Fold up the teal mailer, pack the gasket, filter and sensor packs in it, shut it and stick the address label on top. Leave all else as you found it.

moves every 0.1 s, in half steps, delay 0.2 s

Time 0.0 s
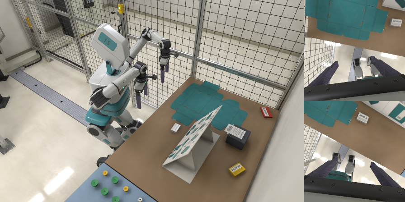C543 R479746518500600500472500404128e426693467 L518744583500600500472500404128e488690650

hold
B504500495
B516500482
B531499464
R504502496 B544498449
R502502496 L502502494 B552497439
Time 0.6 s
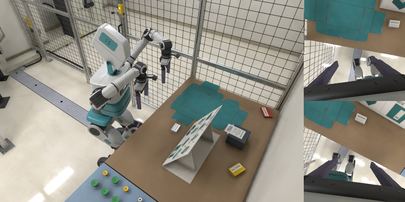C543 R481746513500600500467500406128e426693464 L524744575500600500467500406128e498690644

L500500496 B555497435
B554497437
B547497445
B536498457
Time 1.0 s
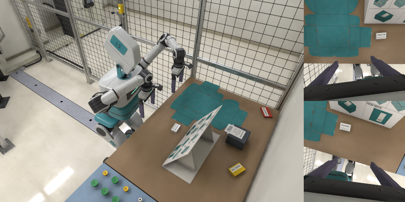C543 R489746494500600500452500413128e426693456 L541744548500600500452500412128e522690624

B522499473
L498498504 B508500492
R500498504 L500498506 B500500510
B498500526
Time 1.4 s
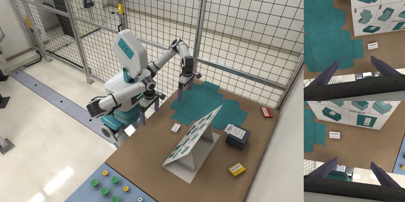C543 R492747481500600501442500419128e425693449 L550744528500600500442500418128e543690602

B499500540
L502502500 B500500552
R502500502 B501500561
L500500502 B501500568
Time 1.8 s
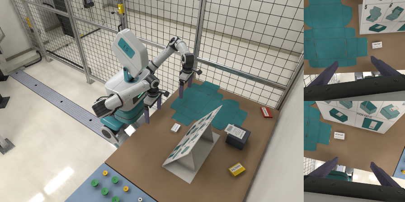C543 R498746486500600500450500414128e432693448 L552744539500600500450500414128e540690610

L500500502 B500500571
B500500570
B500500566
B500500559
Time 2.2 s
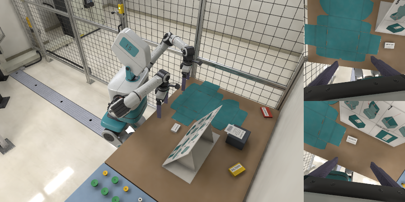C543 R513746499500600500469500405128e456693448 L555744562500600500469500405128e528690628

B500500549
B500500535
R500500498 L500500498 B500500520
hold
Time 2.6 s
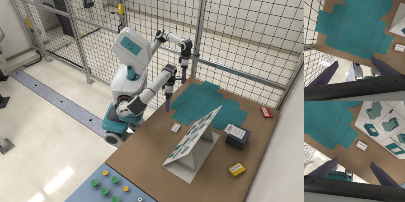C543 R523746511500600500485500401128e476693452 L553744580500600500485500401128e515690642

R498500498 L500500496
R498500498
hold
hold
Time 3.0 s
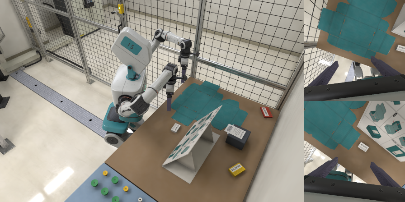C543 R523746512500600500487500401128e480693453 L553744582500600500487500401128e512690644

R547526518502512500460 L538526529498502500460
R596550533504522498460 L574554558496506502460
R617562543504526498460e570508554 L593570573496508504460
R615562541504526498500e568510559 L589566573496506500500
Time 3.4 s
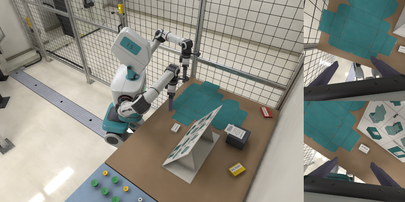C543 R530750515500600501481501402128e482693455 L558747586500600499486499401128e514692645

R613560539504526496463 L587560569496506498460
R614562537504528494500 L589564571496506500478e527542512
R612572527504528494500 L585572567496508500500
R605580512504528494500 L578578560496508498500
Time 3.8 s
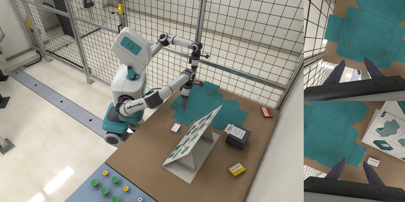C543 R555763523501600504463504407070e498697467 L577762601498600495481495402070e521703652

R589592487504530496500 L561596545496508498500e531566512
R573594469504528496500 L542604529496506498500
R542562475504516496500 L521568514498504498500
R515522489502506496500
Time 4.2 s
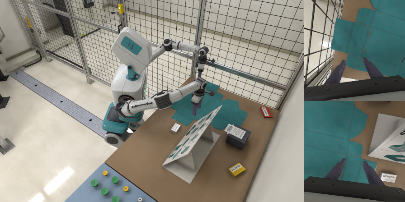C543 R577784523504600506442507419070e513710476 L593784614497600492475491404070e529718654

hold
hold
R500524500 L500526496
R500544502e506510500 L501546492
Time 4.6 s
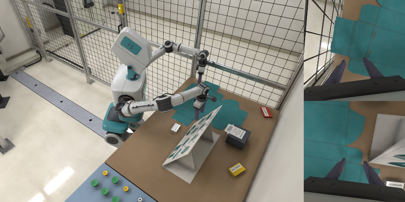C543 R579786521505600507440509421070e513712475 L594786614498600492474491404070e529720655

R499536508 L501536492
R497512512500498500500 L497512492
R495502514500494500500 L474504498
R493502512500488500500 L449504506
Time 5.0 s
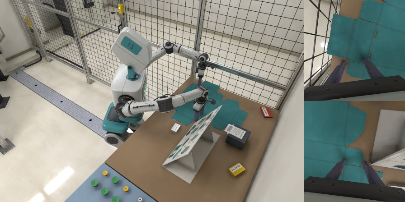C543 R579793522505600507440509420070e514713475 L594792613498600492474492404070e530722655

R491502513502484500500 L435504515
R491502515502484500500 L433504517
R493502515502484500500 L433504515
R493502515502484500500 L433504515e461498543
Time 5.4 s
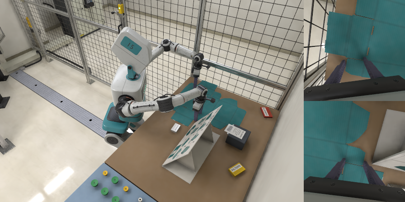C543 R577793524505600507448508415070e515713476 L584792614499600492473492404070e525721662

R493502517502484500500 L433504513e461498539
R491502517502484500500 L433502511
R490502519502484500500 L433502509
R490502519502484500500 L433502509498498504500
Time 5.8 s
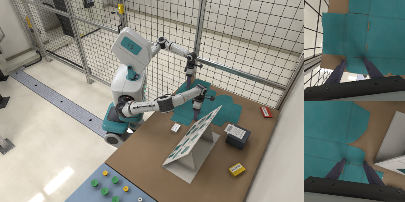C543 R576793527504600507459508409071e515714476 L570792617500600492473493404070e516720672

R492502521502484500500 L433502509
R492502521502486500500 L439500505500498504534
R495500514502492500500 L466484493500502502500
R500498504 L496466478502504500500e507474485
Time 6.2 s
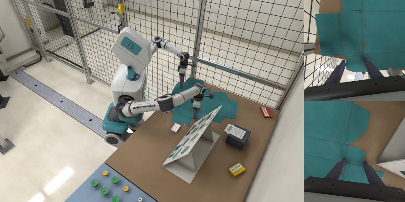C543 R574793530503600508470508405071e515714477 L556793619498600492474492404070e508723680

R502496500 L518468443504504498500e538456453
R502494498 L535480414506502496500e562452427
R502494500 L540486397506500496500e569456411
R499494518 L541488383500502496500e564464403
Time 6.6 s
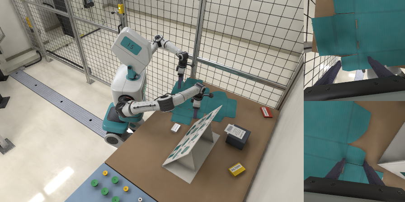C543 R575792529503600506472507404072e516714477 L555788613498600497472496404106e509719677

R498494530508498503500 L534498370492504495500e555478406
R499494538 L524518371488504497500e548494417
R510494497502502502500 L515530435
R508492495 L506538474494502498500
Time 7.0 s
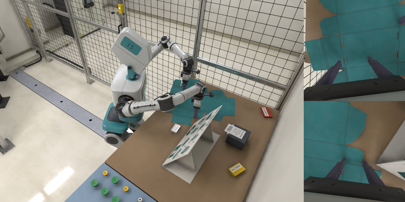C543 R576791530502600506472507404070e516714478 L562787589499600502473502404104e525710652

R510494497498500500500 L504542494
R510496497 L502534498
R508496497498500502500 L502524500
hold
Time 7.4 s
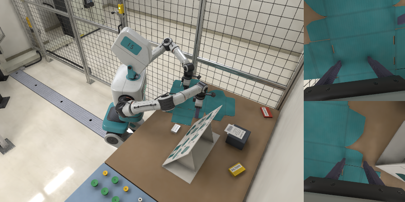C543 R577789529502600506472506404070e517714480 L563793586500600500472500404103e527712651

R504502500500500500500
hold
hold
hold
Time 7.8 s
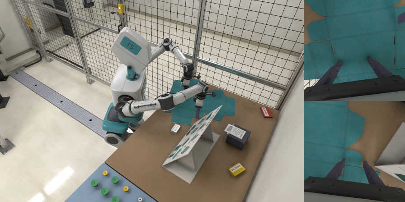C543 R578789529501600505472505404070e517715481 L563793586500600500472500404103e527712651

hold
R504502500
hold
R504504500
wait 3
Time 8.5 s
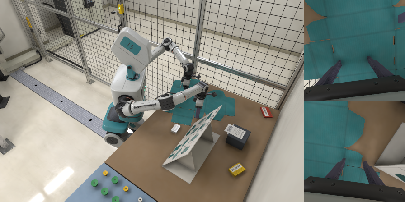C543 R578789528502600505472506404070e517715481 L563793586500600500472500404103e527712651

R506516498 L502526500
R508528499 L502530500
R510524507
R509508517
R507486519506500498500
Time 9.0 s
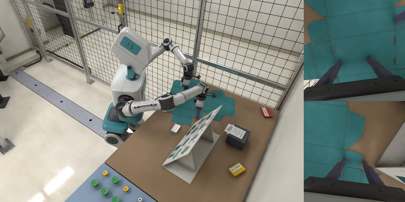C543 R579792528502600505472506404070e518716481 L563793586500600500472500404103e527713651

R505468512512500497500e489484487
R507452517516500495500
R509454519516500495500
R504478504
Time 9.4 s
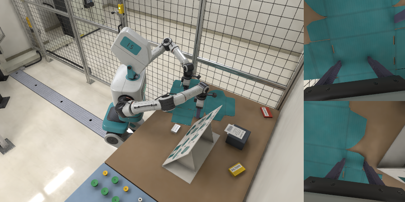C543 R579788530503599510472510405071e517715480 L563793586500600500472500404103e527713651

R497508486500500500500
R498538480492500503500
R501552488490500505500
R504536504
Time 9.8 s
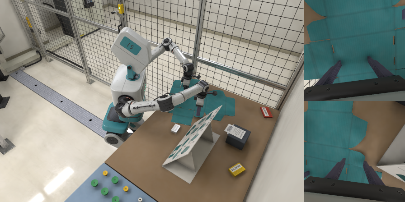C543 R579785530505599514472515405070e515714477 L563793586500600500472500404103e527713651

R507506515502500500500
R508478521508500497500
R510460523516500495500
R512454533521500494500
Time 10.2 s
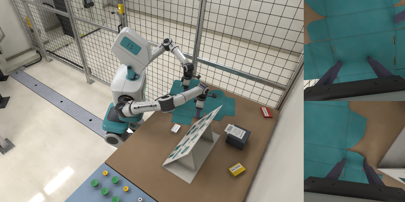C543 R579791530503599510472510405071e517717479 L563793586500600500472500404103e527713651

R513460541525500494485e491490485
R515466545527498492500e491496481
R515474543527498492465
R513486539525500494500
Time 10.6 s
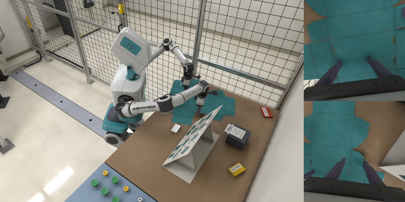C543 R581780535507597524472525407071e515714476 L563793586500600500472500404103e528713651

R515494541525500494472
R518514550525500494500
R520532556523500494500
R516544549
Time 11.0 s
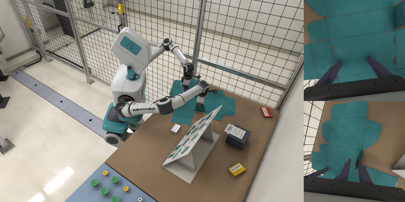C543 R583777543512591539475541412028e515717473 L563793586500600500472500404103e527713651

R513546537
R508538523
R505522508
R501490492
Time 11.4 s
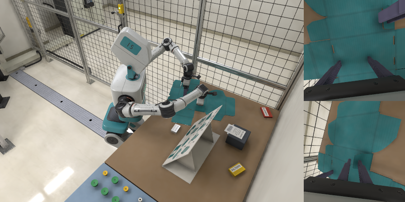C543 R586785553514587548476550417028e518723474 L563793586500600500472500404103e527713651

R496464474e485478481
R490452447e473472460
R477460434e466476445
R451476460494500504500e465470457
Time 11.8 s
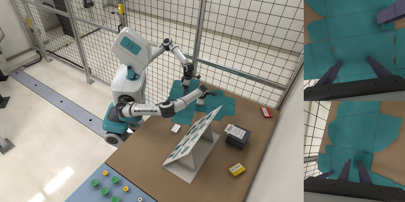C543 R586783552514587548476550417028e517722473 L563793586500600500472500404103e527713651

R426490498488500505540e469460480
R413500515483500507540e474456496
R411506511481500507540e476456502
R412514501477500508540e477458506
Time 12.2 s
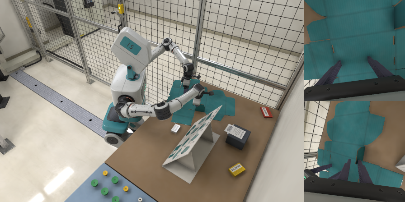C543 R575777544514589544475546415028e510715464 L563793586500600500472500404103e528713651

R410518495477500508539e479460510
R410520493475498508500
R410520493475498508500
R410520493477500510500
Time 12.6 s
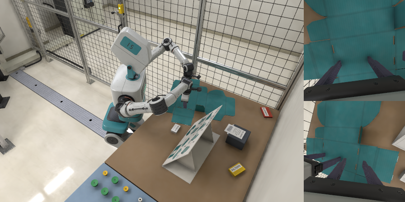C543 R555779545510595530473531409068e505706465 L563793586500600500472500404103e528713651

R412524491477500510500e486466525
R426538492481500509500e494474530
R444548496485500507500
R470534498492500503500
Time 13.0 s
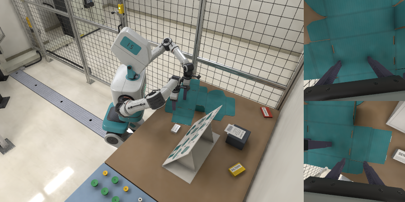C543 R535783543504599512472513405070e501698469 L563793586500600500472500404103e528713651

hold
R502502500
hold
hold
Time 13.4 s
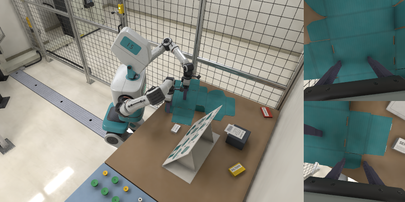C543 R526789543502600505472505404070e501696473 L563793586500600500472500404103e528712651

hold
R504516502
R506528504500498502500
R507522513
R511506519
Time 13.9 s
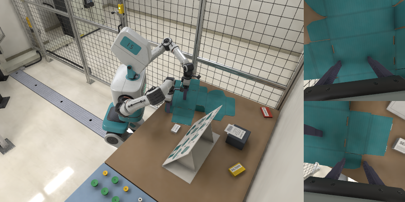C543 R527790543502600505472506404070e502697473 L563793586500600500472500404103e528712651

R509486519506500498500
R507466513512500497500
R509452519519500493500
R508454521519500493500e474492468
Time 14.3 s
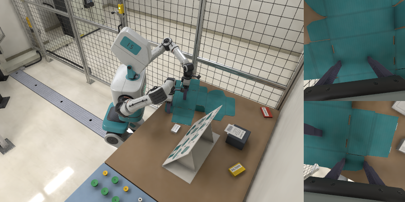C543 R527792545501600505472505404072e504698475 L563793586500600500472500404103e528712651

R506478504510500497500
R499508486500500502500
R498538480492500503500
R501550488490500503500
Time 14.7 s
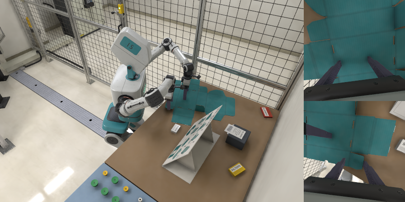C543 R528784547505599514472515405070e499696470 L563793586500600500472500404103e528713651

R504536504
R507508517502500500500
R508478521510500497500e491494491
R510456523518500495500e480492476
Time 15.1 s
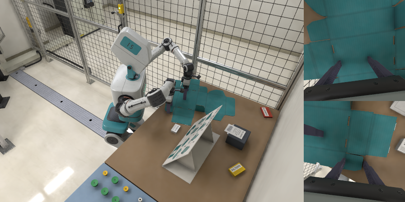C543 R527792545503600509472509404070e503698472 L563793586500600500472500404103e527713651

R512450533523500494500
R515456541525500494484
R517464545527500492500
R515474541527500492465
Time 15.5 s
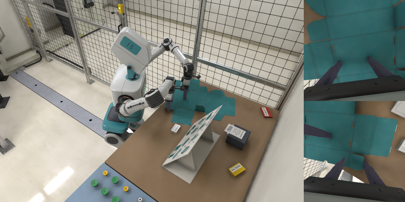C543 R528784547505598517472518406072e500697469 L563793586500600500472500404103e528713651

R513482539525500494500
R515494541524500496466
R518512550525500494500
R518530554523500494500e519514512
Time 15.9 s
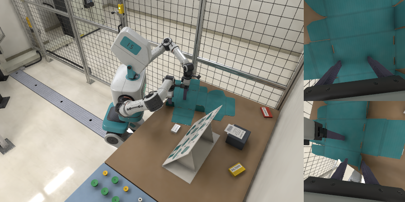C543 R530778556510593535474536410041e499699464 L563793586500600500472500404103e528712651

R516542549
R513546537504500500500
R508538521502500500500
R506520506
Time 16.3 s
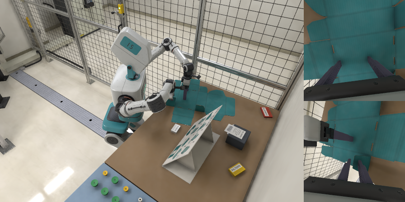C543 R534783567514587547476549416028e503702467 L563793586500600500472500404103e528713651

R501488492
R496462474
R488454449
R489460431e451504432
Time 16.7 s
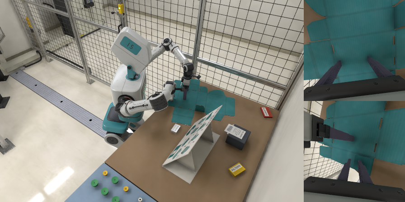C543 R534786569514587548476550417028e505703468 L563793586500600500472500404103e528712651

R521474441494500502500
R555490462488500505500
R574498476486500505500
R572498477488500505500
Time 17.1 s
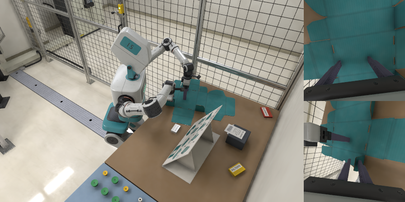C543 R534777557514587547476549416028e497704457 L563793586501600500472500404103e527713651

R545498485
R518502495496500500500
hold
R502502500
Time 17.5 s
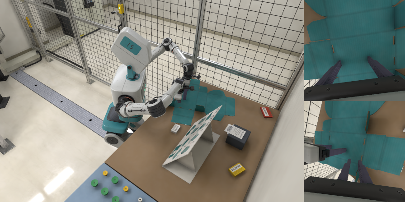C543 R546776552511591540474541413028e502706461 L563793586500600500472500404103e527713651

hold
R504502500500500502540 L500526502500500500467
R514508505490500503540 L497506514
R521512508479500506540e522480558 L493482534500500502500
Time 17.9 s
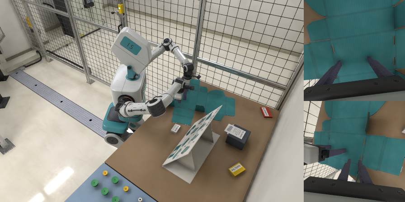C543 R547776552512591539475541412028e502706461 L563793586500600500472500404103e527713651

R521512510475500506540 L487466563498500502500e464492555
R521512510473500506540 L480458583496500502500e448496576
R521514508473500506536 L479462591496500502500e442508582
R521516512475500506500 L479470591496500502500e442516574
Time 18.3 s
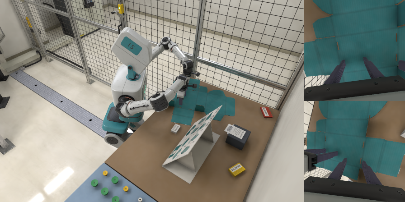C543 R550778553508596528473529408068e506703471 L561789593500600499472499404070e523712658

R520520528480500504500 L479486569
R521526546484500505500 L479500544
R522530554484500505500 L479510533
R518532550486500503500 L479510533500500502500
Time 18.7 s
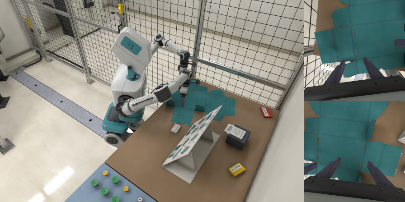C543 R555781557503599510473510404104e512703488 L556783611499600495472495404070e511715674

R510538531 L477510532
R505544510498500498500 L480512529
R502542500 L484522521500500500500
R500536500 L491528515
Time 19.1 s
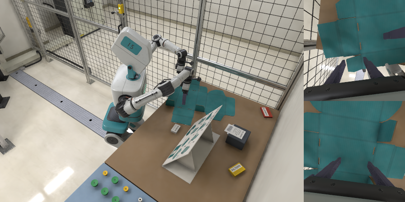C543 R558788566499600500473500404104e517709505 L552785618499600495472495404070e506719680

R500524500 L495522508
hold
hold
hold
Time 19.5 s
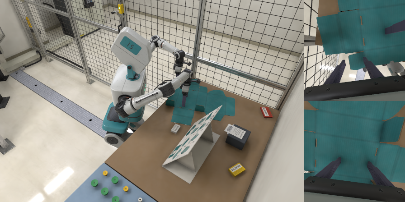C543 R559793566501600500472500404104e518711505 L549789622499600495472495404070e503723683

hold
hold
L506502500
hold
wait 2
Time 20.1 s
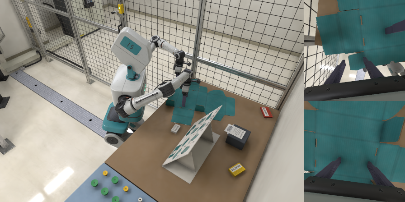C543 R559793566501600500472500404104e518711505 L549789622499600495472495404070e503723683

R500526500 L502516500496500502500
R500528500 L500528498494500504500
L499524490
L497508482498500500500
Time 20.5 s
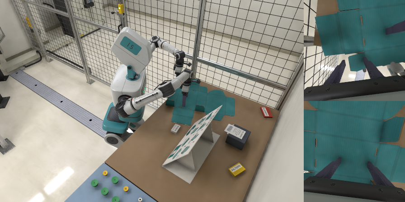C543 R559793566501600500472500404104e518711505 L550791621498600493472493404070e503724684

L497486482496502500500e500490496
L499468490494500502500e494486498
L499454490490500503500
L501454490488500505500
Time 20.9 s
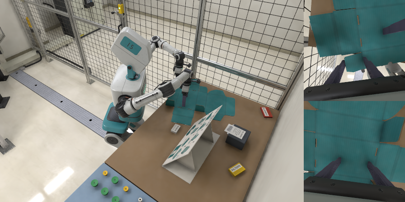C543 R559793566501600500472500404104e518711505 L549791618498600490472490405070e504724683

L506478506494500504500
L508510523504500500500
L508538523510500499500
L505552512512500497500
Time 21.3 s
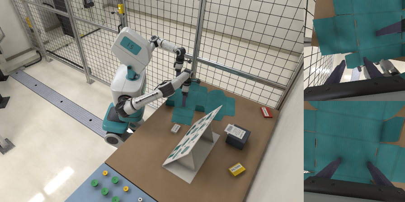C543 R559793566501600500472500404104e518711505 L549784619496599485472485405070e502723684

L502536496506500498500
L499508484498500500500
L498478480490500503500
L496458480484500505500e490492503
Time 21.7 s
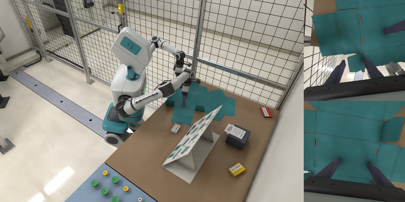C543 R559793566501600500472500404104e518711505 L549791620497600491472490404070e503724684

L496454476479500506500
L494460471479500506486
L494466469477500506500
L494472467477500508465
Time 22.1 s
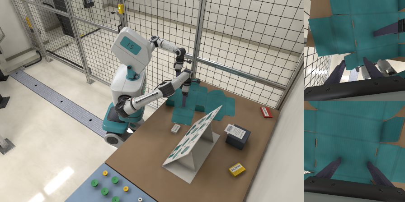C543 R559793566501600500472500404104e518711505 L548783615494598479473478406070e502723684

L493482463477500508500
L491494459477500506460
L488514451477500506479
L486530445479500506500
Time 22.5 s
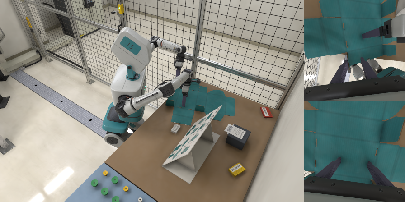C543 R559793566501600500472500404104e518711505 L545777606489591461474460412030e501726686

L488544453486500505500e508508497
L493546465
L498536480
L498520494504500498491
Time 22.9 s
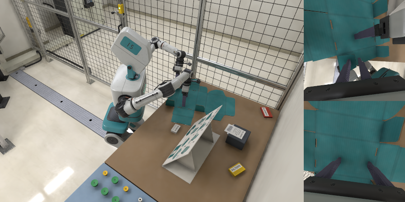C543 R559793566501600500472500404104e518711505 L542784597486587452476450417028e502728686

L494486520521500494500
L488456547539500489494
L473458568549500488500
L460488583551500490496
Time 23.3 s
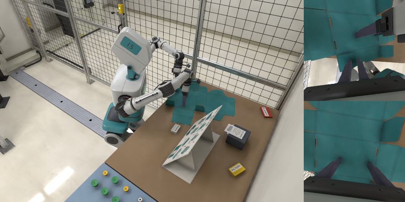C543 R559793566501600500472500404104e518711505 L541784598490591461474459412014e503726685

L464526571541500491500e484488505
L476556552531500494489e494496502
L492542527518502497500
L499518510
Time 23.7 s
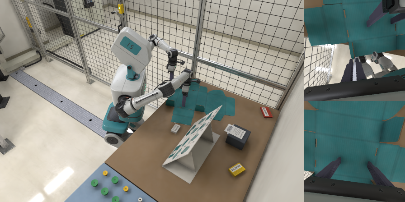C543 R559793567501600500472500404104e518711505 L533785614500600493472494404000e499720685

L502502502502500502500
hold
hold
L502502500
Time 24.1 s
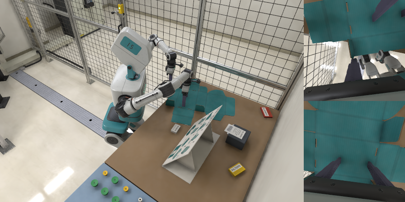C543 R559793567501600500472500404104e518711505 L533787615500600497472497404000e500720684

hold
hold
hold
L502504500
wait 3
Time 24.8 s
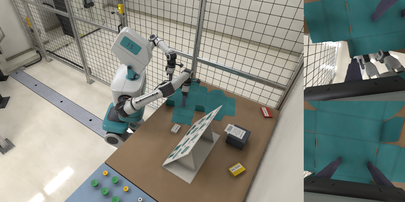C543 R559793567501600500472500404104e518711505 L533787615499600497472497404000e500720684

L510498499
L516494497
L516486495498500502500
L518478495
L522472496496500500500
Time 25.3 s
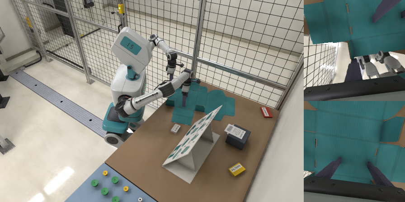C543 R559793567501600500472500404104e518711505 L534787615499600497472497404000e501720684

R500530500500500502500 L527472494494500500500
L531472492
L533474492496500500500
L537476491494500500500
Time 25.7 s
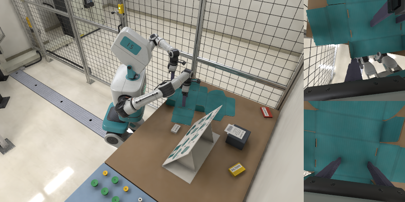C543 R559793566501600500472500404104e518711505 L537781614497600494472494404000e501718683

L541478491494500500500
L545482489494500500500
L547486488494500500500e513486483
L551490486
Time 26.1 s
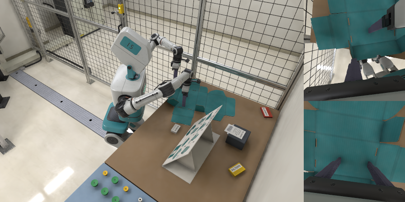C543 R559793567501600500472500404104e518711505 L543775612496600491472490405000e504716680

L555496486
L559504487
L563514485
L565522483
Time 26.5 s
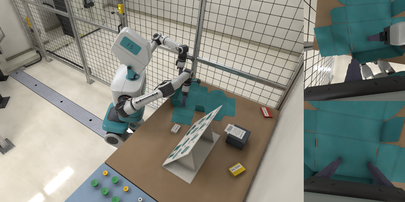C543 R559793567500600500472500404104e518711505 L552773609496599488472488405000e509713675

L569524483502498498540e535494461
L577514486512500495540e541482441
L585506490523500492540e546480423
L592512497515500493540e545498431
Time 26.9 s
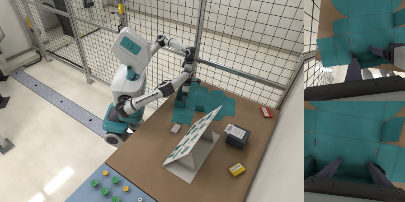C543 R559793567501600500472500404104e518711505 L566775606496599489472488405000e517713667

L594524503502500498538e540518449
L593532511496500500500
L589536511496500500500
L575550510496500500500
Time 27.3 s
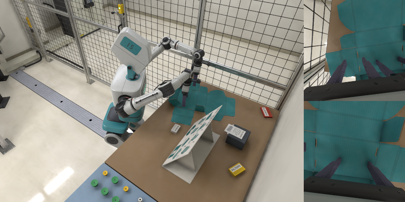C543 R559793567500600500472500404104e518711505 L584778604499600498472498404070e527712652

L558560508
L534544505498500498500
L514518501
hold
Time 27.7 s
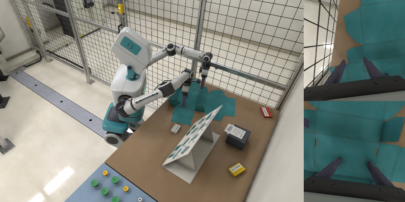C543 R559793567500600500472500404104e518711505 L601789607498600496472495404070e535722642

hold
L504516498
L507528492500502500500
L503524484
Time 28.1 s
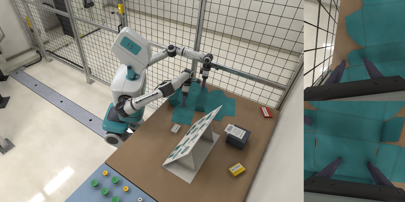C543 R559793567500600500472500404104e518711505 L602790606499600495472495404070e535723642

L498508480
L497488484494500504500
L499470490488500505500
L497456484482500505500
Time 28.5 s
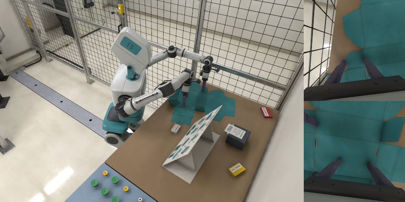C543 R559793567500600500472500404104e518711505 L602793604499600495471495404070e536724641

L497454482482500505500
L500478496492502503500
L507510515502502500500
L508540521508500499500e500504504
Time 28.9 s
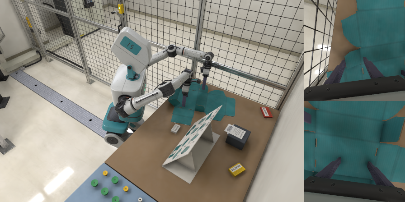C543 R559793567500600500472500404104e518711505 L601784602496599486472485405070e535723642

L507552515510498497500
L502536498506500498500
L497508486498500502500
L496480480490500503500
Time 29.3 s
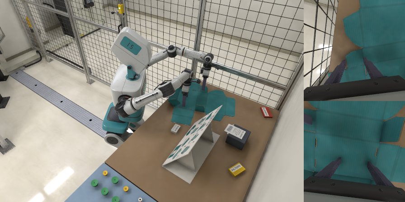C543 R559793567500600500472500404104e518711505 L602790605497600490471490405070e536724642

L496460478484500505500
L492454467479500506500
L491458459477502508485
L489468455473502508500
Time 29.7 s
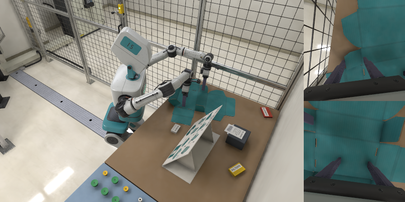C543 R559793567500600500472500404104e518711505 L601787603496599485472485405071e535723642

L489476459473500508465
L491484463475500508500
L489494457477500508488
L488514449477500508500
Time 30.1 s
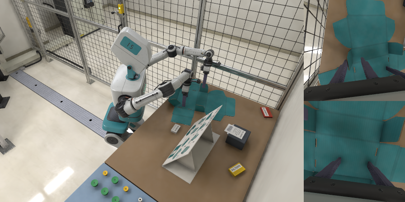C543 R559793566500600500472500404104e518711505 L599779595491595469472468409040e535723643

L486532447477500506500
L489546455486500505500e503520508
L493546465e504514500
L496538478
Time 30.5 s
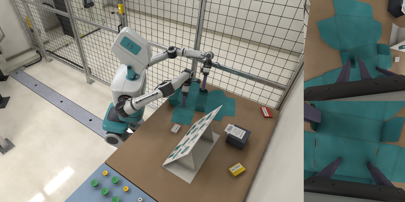C543 R559793566500600500472500404104e518711505 L596780585487588454474452416028e536728645

L501522490502500498492
L511490509515498489500
L524462524526494480500
L542458531530492472500
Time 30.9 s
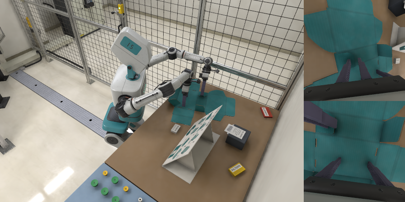C543 R559793566500600500472500404104e518711505 L594788579486587453474451417028e537730645

L556472532531492468494
L566492533529494466500
L570510533527496468496
L558536525520496471500
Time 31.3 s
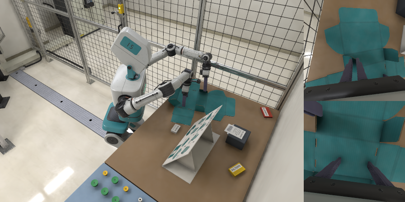C543 R559793567500600500472500404104e518711505 L602780585506596472472474408014e534720643

L541556513512498475490e497500510
L522540506505500484500
hold
L502504500
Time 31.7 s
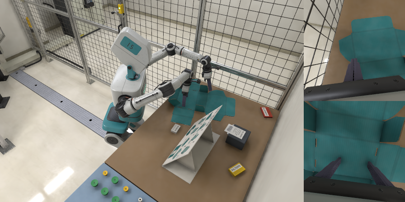C543 R559793567500600500472500404104e518711505 L613786590528595487471495405000e534719643

hold
hold
hold
L496500504
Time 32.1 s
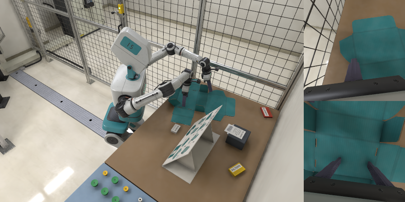C543 R559793567500600500472500404104e518711505 L614787590530594487470497405000e534719643

L490496505
L483486507498500502500
L479478508
L477476508498500504500
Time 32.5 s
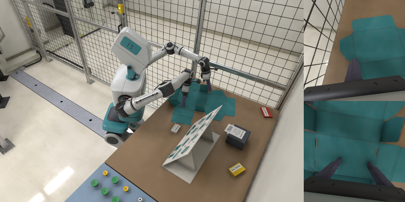C543 R559793567500600500472500404104e518711505 L612786591530594487470496405000e533718645

L477474508496500506500
L475472508496500506500
L473474510498500506500
L471478510497500508500
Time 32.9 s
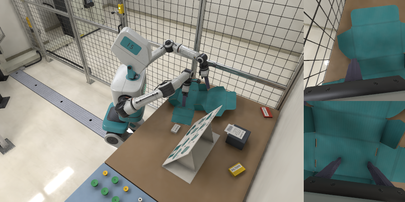C543 R559793567500600500472500404104e518711505 L608780593529594484471493405000e530716649

L467480512497500508500
L459486513497500508500
L455490515497500508500
L453494514497502510500
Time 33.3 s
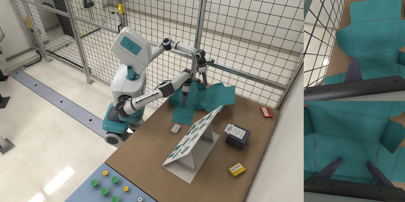C543 R559793567500600500473500404104e518711505 L602774595527595482471490405000e527713653

L451500516e478492526
L444510518501500508500
L440518519503500508500
L438530521
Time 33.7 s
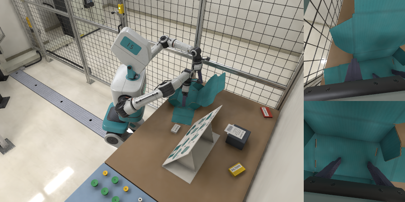C543 R559793567500600500473500404104e518711505 L592771597524595480471487405000e521712660

L440536521502500506500
L463528515502500506500
hold
L496514502
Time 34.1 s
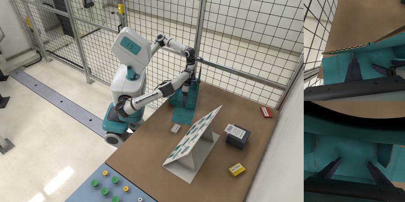C543 R559793567500600500473500404104e518711505 L580775601522596481471488405000e515713669

hold
R500524498500502500460
R498500496500500500460e494490496
R493470491500500502460e489478491
R481434483502502500460e480460476
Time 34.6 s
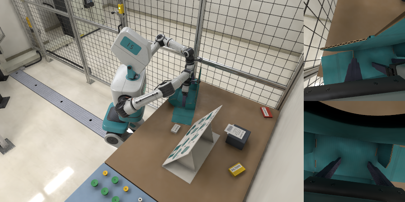C543 R559793567500600500473500404103e518711505 L579776602521596481471488405000e514713670

R468412473502502500460e471448462
R462410469500500500460e467448459
R459416465500498500460e465454457
R447436454500500502468e462458445
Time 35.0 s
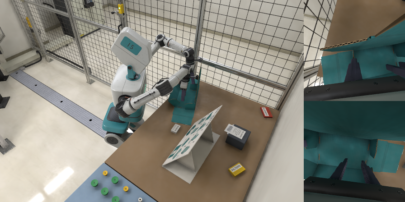C543 R553778562500600500472500404043e514704500 L579776602521596481471488405000e514713670

R442462443
R452498452
R470528468
R497530484
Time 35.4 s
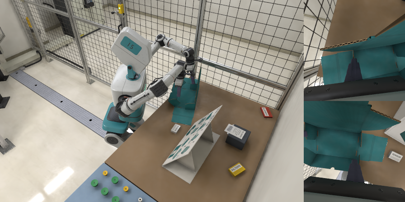C543 R542767552501600501472501404000e505694488 L579776602521596481471488405000e514713670

R519516493498500500500
R531514494498500498500
R535518495496498494500
R535520495497498492500
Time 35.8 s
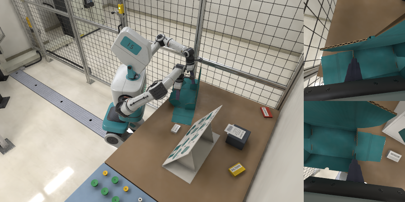C543 R542771549501600500472500404000e505695483 L579776602521596481471488405000e514713670

R534524497497500492500
R534528497498500494500e505506510
R530530496498500494500e505506510
R526532496498500494500
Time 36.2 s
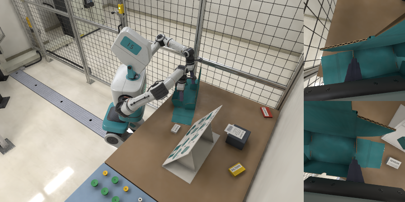C543 R550773547507600498473500404000e506696485 L579776602521596481471488405000e514713670

R524534498498500494500
R514530499
R506522500
hold
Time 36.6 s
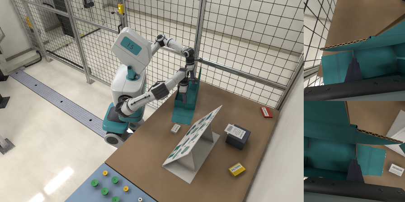C543 R556778546512599497472501404000e507698486 L579776602521596481471488405000e514714670

hold
L496504504508500503534
L491498507516500503500
L491492507518500501500e504472476
L491490507516500501528
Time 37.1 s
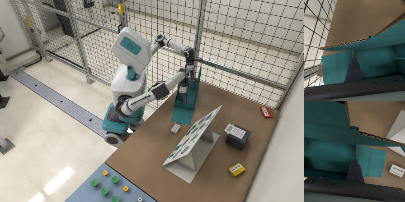C543 R556778546512599497472501404000e508698486 L578776602521596483471489405000e515713669

L481522509512500507500
L477560510507500513500
L483580507503500512500
L492580499501500508478e518520495
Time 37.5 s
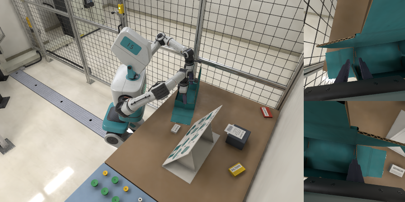C543 R556778546512599497472501404000e508698486 L575778604517598495471500404034e516710666

L496554496502500504500
L499524492
L500508494
hold
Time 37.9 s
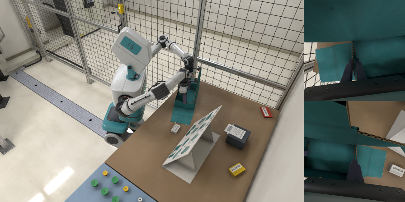C543 R556778546512599497472500404000e508698486 L573791604512599497471500404012e519713665

hold
L502502500500500500488
hold
hold
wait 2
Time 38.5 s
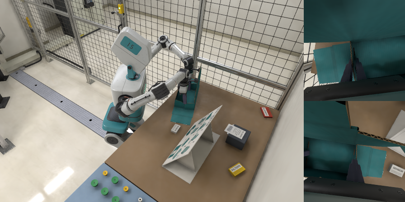C543 R556778546512599497472500404000e508698486 L573792604512599497471500404012e519713664

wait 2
L500512500
R500512500500500500540 L500522498
R496498498500502502540 L500524498
R491482491500502504540
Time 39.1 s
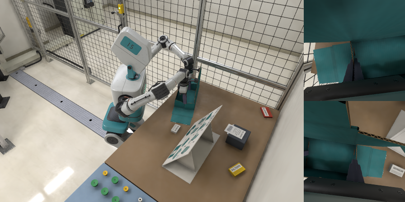C543 R556778546512599497472501404000e508698486 L573792603512599497471500404002e519713664

R485472465504502504540
R477476434508500507540
R476496418509500509538e469508413
R478516416507500511500e470516419
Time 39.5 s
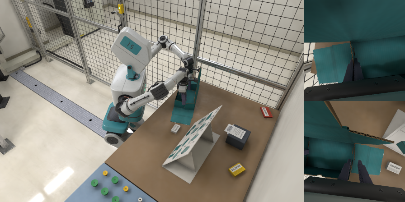C543 R553775543511599498471501404038e506697482 L573792603512599496471500404002e520713664

R480532418505500510500e474524426
R484544423503500508500
R490562443502500506500
R496572468
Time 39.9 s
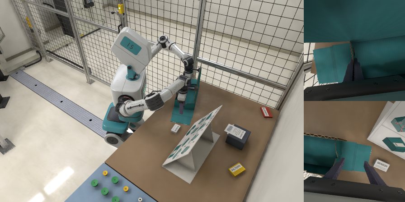C543 R548777525505600504471505404076e499700464 L573792603512599496471500404002e520714664

R499550488
R500518496
R502502500500500502500
hold
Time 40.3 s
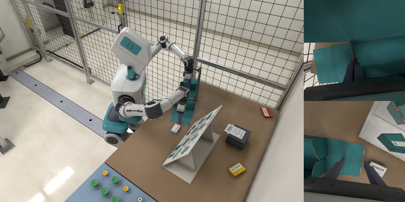C543 R546789516502600505471506404076e498706456 L573792603512599496471500404002e519714664

hold
hold
hold
R504516502498500500500
R504528506e511500511
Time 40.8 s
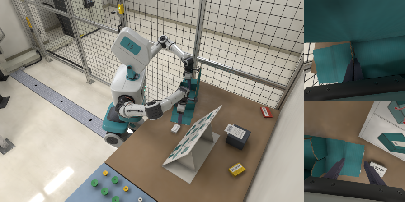C543 R546789516501600505471505404076e498707456 L573792603512599496471500404002e520714664

R505524514
R509506519
R509484517506500498500
R507466513514500495500
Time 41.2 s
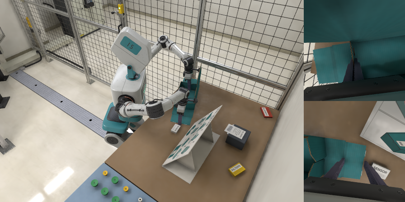C543 R546793518501600504471504404077e500707458 L573792603512599496471500404002e520713664

R509452517519500491500 L502526500
R510450523521500492500
R512452531519500491500
R512458533517500493500e486494495
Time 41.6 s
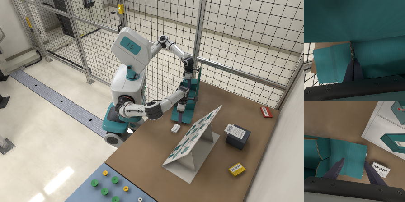C543 R547786520505599512471512405078e497706454 L573792603512599496471500404002e520714664

R504484506506500498500e487496493
R494520473496500502500e489506485
R493556465490500503500e503512492
R498574478488500505500e519512508
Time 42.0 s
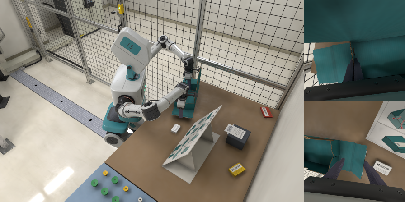C543 R547779522507598518472519406077e495705453 L573792603512599496471500404002e520714664

R504554502
R507516519500500500500
R508482523506500494500 L502528502
R510460527513500491500
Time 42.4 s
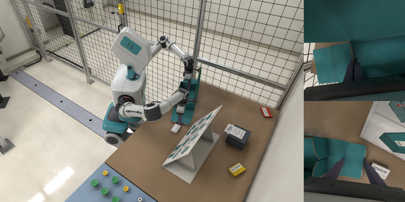C543 R546791518504599511471511405076e497707454 L573792603512599496471500404002e520714664

R513454535517500489500
R515462543519500489500
R518482550511502493500
R520504558498500498500
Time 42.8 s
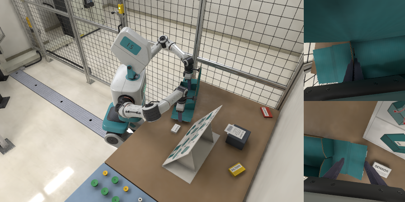C543 R547785521509598515472517406079e495706453 L573792603512599496471500404002e520714665

R516520551488500501500e537480565 L498528498
R515524545484500505500e538482575
R513524539484500505500e539490573
R513520537486500505500e533496567
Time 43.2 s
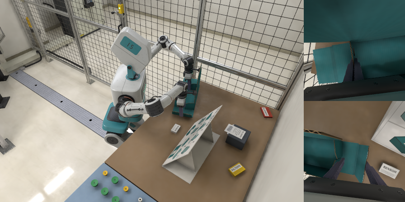C543 R550784531511599510471513405077e502702466 L573792603512599496471500404002e520714665

R512500533490500503500
R513480535494500504500 L498530498
R517464545
R515458539504500498497
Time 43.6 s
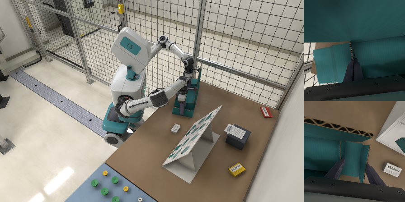C543 R551785535507600499471501404074e506701475 L573792603512599496471500404002e520714665

R517454543517500493500
R518454552529500490500
R520464556535500489500e492502471
R518472550535500491500e492506467
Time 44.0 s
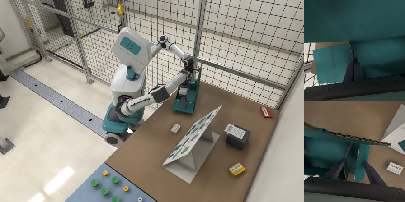C543 R554777544508600503471505404074e507700481 L573792603512599496471500404002e520714664

R504472506525500494500e480502450
R485468457510500497472
R475466432496500502500
R474470424486500505461
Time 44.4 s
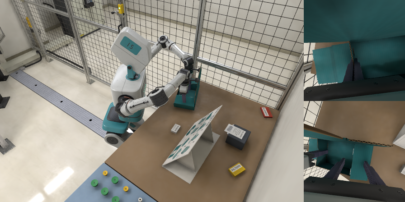C543 R556769551514596524472527408074e505700473 L573792603512599496471500404002e520714664

R472474420479500506500
R472476418475500508500e471480488 L498532500
R475484414471500510500e474480496
R478490416469500510500e480484498
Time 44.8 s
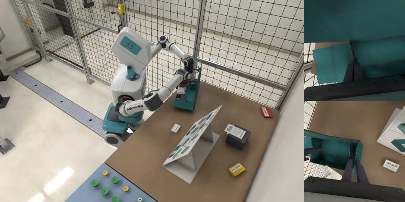C543 R550762536513598517471520406014e497698464 L573792603512599496471500404002e520714664

R488496445479500506500e490492501
R497500482492500503500e498496502
R502502496
hold
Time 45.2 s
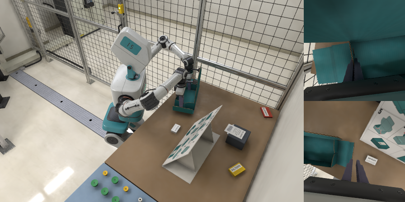C543 R545759520508600499471501404014e493695463 L573792603512599496471500404002e520714664

R502506498498500502500
R499522488492500503500
R498540478488500505510
R500562480496500502500
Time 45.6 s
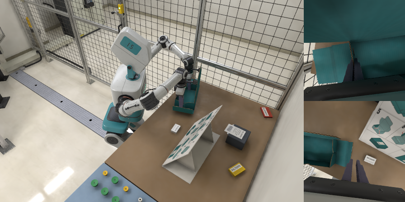C543 R545760520507600498471500404014e493695463 L573792603512599496471500404002e520714664

R502574494508500499532e502524472
R507562515514500497500
R513538533516500495500
R515512539516500495500
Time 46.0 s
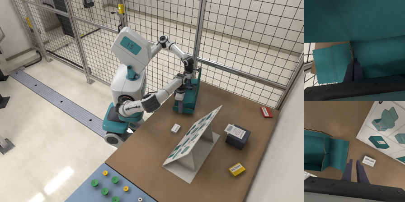C543 R544772516506600496471497404026e494698460 L573792603512599496471500404002e520714664

R515490539516500495500
R515482541516500495500
R515482541516500495500
R516488547521500494500
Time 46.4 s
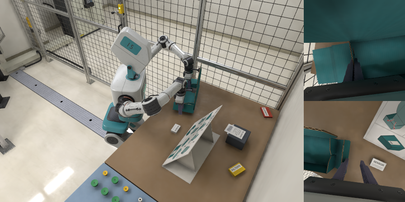C543 R546774525510599509471511405046e496701458 L573792603512599496471500404002e520714664

R518494556527500492500e503510492
R519500560531500492500e503518486
R521504562533500492500e505526482
R521510564533500492500e511528487
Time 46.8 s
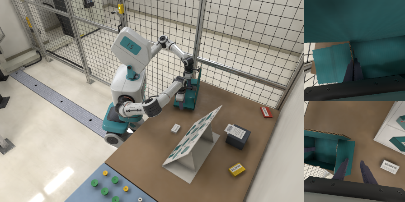C543 R549772534515596522472526408046e496702458 L573792603512599496471500404002e520714664

R521514562527498492500
R516514549512498497500
R513514535498498504495
R508520521477498510500
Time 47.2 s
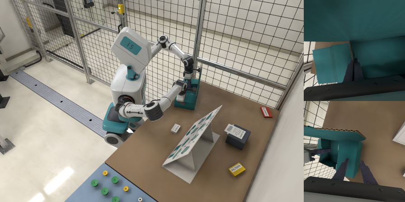C543 R553773547521588543475547416046e499708455 L573792603512599496471500404002e520714664

R505526508461500515486
R502530502455500515500
R500534496457500513476e527476598
R500538494463500509500
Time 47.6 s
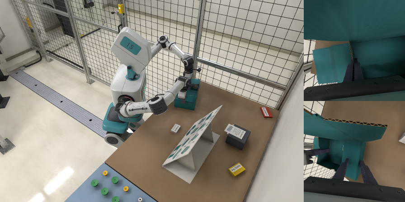C543 R555775552514594531473534410045e506705468 L573792603513599496471500404002e520714664

R500542494471500508490 L500532502
R501544492481500509490
R501540492489500507491
R501534492496500506492
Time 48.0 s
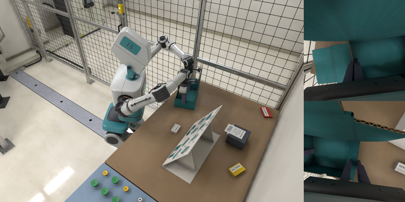C543 R554778549507600504471506405017e510701485 L573792603513599496471500404003e520714664

R500532494498500504493 L498532502502500502511
R500532494498498502493
R500532494498498502493
hold
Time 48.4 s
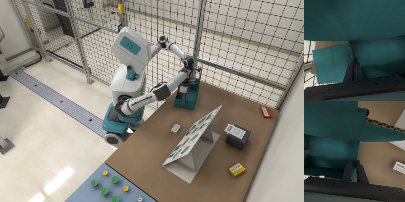C543 R554780549504600500470501404014e511701487 L573792603513599496471500404003e520714664

L500524502500500502500
L500486504498500498500
L498438504498500494500
L498398500497500490500e467464512
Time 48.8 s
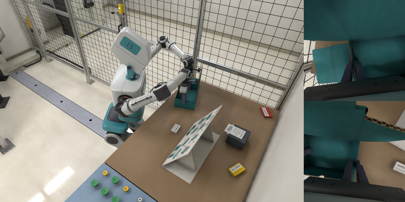C543 R554780549505600500471502404014e511701487 L573792603513599496471500404011e520714664

L492396493497504490486e467464508
L482426475493522489500e471482514
L466460451489544489500e478502522
L455484436487556487500e484512525
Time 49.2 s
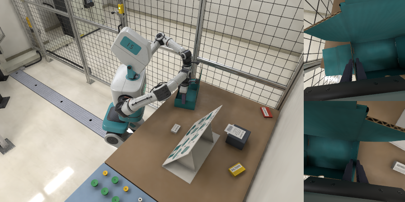C543 R554780549505600500471501404013e511701487 L571774603519598494470500405014e513708667

L449494428485560487500e490518523
L446496426485562487500e495520518
L447496430485560489500e499518514
L462498447489546491500
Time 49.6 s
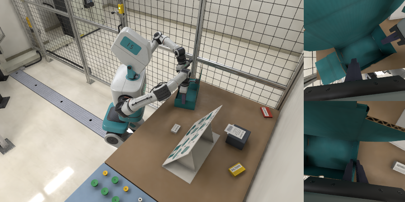C543 R554780549504600500471501404012e511701487 L560768589523594474432497427000e510711673

L477500464492530495500
L484502473492524497500
L484502473494524496500e522540504
L482502473494524496500e540574503
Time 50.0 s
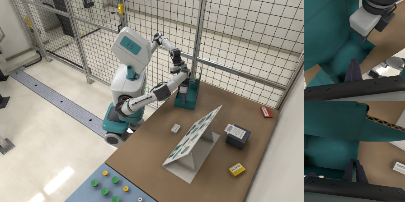C543 R554780549504600500471501404012e511701487 L552767578519590461412498452000e510713674

L481502456484518495500e534574505
L477500434470510494500
L480498418458494493500
L492500415450478496500
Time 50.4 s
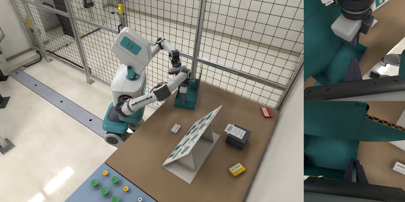C543 R554780549504600500471501404011e511701487 L548767572516587453406498465000e516725674

L500512428454474500500
L502526450464480501500
L500532472478490500500
R502526498498500502490 L501532492
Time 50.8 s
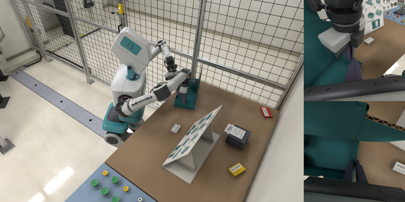C543 R554780549504600500471501404011e511701487 L544768555526567430411490457000e517731676

L504530500
L502540502
L502542502
hold
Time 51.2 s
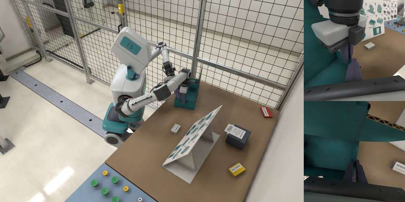C543 R554781549504600499471500404009e511701487 L544771551530558424412486454000e517735677

L502542502
hold
hold
hold
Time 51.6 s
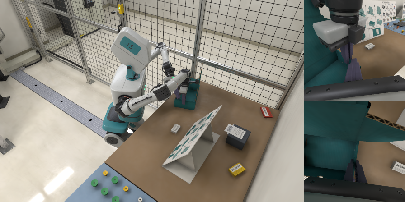C543 R554781548504600499471500404008e511702487 L544771551531556423412486455000e516736678

hold
R502522500500500502507 L502542500
L502546502
L504552502
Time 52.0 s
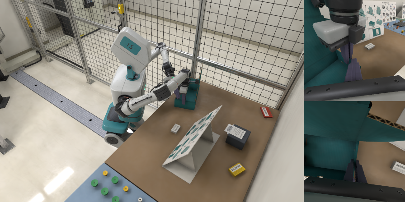C543 R554781548504600499471500404008e511702487 L544771551531556423412486455000e516737678

L504556502
R502524500 L504560502
R502524500502500502507
R502528500 L502556500
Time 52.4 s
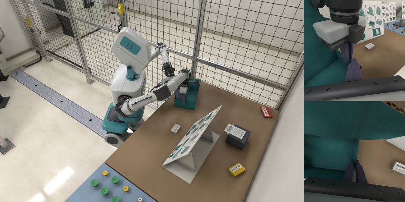C543 R554781548504600499471500404009e511702487 L544772552531555422412486455000e515737678

R502530500500500502500
R504532500
R504532500
R504532500
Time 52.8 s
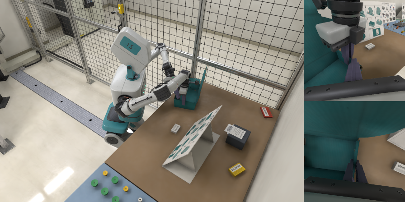C543 R553783548505600499471501404010e511702487 L544772552531555422412486455000e515738679

R504532500500500502507
R504532500
hold
hold
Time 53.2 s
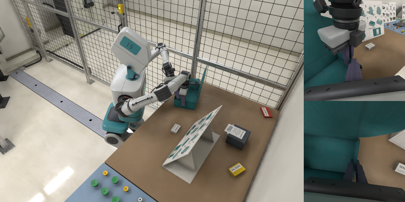C543 R554785548504600498471500404010e512703487 L545772552531555422412486455000e515738679

hold
hold
hold
hold
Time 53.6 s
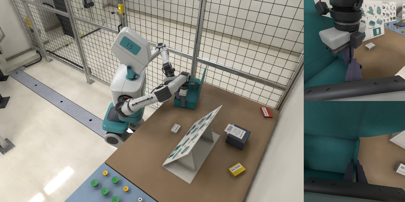C543 R554786548504600499471500404010e512704487 L545773552531555423412486455000e515738679

hold
hold
hold
hold
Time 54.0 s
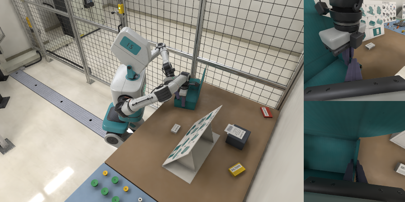C543 R554787548504600499471500404010e512704487 L545773552531555423412486455000e515738679

hold
R502516500500500502490 L500536498e515488485
L500522498
L500506496
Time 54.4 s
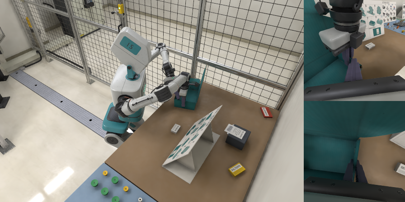C543 R554787548504600499471500404010e512704487 L545773552531555423412486455000e515738679

L500492496
R502512500 L498478494
R502508500 L500472496
L502484500
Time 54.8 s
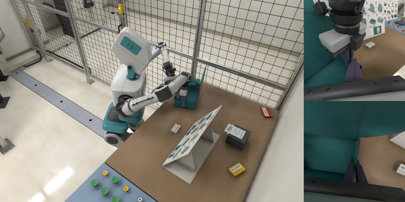C543 R554787548504600499471500404009e512704487 L544772552529559425412485454000e516734677

L502496500
hold
hold
R502506498 L493502485
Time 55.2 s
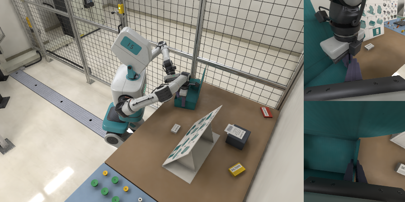C543 R554787549504600499471500404009e512704487 L544768551529560425412485454000e517732676

R498504494 L482502469
R486504475 L477502460
R474504452 L477502460
R466504441e472486446 L477502462500502500500e525484464
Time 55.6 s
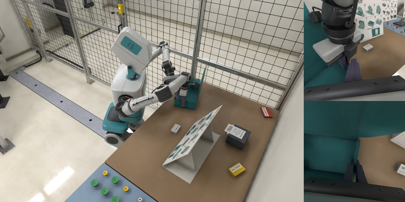C543 R553787548504600499471500404009e512703487 L542768547529560426413485454000e520731673

R466504441500502502500e470486448 L477502462e523482462
R464504441 L477500462
R465504439 L477500460
R465504439 L477502462
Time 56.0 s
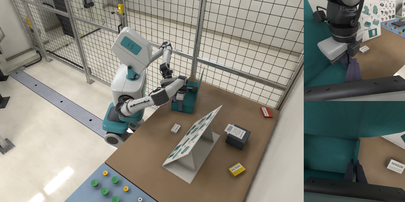C543 R547787537504600500470501405009e507701476 L537768538528560425412485455000e526727665

R466504441498502502500 L477502462500502500500
R466504441 L477500462
R468504443e463500453 L477500462
R479506462 L477500460
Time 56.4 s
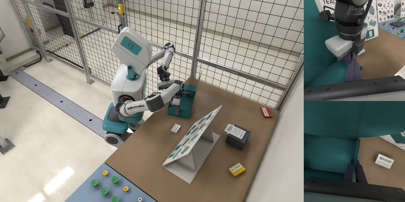C543 R539787525504600499470501405009e500700464 L531768530528560425412485455000e531725654

R491508485 L479502464
L488502479
hold
hold
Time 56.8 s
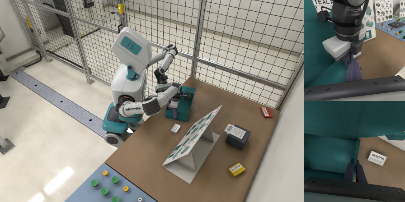C543 R536787519504600499469500405009e495700458 L527768522528560425412485455000e535723643

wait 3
L500500498
hold
hold
L500500500
hold
L500500506504504500500
L504502532522512500500
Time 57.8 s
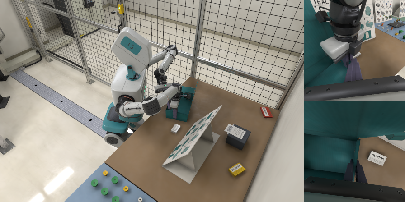C543 R536787519504600499469500405009e495700458 L526768522528560425412485455000e535723642

L507500561540522501500
L510496575548528502500
L510496581550526502540
L518496584544504507540
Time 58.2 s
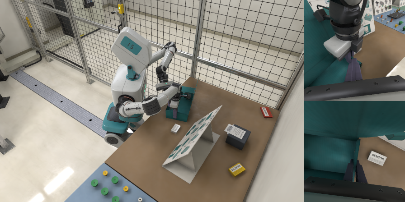C543 R536787519504600499469500405009e495700458 L527768529522571433408492461000e532718646

L527496588533476513540
L535496589527456514540e477474518
L541498589527448516540e477472514
L545500588527446516540e479476510
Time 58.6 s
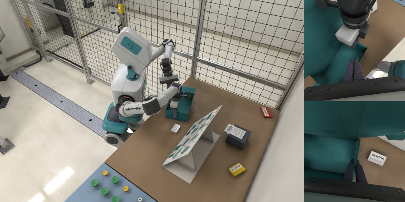C543 R536787519504600499469500405009e495700458 L531766547515589457407498463014e528713650

L547502588525446514500
L549504588519450513500
L551508588513454515500
L553514588509458515500e487514535
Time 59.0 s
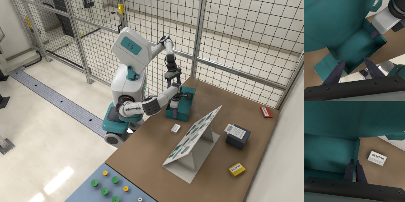C543 R536787519504600499469500405009e495701458 L540766566517597480429498430076e523709654

L556518587507462513500
L554522584505464512500
L552532580505466514500
L548546574503480512500
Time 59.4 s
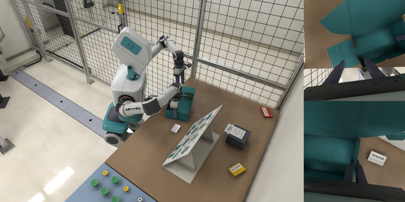C543 R536787519504600499469500405009e495701458 L552768585510599491454497411076e521712661

L545560566503494510500
L534576549501500508500e503534516
L524582532502500506500e503528510
L511554517
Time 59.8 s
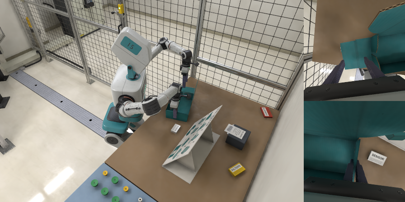C543 R536787519504600499469500405009e495701458 L562778601501600494469495405076e521720667

L504520504
hold
hold
hold
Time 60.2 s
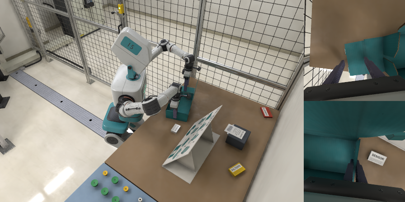C543 R536787519504600499469500405009e495701458 L565790606498600495470494405076e521724669

hold
hold
L502498498
hold
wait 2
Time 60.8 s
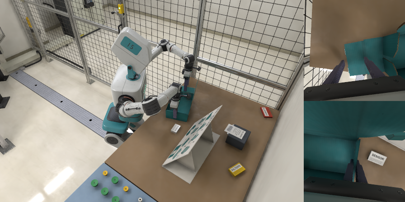C543 R536787519504600499469500405009e495701458 L566789605498600495469495405076e521724669

L498516498
L498528494502500500500
L497522488
L496504480500500500500
R498508496 L493484481492500501500
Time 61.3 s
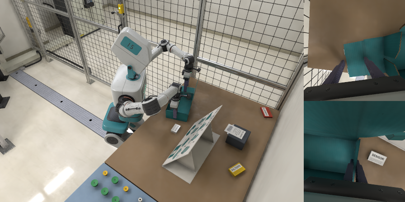C543 R536787519504600499469500405009e495701458 L565792605498600496470495405076e522725668

L497466488486500503500
L497454486482500503500
L496450480480500502500
L490450471480500504500
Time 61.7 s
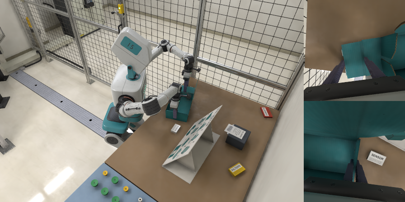C543 R536787519503600498469500405009e495701458 L565788602497600491470490405077e521725669

L490458471484500505500
L500486498494500502500
L510518531506500498500e491500509
L511554537512500497500
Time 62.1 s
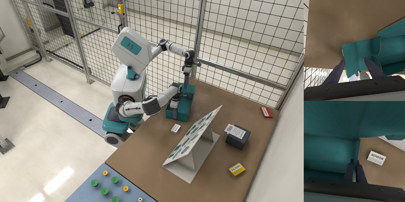C543 R536787519503600498469500405009e495701458 L563779599496598481471480407077e520724670

L508572521514500495500
L500554500
L495514482498500500500
L494480477490500501500
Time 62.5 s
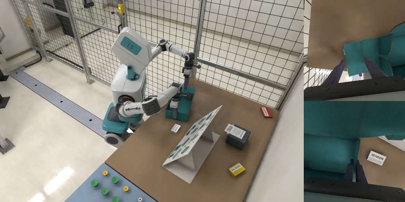C543 R536787519504600499469500405009e495701458 L565789604498599488470488405076e520726671

L494462477486500501500
L490456471482500501500
L489462463482500501500
L487484457490500497500
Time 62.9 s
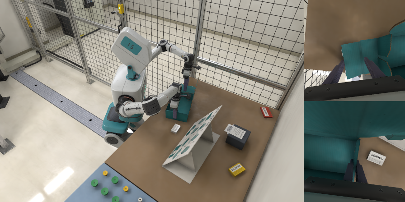C543 R536787519503600498469499405009e495701458 L564787601498599484470484406078e520726671

L484504451502500496500e512482481
L486518453510500495500
L487524455517500493500
L489524461516500495500
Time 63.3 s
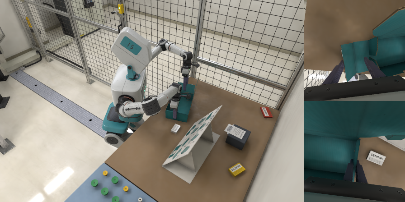C543 R535787518503600498469499405009e495700458 L562782594501598480470482406077e520724670

L489518465516500495500
L490496471512500497500
L492472475508500497500
L492458469
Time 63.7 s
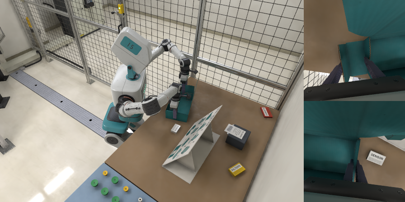C543 R535787518503600498469499405009e495700458 L559786586505600494470496405076e526719659

L489454461494500502500
L488454453481500507500e496488494
L484456449471500510500e493498510
L484464443465502511500e497512518
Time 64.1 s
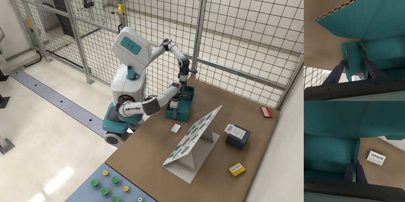C543 R535787518503600498469499405009e495700458 L557779580507600497470500405077e527714653

L486472451465500511500
L498472496473500508500
L511470545488500503470
L516468573502500498500
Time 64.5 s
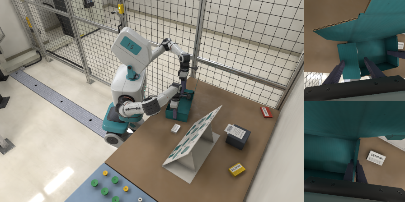C543 R535787518503600498469499405009e495700458 L554770570499597476471477407076e527715655

L518468580512500495460
L520470582521500494460e479482516
L523474586525500494460e481478509
L525482588529500492472e483482507
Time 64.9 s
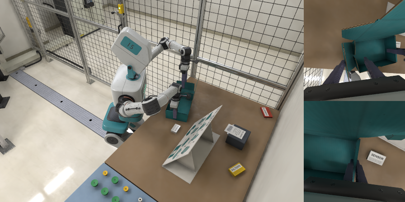C543 R536787519503600498469500405009e495700458 L557764583500597476470477407064e522717663

L526490582529500492500e488486505
L518496554518500495500
L507498519508500497500
hold
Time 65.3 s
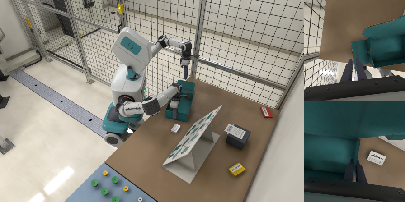C543 R536787519504600499469500405009e495700458 L562760601506600494469496405014e519713665

hold
hold
hold
L502502500
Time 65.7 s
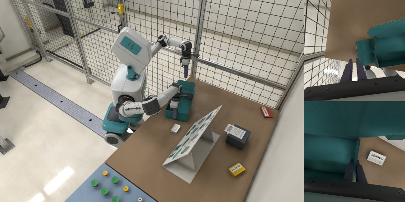C543 R536787519504600499469500405009e495700458 L562759603507600498469500405014e518712665

L504504500
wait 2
L500500500
hold
L503508508504500500500
L507522519510500497500
L506544521508500497510
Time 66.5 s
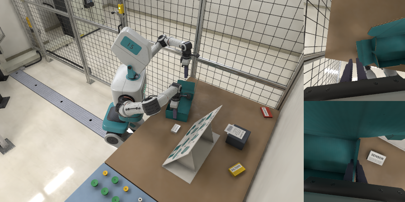C543 R536787519504600499469500405009e495700458 L563760603507600498469500405014e518713665

L505566514498500500500
L500568496490498505532
L492548471483500507500
L484518451479500506500
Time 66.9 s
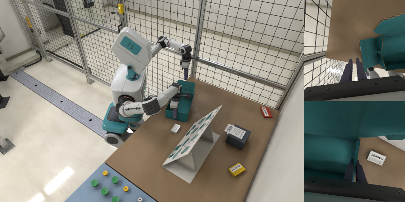C543 R536787519504600499469500405009e495700458 L564768607508600502469504405014e518716668

L481492438473500508500e500502500
L481480436471500508500
L483486438471500508500
L483496440471500510500
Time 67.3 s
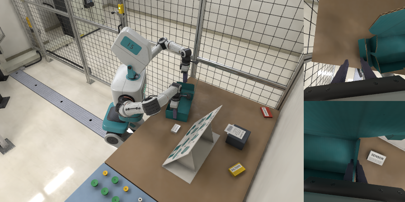C543 R536787519503600498469500405009e495700458 L561773598503599486470488405046e519720669

L483502438467500512500
L483506436467500510500
L481512434469500510500
L482514442479500506500e508514497
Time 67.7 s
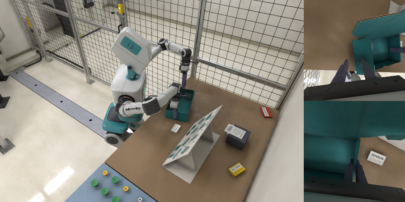C543 R536787519504600499469500405009e495700458 L556771584496594465472465411046e520724670

L489514461496500504500e513496483
L494516475516502499495e523478464
L497522488535502493500e528460444
L500526498543500487486e527450434
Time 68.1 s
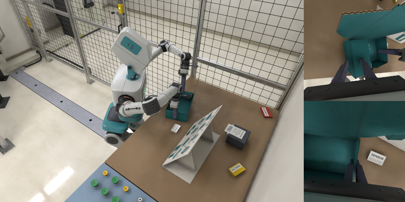C543 R536787519503600498469500405009e495700458 L553774573492587452474452417046e522727669

L502528504543500485500
L503528510539500487478
L503530508533500490500
R500508500502500500515 L502532506525500494490
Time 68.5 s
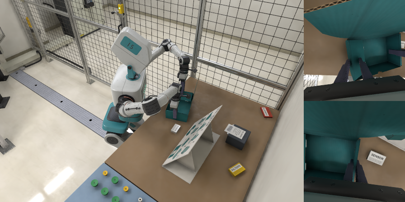C543 R536787519503600498469500405009e495700458 L553778572499598478471479407033e527717657

L505526510516500499490
L503526508508500503491
L503524508504500502492
R500490500 L504522506502500502492
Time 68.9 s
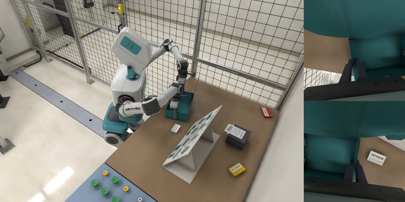C543 R536787519504600499469500405009e495701458 L553781574504600498470499405016e529713647

R504452500 L504522506502500502493
R504426502498500498500 L504520506502500502493
R504420502498500498500e475474506
R503432518499494490476e477468514
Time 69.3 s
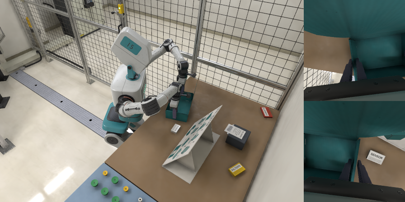C543 R535783519504600499469500405024e494700458 L553781574504600498470499405013e529713647

R500450546496484478500e480464527
R499470568496470470500e488468531
R500488574502454474500e498484522
R500500574506446478500
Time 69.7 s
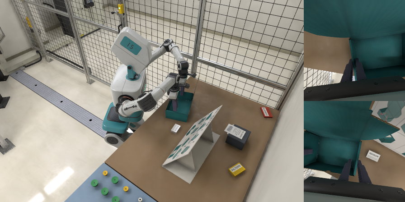C543 R535768524513599498475501403018e489693461 L553781574504600498470499405011e529713647

R500502574506444480500
R500502576506444480500
R500502576506444480500
R500502572506444478500e516510505
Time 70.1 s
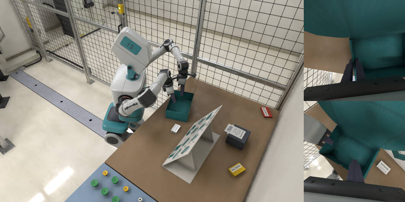C543 R535767540530595508513504401000e490691465 L553781574504600498470500405010e529713647

R503500568506444478500e516512503
R511500569510458477500e515510507 L502516502
R520502576522486474500e510496523
R528502576532510472500 L502516502500500500495
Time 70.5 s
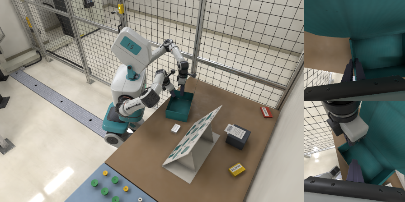C543 R535767556538589526553502415000e494694466 L553782574504600499470500405010e529713647

R537500571538522471500
R536506557538524475500
R527522540529520482500
R518530523519512489500
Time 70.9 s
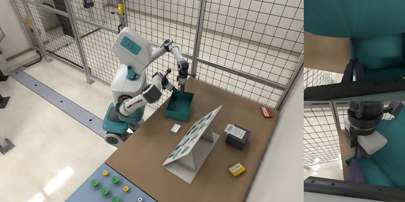C543 R541767572556572541553507416000e496691474 L553782574504600498470500405009e529713647

R509530509
R504528498504502500500
R502534496500502502500
R502540496
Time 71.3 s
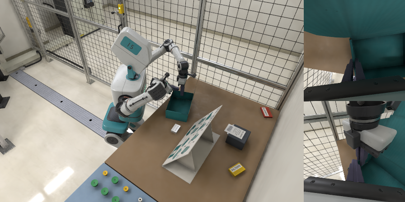C543 R545771578566560545547515413000e504695481 L554782575504600499469500405008e529713647

R502542496
hold
hold
hold
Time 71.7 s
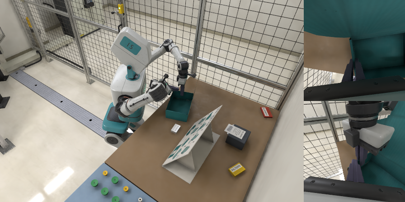C543 R545771578568557546546515413000e505696481 L554782575504600499470500405008e530713647

R502544498 L500514500500500502507
R500550498
R500554496
R500556498 L500512498500500502507
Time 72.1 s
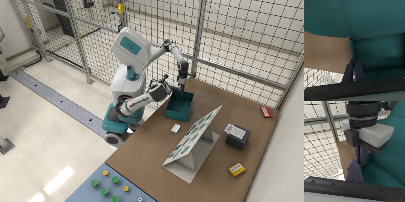C543 R545771578569556547547516413000e506697481 L554782575504600499470500405008e530714648

L500512500500500500507
L500516498
L500522498
L500526498
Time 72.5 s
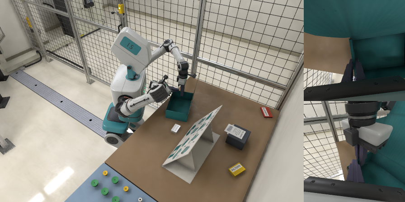C543 R545772577569555547546516413000e506698481 L554783575504600499469500405009e530714648

R502550500 L500528500
L500530500
L502530500
L502528500
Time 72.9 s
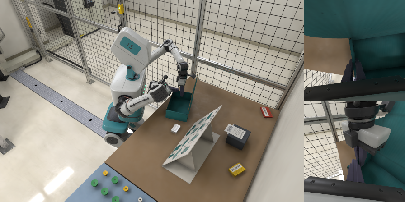C543 R544772577569555546546515413000e506698481 L554784575505600498469500405010e530715648

L502526498
hold
hold
hold
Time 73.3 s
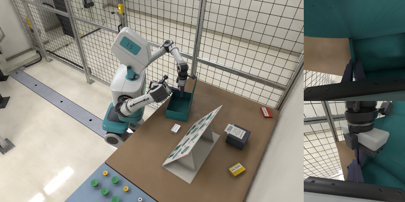C543 R544773577569555546546515413000e506698481 L553786575505600498469500405010e530716648

R502520502 L502516500502500502490
R500492500495502514540e476472500
R490472479498508522540
R478458448506518531540 L502514500
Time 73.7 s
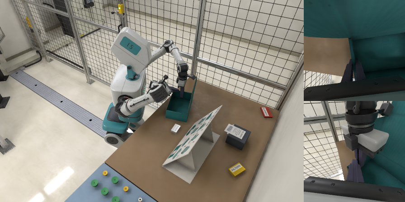C543 R544773577568557546546515413000e506697481 L553787575504600498469500405010e530716648

R466460415513530543540
R458466398516538555521
R462462397518546558500
R471454404516552553500
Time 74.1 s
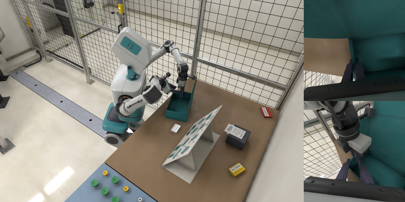C543 R540765567560569540529528409042e494692469 L554787575504600499469500405009e530716648

R485444413512558547500e455504458
R498432424511562543500e461490483
R515424439511566537500e473478506
R528418450512568531500e484470523
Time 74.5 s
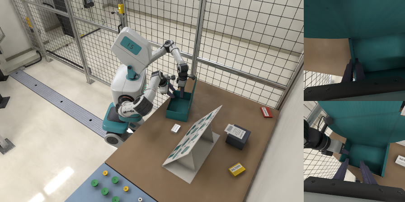C543 R533755546543584531481543412044e483695453 L554787575504600499469500405009e530716648

R541414461510570525500e493462542
R550412470510572521500e500460556
R558414478511574517500e509460569
R562422483509572515500e516464577
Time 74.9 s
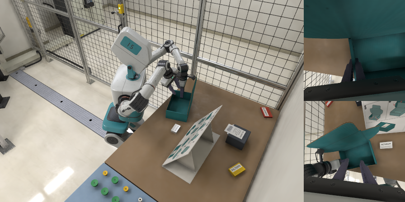C543 R538737535535591520432540438044e479689457 L554787575504600499469500405009e530715648

R564436483509572517500e522470582
R560450479509572517500
R550472472506572521500 L502510500
R537492469504566524500 L502508500
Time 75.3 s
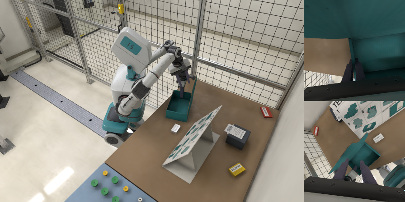C543 R551720531530595509406531487044e482682473 L554787575504600499469500405009e531715648

R520502477501540516500
hold
hold
R502502498500500498500
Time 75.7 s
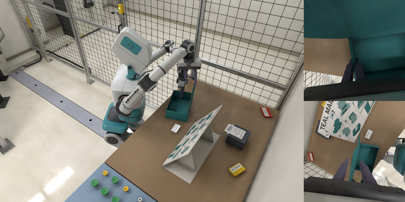C543 R558716525517599502406516531044e490682487 L554787575504600499469500405009e530715648

hold
R502502500
hold
hold
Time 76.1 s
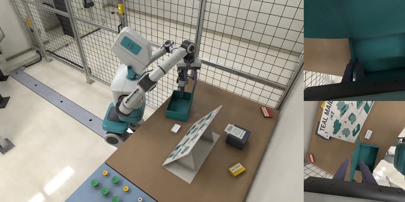C543 R558716525518598502406517531044e490682486 L554787575504600499469500405009e530715648

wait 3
R510528501503500510476
R518552501507498519500
R518560499503498512500
R508550501498500500470
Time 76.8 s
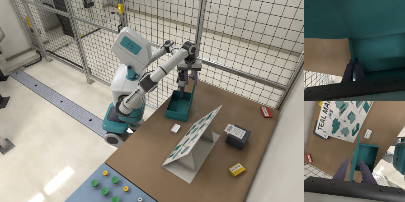C543 R559720525513599503406512531041e492683486 L554787575504600499469500405009e531716647

R502528502
R502512500500500498500
R504512500
R504514500500500496500
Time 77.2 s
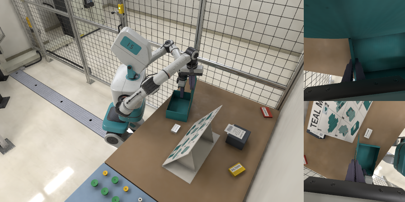C543 R561727525512599503405510530002e495686484 L554787575504600499469500405009e531715647

R510516499494500477500e465484479
R518520495487500459500e440472467 Le498498500
R527526492484500449500e443480458
R533530490484500447500e459494455
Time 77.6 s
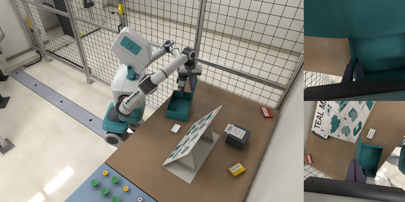C543 R562727525523597500407522530002e491684482 L554787575504600499469500405009e531716647

R533536488484500449500e477504458
R533540488484500451500e493510465
R533544488484500453500e504512476
R533546488484500453500e519516487
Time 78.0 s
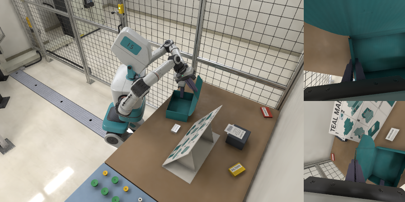C543 R568731523561578488425562525002e481681473 L554787575504600499469500405009e530715647

R533550488484500453500e528512504
R527544490487500459500e531508518
R498510500497500492500e516510497
R471478508506500523526e494508477
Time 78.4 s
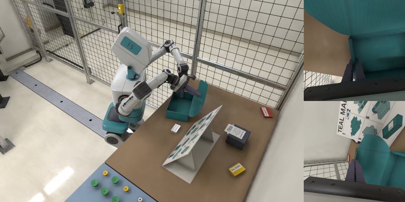C543 R575741521588543480459590514002e485684472 L554787574504600499470500405009e530715647

R467472510508500529500e487502481
R477482506508500525500
R484482505506500521500
R481482507506500521500
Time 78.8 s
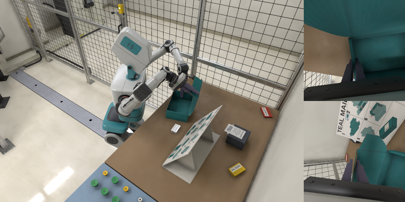C543 R570736523581556482446583517025e484685469 L554787574504600499469500405009e530715647

R477482508508500527500
R475482508510502531500
R483488507506500521500
L500508502
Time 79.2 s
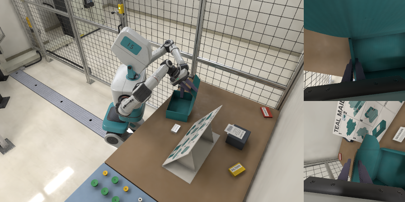C543 R565732524569571486432570522028e483685468 L554787574504600499469500405009e530715647

hold
hold
hold
R485492459502500506503
R468484421505502514540
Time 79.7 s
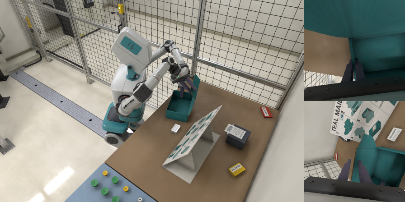C543 R563731525564575487428565523028e484685468 L554787574504600499469500405009e530715647

R463480413508500525540e468522441
R463488429510502533540
R450532448509508535528
R437582461507516535500
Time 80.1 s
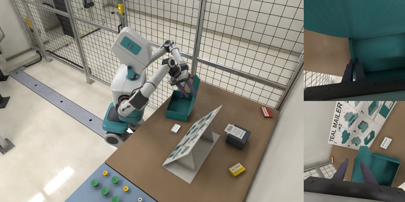C543 R557728510554584491420555526058e479689458 L554787574504600499469500405009e530715647

R436610469507522535500e502528472
R442618475507524537500e508528475
R454622476509520537500e516536475
R466622475511518535500e520546471
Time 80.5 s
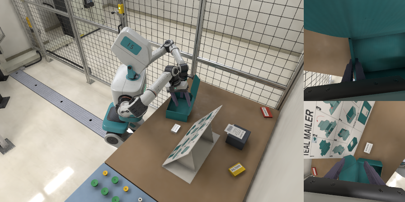C543 R544746502530595492413531539075e478694451 L554787574504600499469500405009e530715647

R474622476512514531500e520552469
R478614478512510527500e516550469
R485570485509506517500
R494524494
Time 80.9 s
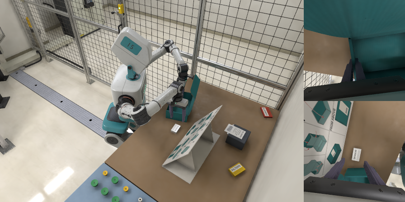C543 R536772497505600498414505551075e481704445 L554787574504600499469500405009e530715647

hold
hold
hold
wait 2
R502498500
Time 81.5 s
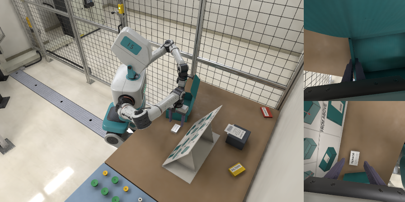C543 R535778496500600500415500553075e482708442 L554787574504600499469500405009e530715647

hold
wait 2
R502536500500500500488
R504570500500500500478
R504574500
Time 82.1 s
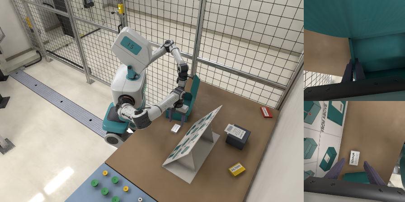C543 R535778496500600500415500553075e482708442 L554787574504600499469500405009e530715647

R502556502
R502532502
hold
hold
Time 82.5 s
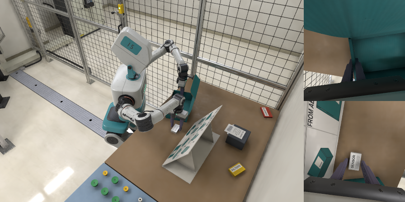C543 R536792496500600500415500553053e486713441 L554787574504600499469500405009e530715647

R500500500500500500482
hold
hold
hold
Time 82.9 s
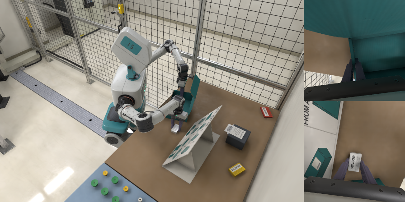C543 R536793496500600500415500553041e486713441 L554787574504600499469500405009e530715647

R500500500500500500493
R500500498500500500504
hold
R502500500
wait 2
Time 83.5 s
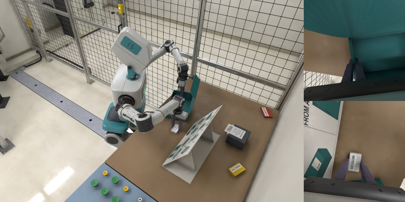C543 R535793496500600500415500553041e486713441 L554787574504600499469500405009e530715647

hold
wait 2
R491452507e485476507
R483404517e477460512
R480388531e484454521
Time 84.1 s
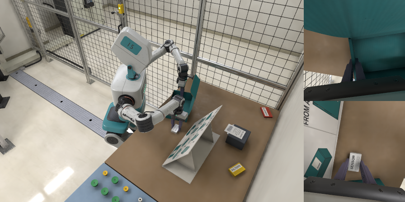C543 R535792496500600500415500553041e486713441 L554787574504600499469500405009e530715647

R485402545500496502500e500454532
R496432574500486502500e526454552
R508462599500478500500e547460570
R515484614500476500500e558468581
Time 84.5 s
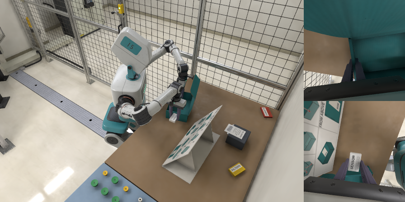C543 R532768507500600500413500549041e485701448 L554787574504600499469500405009e530715647

R515498612502476500500e558480581
R515532589502482500500
R513568561502488500500
R512594529
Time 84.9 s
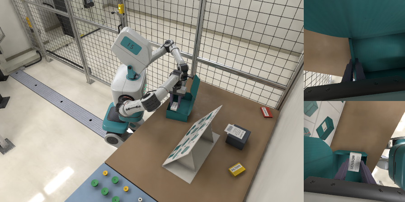C543 R535767527500600499406500535041e494697462 L554787574504600499469500405009e530715647

R508602507
R504584498e518524497
R502556498
R500528498
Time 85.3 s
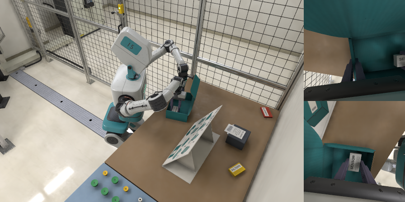C543 R536787533499600500405499532041e504702468 L554787574504600499469500405009e530715647

hold
R502500500
hold
R500500500500500500510
R500500500
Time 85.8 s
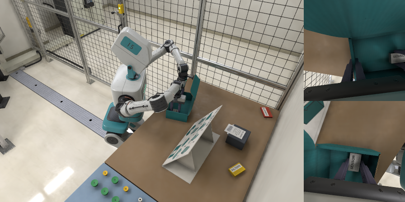C543 R537792533500600500405500532041e505704468 L554787574504600499469500405009e530715647

hold
hold
hold
L500506502
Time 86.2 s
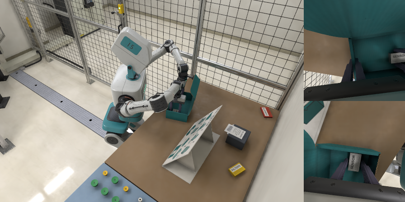C543 R537792533500600500405500532051e505704468 L554787574504600499469500405009e530715647

R500492500
R500456500
R498416500
R494398500
R491400491500498500519e466466495 L500504502
R479416462500490500500
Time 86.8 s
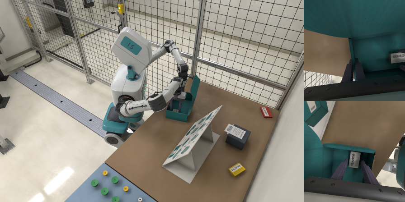C543 R536779533500600500405500532051e501700467 L554787574504600499469500405009e530715647

R467436431500482502500
R461456411498476502500
R457466402498474500500
R456470398498474500500e432528425 L500502502
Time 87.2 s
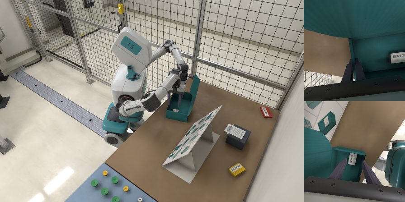C543 R531762523500600501403500523070e490698456 L554787574504600499469500405009e530715647

R459474405500478502500e435528435
R474484442498486502500
R492496479
hold
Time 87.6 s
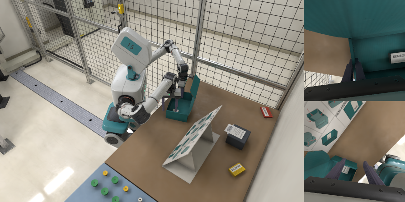C543 R523756504501600501400501507070e479703444 L554787574504600499469500405009e530715648

hold
R500502500500500502500
R500500500
B500500497
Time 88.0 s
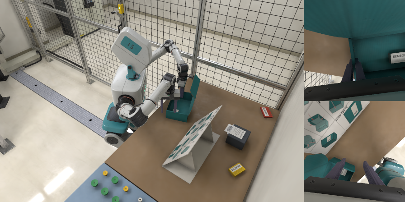C543 R521756502501600500400501504070e477704442 L554787574504600499469500405009e530715648

B499500489
B498500477
R500502498 L498502496 B496500465
B495500454
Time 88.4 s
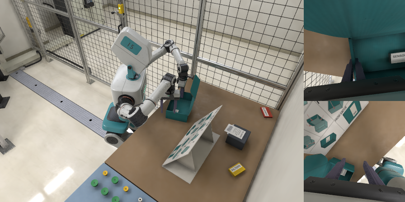C543 R520756501500600500400500505070e476704442 L554787574504600499468500405009e531715647

R498500498 B495500444
L500502498 B494500436
B493501431
B493501427
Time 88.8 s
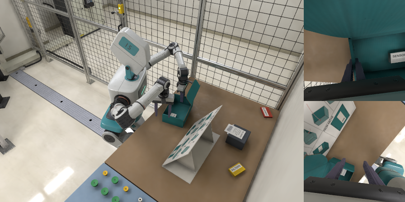C543 R510756491500600500402500519070e458704439 L552787559504600498456500410009e540715634

R500500500 B493501424
R500500498500502500500 B493500423
B493500425
R500500500 B493500428
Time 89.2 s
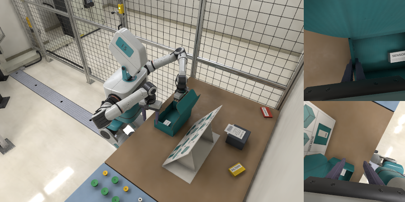C543 R490756480500600500408500540070e428704440 L546787536503600498438500422009e550715612

B493501434
B494501442
B495500451
R502500500 B496500460
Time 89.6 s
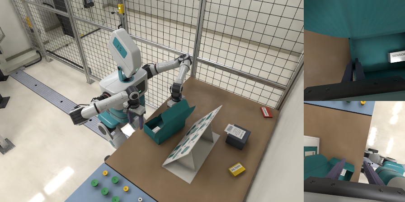C543 R467756472500600500420500559070e398704447 L535787515503600497422500437009e556715589

L500502500 B497500471
B499500484
R504500500500498500500 L502502502
hold
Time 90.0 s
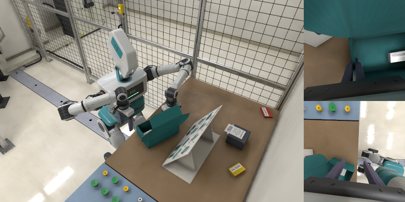C543 R454756471500600500428500569070e382704454 L527787505502600497415500448009e556715575

hold
hold
hold
L500500500500500500515
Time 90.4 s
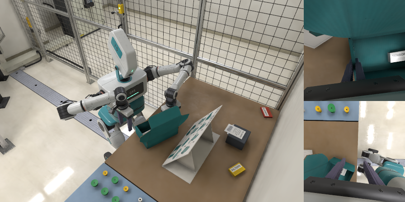C543 R454756470500600500428500569070e382704455 L526787504502600496414500449009e557715574

hold
hold
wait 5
L500486500
L500454500498500500500
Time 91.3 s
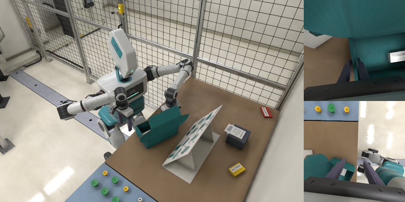C543 R454756470500600500428500569070e382704455 L526787504502600496414500449024e557715574

L498426502498500498500
L498416502498500498500
L495416508498500498540e483464513
L492416525502500500540e484464521
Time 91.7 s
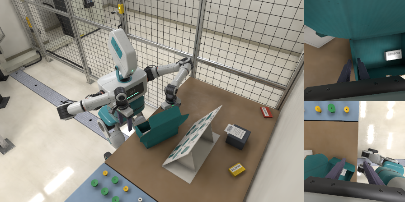C543 R454756470500600500428500569070e382704455 L526776504503600495414500449024e555710576

L485418545506500504540e488468525
L482420557508498505534e490472529
L484434553508500505500e490478525
L492466529506500502500
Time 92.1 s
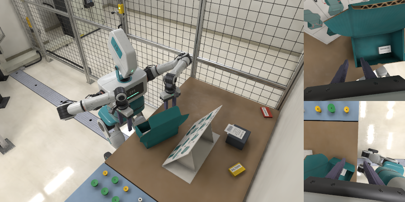C543 R454756470500600500428500569070e382704455 L524760509502600496414500449058e553704580

hold
L500502500
hold
hold
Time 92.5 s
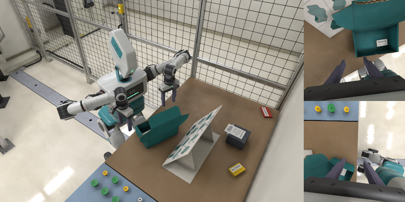C543 R454756470500600500428500569070e382704455 L522751517500600500414500449070e551701584

hold
B500500499
B500500495
B500500488
B500500480
B500500472
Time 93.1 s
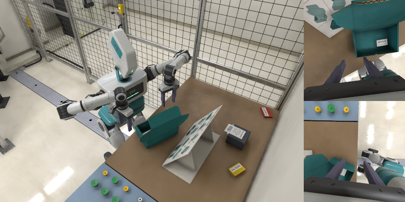C543 R453756470500600500428500569070e381704455 L522751516500600500414500449070e551701583

B500500465
R498500500 B500500458
B500500452
L498500498 B500500446
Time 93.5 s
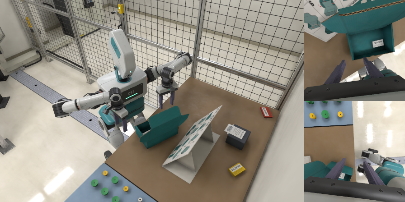C543 R444756469500600500435500576070e369704462 L516751508500600500410500457070e552701569

B500500440
B500500435
B500500431
B500500427
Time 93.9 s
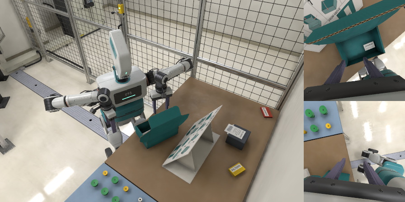C543 R430756469501600500447500585070e356704472 L507751497500600500404500471070e552701554

B500500424
R498500500 B500500421
B500500419
B500500417
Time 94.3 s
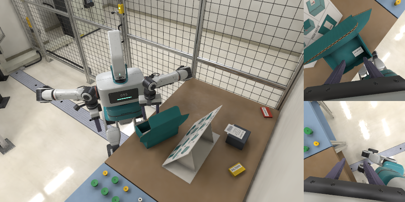C543 R408756473501600500467500594070e337704491 L490751483500600500400500493070e546701529

B500500416
B500500417
B500500418
B500500419
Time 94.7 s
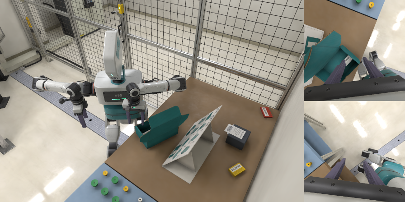C543 R386756483501600500491500600070e321704519 L467751472500600500402500518070e533701503

B500500420
B500500423
B500500427
B500500431
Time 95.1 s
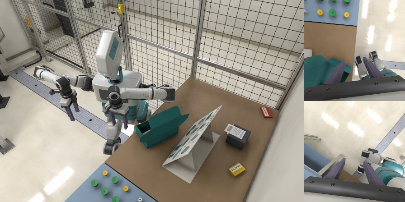C543 R367756497501600500516500599070e313704548 L443751467500600500409500541070e515701481

B500500435
B500500440
B500500446
B500500453
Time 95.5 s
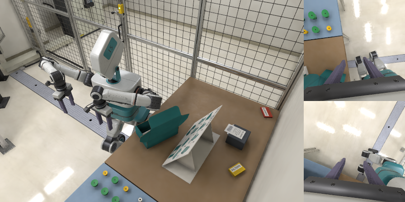C543 R354756514501600500536500593070e312704575 L422751468500600500420500560070e495701466

R502500498 B500500459
L502500500 B500500465
B500500472
B500500480
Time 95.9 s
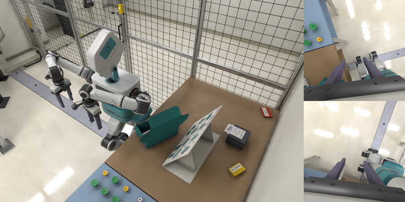C543 R347756526500600499550500587070e314704593 L408751471500600500430500571070e479701459

B500500487
R500500498 L502500498
B494500499
B482500500
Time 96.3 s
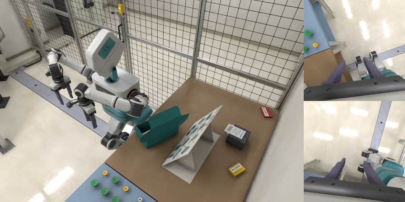C543 R344756532500600500555500583070e316704601 L401751473500600500434500575070e472701456

B469500500
B457500500
B448500500
B441500500
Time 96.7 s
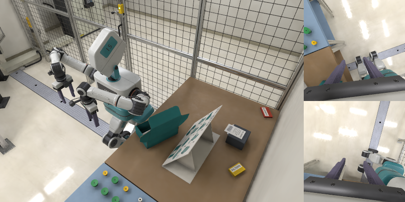C543 R348756538501600500556500583070e321704606 L406751479500600500435500576070e477702461

B438500500
B438500500
B442500500
B448500500
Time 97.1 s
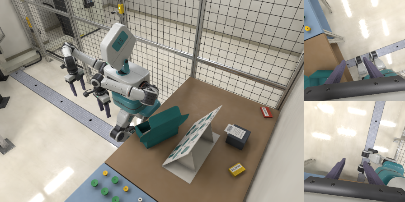C543 R364756557500600500556500583070e336704625 L421751498500600500435500576070e492701481

B457500500
B468500500
B481500500
B494500502
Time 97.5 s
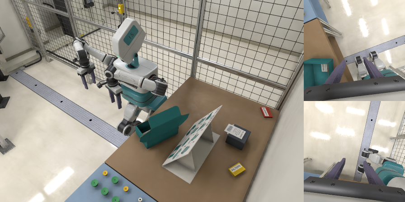C543 R379756575500600499556500583070e351704643 L436751516500600500435500576070e507701499

B501500511
B502500526
B500500541
B499500554
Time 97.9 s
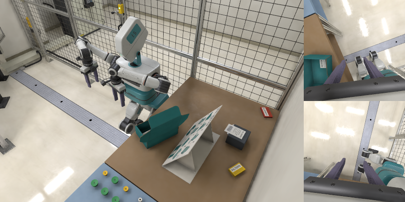C543 R382756578500600499554500584070e353704646 L440751519500600500434500575070e511701503

R502500498 L502500500 B499500563
B499500569
B500500570
B500500568
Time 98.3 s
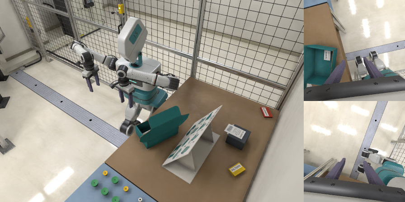C543 R390756561500600500539500592070e349704620 L457751515500600500421500562070e533702513

B500500562
B500500553
B500500540
R498500500 B500500524
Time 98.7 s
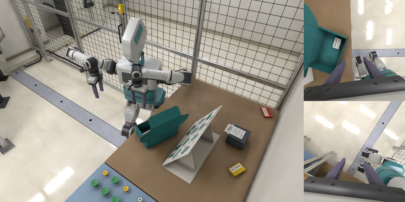C543 R401756547500600500522500598070e350704601 L475751513500600500412500547070e548702523

L498500500 B500500509
R498500502
L498500500
hold
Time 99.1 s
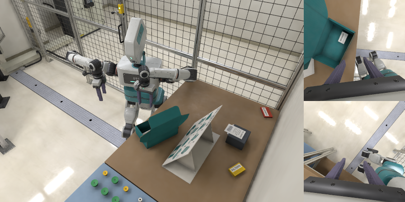C543 R406756542500600500513500599070e351704591 L483751514500600500408500539070e555702529

hold
L552510498489492511540
L604520498478484522500
L628522500474480526500e664574579
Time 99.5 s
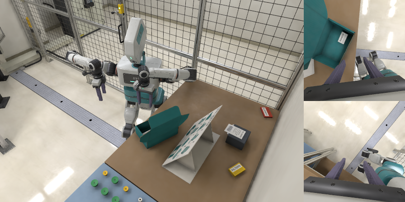C543 R406756542500600500514500599070e351704591 L483751514500600500408500539070e554701529

L624520500476478524500e647588594
L622522499480478525500
L624522500482478525500
L626522500482478523500
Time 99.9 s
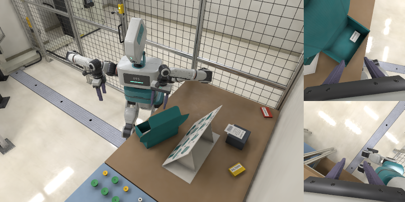C543 R406756542501600500514500599070e351704591 L507755513483597481404489527087e587717544

L626522500484478521500
L628520500487476519500
L630520500491474517500e505614597
L632520502493472515500
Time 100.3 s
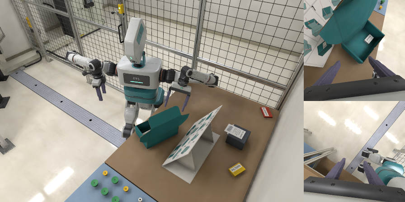C543 R406756542501600500514500599070e351704591 L534760513470588465405473514110e605746570

L632520502497472512500e490558583
L636518504502470506500e493514586
L638514507506466500500e496484576
L642512511511464493500e500462558
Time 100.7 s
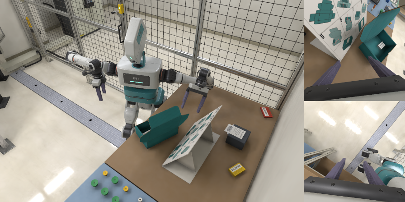C543 R406756542501600500514500599070e351704591 L562765513467582453408461497110e604766590

L643512513515462485500e502440548
L645510517520462477500e503428538
L645506519520462471500e502424524
L645506521521462467500e503432510
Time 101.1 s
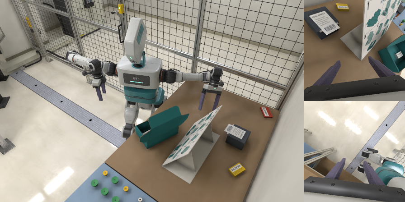C543 R406756542501600500514500599070e351704591 L593768515482586452411465471110e604760604

L645508523521464467500e500438502
L645508523518464469500e500454496
L644508525514462469518e503472484
L643512523510460471500
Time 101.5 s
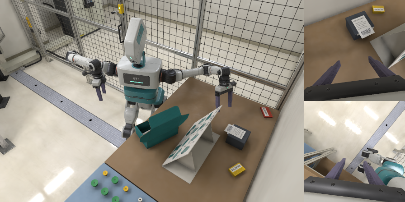C543 R406756542500600500514500599070e351704591 L624769520513593465418490444110e604745607

L641514523506458474500
L641514523500456476500
L641514521494454475500e506498470
L639516519488452475500e506506468
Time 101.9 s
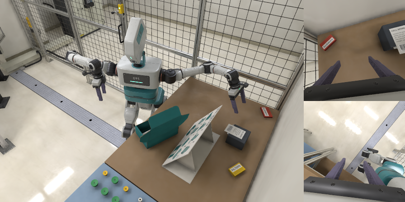C543 R406756542500600500514500599070e351704591 L654772526539590481438510422116e605740604

L637518517482452477500e509508459
L637518517478450478500e506510452
L627518516475454480500e506510446
L580512508483472487500e503508464
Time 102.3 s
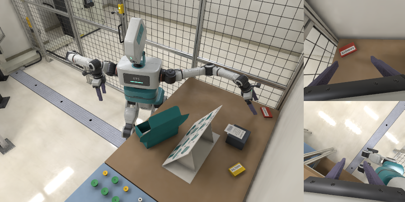C543 R406756542501600500514500599070e351704591 L684775530558581491470510405128e606740597

L528502500492490493500
hold
hold
hold
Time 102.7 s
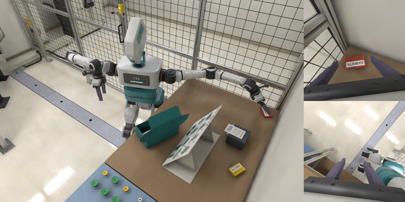C543 R406756542500600500514500599070e351704591 L702777533566575495493500400128e607741589

hold
L514532499500500500494
L526562500500500500486
L526566500
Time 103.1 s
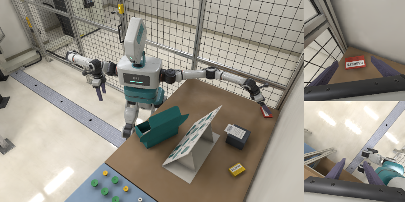C543 R406756542500600500514500599070e351704591 L702777532566575495493500400128e607741590

L518550501
L510528501
hold
hold
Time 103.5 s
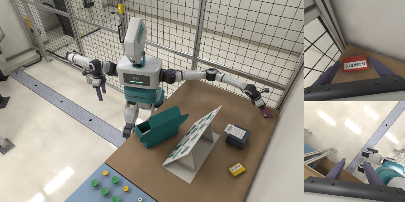C543 R406756542501600500514500599070e351704591 L707790532567574495493500400114e607743587

L498498500500500500479
hold
hold
hold
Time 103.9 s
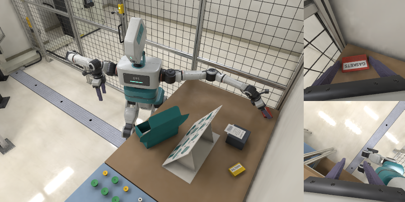C543 R406756542501600500514500599070e351704591 L707791532567574495493500400114e607743586

hold
hold
hold
L500500500500500500493
L500500500500500500504
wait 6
L478470498498506506500
L450444494497514512500e499496538
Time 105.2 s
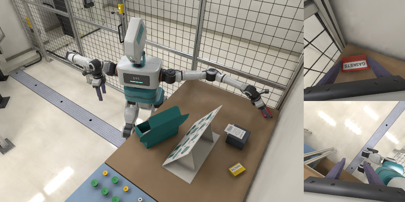C543 R406756542500600500514500599070e351704591 L707791532567574495493500400099e607743586

L414446491494524524500e496502552
L387466485491536535500
L371476484491542537500
L367478482493544538500e493508540
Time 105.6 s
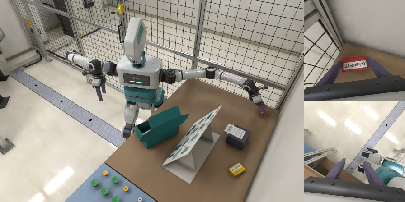C543 R406756542500600500514500599070e351704591 L697782531558580487483496402099e606742593

L365482482495546536500e494514528
L365486480495546534500e497514518
L365486480496544530500
L363486479496544528500
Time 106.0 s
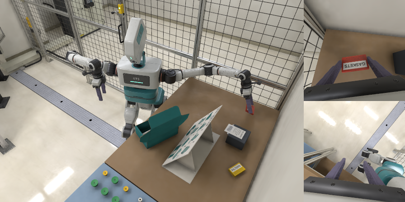C543 R406756542500600500514500599070e351704591 L669778528529590468455483412099e605744603

L365490482496544526500
L367490480494544524500e498520502
L367490480494544520500e500522498
L365488482493542517500e500516500
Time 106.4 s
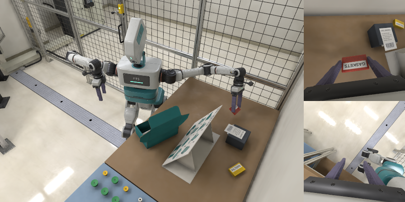C543 R406756542500600500514500599070e351704591 L640775524500592461434470431099e604746607

L367486484491540513500e498518506
L371484484489540509500e498520504
L373480486488538505500e498518502
L373478486486536503500e500514496
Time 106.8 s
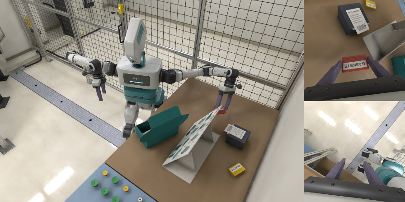C543 R406756542500600500514500599070e351704591 L608772520475588460419458459099e604751608

L375476486484532499500e500512494
L377474487485528493500e503508484
L379470487485522489500e506494472
L379470483489518487500e512486453
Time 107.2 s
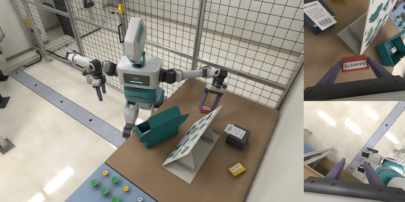C543 R406756542500600500514500599070e351704591 L585768517466584458412456482099e604753607

L381470477493514487500e516480427
L384472473495508490500e513470405
L386478467499502490500e506466376
L387482461503498490500e490464349
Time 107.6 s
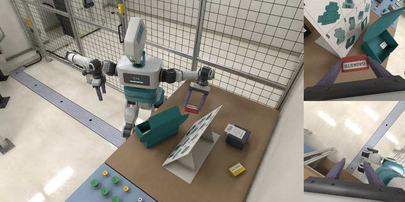C543 R406756542500600500514500599070e351703591 L559762514470584456406465497099e606751597

L389486455505492492500
L394496450507486492500
L400510442505480488500
L407526437501474484500
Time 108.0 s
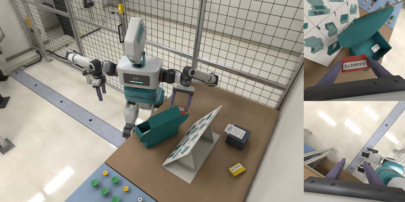C543 R406756542500600500514500599070e351704591 L535758506477587457404473495099e603742565

L417542433494466477500e399462380
L433560433486462473500e399448410
L453574432476460468500e399442432
L471584438470462468500e396444446
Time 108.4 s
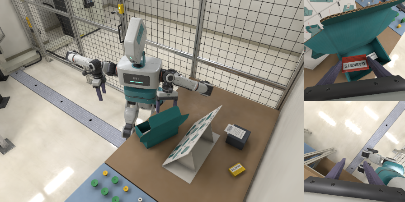C543 R406756542500600500514500599070e351704591 L515763492498590456404485475099e583735533

L488584451476472476500e417462463
L500576468485484485500e448484478
L505560484492494493500e477496490
L504542494
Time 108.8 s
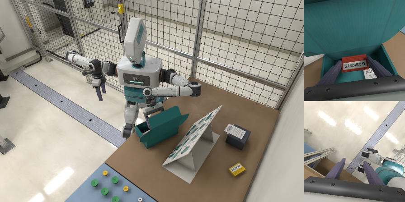C543 R406756542500600500514500599070e351704591 L507780479531577444413499451099e561724520

L502522500
hold
hold
L500502500500500500510
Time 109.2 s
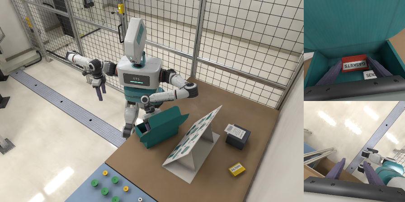C543 R406756542500600500514500599070e351704591 L507790477535574442414500449099e558725519

hold
hold
hold
hold
hold
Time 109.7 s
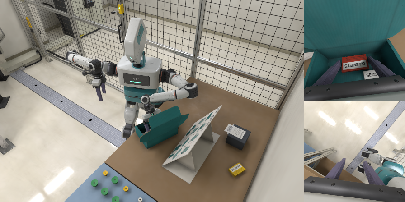C543 R406756542500600500514500599070e351704591 L507790477535574443414500449109e558725518

L500492502
L497458508e501470510
L495420516496502502500e502436526
L494394532490506505500e511414545
L497384544483506509500e523412560
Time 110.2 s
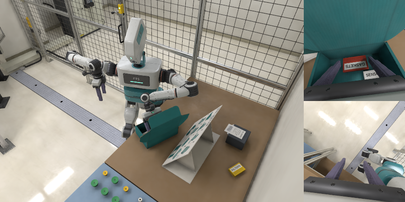C543 R406756542500600500514500599070e351704591 L507784478534574442414500449109e558722519

L509376541477500516500e539428569
L520374532476492524500e555456566
L533374519475484534500e567482563
L545376510475478540500e571500562
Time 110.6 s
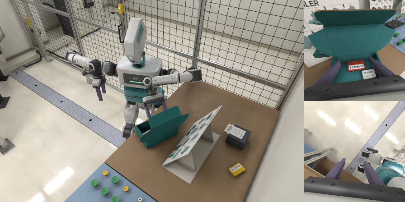C543 R406756542501600500514500599070e351704591 L508758487526568431414484452109e563705531

L556382500476474546500e572516558
L565388491478470552500e566526551
L576394482480468557500
L584402474481466559500
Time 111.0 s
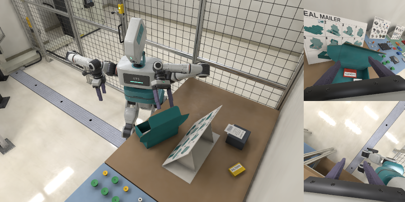C543 R406756542501600500514500599070e351704591 L518732488517562423434449445109e578704545

L593414465485464561500
L599428460487464559500
L606442454492466558500
L610454448494466558500
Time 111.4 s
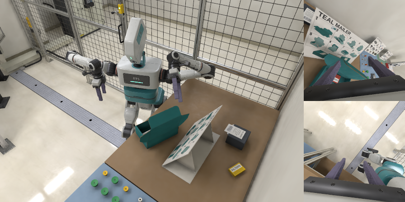C543 R406756542501600500514500599070e351704591 L537711482509559420479422441109e590712553

L613470444496466556500
L615484441496466554500
L615498441496466552500
L613512440498466550500
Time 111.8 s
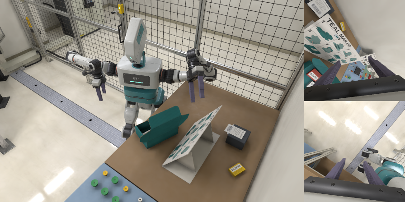C543 R406756542501600500514500599070e351704591 L561703470504559420529422444109e595720555

L611524440498468548500e510520507
L609536440496470548500
L607550444494470546500
L600564446495472544500
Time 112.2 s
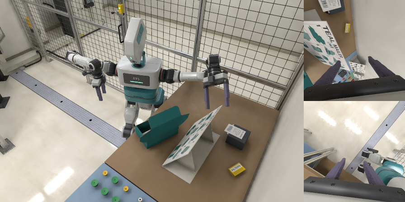C543 R406756542501600500514500599070e351704591 L586706457500560420568442456109e597724556

L590576449493474544500
L582586450493474542513
L572596453493476536500
L560606452496480532500
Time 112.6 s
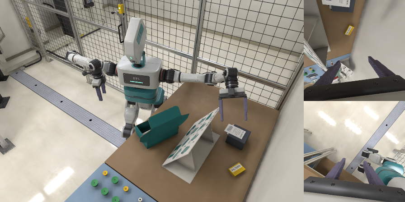C543 R406756542501600500514500599070e351704591 L607721446496557418591469474109e599731557

L544614453496482528500
L530618454498482524500
L515612457501484518500
L501604458503488512500
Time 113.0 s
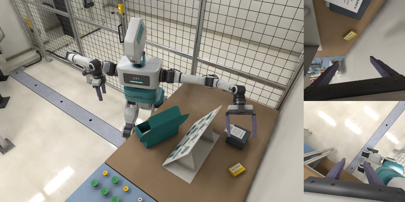C543 R406756542501600500514500599070e351704591 L619744436496554416599491490122e601738558

L491594461506490506500
L487586467506490502500e489496481
L482580469506492500500e490498475
L482570471506492500500e486502471
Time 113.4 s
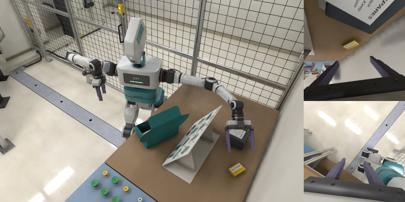C543 R406756542500600500514500599070e351704591 L620766427500556417600500500122e600741555

L487550483506496500500
hold
L498500500
hold
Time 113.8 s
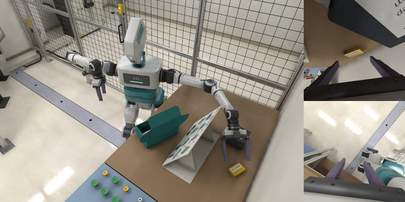C543 R406756542500600500514500599070e351704591 L617778423503559420600500504122e597741550

L500504496500500500497
L503518486500498500497
L504534474
L502542468
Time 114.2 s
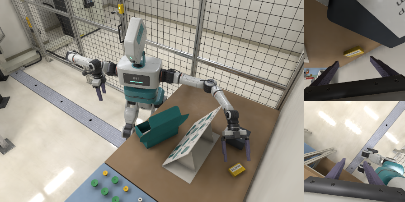C543 R406756542500600500514500599070e351704591 L617779422503559420600500504122e597741549

L502540470500498498500
L504534476500498498495
L502526480
L501516490
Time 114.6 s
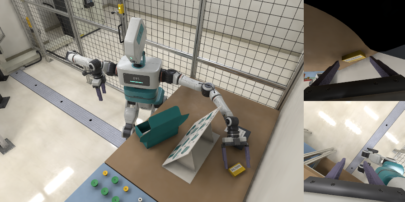C543 R406756542500600500514500599070e351704591 L618788416504560420600500505114e592743542

L500506496
hold
L500500500500500500495
hold
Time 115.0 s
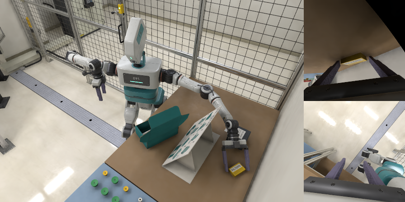C543 R406756542500600500514500599070e351704591 L618791414504559420600500505114e589745538

L500498500500500500495
hold
L500500500500500500495
hold
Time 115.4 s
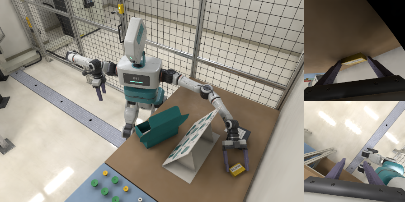C543 R406756542500600500514500599070e351704591 L618790414504559420600500505104e589745538

L500500500500500500495
hold
L500500500500500500495
L500500500500500500504
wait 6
L501484508
L501468518
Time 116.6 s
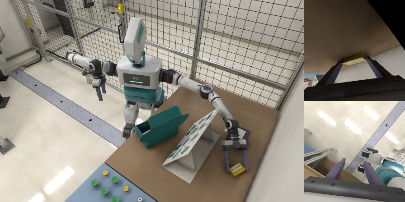C543 R406756542500600500514500599070e351704591 L618790414504559420600500505098e589745538

L498458528
L496458532
L498472522
hold
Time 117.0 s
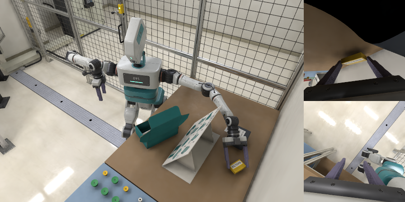C543 R406756542500600500514500599070e351704591 L618785417505559420600499505098e593742543

hold
hold
L505468512502504502500
L510436527502510504500
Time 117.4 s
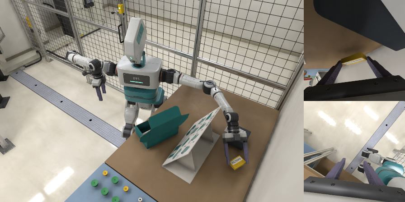C543 R406756542500600500514500599070e351704591 L618781420504559420600500505098e595741547

L509410539504512506500
L503400544504510504500
L492392548504508502500
L484390547502506500500
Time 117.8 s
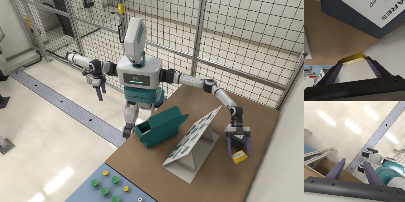C543 R406756542500600500514500599070e351704591 L619769425498561420600502500098e596739549

L474392546
L464396547e506478523
L450402546500498496500
L440406546500494496500
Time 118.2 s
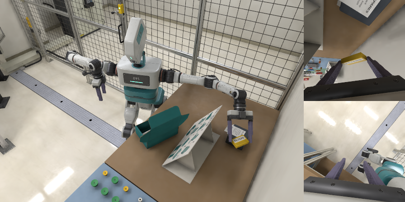C543 R406756542500600500514500599070e351704591 L616746435494562421600503495098e598735553

L432414545498492496500
L426418546498492496500
L418426546498492496500
L412434547496492496500
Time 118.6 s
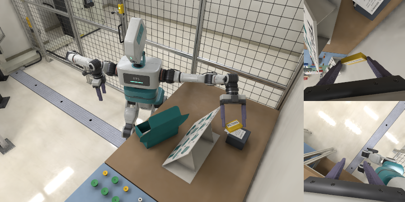C543 R406756542500600500514500599070e351704591 L604726446499561421600500499098e599732557

L406442549496492498500
L404448551496494500500e492470499
L400456554498496500500e490466499
L397466556498496502500e488468497
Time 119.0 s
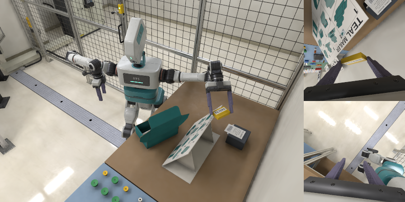C543 R406756542500600500514500599070e351704591 L586711456506559419600497505098e598728557

L395476558498498504500e486470495
L393486558500500506500e486468495
L391494558499502508500e484468495
L389506558501502508500e483468493
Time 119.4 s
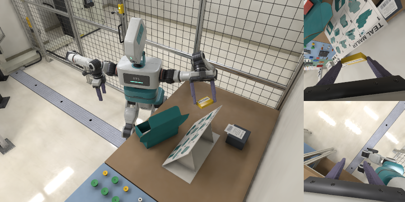C543 R406756542500600500514500599070e351704591 L565703469508557418600499509098e596722557

L391518558503502508500e481468490
L392530554505502508500e477466486
L394546548507502509500e475466486
L399562540510500507500
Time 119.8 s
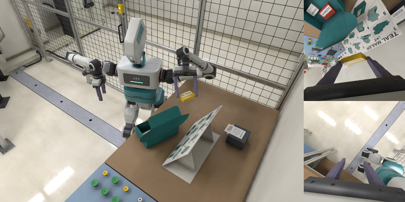C543 R406756542500600500514500599070e351704591 L542704482505557418600504509098e593715556

L409576531513500507500
L420592520516498505500
L433604505518496501500
L446610494518494499500e465490463
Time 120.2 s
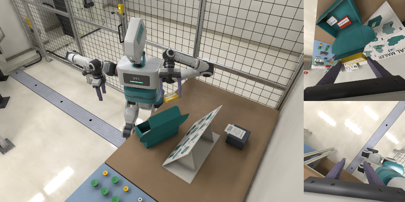C543 R406756542500600500514500599070e351704591 L521716491502562421599508509098e586708552

L459612483516494499500e469498463
L470614476512494497500e471508458
L478614468510494497500e471518456
L485614465508494497500e471524456
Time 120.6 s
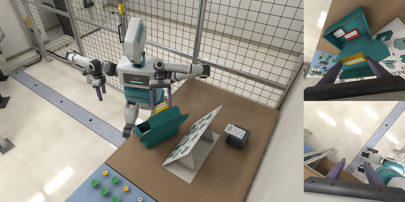C543 R406756542500600500514500599070e351704591 L509740490506571430599507515098e578705544

L493612461508494495500e473528456
L497608460504494494500e477530458
L502594468502496496500e485532467
L504574480e492530477
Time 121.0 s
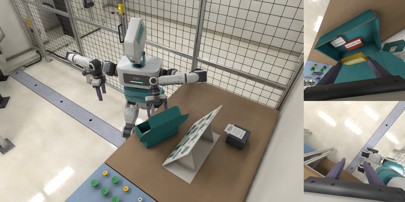C543 R406756542500600500514500599070e351704591 L505765482512576436598502521098e572710534

L503550490e499522488
L502534496e500514494
L502524500
L500516500
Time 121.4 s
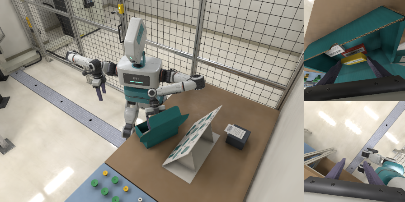C543 R406756542500600500514500599070e351704591 L506783477515576437597500522098e569717528

L500510500
hold
hold
hold
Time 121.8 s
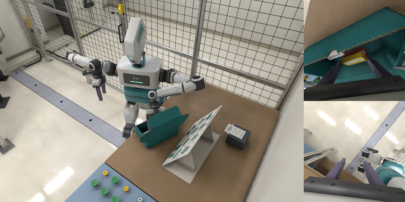C543 R406756542500600500514500599070e351704591 L506785477515575436597500522098e569717527

L500500500500500500500
hold
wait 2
R508502452496500494480 L500500500500500500510
R513504405493498485500
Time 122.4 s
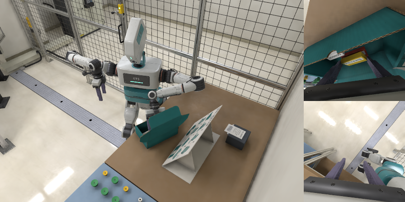C543 R406756542500600500514500599070e351704591 L506785477514575436597500522098e569718527

R515506385491496483500e520508447
R517506385489498485500e524506448 L500498500
R517504385489498485500e526510446 L498482504502500500500
R517504383489498485500e528514444 L496466506
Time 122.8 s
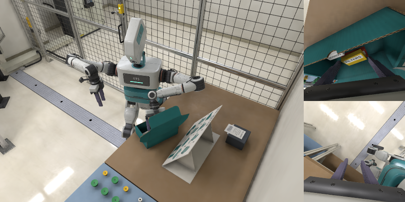C543 R408756523510599495512503599050e354705583 L506785477514575436597500522108e569718527

R517506383487498485500e530516444 L495458508
R517506385487498485500e534520444 L495454510500500500492
R517504385487496483500e541522441 L493448515
R517504383487496483500 L490442519
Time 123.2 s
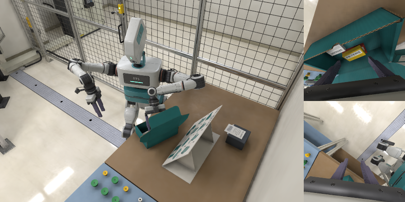C543 R412758498521597489512509599050e360708571 L505778479514576436597500522108e569715529

R517504383487498485500 L492440521
R516504391489500487500 L492446521
R511502433493500491500 L495468514
R506502474 L498488504
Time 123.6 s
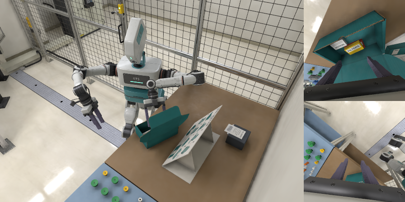C543 R415759473533593482511515598050e371714557 L503766483514576436597500522100e568710531

R500498496496500500500
hold
hold
hold
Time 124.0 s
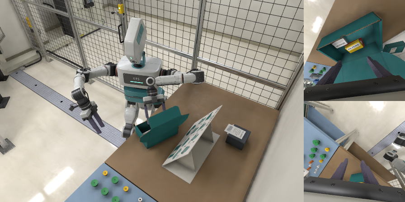C543 R416759468535591480511517598050e377716552 L503763484514576436597500522100e568708532

R500492500e498490502 L500492500e500486502
R500476500e500474502 L500476500e500472502
R500460500e502462500 L500460500e500462502
R500450500e504456498 L502450500e500458502
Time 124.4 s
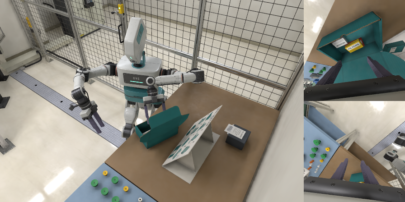C543 R416757468535591480511517598050e376716552 L503761484514576436597500522100e568707532

R500450500e504454498 L500448500e500454502
R500454500e502456500 L500454500e500456500
R500460500e500458500 L500460500e500458500
R500460498e498460500 L500462500e500460500
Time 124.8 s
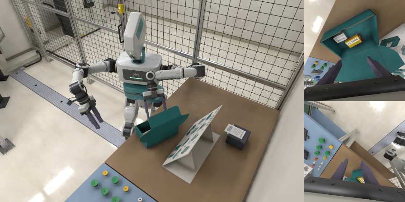C543 R416747468535591480511517598050e377706552 L503751484514576436597500522100e568698533

R500460500e498460500 L500460500e500458500
R500468500e496460502 L500466500e498460498
R500482500e494472502 L500482500e498472498
L500496500e500490498
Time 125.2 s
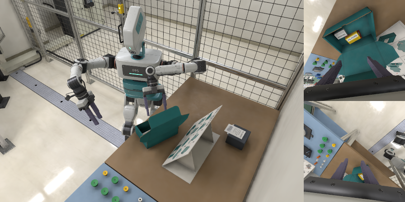C543 R416738468535591480511517598050e377697552 L503742484514576436597500522100e568689533

hold
hold
hold
hold
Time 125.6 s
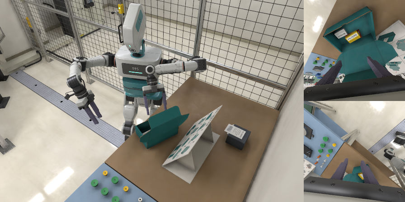C543 R416737467535591480511517598050e376694552 L503741484514576436597500522100e568685532

B500500497
B500500488
B500500476
L498500500 B500500463
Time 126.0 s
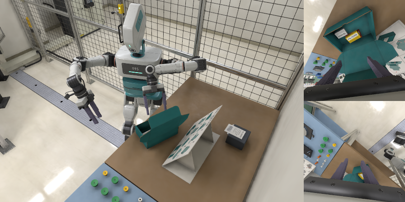C543 R415737468535591480512517598050e376694552 L502741484514576436598500522100e568685532

R496500502 B500500453
L498500500 B500500443
B500500436
L498498500 B500500430
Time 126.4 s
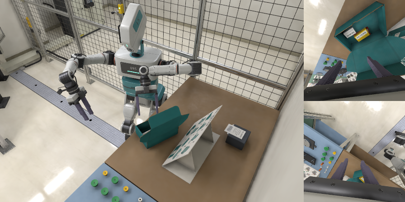C543 R398737476532591476523517596050e370694563 L486741481506576435600500510100e559685523

L498498500 B500500426
L498500502 B500500423
R498500502 B500500423
B500500425
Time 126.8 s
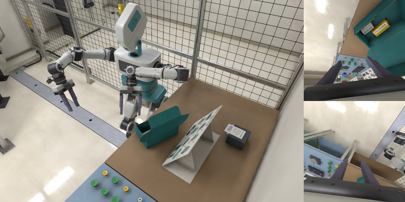C543 R370737496526591469543517588050e362694585 L457741482492576435599500488100e538685507

R500500500 B500500429
B500500434
R502500498 B500500442
B500500451
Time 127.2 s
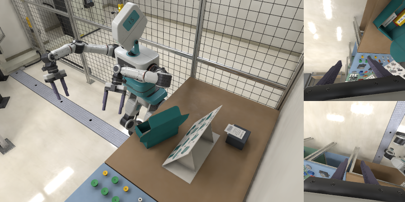C543 R346737522519591464562517576050e359694611 L428741489478576439594500467100e512685495

L502500498 B500500462
R502500498 B500500473
L502500498 B500500485
R502500496 L502500498 B503500492
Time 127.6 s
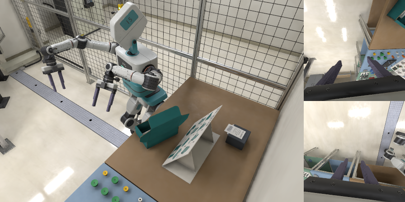C543 R335737540514591462572517567050e360694629 L412741496470576442589500454100e493685491

B511500486
R498500500 B524499470
L494502500 B537498454
R492504503 L492502501 B547498442
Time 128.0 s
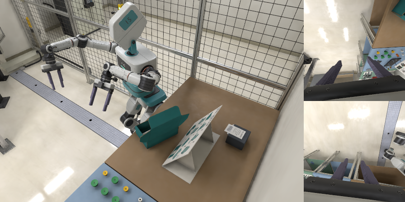C543 R330736544512591461575518564050e359694632 L405740497467576444587501450100e487685489

B553497435
B554497433
B552497436
B545498443
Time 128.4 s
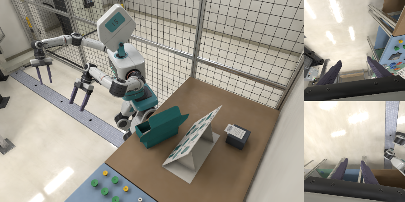C543 R302736560505591460585517550050e348694641 L367741501458576450576500435100e450685478

B536498455
L504498500 B523499470
R504498498 B510499487
L506498498 B501500500
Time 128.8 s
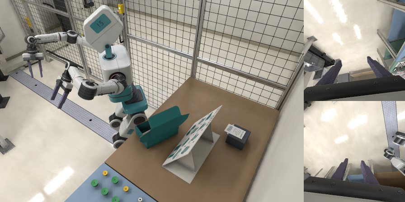C543 R279737579499591459592517536050e337694652 L334741509451576458565500424100e410685474

R504496496 B499500509
B499500515
R498502500 B500500521
R500502500 L500500498 B500500526
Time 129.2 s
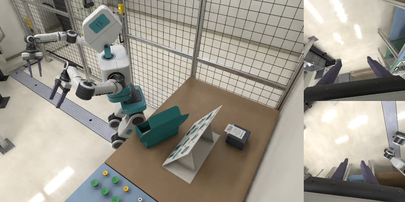C543 R279736577499591459592517536050e335694652 L334741509451576457565500424100e406685474

B501500532
R500500498 B501500538
B501500544
B500500549
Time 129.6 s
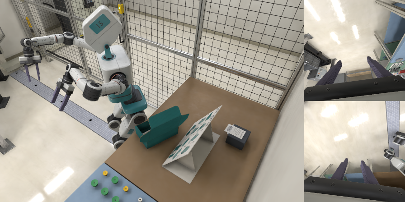C543 R281737564502591460588517544050e331694645 L342741500454576453572500430100e416685472

R502498498 L502500500 B500500554
B500500559
B500500563
B500500567
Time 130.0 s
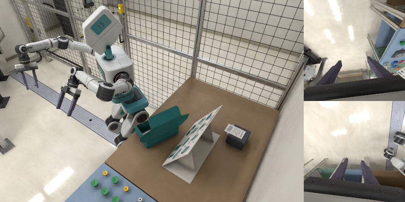C543 R287736540508591460580517557050e325694629 L358741487462576447582500442100e434685470

R500500500 L502498498 B500500571
B500500575
B500500577
B500500579
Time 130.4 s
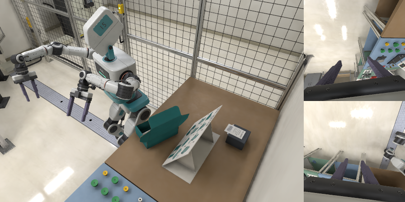C543 R304737507518591464565517574050e320694599 L385740472476576440593500463100e467685475

B500500581
B500500583
R502500498 B500500585
B500500585
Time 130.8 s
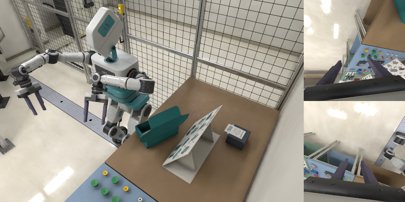C543 R326737482525592468547517586050e321694578 L413740464489576436599500484100e488685483

B500500585
B500500585
B500500584
B500500583
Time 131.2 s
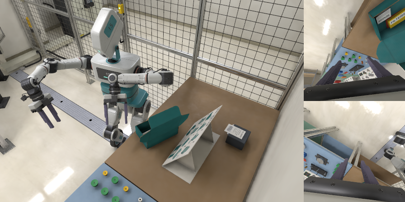C543 R359737458532592476524517596050e329694550 L447740463506576435600500509100e515685500

B500500581
B500500579
B500500576
B500500574
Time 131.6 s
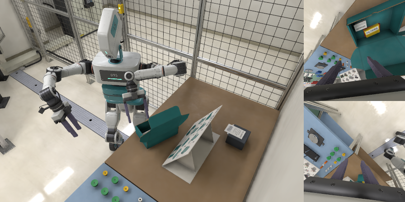C543 R395737443537592485499517599050e344694525 L479740471522576439594500534100e536685524

B500500570
R498500500 B500500566
B500500562
L498500500 B500500558
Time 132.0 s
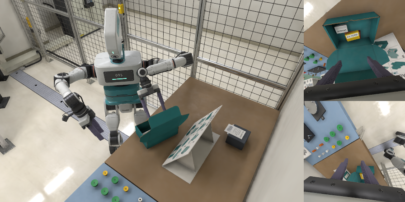C543 R430737439540592493478517596050e362694507 L505740484535576445584500554100e549685548

B500500553
B500500548
R498498500 B500500543
B500500538
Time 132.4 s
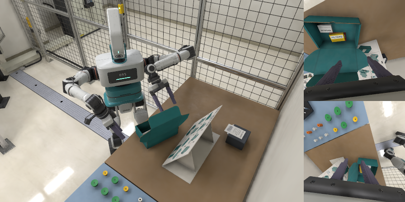C543 R456737440540592500461517591050e378694495 L523740497544576452574500567100e556685569

B500500532
B500500525
L498500498 B500500519
R498500500 B500500513
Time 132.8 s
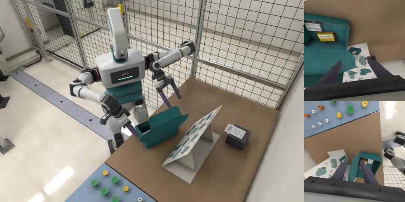C543 R474736444540592504451517586050e392694489 L534740509549576457566500575100e558685586

R496500498 B500500507
hold
hold
R500502500
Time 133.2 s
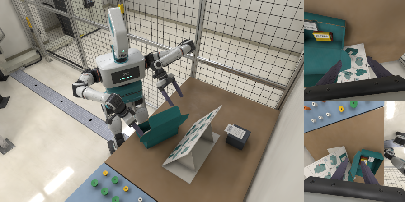C543 R477736445540591505449517584050e395694488 L536740511550576458564500577100e558685589

hold
hold
hold
L507498488514528499460
L516496477530554498460
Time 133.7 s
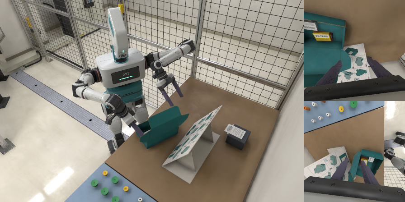C543 R477737445540591505449517584050e394694488 L536740511550576458564500577100e558685589

L520496473534564499460
L518496471532566498500
L520494469528568498500
L522494470522570500500e509516509
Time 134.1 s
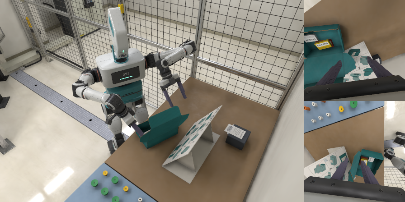C543 R477737445540591505449517584050e394694488 L538740507538583459584488552100e561689592

L522494470518572499460
L520494471514574499480
L520494469510574499500
L522494470508574501500
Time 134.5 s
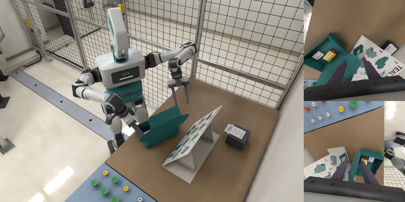C543 R477737445540591505449517584050e394694488 L543739500516590461598482501060e563693593

L520494469504574500500
L520496471498574500500
R500498500 L518496473494574502500
L516496475492570501500
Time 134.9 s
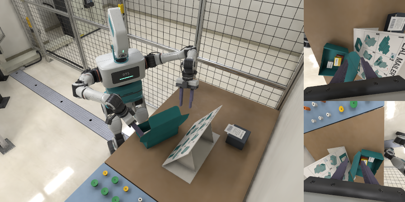C543 R477737445540591505449517584050e394694488 L547737494494593464584485447050e564698589

L511498485494544502500
hold
hold
hold
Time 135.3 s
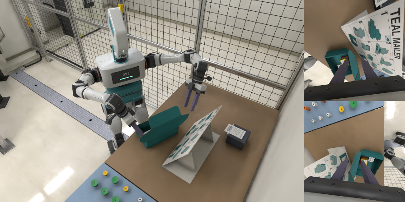C543 R477736444540591505449517584050e395694488 L551737489476591467552483416050e563701582

L500500500
hold
R500502500
hold
hold
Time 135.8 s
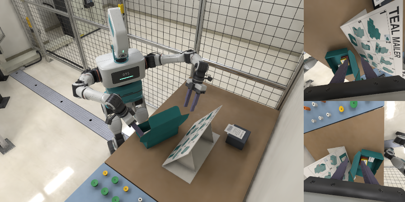C543 R477736445540591505449517584050e395694488 L551736489476591466551482416050e563701582

R498500500
hold
hold
R514528503500500500497 L493528489500500500497
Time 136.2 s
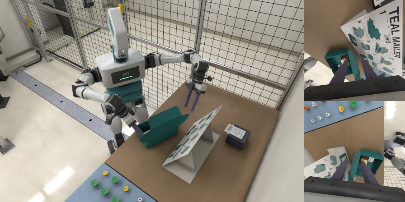C543 R477737445540591505449517584050e394694487 L551736489476591466551482416050e563701582

R526556504 L486556479e503516492
R528566502 L484564477e501514488
R524554502 L485552481500500500497
R514530505500500498497 L491530489
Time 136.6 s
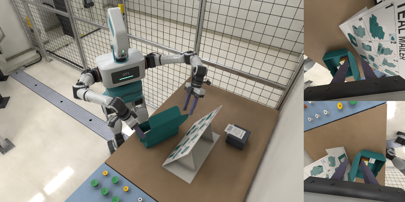C543 R481744445540592506449517584050e395696487 L549744486476591467551483416047e563703581

R506508502 L496510498500500500497
R500500500500500500497 L500500500
R500500500500500500500 L500500500500500500497
R500500500500500500497
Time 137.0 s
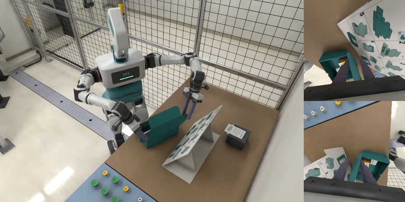C543 R483750445540591506449517584041e396700486 L547750484476591467551483416041e563705580

L500500500500500500497
R500498500500500500497
L500500500500500500497
R500500500500500500497 L500500500
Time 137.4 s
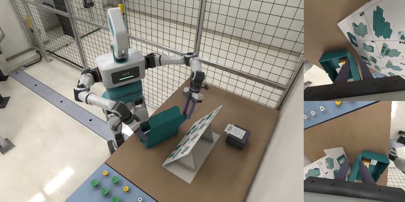C543 R483750445540591506449517584035e396700486 L547750484476591467551483416035e563705580

L500500500500500500497
R500500500500500500497
L500500500500500500497
R500500500500500500497
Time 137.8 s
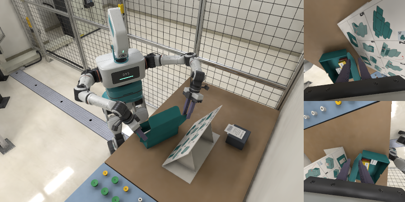C543 R483750445540591506449517584029e396700486 L547750484476591467551483416029e563705580

L500500500500500500497
R500500500500500500497
L500500500500500500497
R500500500500500500497
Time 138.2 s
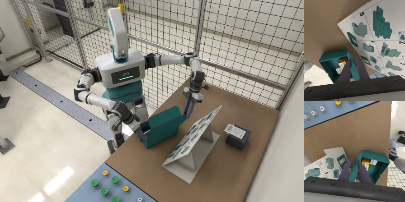C543 R483750445540591506449517584023e396700486 L547750484476591467551483416023e563705580

L500500500500500500497
R500500500500500500497
L500500500500500500497
R500500500500500500497
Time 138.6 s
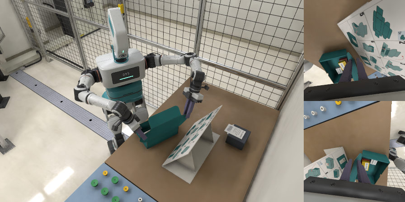C543 R483750445540591506449517584017e396700486 L547750484476591467551483416017e563705580

L500500500500500500497
R500500500500500500497
L500500500500500500497
R500500500500500500497
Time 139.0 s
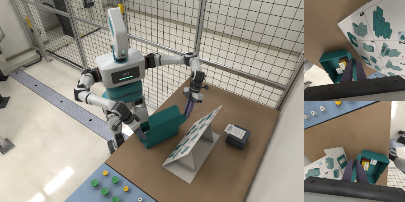C543 R483750446540591506449517584013e396700486 L547750484476591467551483416012e563705580

hold
R500502498
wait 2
R492502499500516498495 L494502496498488502495
R484502499500530494495 L487502493496476504495
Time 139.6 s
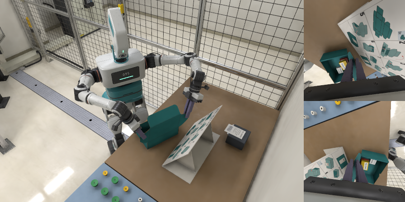C543 R483750446540591506449517584011e396700486 L547749484476591467551483416011e563705580

R480504496501538492500 L481504492498472504495
R480506496503538492500 L481502490498470504500
R480506498502538494500 L479500490498470506500
R478502496502538494500 L479500488496470506500
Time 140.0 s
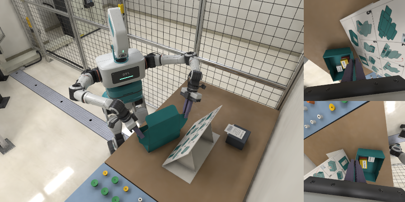C543 R480750446543590498469517593004e385697486 L544750483480590462565483426005e564705582

R476502496502538494500 L475500484496470506500
R474502496502538496500e465478511 L473500482496470506500
R474502496502538496500e469476514 L471500480498472506500
R474502494502538496500e473480512 L470500478498472506500
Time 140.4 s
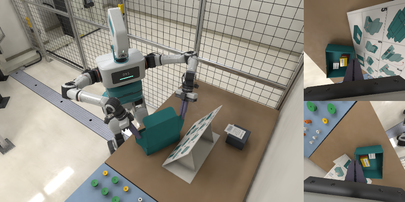C543 R476750446545588489493516598003e378695487 L540750481485589456579484440002e564704583

R475502492502538494500e477482512 L466500475498470506500
R475502492502538494500 L464502473496470506500
R477502492502538496500 L462502469498470506500
R477500492504536496500 L458502467498470506500
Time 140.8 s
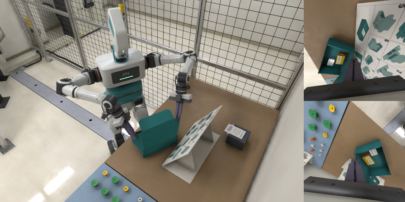C543 R470751444544587478521514597003e371691489 L533750476491587452590486459002e562701579

R479502492504536494500 L457502465498472506500e471480460
R479502492502536494500 L455500462498472506500e467478459
R481502492502536496500 L453500460497472508500e461480453
R481502490502536496500 L451502460497474508500
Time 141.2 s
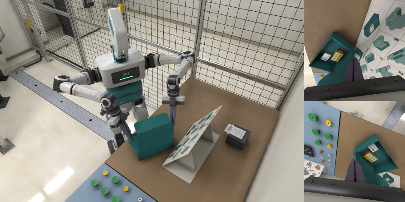C543 R464751442540586468548510587003e368687492 L525751469499586449598489481002e557698572

R483502491502534494500 L449502460496474506500
R485502491502534494500 L449500460496474506500
R485502491502534494500 L449502462493474508500
R487502491500534494500e508502499 L451502464491476507500
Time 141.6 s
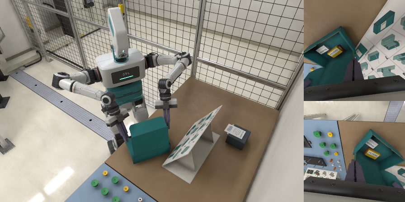C543 R459751440532585459571507570003e367683494 L517751461508585448600493504003e548694562

R488502493500534494500e508504497 L448504466490478505500
R488502493501534492500e510498499 L450504468486480503500
R490502493499532492500e508500497 L456508479480488500500
R490504495495530492500e502510494 L463514491472496498500
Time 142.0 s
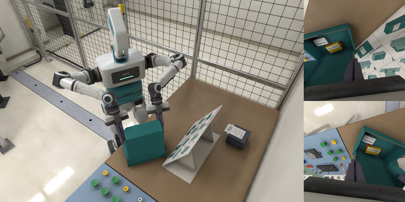C543 R454751437523584451588504547004e369682495 L508752454516583447597498525003e538693553

R486510501485524491500e490508497 L472520504470502496500
R483516509475516488500e478512496 L481526515470504494500
R487520515469508488500e475522492 L489530517473504492500
R490524519467502489500e479538484 L495532518475502492500
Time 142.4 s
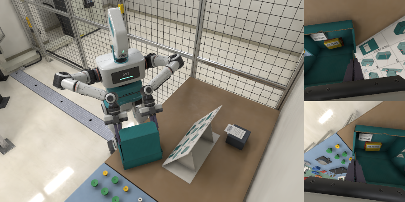C543 R450753436515580441597500525003e369683494 L501754452522572434594501533003e535691552

R494528520467500491500e490546479 L497534518474502494500
R497530518467500491500 L499536516474500494500
R497532518467500491500 L499536514476500494500e501532484
R497534516467500491500 L501534510476500494500e497534482
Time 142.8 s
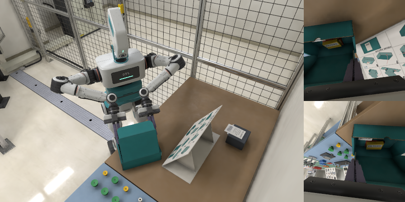C543 R447758440519561423598497522003e364690491 L499758455525553419595502531003e537694552

R499532512469500492500 L501532510478500494500
R501532510472500494500e567510485 L499528508480500494500e488530479
R502524506480500496500e590466503 L500520506484500497500e481514483
R500514502490500499500e565462509 L500510502
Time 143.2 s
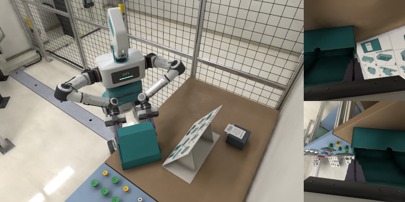C543 R447764444523537410597496523003e370699486 L498764458527535410595504530003e537701548

Re522486504 L500502500500500500500
R498504498502500502500 L498500500
hold
hold
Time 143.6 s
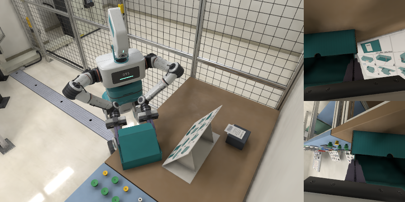C543 R447767445524527407597495524003e382695486 L499767459528527408595504530002e534703546

R500504498502500502511
hold
hold
hold
hold
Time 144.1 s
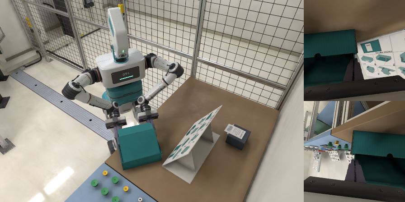C543 R447767445524527407597495524003e382695486 L498767459528527408595504530002e534703546

hold
R493494517500500502500
R479482559498496504500e498482506
R457476563504494506486e461478513
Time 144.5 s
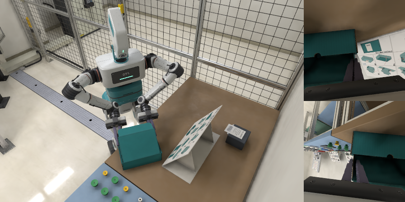C543 R446767445524528407597496524014e382695486 L498767459528528408595504530002e534703546

R435484517511496509500e394480522
R428492472523496512500e342488542
R456486450535494517500e343488558
R490474445545490517500e385490559
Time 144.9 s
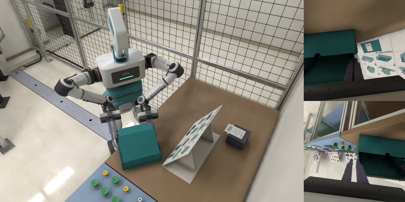C543 R436763452526534410596500527013e371691489 L498767459528528408595504530002e534703546

R512468445547482518500e438484545
R522468448543476517500e476484522
R528472450537470517500e504496500
R534478452533464519500e524512480
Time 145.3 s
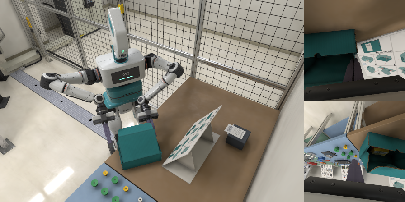C543 R434758440527564428593502537000e347688501 L498767459528528408595504530002e534703546

R540482453531458520500e541524463
R549488460533462515500e564530451
R564498471540478505500e590528447
R581508484544496497500
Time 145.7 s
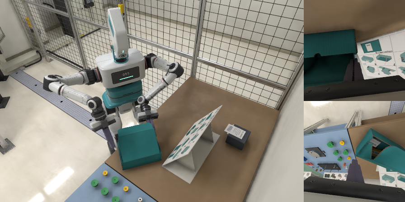C543 R441753430533583455579502561000e351690497 L498767459528528408595504530002e534703546

R598518500547516488500
R606526510548530482500
R605528514550536482500
R595530517545534483500
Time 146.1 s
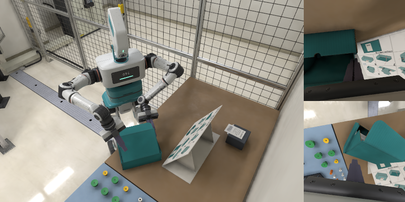C543 R460755428538591485580476556000e374696487 L498767459528528408595504530002e534703546

R570536523533526487500
R542536523521516492500 L500502500500500500511
R517524515508508495500
R503512508 L497498508
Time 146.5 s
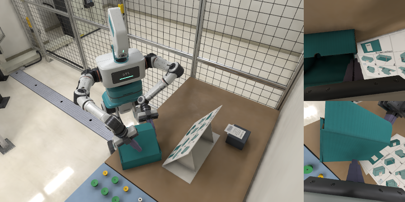C543 R478763432546589504585455527000e394705484 L498767459528528408595504530002e534703546

L492492529
L486486547500502498500
R498502500 L484484553500502496500e498482506
L476490548512502499500
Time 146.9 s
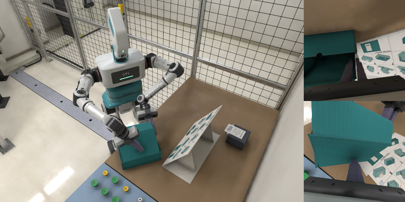C543 R480765434548588504585453524000e393707483 L497766463528528408595503530013e535703546

L461502541538502507500
L441506538553502514486
L419496534551502514500e470454504
L409480529543500511500e452456494
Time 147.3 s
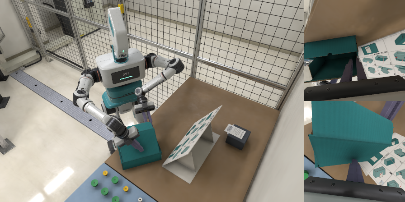C543 R480765434548588504585453524000e393707483 L490765473525544414596500528013e535697549

L412460525533500511500e452462494
L422444518521500508500
L437428509510500503500
L454432502
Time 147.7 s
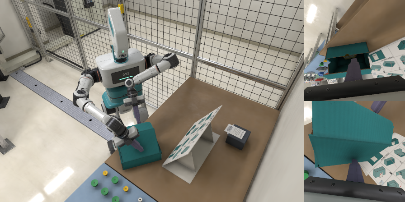C543 R480765434548588504585453524000e393707483 L472758479520569430596500528000e526688548

L478460500
hold
L500500498500500502500
hold
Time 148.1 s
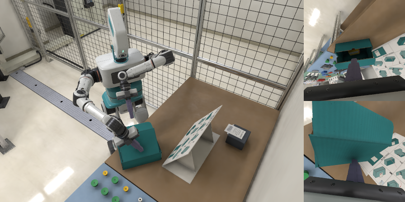C543 R479765434548588504585453524000e393707483 L464747480520571432596499528000e520682549

L503500488
L509500463
L512506447500498500500
L510518455
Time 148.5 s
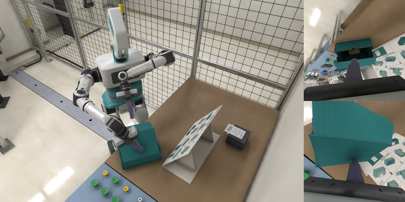C543 R479765434548588504585453524000e393707483 L464747478520571432596500528000e520682549

L506526472
R500502502 L505530484
R498502502500498500500 L505532492e496508494
R498504504 L502534494
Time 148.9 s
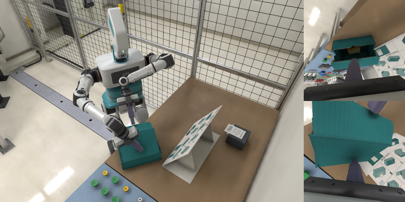C543 R479765434548588504585453524000e393707483 L466751470520571433596500529000e519686546

L503536490
L505544482
L508546475
R498504502 L511540467
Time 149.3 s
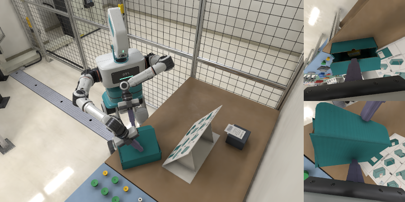C543 R479765434548588504584453525000e392707483 L467759468520571432596500529000e518689544

R498504502 L511530463
R498506502 L511522465
R498508504 L508518475502500500500
R498510506 L503514492506500502500
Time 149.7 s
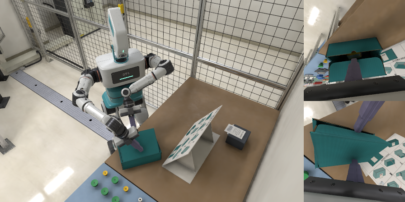C543 R479765435548588504584453525000e392707483 L469767461520571433596500529000e518695541

R497514508502498502500 L497512508512500503500
R497518508 L494506520516500505500
R497520508 L492500527514500505500
R497522508 L489492537508500503500
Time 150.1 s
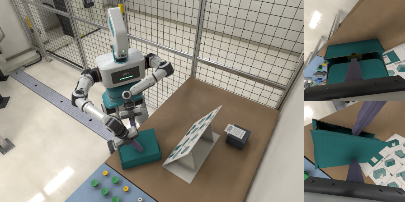C543 R479766435548588505584453526000e391707483 L469770461519575437596500529000e518697540

R498524506 L491486541504500500500
R498528506 L497480536506500500500e507474515
R498526502 L506476529508500503500e511476515
R498524500 L508474525510500503500
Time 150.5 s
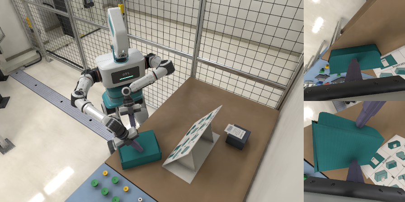C543 R479769437548588505584453526000e390708483 L467768469518579442596500529000e519695541

R500520498 L508474525510500503500
R500520496 L508474525510500503500
R500518496 L506480521508500503500
R500518496 L503490510
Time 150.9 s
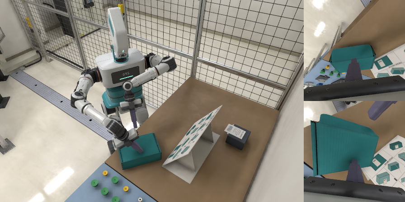C543 R478772437548588506584453526000e389709482 L468762475516583447596500529000e522691544

hold
hold
hold
hold
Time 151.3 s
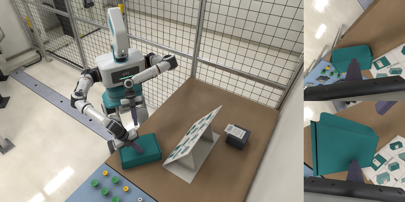C543 R478773437548588506584452526000e389710482 L469759477515585449596500529000e524690546

L502502496
L502504496
hold
L500502496
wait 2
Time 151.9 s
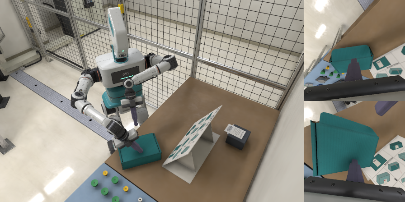C543 R478773437548588506584452526000e389710482 L469760477515585449596500529000e524690546

R500514496 L500502504516500503500
R500510496 L499502508531500508500
R500508496 L499502510535500511500
R500506496 L499502512535500511500
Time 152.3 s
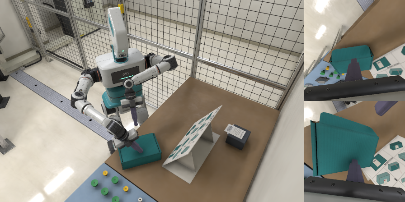C543 R478773437548588506584452526000e389710482 L469760477515587453596499529000e524690546

R500504496 L497500512535500511500
R500502496 L497500512535500513500
R500500496 L497498512535500511500
R500498496498502500500 L497498512533500511500
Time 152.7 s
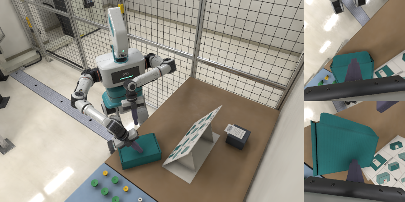C543 R478772437547588506584453526000e390709482 L469760480507597478596499529000e522694543

R500490496 L497500508519500508500
R500480494
R502474494
R505476492 L500498500500500498500
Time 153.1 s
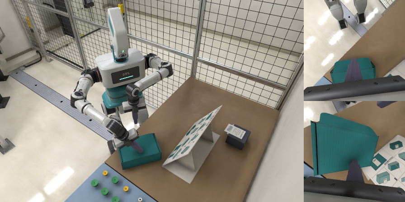C543 R478772437547588505585453525000e389709482 L468759482500600500596500529000e517699539

R505478490
R505482490
R502488494
hold
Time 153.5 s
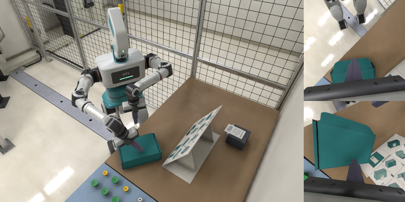C543 R479767435547588505585453525000e391707483 L468759482500600500596500528000e517698539

hold
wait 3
L500500502
hold
hold
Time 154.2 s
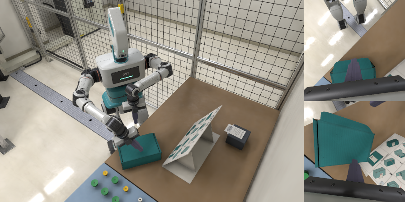C543 R479765435548588505585453525000e392707483 L468759482500600500596500529000e517698539

hold
R457502509500500506500 L494528502480500494500
R414504517497500512500e423468504 L488558503461500487500
R394500522495500514500 L483566507453500484500
R396500522495500516500 L483564507453500486500
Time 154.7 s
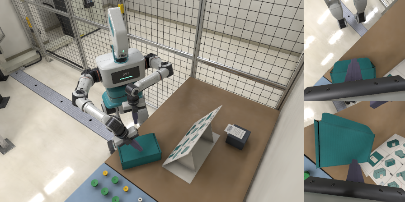C543 R476766435546589505585455525000e389706483 L468762482502600495596500529000e519698540

R398506522497500516500 L486562503455500488500
R402510521497500514500 L488562499459500489500
R425522514499500510500 L495558492467502489500
R453536506 L501552482473502492500
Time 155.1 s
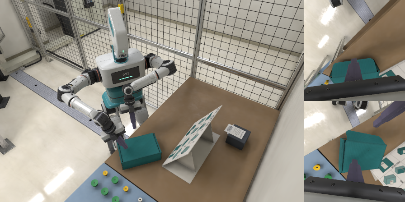C543 R454766440536593501590465527000e370700486 L465776483512591460596500529000e522696542

R478538502 L508544475478500494500
R490530499500498502500 L508534473484500497500
R496522500 L508518473490500497500e490510493
R500518500 L508506475
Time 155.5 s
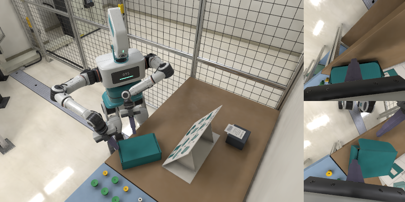C543 R442772442533595500591469527000e361701488 L465787480518579442596500528000e517700539

R500512500 L505500484
hold
hold
hold
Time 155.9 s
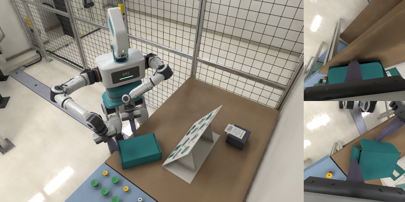C543 R441775442532595500591469528000e361702488 L466790475519576438596500528000e516702538

L502490494502500500500
L503480490504500500500
L500470494504500502500
L500464502508500503500
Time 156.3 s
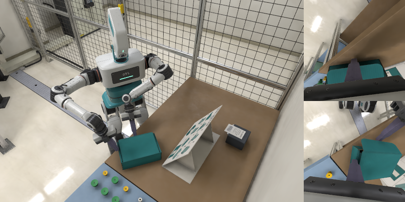C543 R441775442533595500591469528000e361703488 L466788474518577439596500528000e516701538

L500458504512500503500
L500452500516498505500
L500450498520498506500
L502450498522500506500
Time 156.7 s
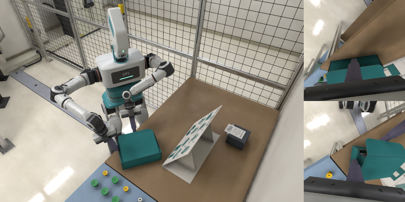C543 R441775442533595500591469527000e361703488 L466780475517581444596500528000e519697540

L500448496521502508500
L501446492521500508500
L503448488522500506500
L505450486520500506500
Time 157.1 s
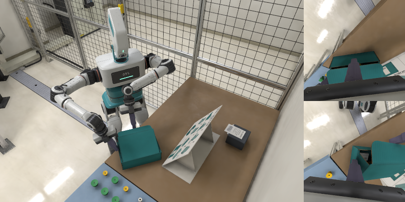C543 R441775442533595500591469527000e361703488 L466768474512590458596500528000e520694542

L505454482520500506500
L506458480520500506500
L506460478520500506500
L503466484519500508500
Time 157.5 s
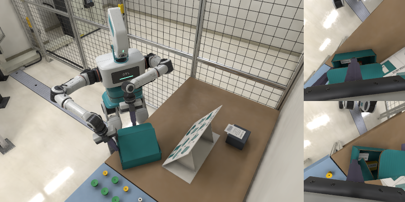C543 R441775442533595500591469527000e361703488 L467757471509596473596500528000e517693541

L498490506517500507500
L492516529516500505500
L487528541514500503500
L489528539514500503500
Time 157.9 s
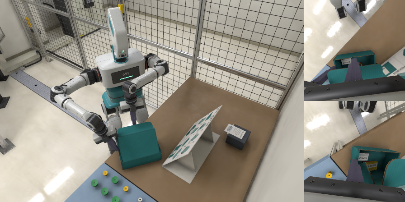C543 R441775442533595500591469527000e361703488 L467753471504599487596500528000e511695539

L494518524510498503500
hold
hold
hold
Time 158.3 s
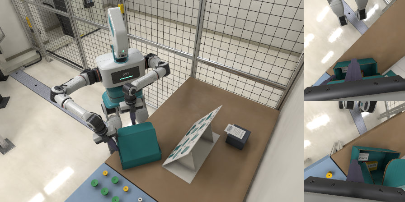C543 R441775442533595500591469527000e360703488 L465757478502600495596500529000e513697538

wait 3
L498502496
hold
L500502498
hold
R500508500
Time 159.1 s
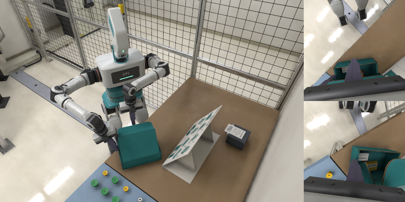C543 R441775442533595500591469527000e361703488 L465757478502600495596500529000e512697538

R496490494 L502502498
R493468481500500500500 L504502500502500500500
R504452454503500492500 L506504500
R515454429505500484500 L506504502
R532464422506500480500 L506504500502500500500
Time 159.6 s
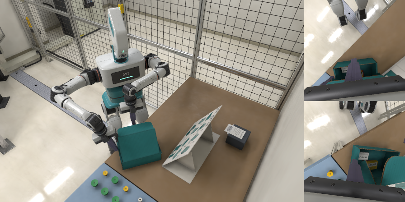C543 R441772440532595501591469527000e361702488 L466757478502600496596500529000e512697538

R546468427506500480500 L504504500
R568474455503500484500 L504504502
R591484489 L504504502502500502500
R605490512 L504504500
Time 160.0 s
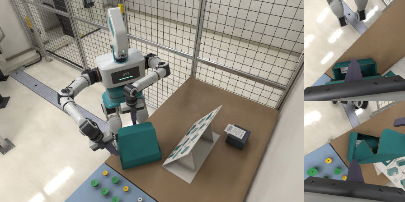C543 R447763425544589505586456526000e374706484 L467758478502600497596500529000e513698538

R609494520 L506504500502500500500
R600498526 L506504500502500500500
R588504529 L504504502
R554512528 L504502502502500500500
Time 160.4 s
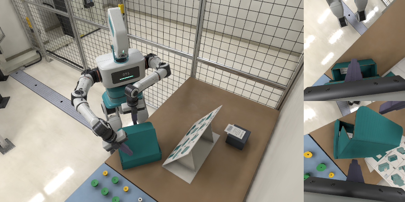C543 R468760426547588505584453526000e393707483 L468759478501600498596500529000e514698538

R518520525e482490499 L504502500
R494520520 L504504500502500500500
R491516517 L504504500
R495510512 L504502500
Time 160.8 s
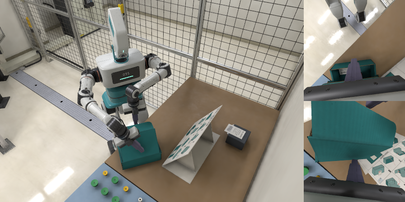C543 R481763432547588505585453526000e398707484 L469760478501600499596500529000e514699538

hold
hold
hold
R500502502
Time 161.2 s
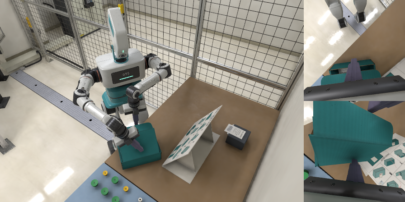C543 R479765434547588505584453526000e394706483 L469760478500600500596500529000e515699538

hold
L500500502
R500502500
hold
hold
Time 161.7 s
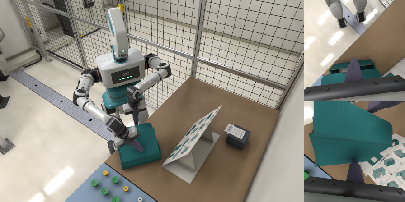C543 R479765434547588505584453526000e393706483 L469760479500600500596500529000e515699538

L505498484
R500502502 L508500471500502500500
R498504502 L508514473498502500500
L506530478492500497500
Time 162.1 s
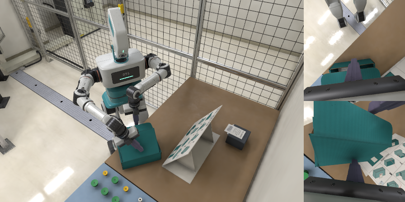C543 R479765434547588505584453526000e394706483 L470760477500600500596500529000e514699538

L508534477482500495500
R498504504 L510532475475500492500
R498506504 L510524475471500492500
L510516473469500492500
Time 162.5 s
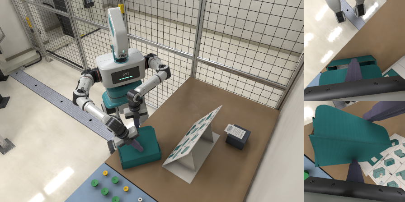C543 R479765434548588505584453526000e393706483 L471766472503600491596500528000e514702537

R498506504 L508508473467498489500e519478515
R498506504502502502500 L508504473467498489500
R498508506 L510496469467500489500
R498510506 L510494469469500492500
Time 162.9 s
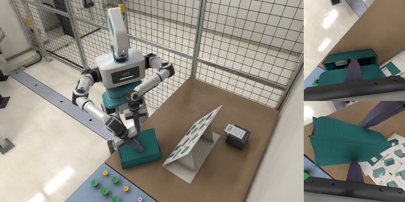C543 R479765435548588504584453526000e392705483 L473769466510594468596499528000e519699540

R497516510502498502500 L506494480474500494500
R495524514 L502496496482500495500
R495530516 L497498508
R495536516 L497498514
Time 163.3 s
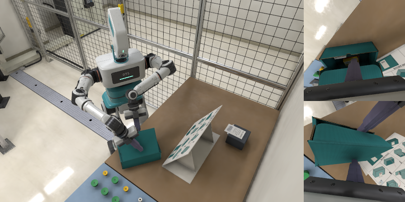C543 R479764435549587503584452525000e391705483 L474769462515585450596500528000e521696542

R495540516 L497498512
R495544514 L497496508
R495544514 L500494502
hold
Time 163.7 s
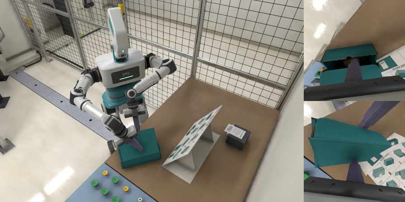C543 R479765435550587502584451525000e389705483 L473770466515584448596500528000e522695543

hold
hold
R497530508 L503494490500500502500
R498520506 L503494492504500502500
R498508502504500506500 L504494494506500502500
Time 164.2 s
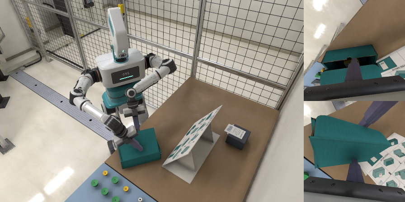C543 R479765436550587503584451525000e388705483 L473770467515584449596500528000e522695543

R500500500 L504498494506500500500
R500498500 L507504487512500503500
L508512477518500505500
L508512471516500505500
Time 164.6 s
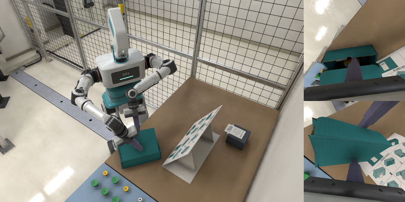C543 R479765435548588504585453524000e391705483 L473770466514587453596500527000e523695543

L508510469512500503500
L511506467508500503500
L510502469
R498506504 L505490482502500500500
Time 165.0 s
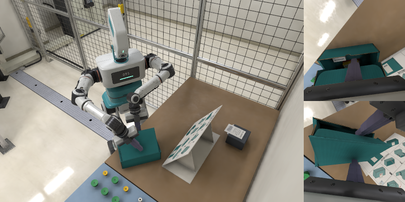C543 R479765435548588504585453524000e391705483 L475772460511592463596500527000e520700539

R498508506 L500480500
R497512508 L497472508500500500500
R497516508 L497472508502500500500
R497518508 L498482504
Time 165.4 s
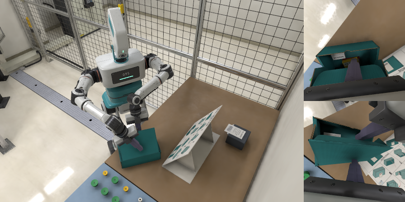C543 R479764435548588503585452524000e391705483 L476770458510593465596500527000e517702538

hold
L500496498
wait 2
R497518508 L502508496496502500500
R497516510502500504500 L504518494494502500500
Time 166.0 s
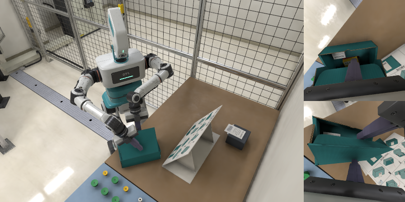C543 R479764435549587503584452524000e390705483 L475768459510594466596499527000e517700539

R495514512 L505524490496502500500
R495512510502502502500 L505524490
R495512508 L502512498
R498512506 L499498508
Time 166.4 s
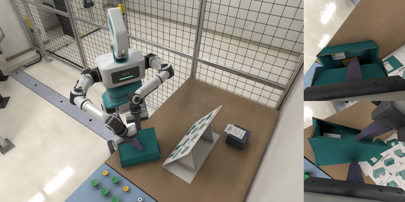C543 R478765437548588503585453523000e389704483 L476771458510593464597500526000e519701539

R497514508 L497490512
R497516508 L497488512
hold
hold
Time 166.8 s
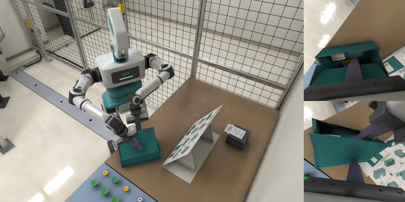C543 R478766437548587502585452522000e387704483 L476772459510593464597500525000e519701539

hold
R497520510 L500496502
R497524514502500502500 L499494508500502500500
R497524512 L497494512
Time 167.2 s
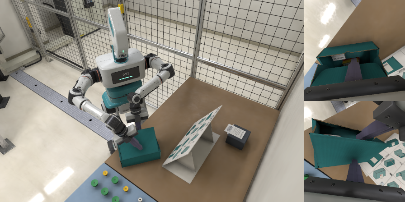C543 R478766438549587502585452522000e387704483 L475771460510593464597500526000e520701539

R497520508 L497498514
R497520508 L497500518
R498520506 L497500518
R500518506 L495500518
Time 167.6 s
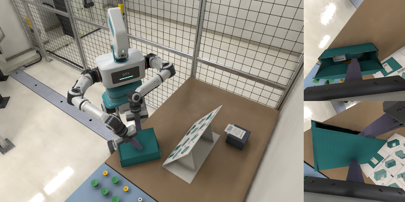C543 R478768439549587502585452522000e385704483 L475770463509593464597500525000e521700540

R500516504 L495500516
hold
R500512502
L502502498
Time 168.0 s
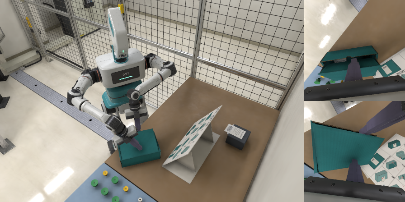C543 R477769440548587503585452522000e385705483 L474770467509593464597500525000e523698541

hold
hold
R500512502 L496498520498500500500e505482508
R500514502 L491490539494500498500e513472517
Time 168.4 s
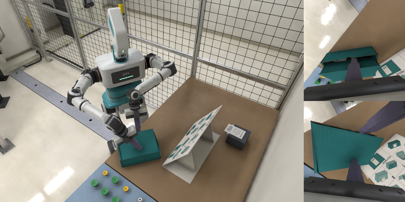C543 R477769440548587503585452522000e385705483 L474770468509593464597500525000e523698541

R500516500500500502500 L487476543488500497500e512466521
R500518500 L487464537484500495500
R500522500 L489458533482500495500
R500524498 L490460531482500495500
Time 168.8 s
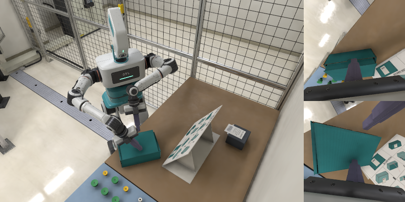C543 R477771440548588503585453522000e386706483 L471766475511590458597500525000e525691546

R500520498 L494476520488500497500
hold
hold
hold
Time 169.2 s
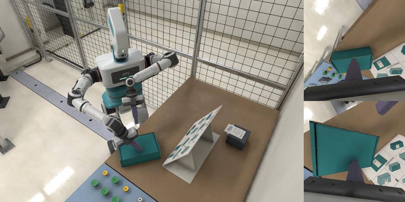C543 R477773440548588503585453522000e385707483 L470759480513584448597500524000e526686549

hold
hold
L500502498
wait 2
R496484498500500502530 L553494512502496504534
R484458501498500506500 L604488528501492510500
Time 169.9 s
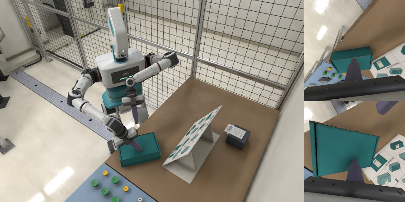C543 R477773440548588503585453522000e385707483 L470760480513585448597500525000e526686549

R445446514489502517500 L626484536499492512500
R396454528480502531500 L623484538499492512500e599514594
R367462532475504536500 L620484535501490512500
R365466534477504538500e428428547 L622484535501490512500
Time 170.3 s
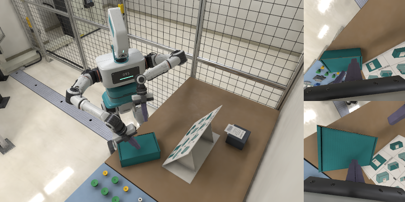C543 R472767441542591500588459523010e382700484 L488757485510585449596506529001e543688560

R367464534479504539500e434444545 L624484536499490514500
R373466530479502537500e437468537 L624484536497488516500
R418478518486502523500e462486521 L624482536497488516500
Re492496505 L626482534497488516500
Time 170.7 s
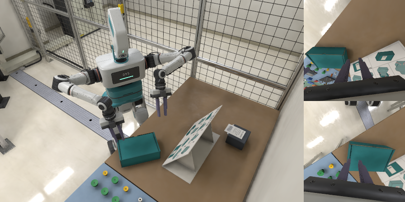C543 R444759449517597482596488525030e365686494 L514754492505586449592516535034e561694583

R498502500502500504500 L628482534494486520500
R500502500 L626484534492486521500
L624482532492486523500
L626482528490484525500
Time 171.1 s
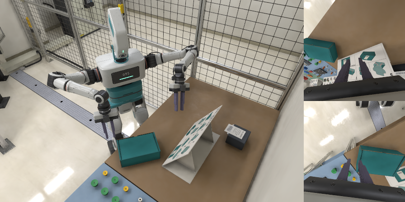C543 R433756451507597476597499525030e360684496 L542750500498584446586530542034e569705606

L627484524488482529500
L627488520486480531500
L626492510481478537500
L622498499475474542500e499514508
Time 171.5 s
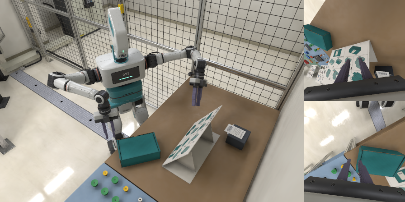C543 R433756451506597477597500525030e360684496 L569746506488578439572550548034e570714619

L617514487468470548500e502516496
L612532477462466549500e503526490
L599558467458464545500
L587578463459462537500
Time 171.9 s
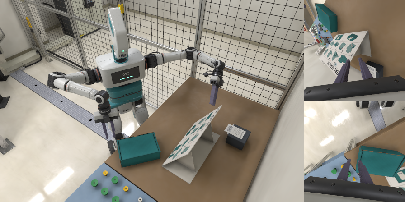C543 R433756451506597477597500525030e360684496 L595746506478560423542577547034e570718620

L573592463462464527500
L561594469467466517500
L535564483481478509500
L510526495
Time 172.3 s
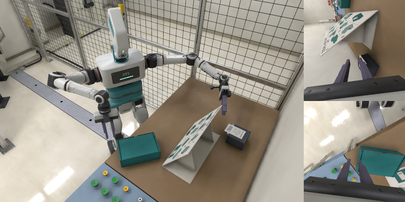C543 R433756451506597477597500525030e360684496 L615761499487528405507596527034e571728615

L498500498498498500500
hold
L498502498
L498504496
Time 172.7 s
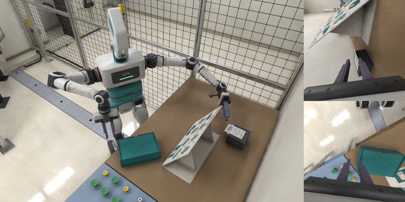C543 R433756451506597477597500525030e360684496 L620769497496519402501598519034e571734613

L498512480
L497520462
L495520456
L497514460
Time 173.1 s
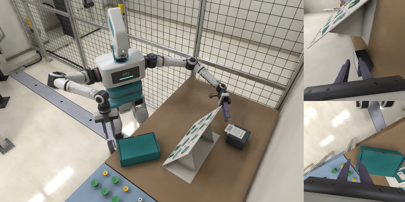C543 R433756451506597477597500525030e360684496 L619771494496519402501598519034e571735608

L499508462
L499508462500500500466
L500498476
L501486492
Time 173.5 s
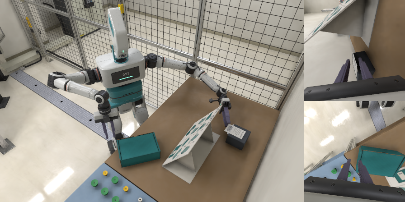C543 R433756451506597477597500525030e360684496 L619774486495519402501598519034e570738601

L502482502
L500484502
L500492500
hold
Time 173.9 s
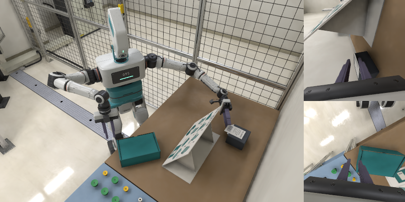C543 R433756451506597477597500525030e360684496 L619772483496519402501598519019e570737599

hold
hold
hold
hold
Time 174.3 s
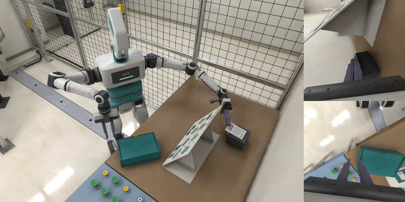C543 R433756451506597477597500525030e360684496 L619771483495519402501598519000e570737599

hold
L500498502
hold
hold
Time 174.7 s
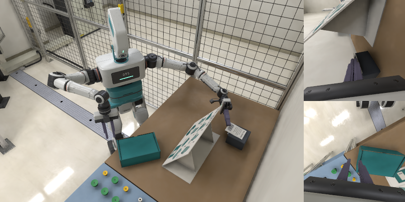C543 R433756451506597477597500525030e360684496 L619771483495519402501598519000e570737599

hold
L494470504
L487440507
L487418509
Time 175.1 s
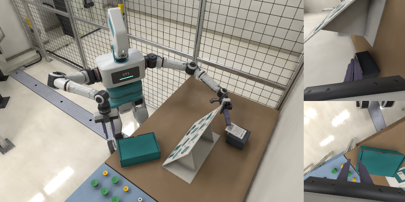C543 R433756451506597477597500525030e360684496 L619770483496519402501598519000e570736600

L492408501500502500500
Re500500500 L497394492498506500500e502454496
L497386484496510500500e498454478
L490380479496510500500
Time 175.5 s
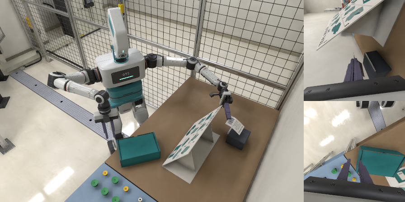C543 R433756451506597477597500525030e360684496 L617754484495519402501598519000e571729607

L480384476496510500500
L462390475496510500500
L444398476496510500500
L422414474496512500500
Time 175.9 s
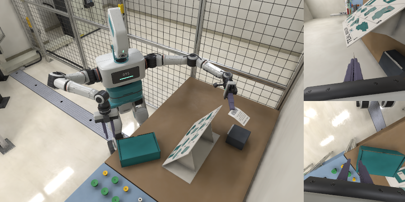C543 R433756451506597477597500525030e360684496 L614729480488516402503599516000e571719601

L404434473496512500500
L392456474498512502500
L385474477498512502500e499482518
L381492481500512500500
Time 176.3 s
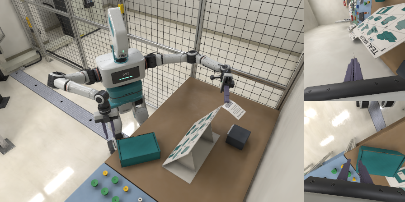C543 R433756451506597477597500525030e360684496 L598710474480514403504599514000e570712602

L381506483500512500500
L383516485500512502500
L384522489500512502500
L386528491500512500500
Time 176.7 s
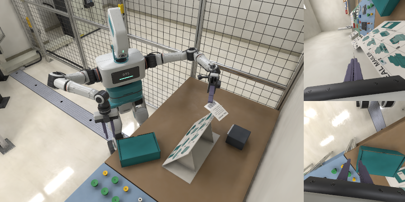C543 R433756451506597477597500525030e360684496 L569708470471514405505599513000e570710606

L388534491502512500500
L390542494502512502500
L392546494500510502500
L394552496500510502500
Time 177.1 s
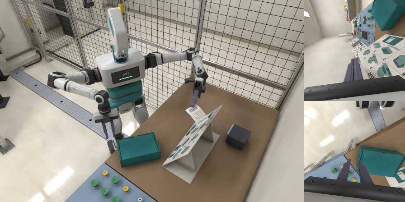C543 R433756451506597477597500525030e360684496 L548713468464514408505599513000e570710605

L394556496502512502500
L396558494502512504500
L398558494502510504500
L398560494502510504500
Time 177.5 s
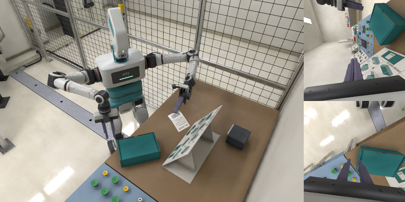C543 R433756451506597477597500525030e360684496 L524725467457514411504599513000e570712600

L398558492500512504500
L400560490500512504500
L400560490500512504500
L401558488500512506500
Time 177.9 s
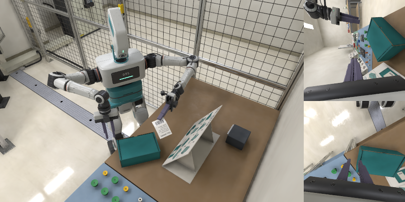C543 R433756451506597477597500525030e360684496 L499739465449513415502599514000e568722587

L401556486500514506500
L403558485499514508500
L411560483499512508500
L439558487500508506500
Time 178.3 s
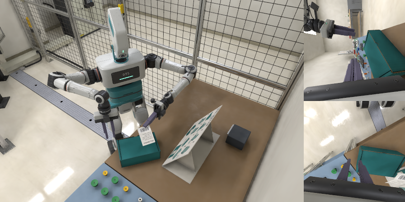C543 R433756451506597477597500525030e360684496 L480750463441511420500599513000e564732577

L468552494500504502500
L490550497500502500500
L496546500
L500530500
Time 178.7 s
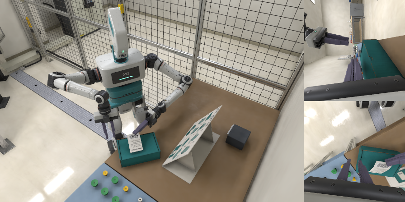C543 R433756451506597477597500525030e360684496 L466762460436508424497599513000e557749570

hold
hold
hold
R544508481
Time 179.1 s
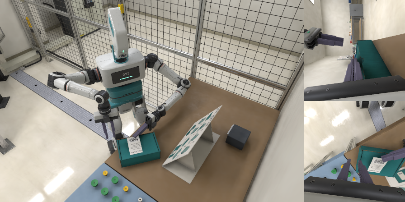C543 R433756451506597477597500525030e360684496 L466769460435508424497599513000e554756571

R589516465
R610522458
R608520458
R606518458
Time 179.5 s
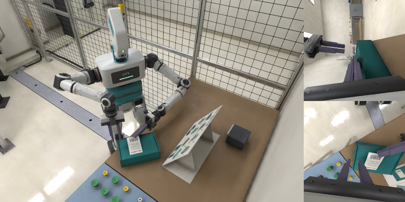C543 R445758446506597477597500525030e370685493 L466769460435508424497599513000e554755571

R601522462
R577544470
R546560479
R521550490
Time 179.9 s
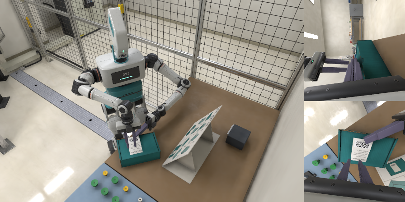C543 R467763438506597478597500525030e395691489 L466769460435508424497599513000e554755571

R506532496
R500524500
R500522500
R500514498
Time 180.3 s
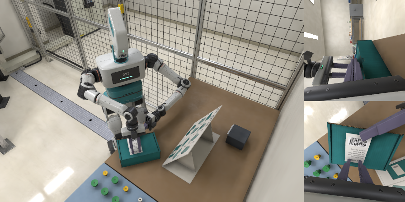C543 R471773436506597477597500525030e402697488 L466769460435508424497599513000e554755571

hold
hold
L498496502500500500512
L498494502
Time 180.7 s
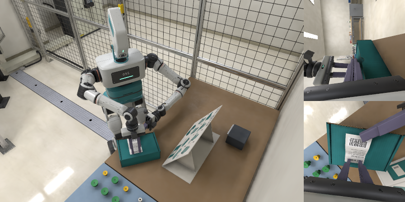C543 R471774436506597477597500525030e401698487 L466769460435508424497599513000e554755571

hold
L498496502
hold
L502500498
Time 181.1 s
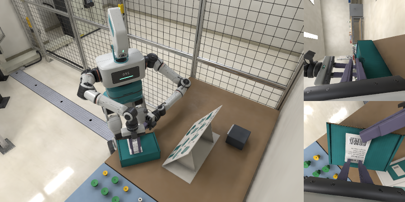C543 R471774436506597476597500525030e401698487 L466768461435508424497599513012e555754571

L500500506
L497502514
L495502518
L495502518
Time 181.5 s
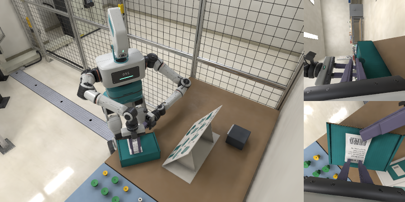C543 R471774436506597476597500525030e401698487 L465768462435508424497599513012e555754571

L497500518
L498500520
L510494527
L526488532
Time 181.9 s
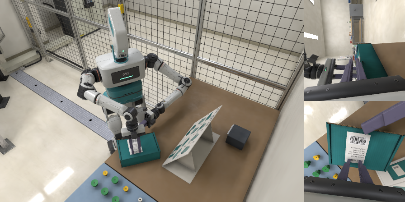C543 R471774436506597476597500525030e401698487 L464768466435508424497599513012e557753573

L533484537
L531484535
L521490520
hold
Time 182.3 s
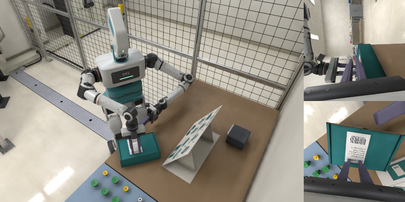C543 R471774436506597476597500525030e401698487 L470765474436508424497599513012e561751580

hold
hold
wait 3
L502504496
hold
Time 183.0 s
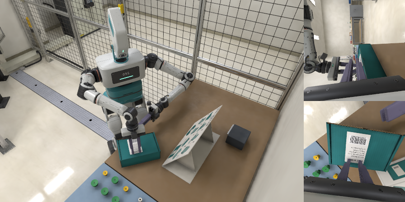C543 R471774436506597476597500525030e401698487 L471764475435508424497599513012e563750584

L500502498
hold
L500500498
R500506500
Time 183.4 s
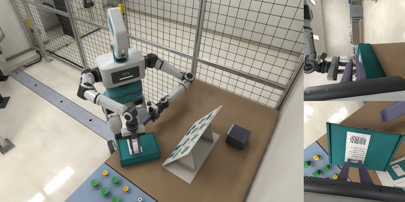C543 R471774436506597476597500525030e401698487 L471764475435508424497599513012e563750584

R498492502
R495482516
R491478537
R488490545e475468508
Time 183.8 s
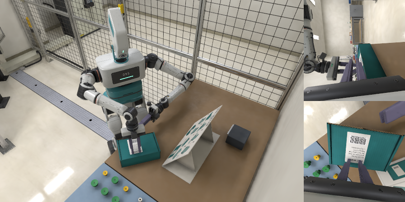C543 R471773436506597477597500525030e401697487 L471764475435508424497599513012e563750584

R489506533
R494518520
R497526508
R500522502
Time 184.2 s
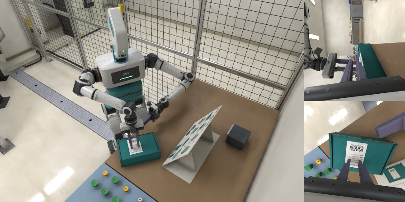C543 R468772444506597476597500525030e396692489 L471764475435508424497599513012e563750584

R500512500
R500502502
R498490504
R494480520
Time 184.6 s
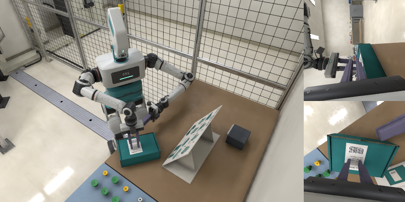C543 R468774445506597476597500525030e396692488 L471764475435508424497599513012e563750584

R489478539
R488490545
R491508533
R495520516
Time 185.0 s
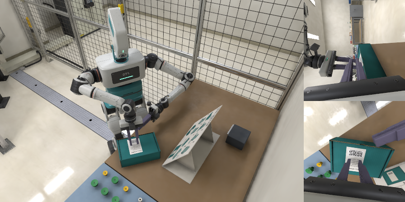C543 R467771451506597476597500525030e394690489 L471764475435508424497599513012e563750584

R498526506
R500522502
hold
R500510500
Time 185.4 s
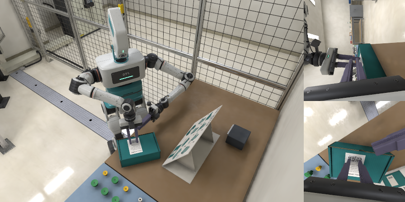C543 R466774454506597476597500525030e392689489 L471764475435508424497599513012e563750584

hold
hold
R500488500 L514488503500500500540
R494466502500500500540 L528476506500500500540
R473444506498500500540 L535470509500500500540
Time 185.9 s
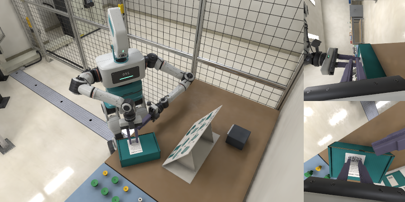C543 R466774454506597476597500525030e392689489 L472764475435508424497599513012e563750584

R449438514496500500540 L533470511500502500538
R435438515496500498540 L531470508
R431438515496500500531e424468526 L531472508500500500500
R431438517496500500500e427470531 L533472509
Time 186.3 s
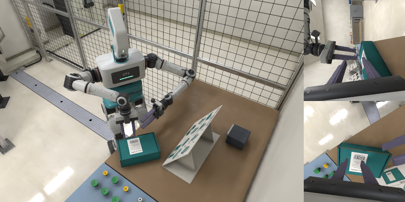C543 R458763456507596474597500525060e385684492 L479758477435508424497599513060e566746588

R436444517496500500500 L531474508
R459466509 L518482505
hold
hold
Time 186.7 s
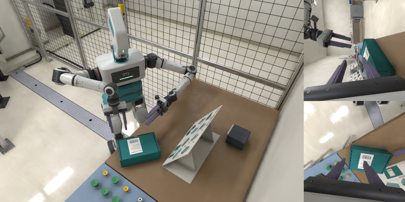C543 R444750459508595471597499525070e368678498 L486752479435508424497599513060e568741594

hold
L500500500
hold
R500500500
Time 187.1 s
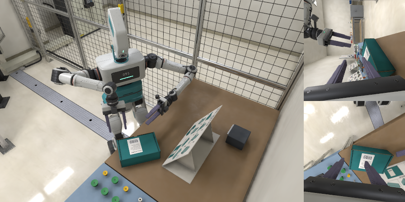C543 R444750459508596471597500525080e367678498 L486752479435508424497599513060e568741594

hold
hold
hold
hold
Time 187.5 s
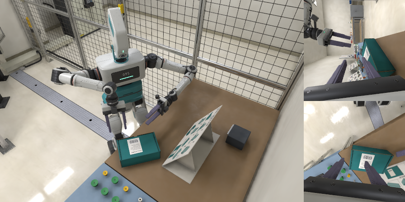C543 R444750459507596472597500525080e367678498 L486752479435508424497599513060e568741594

L500500502
hold
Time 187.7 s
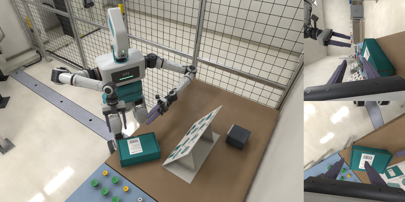C543 R444750459507596472597500525080e367678498 L486752479435508424497599513060e568741594

hold
hold
hold
hold
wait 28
done
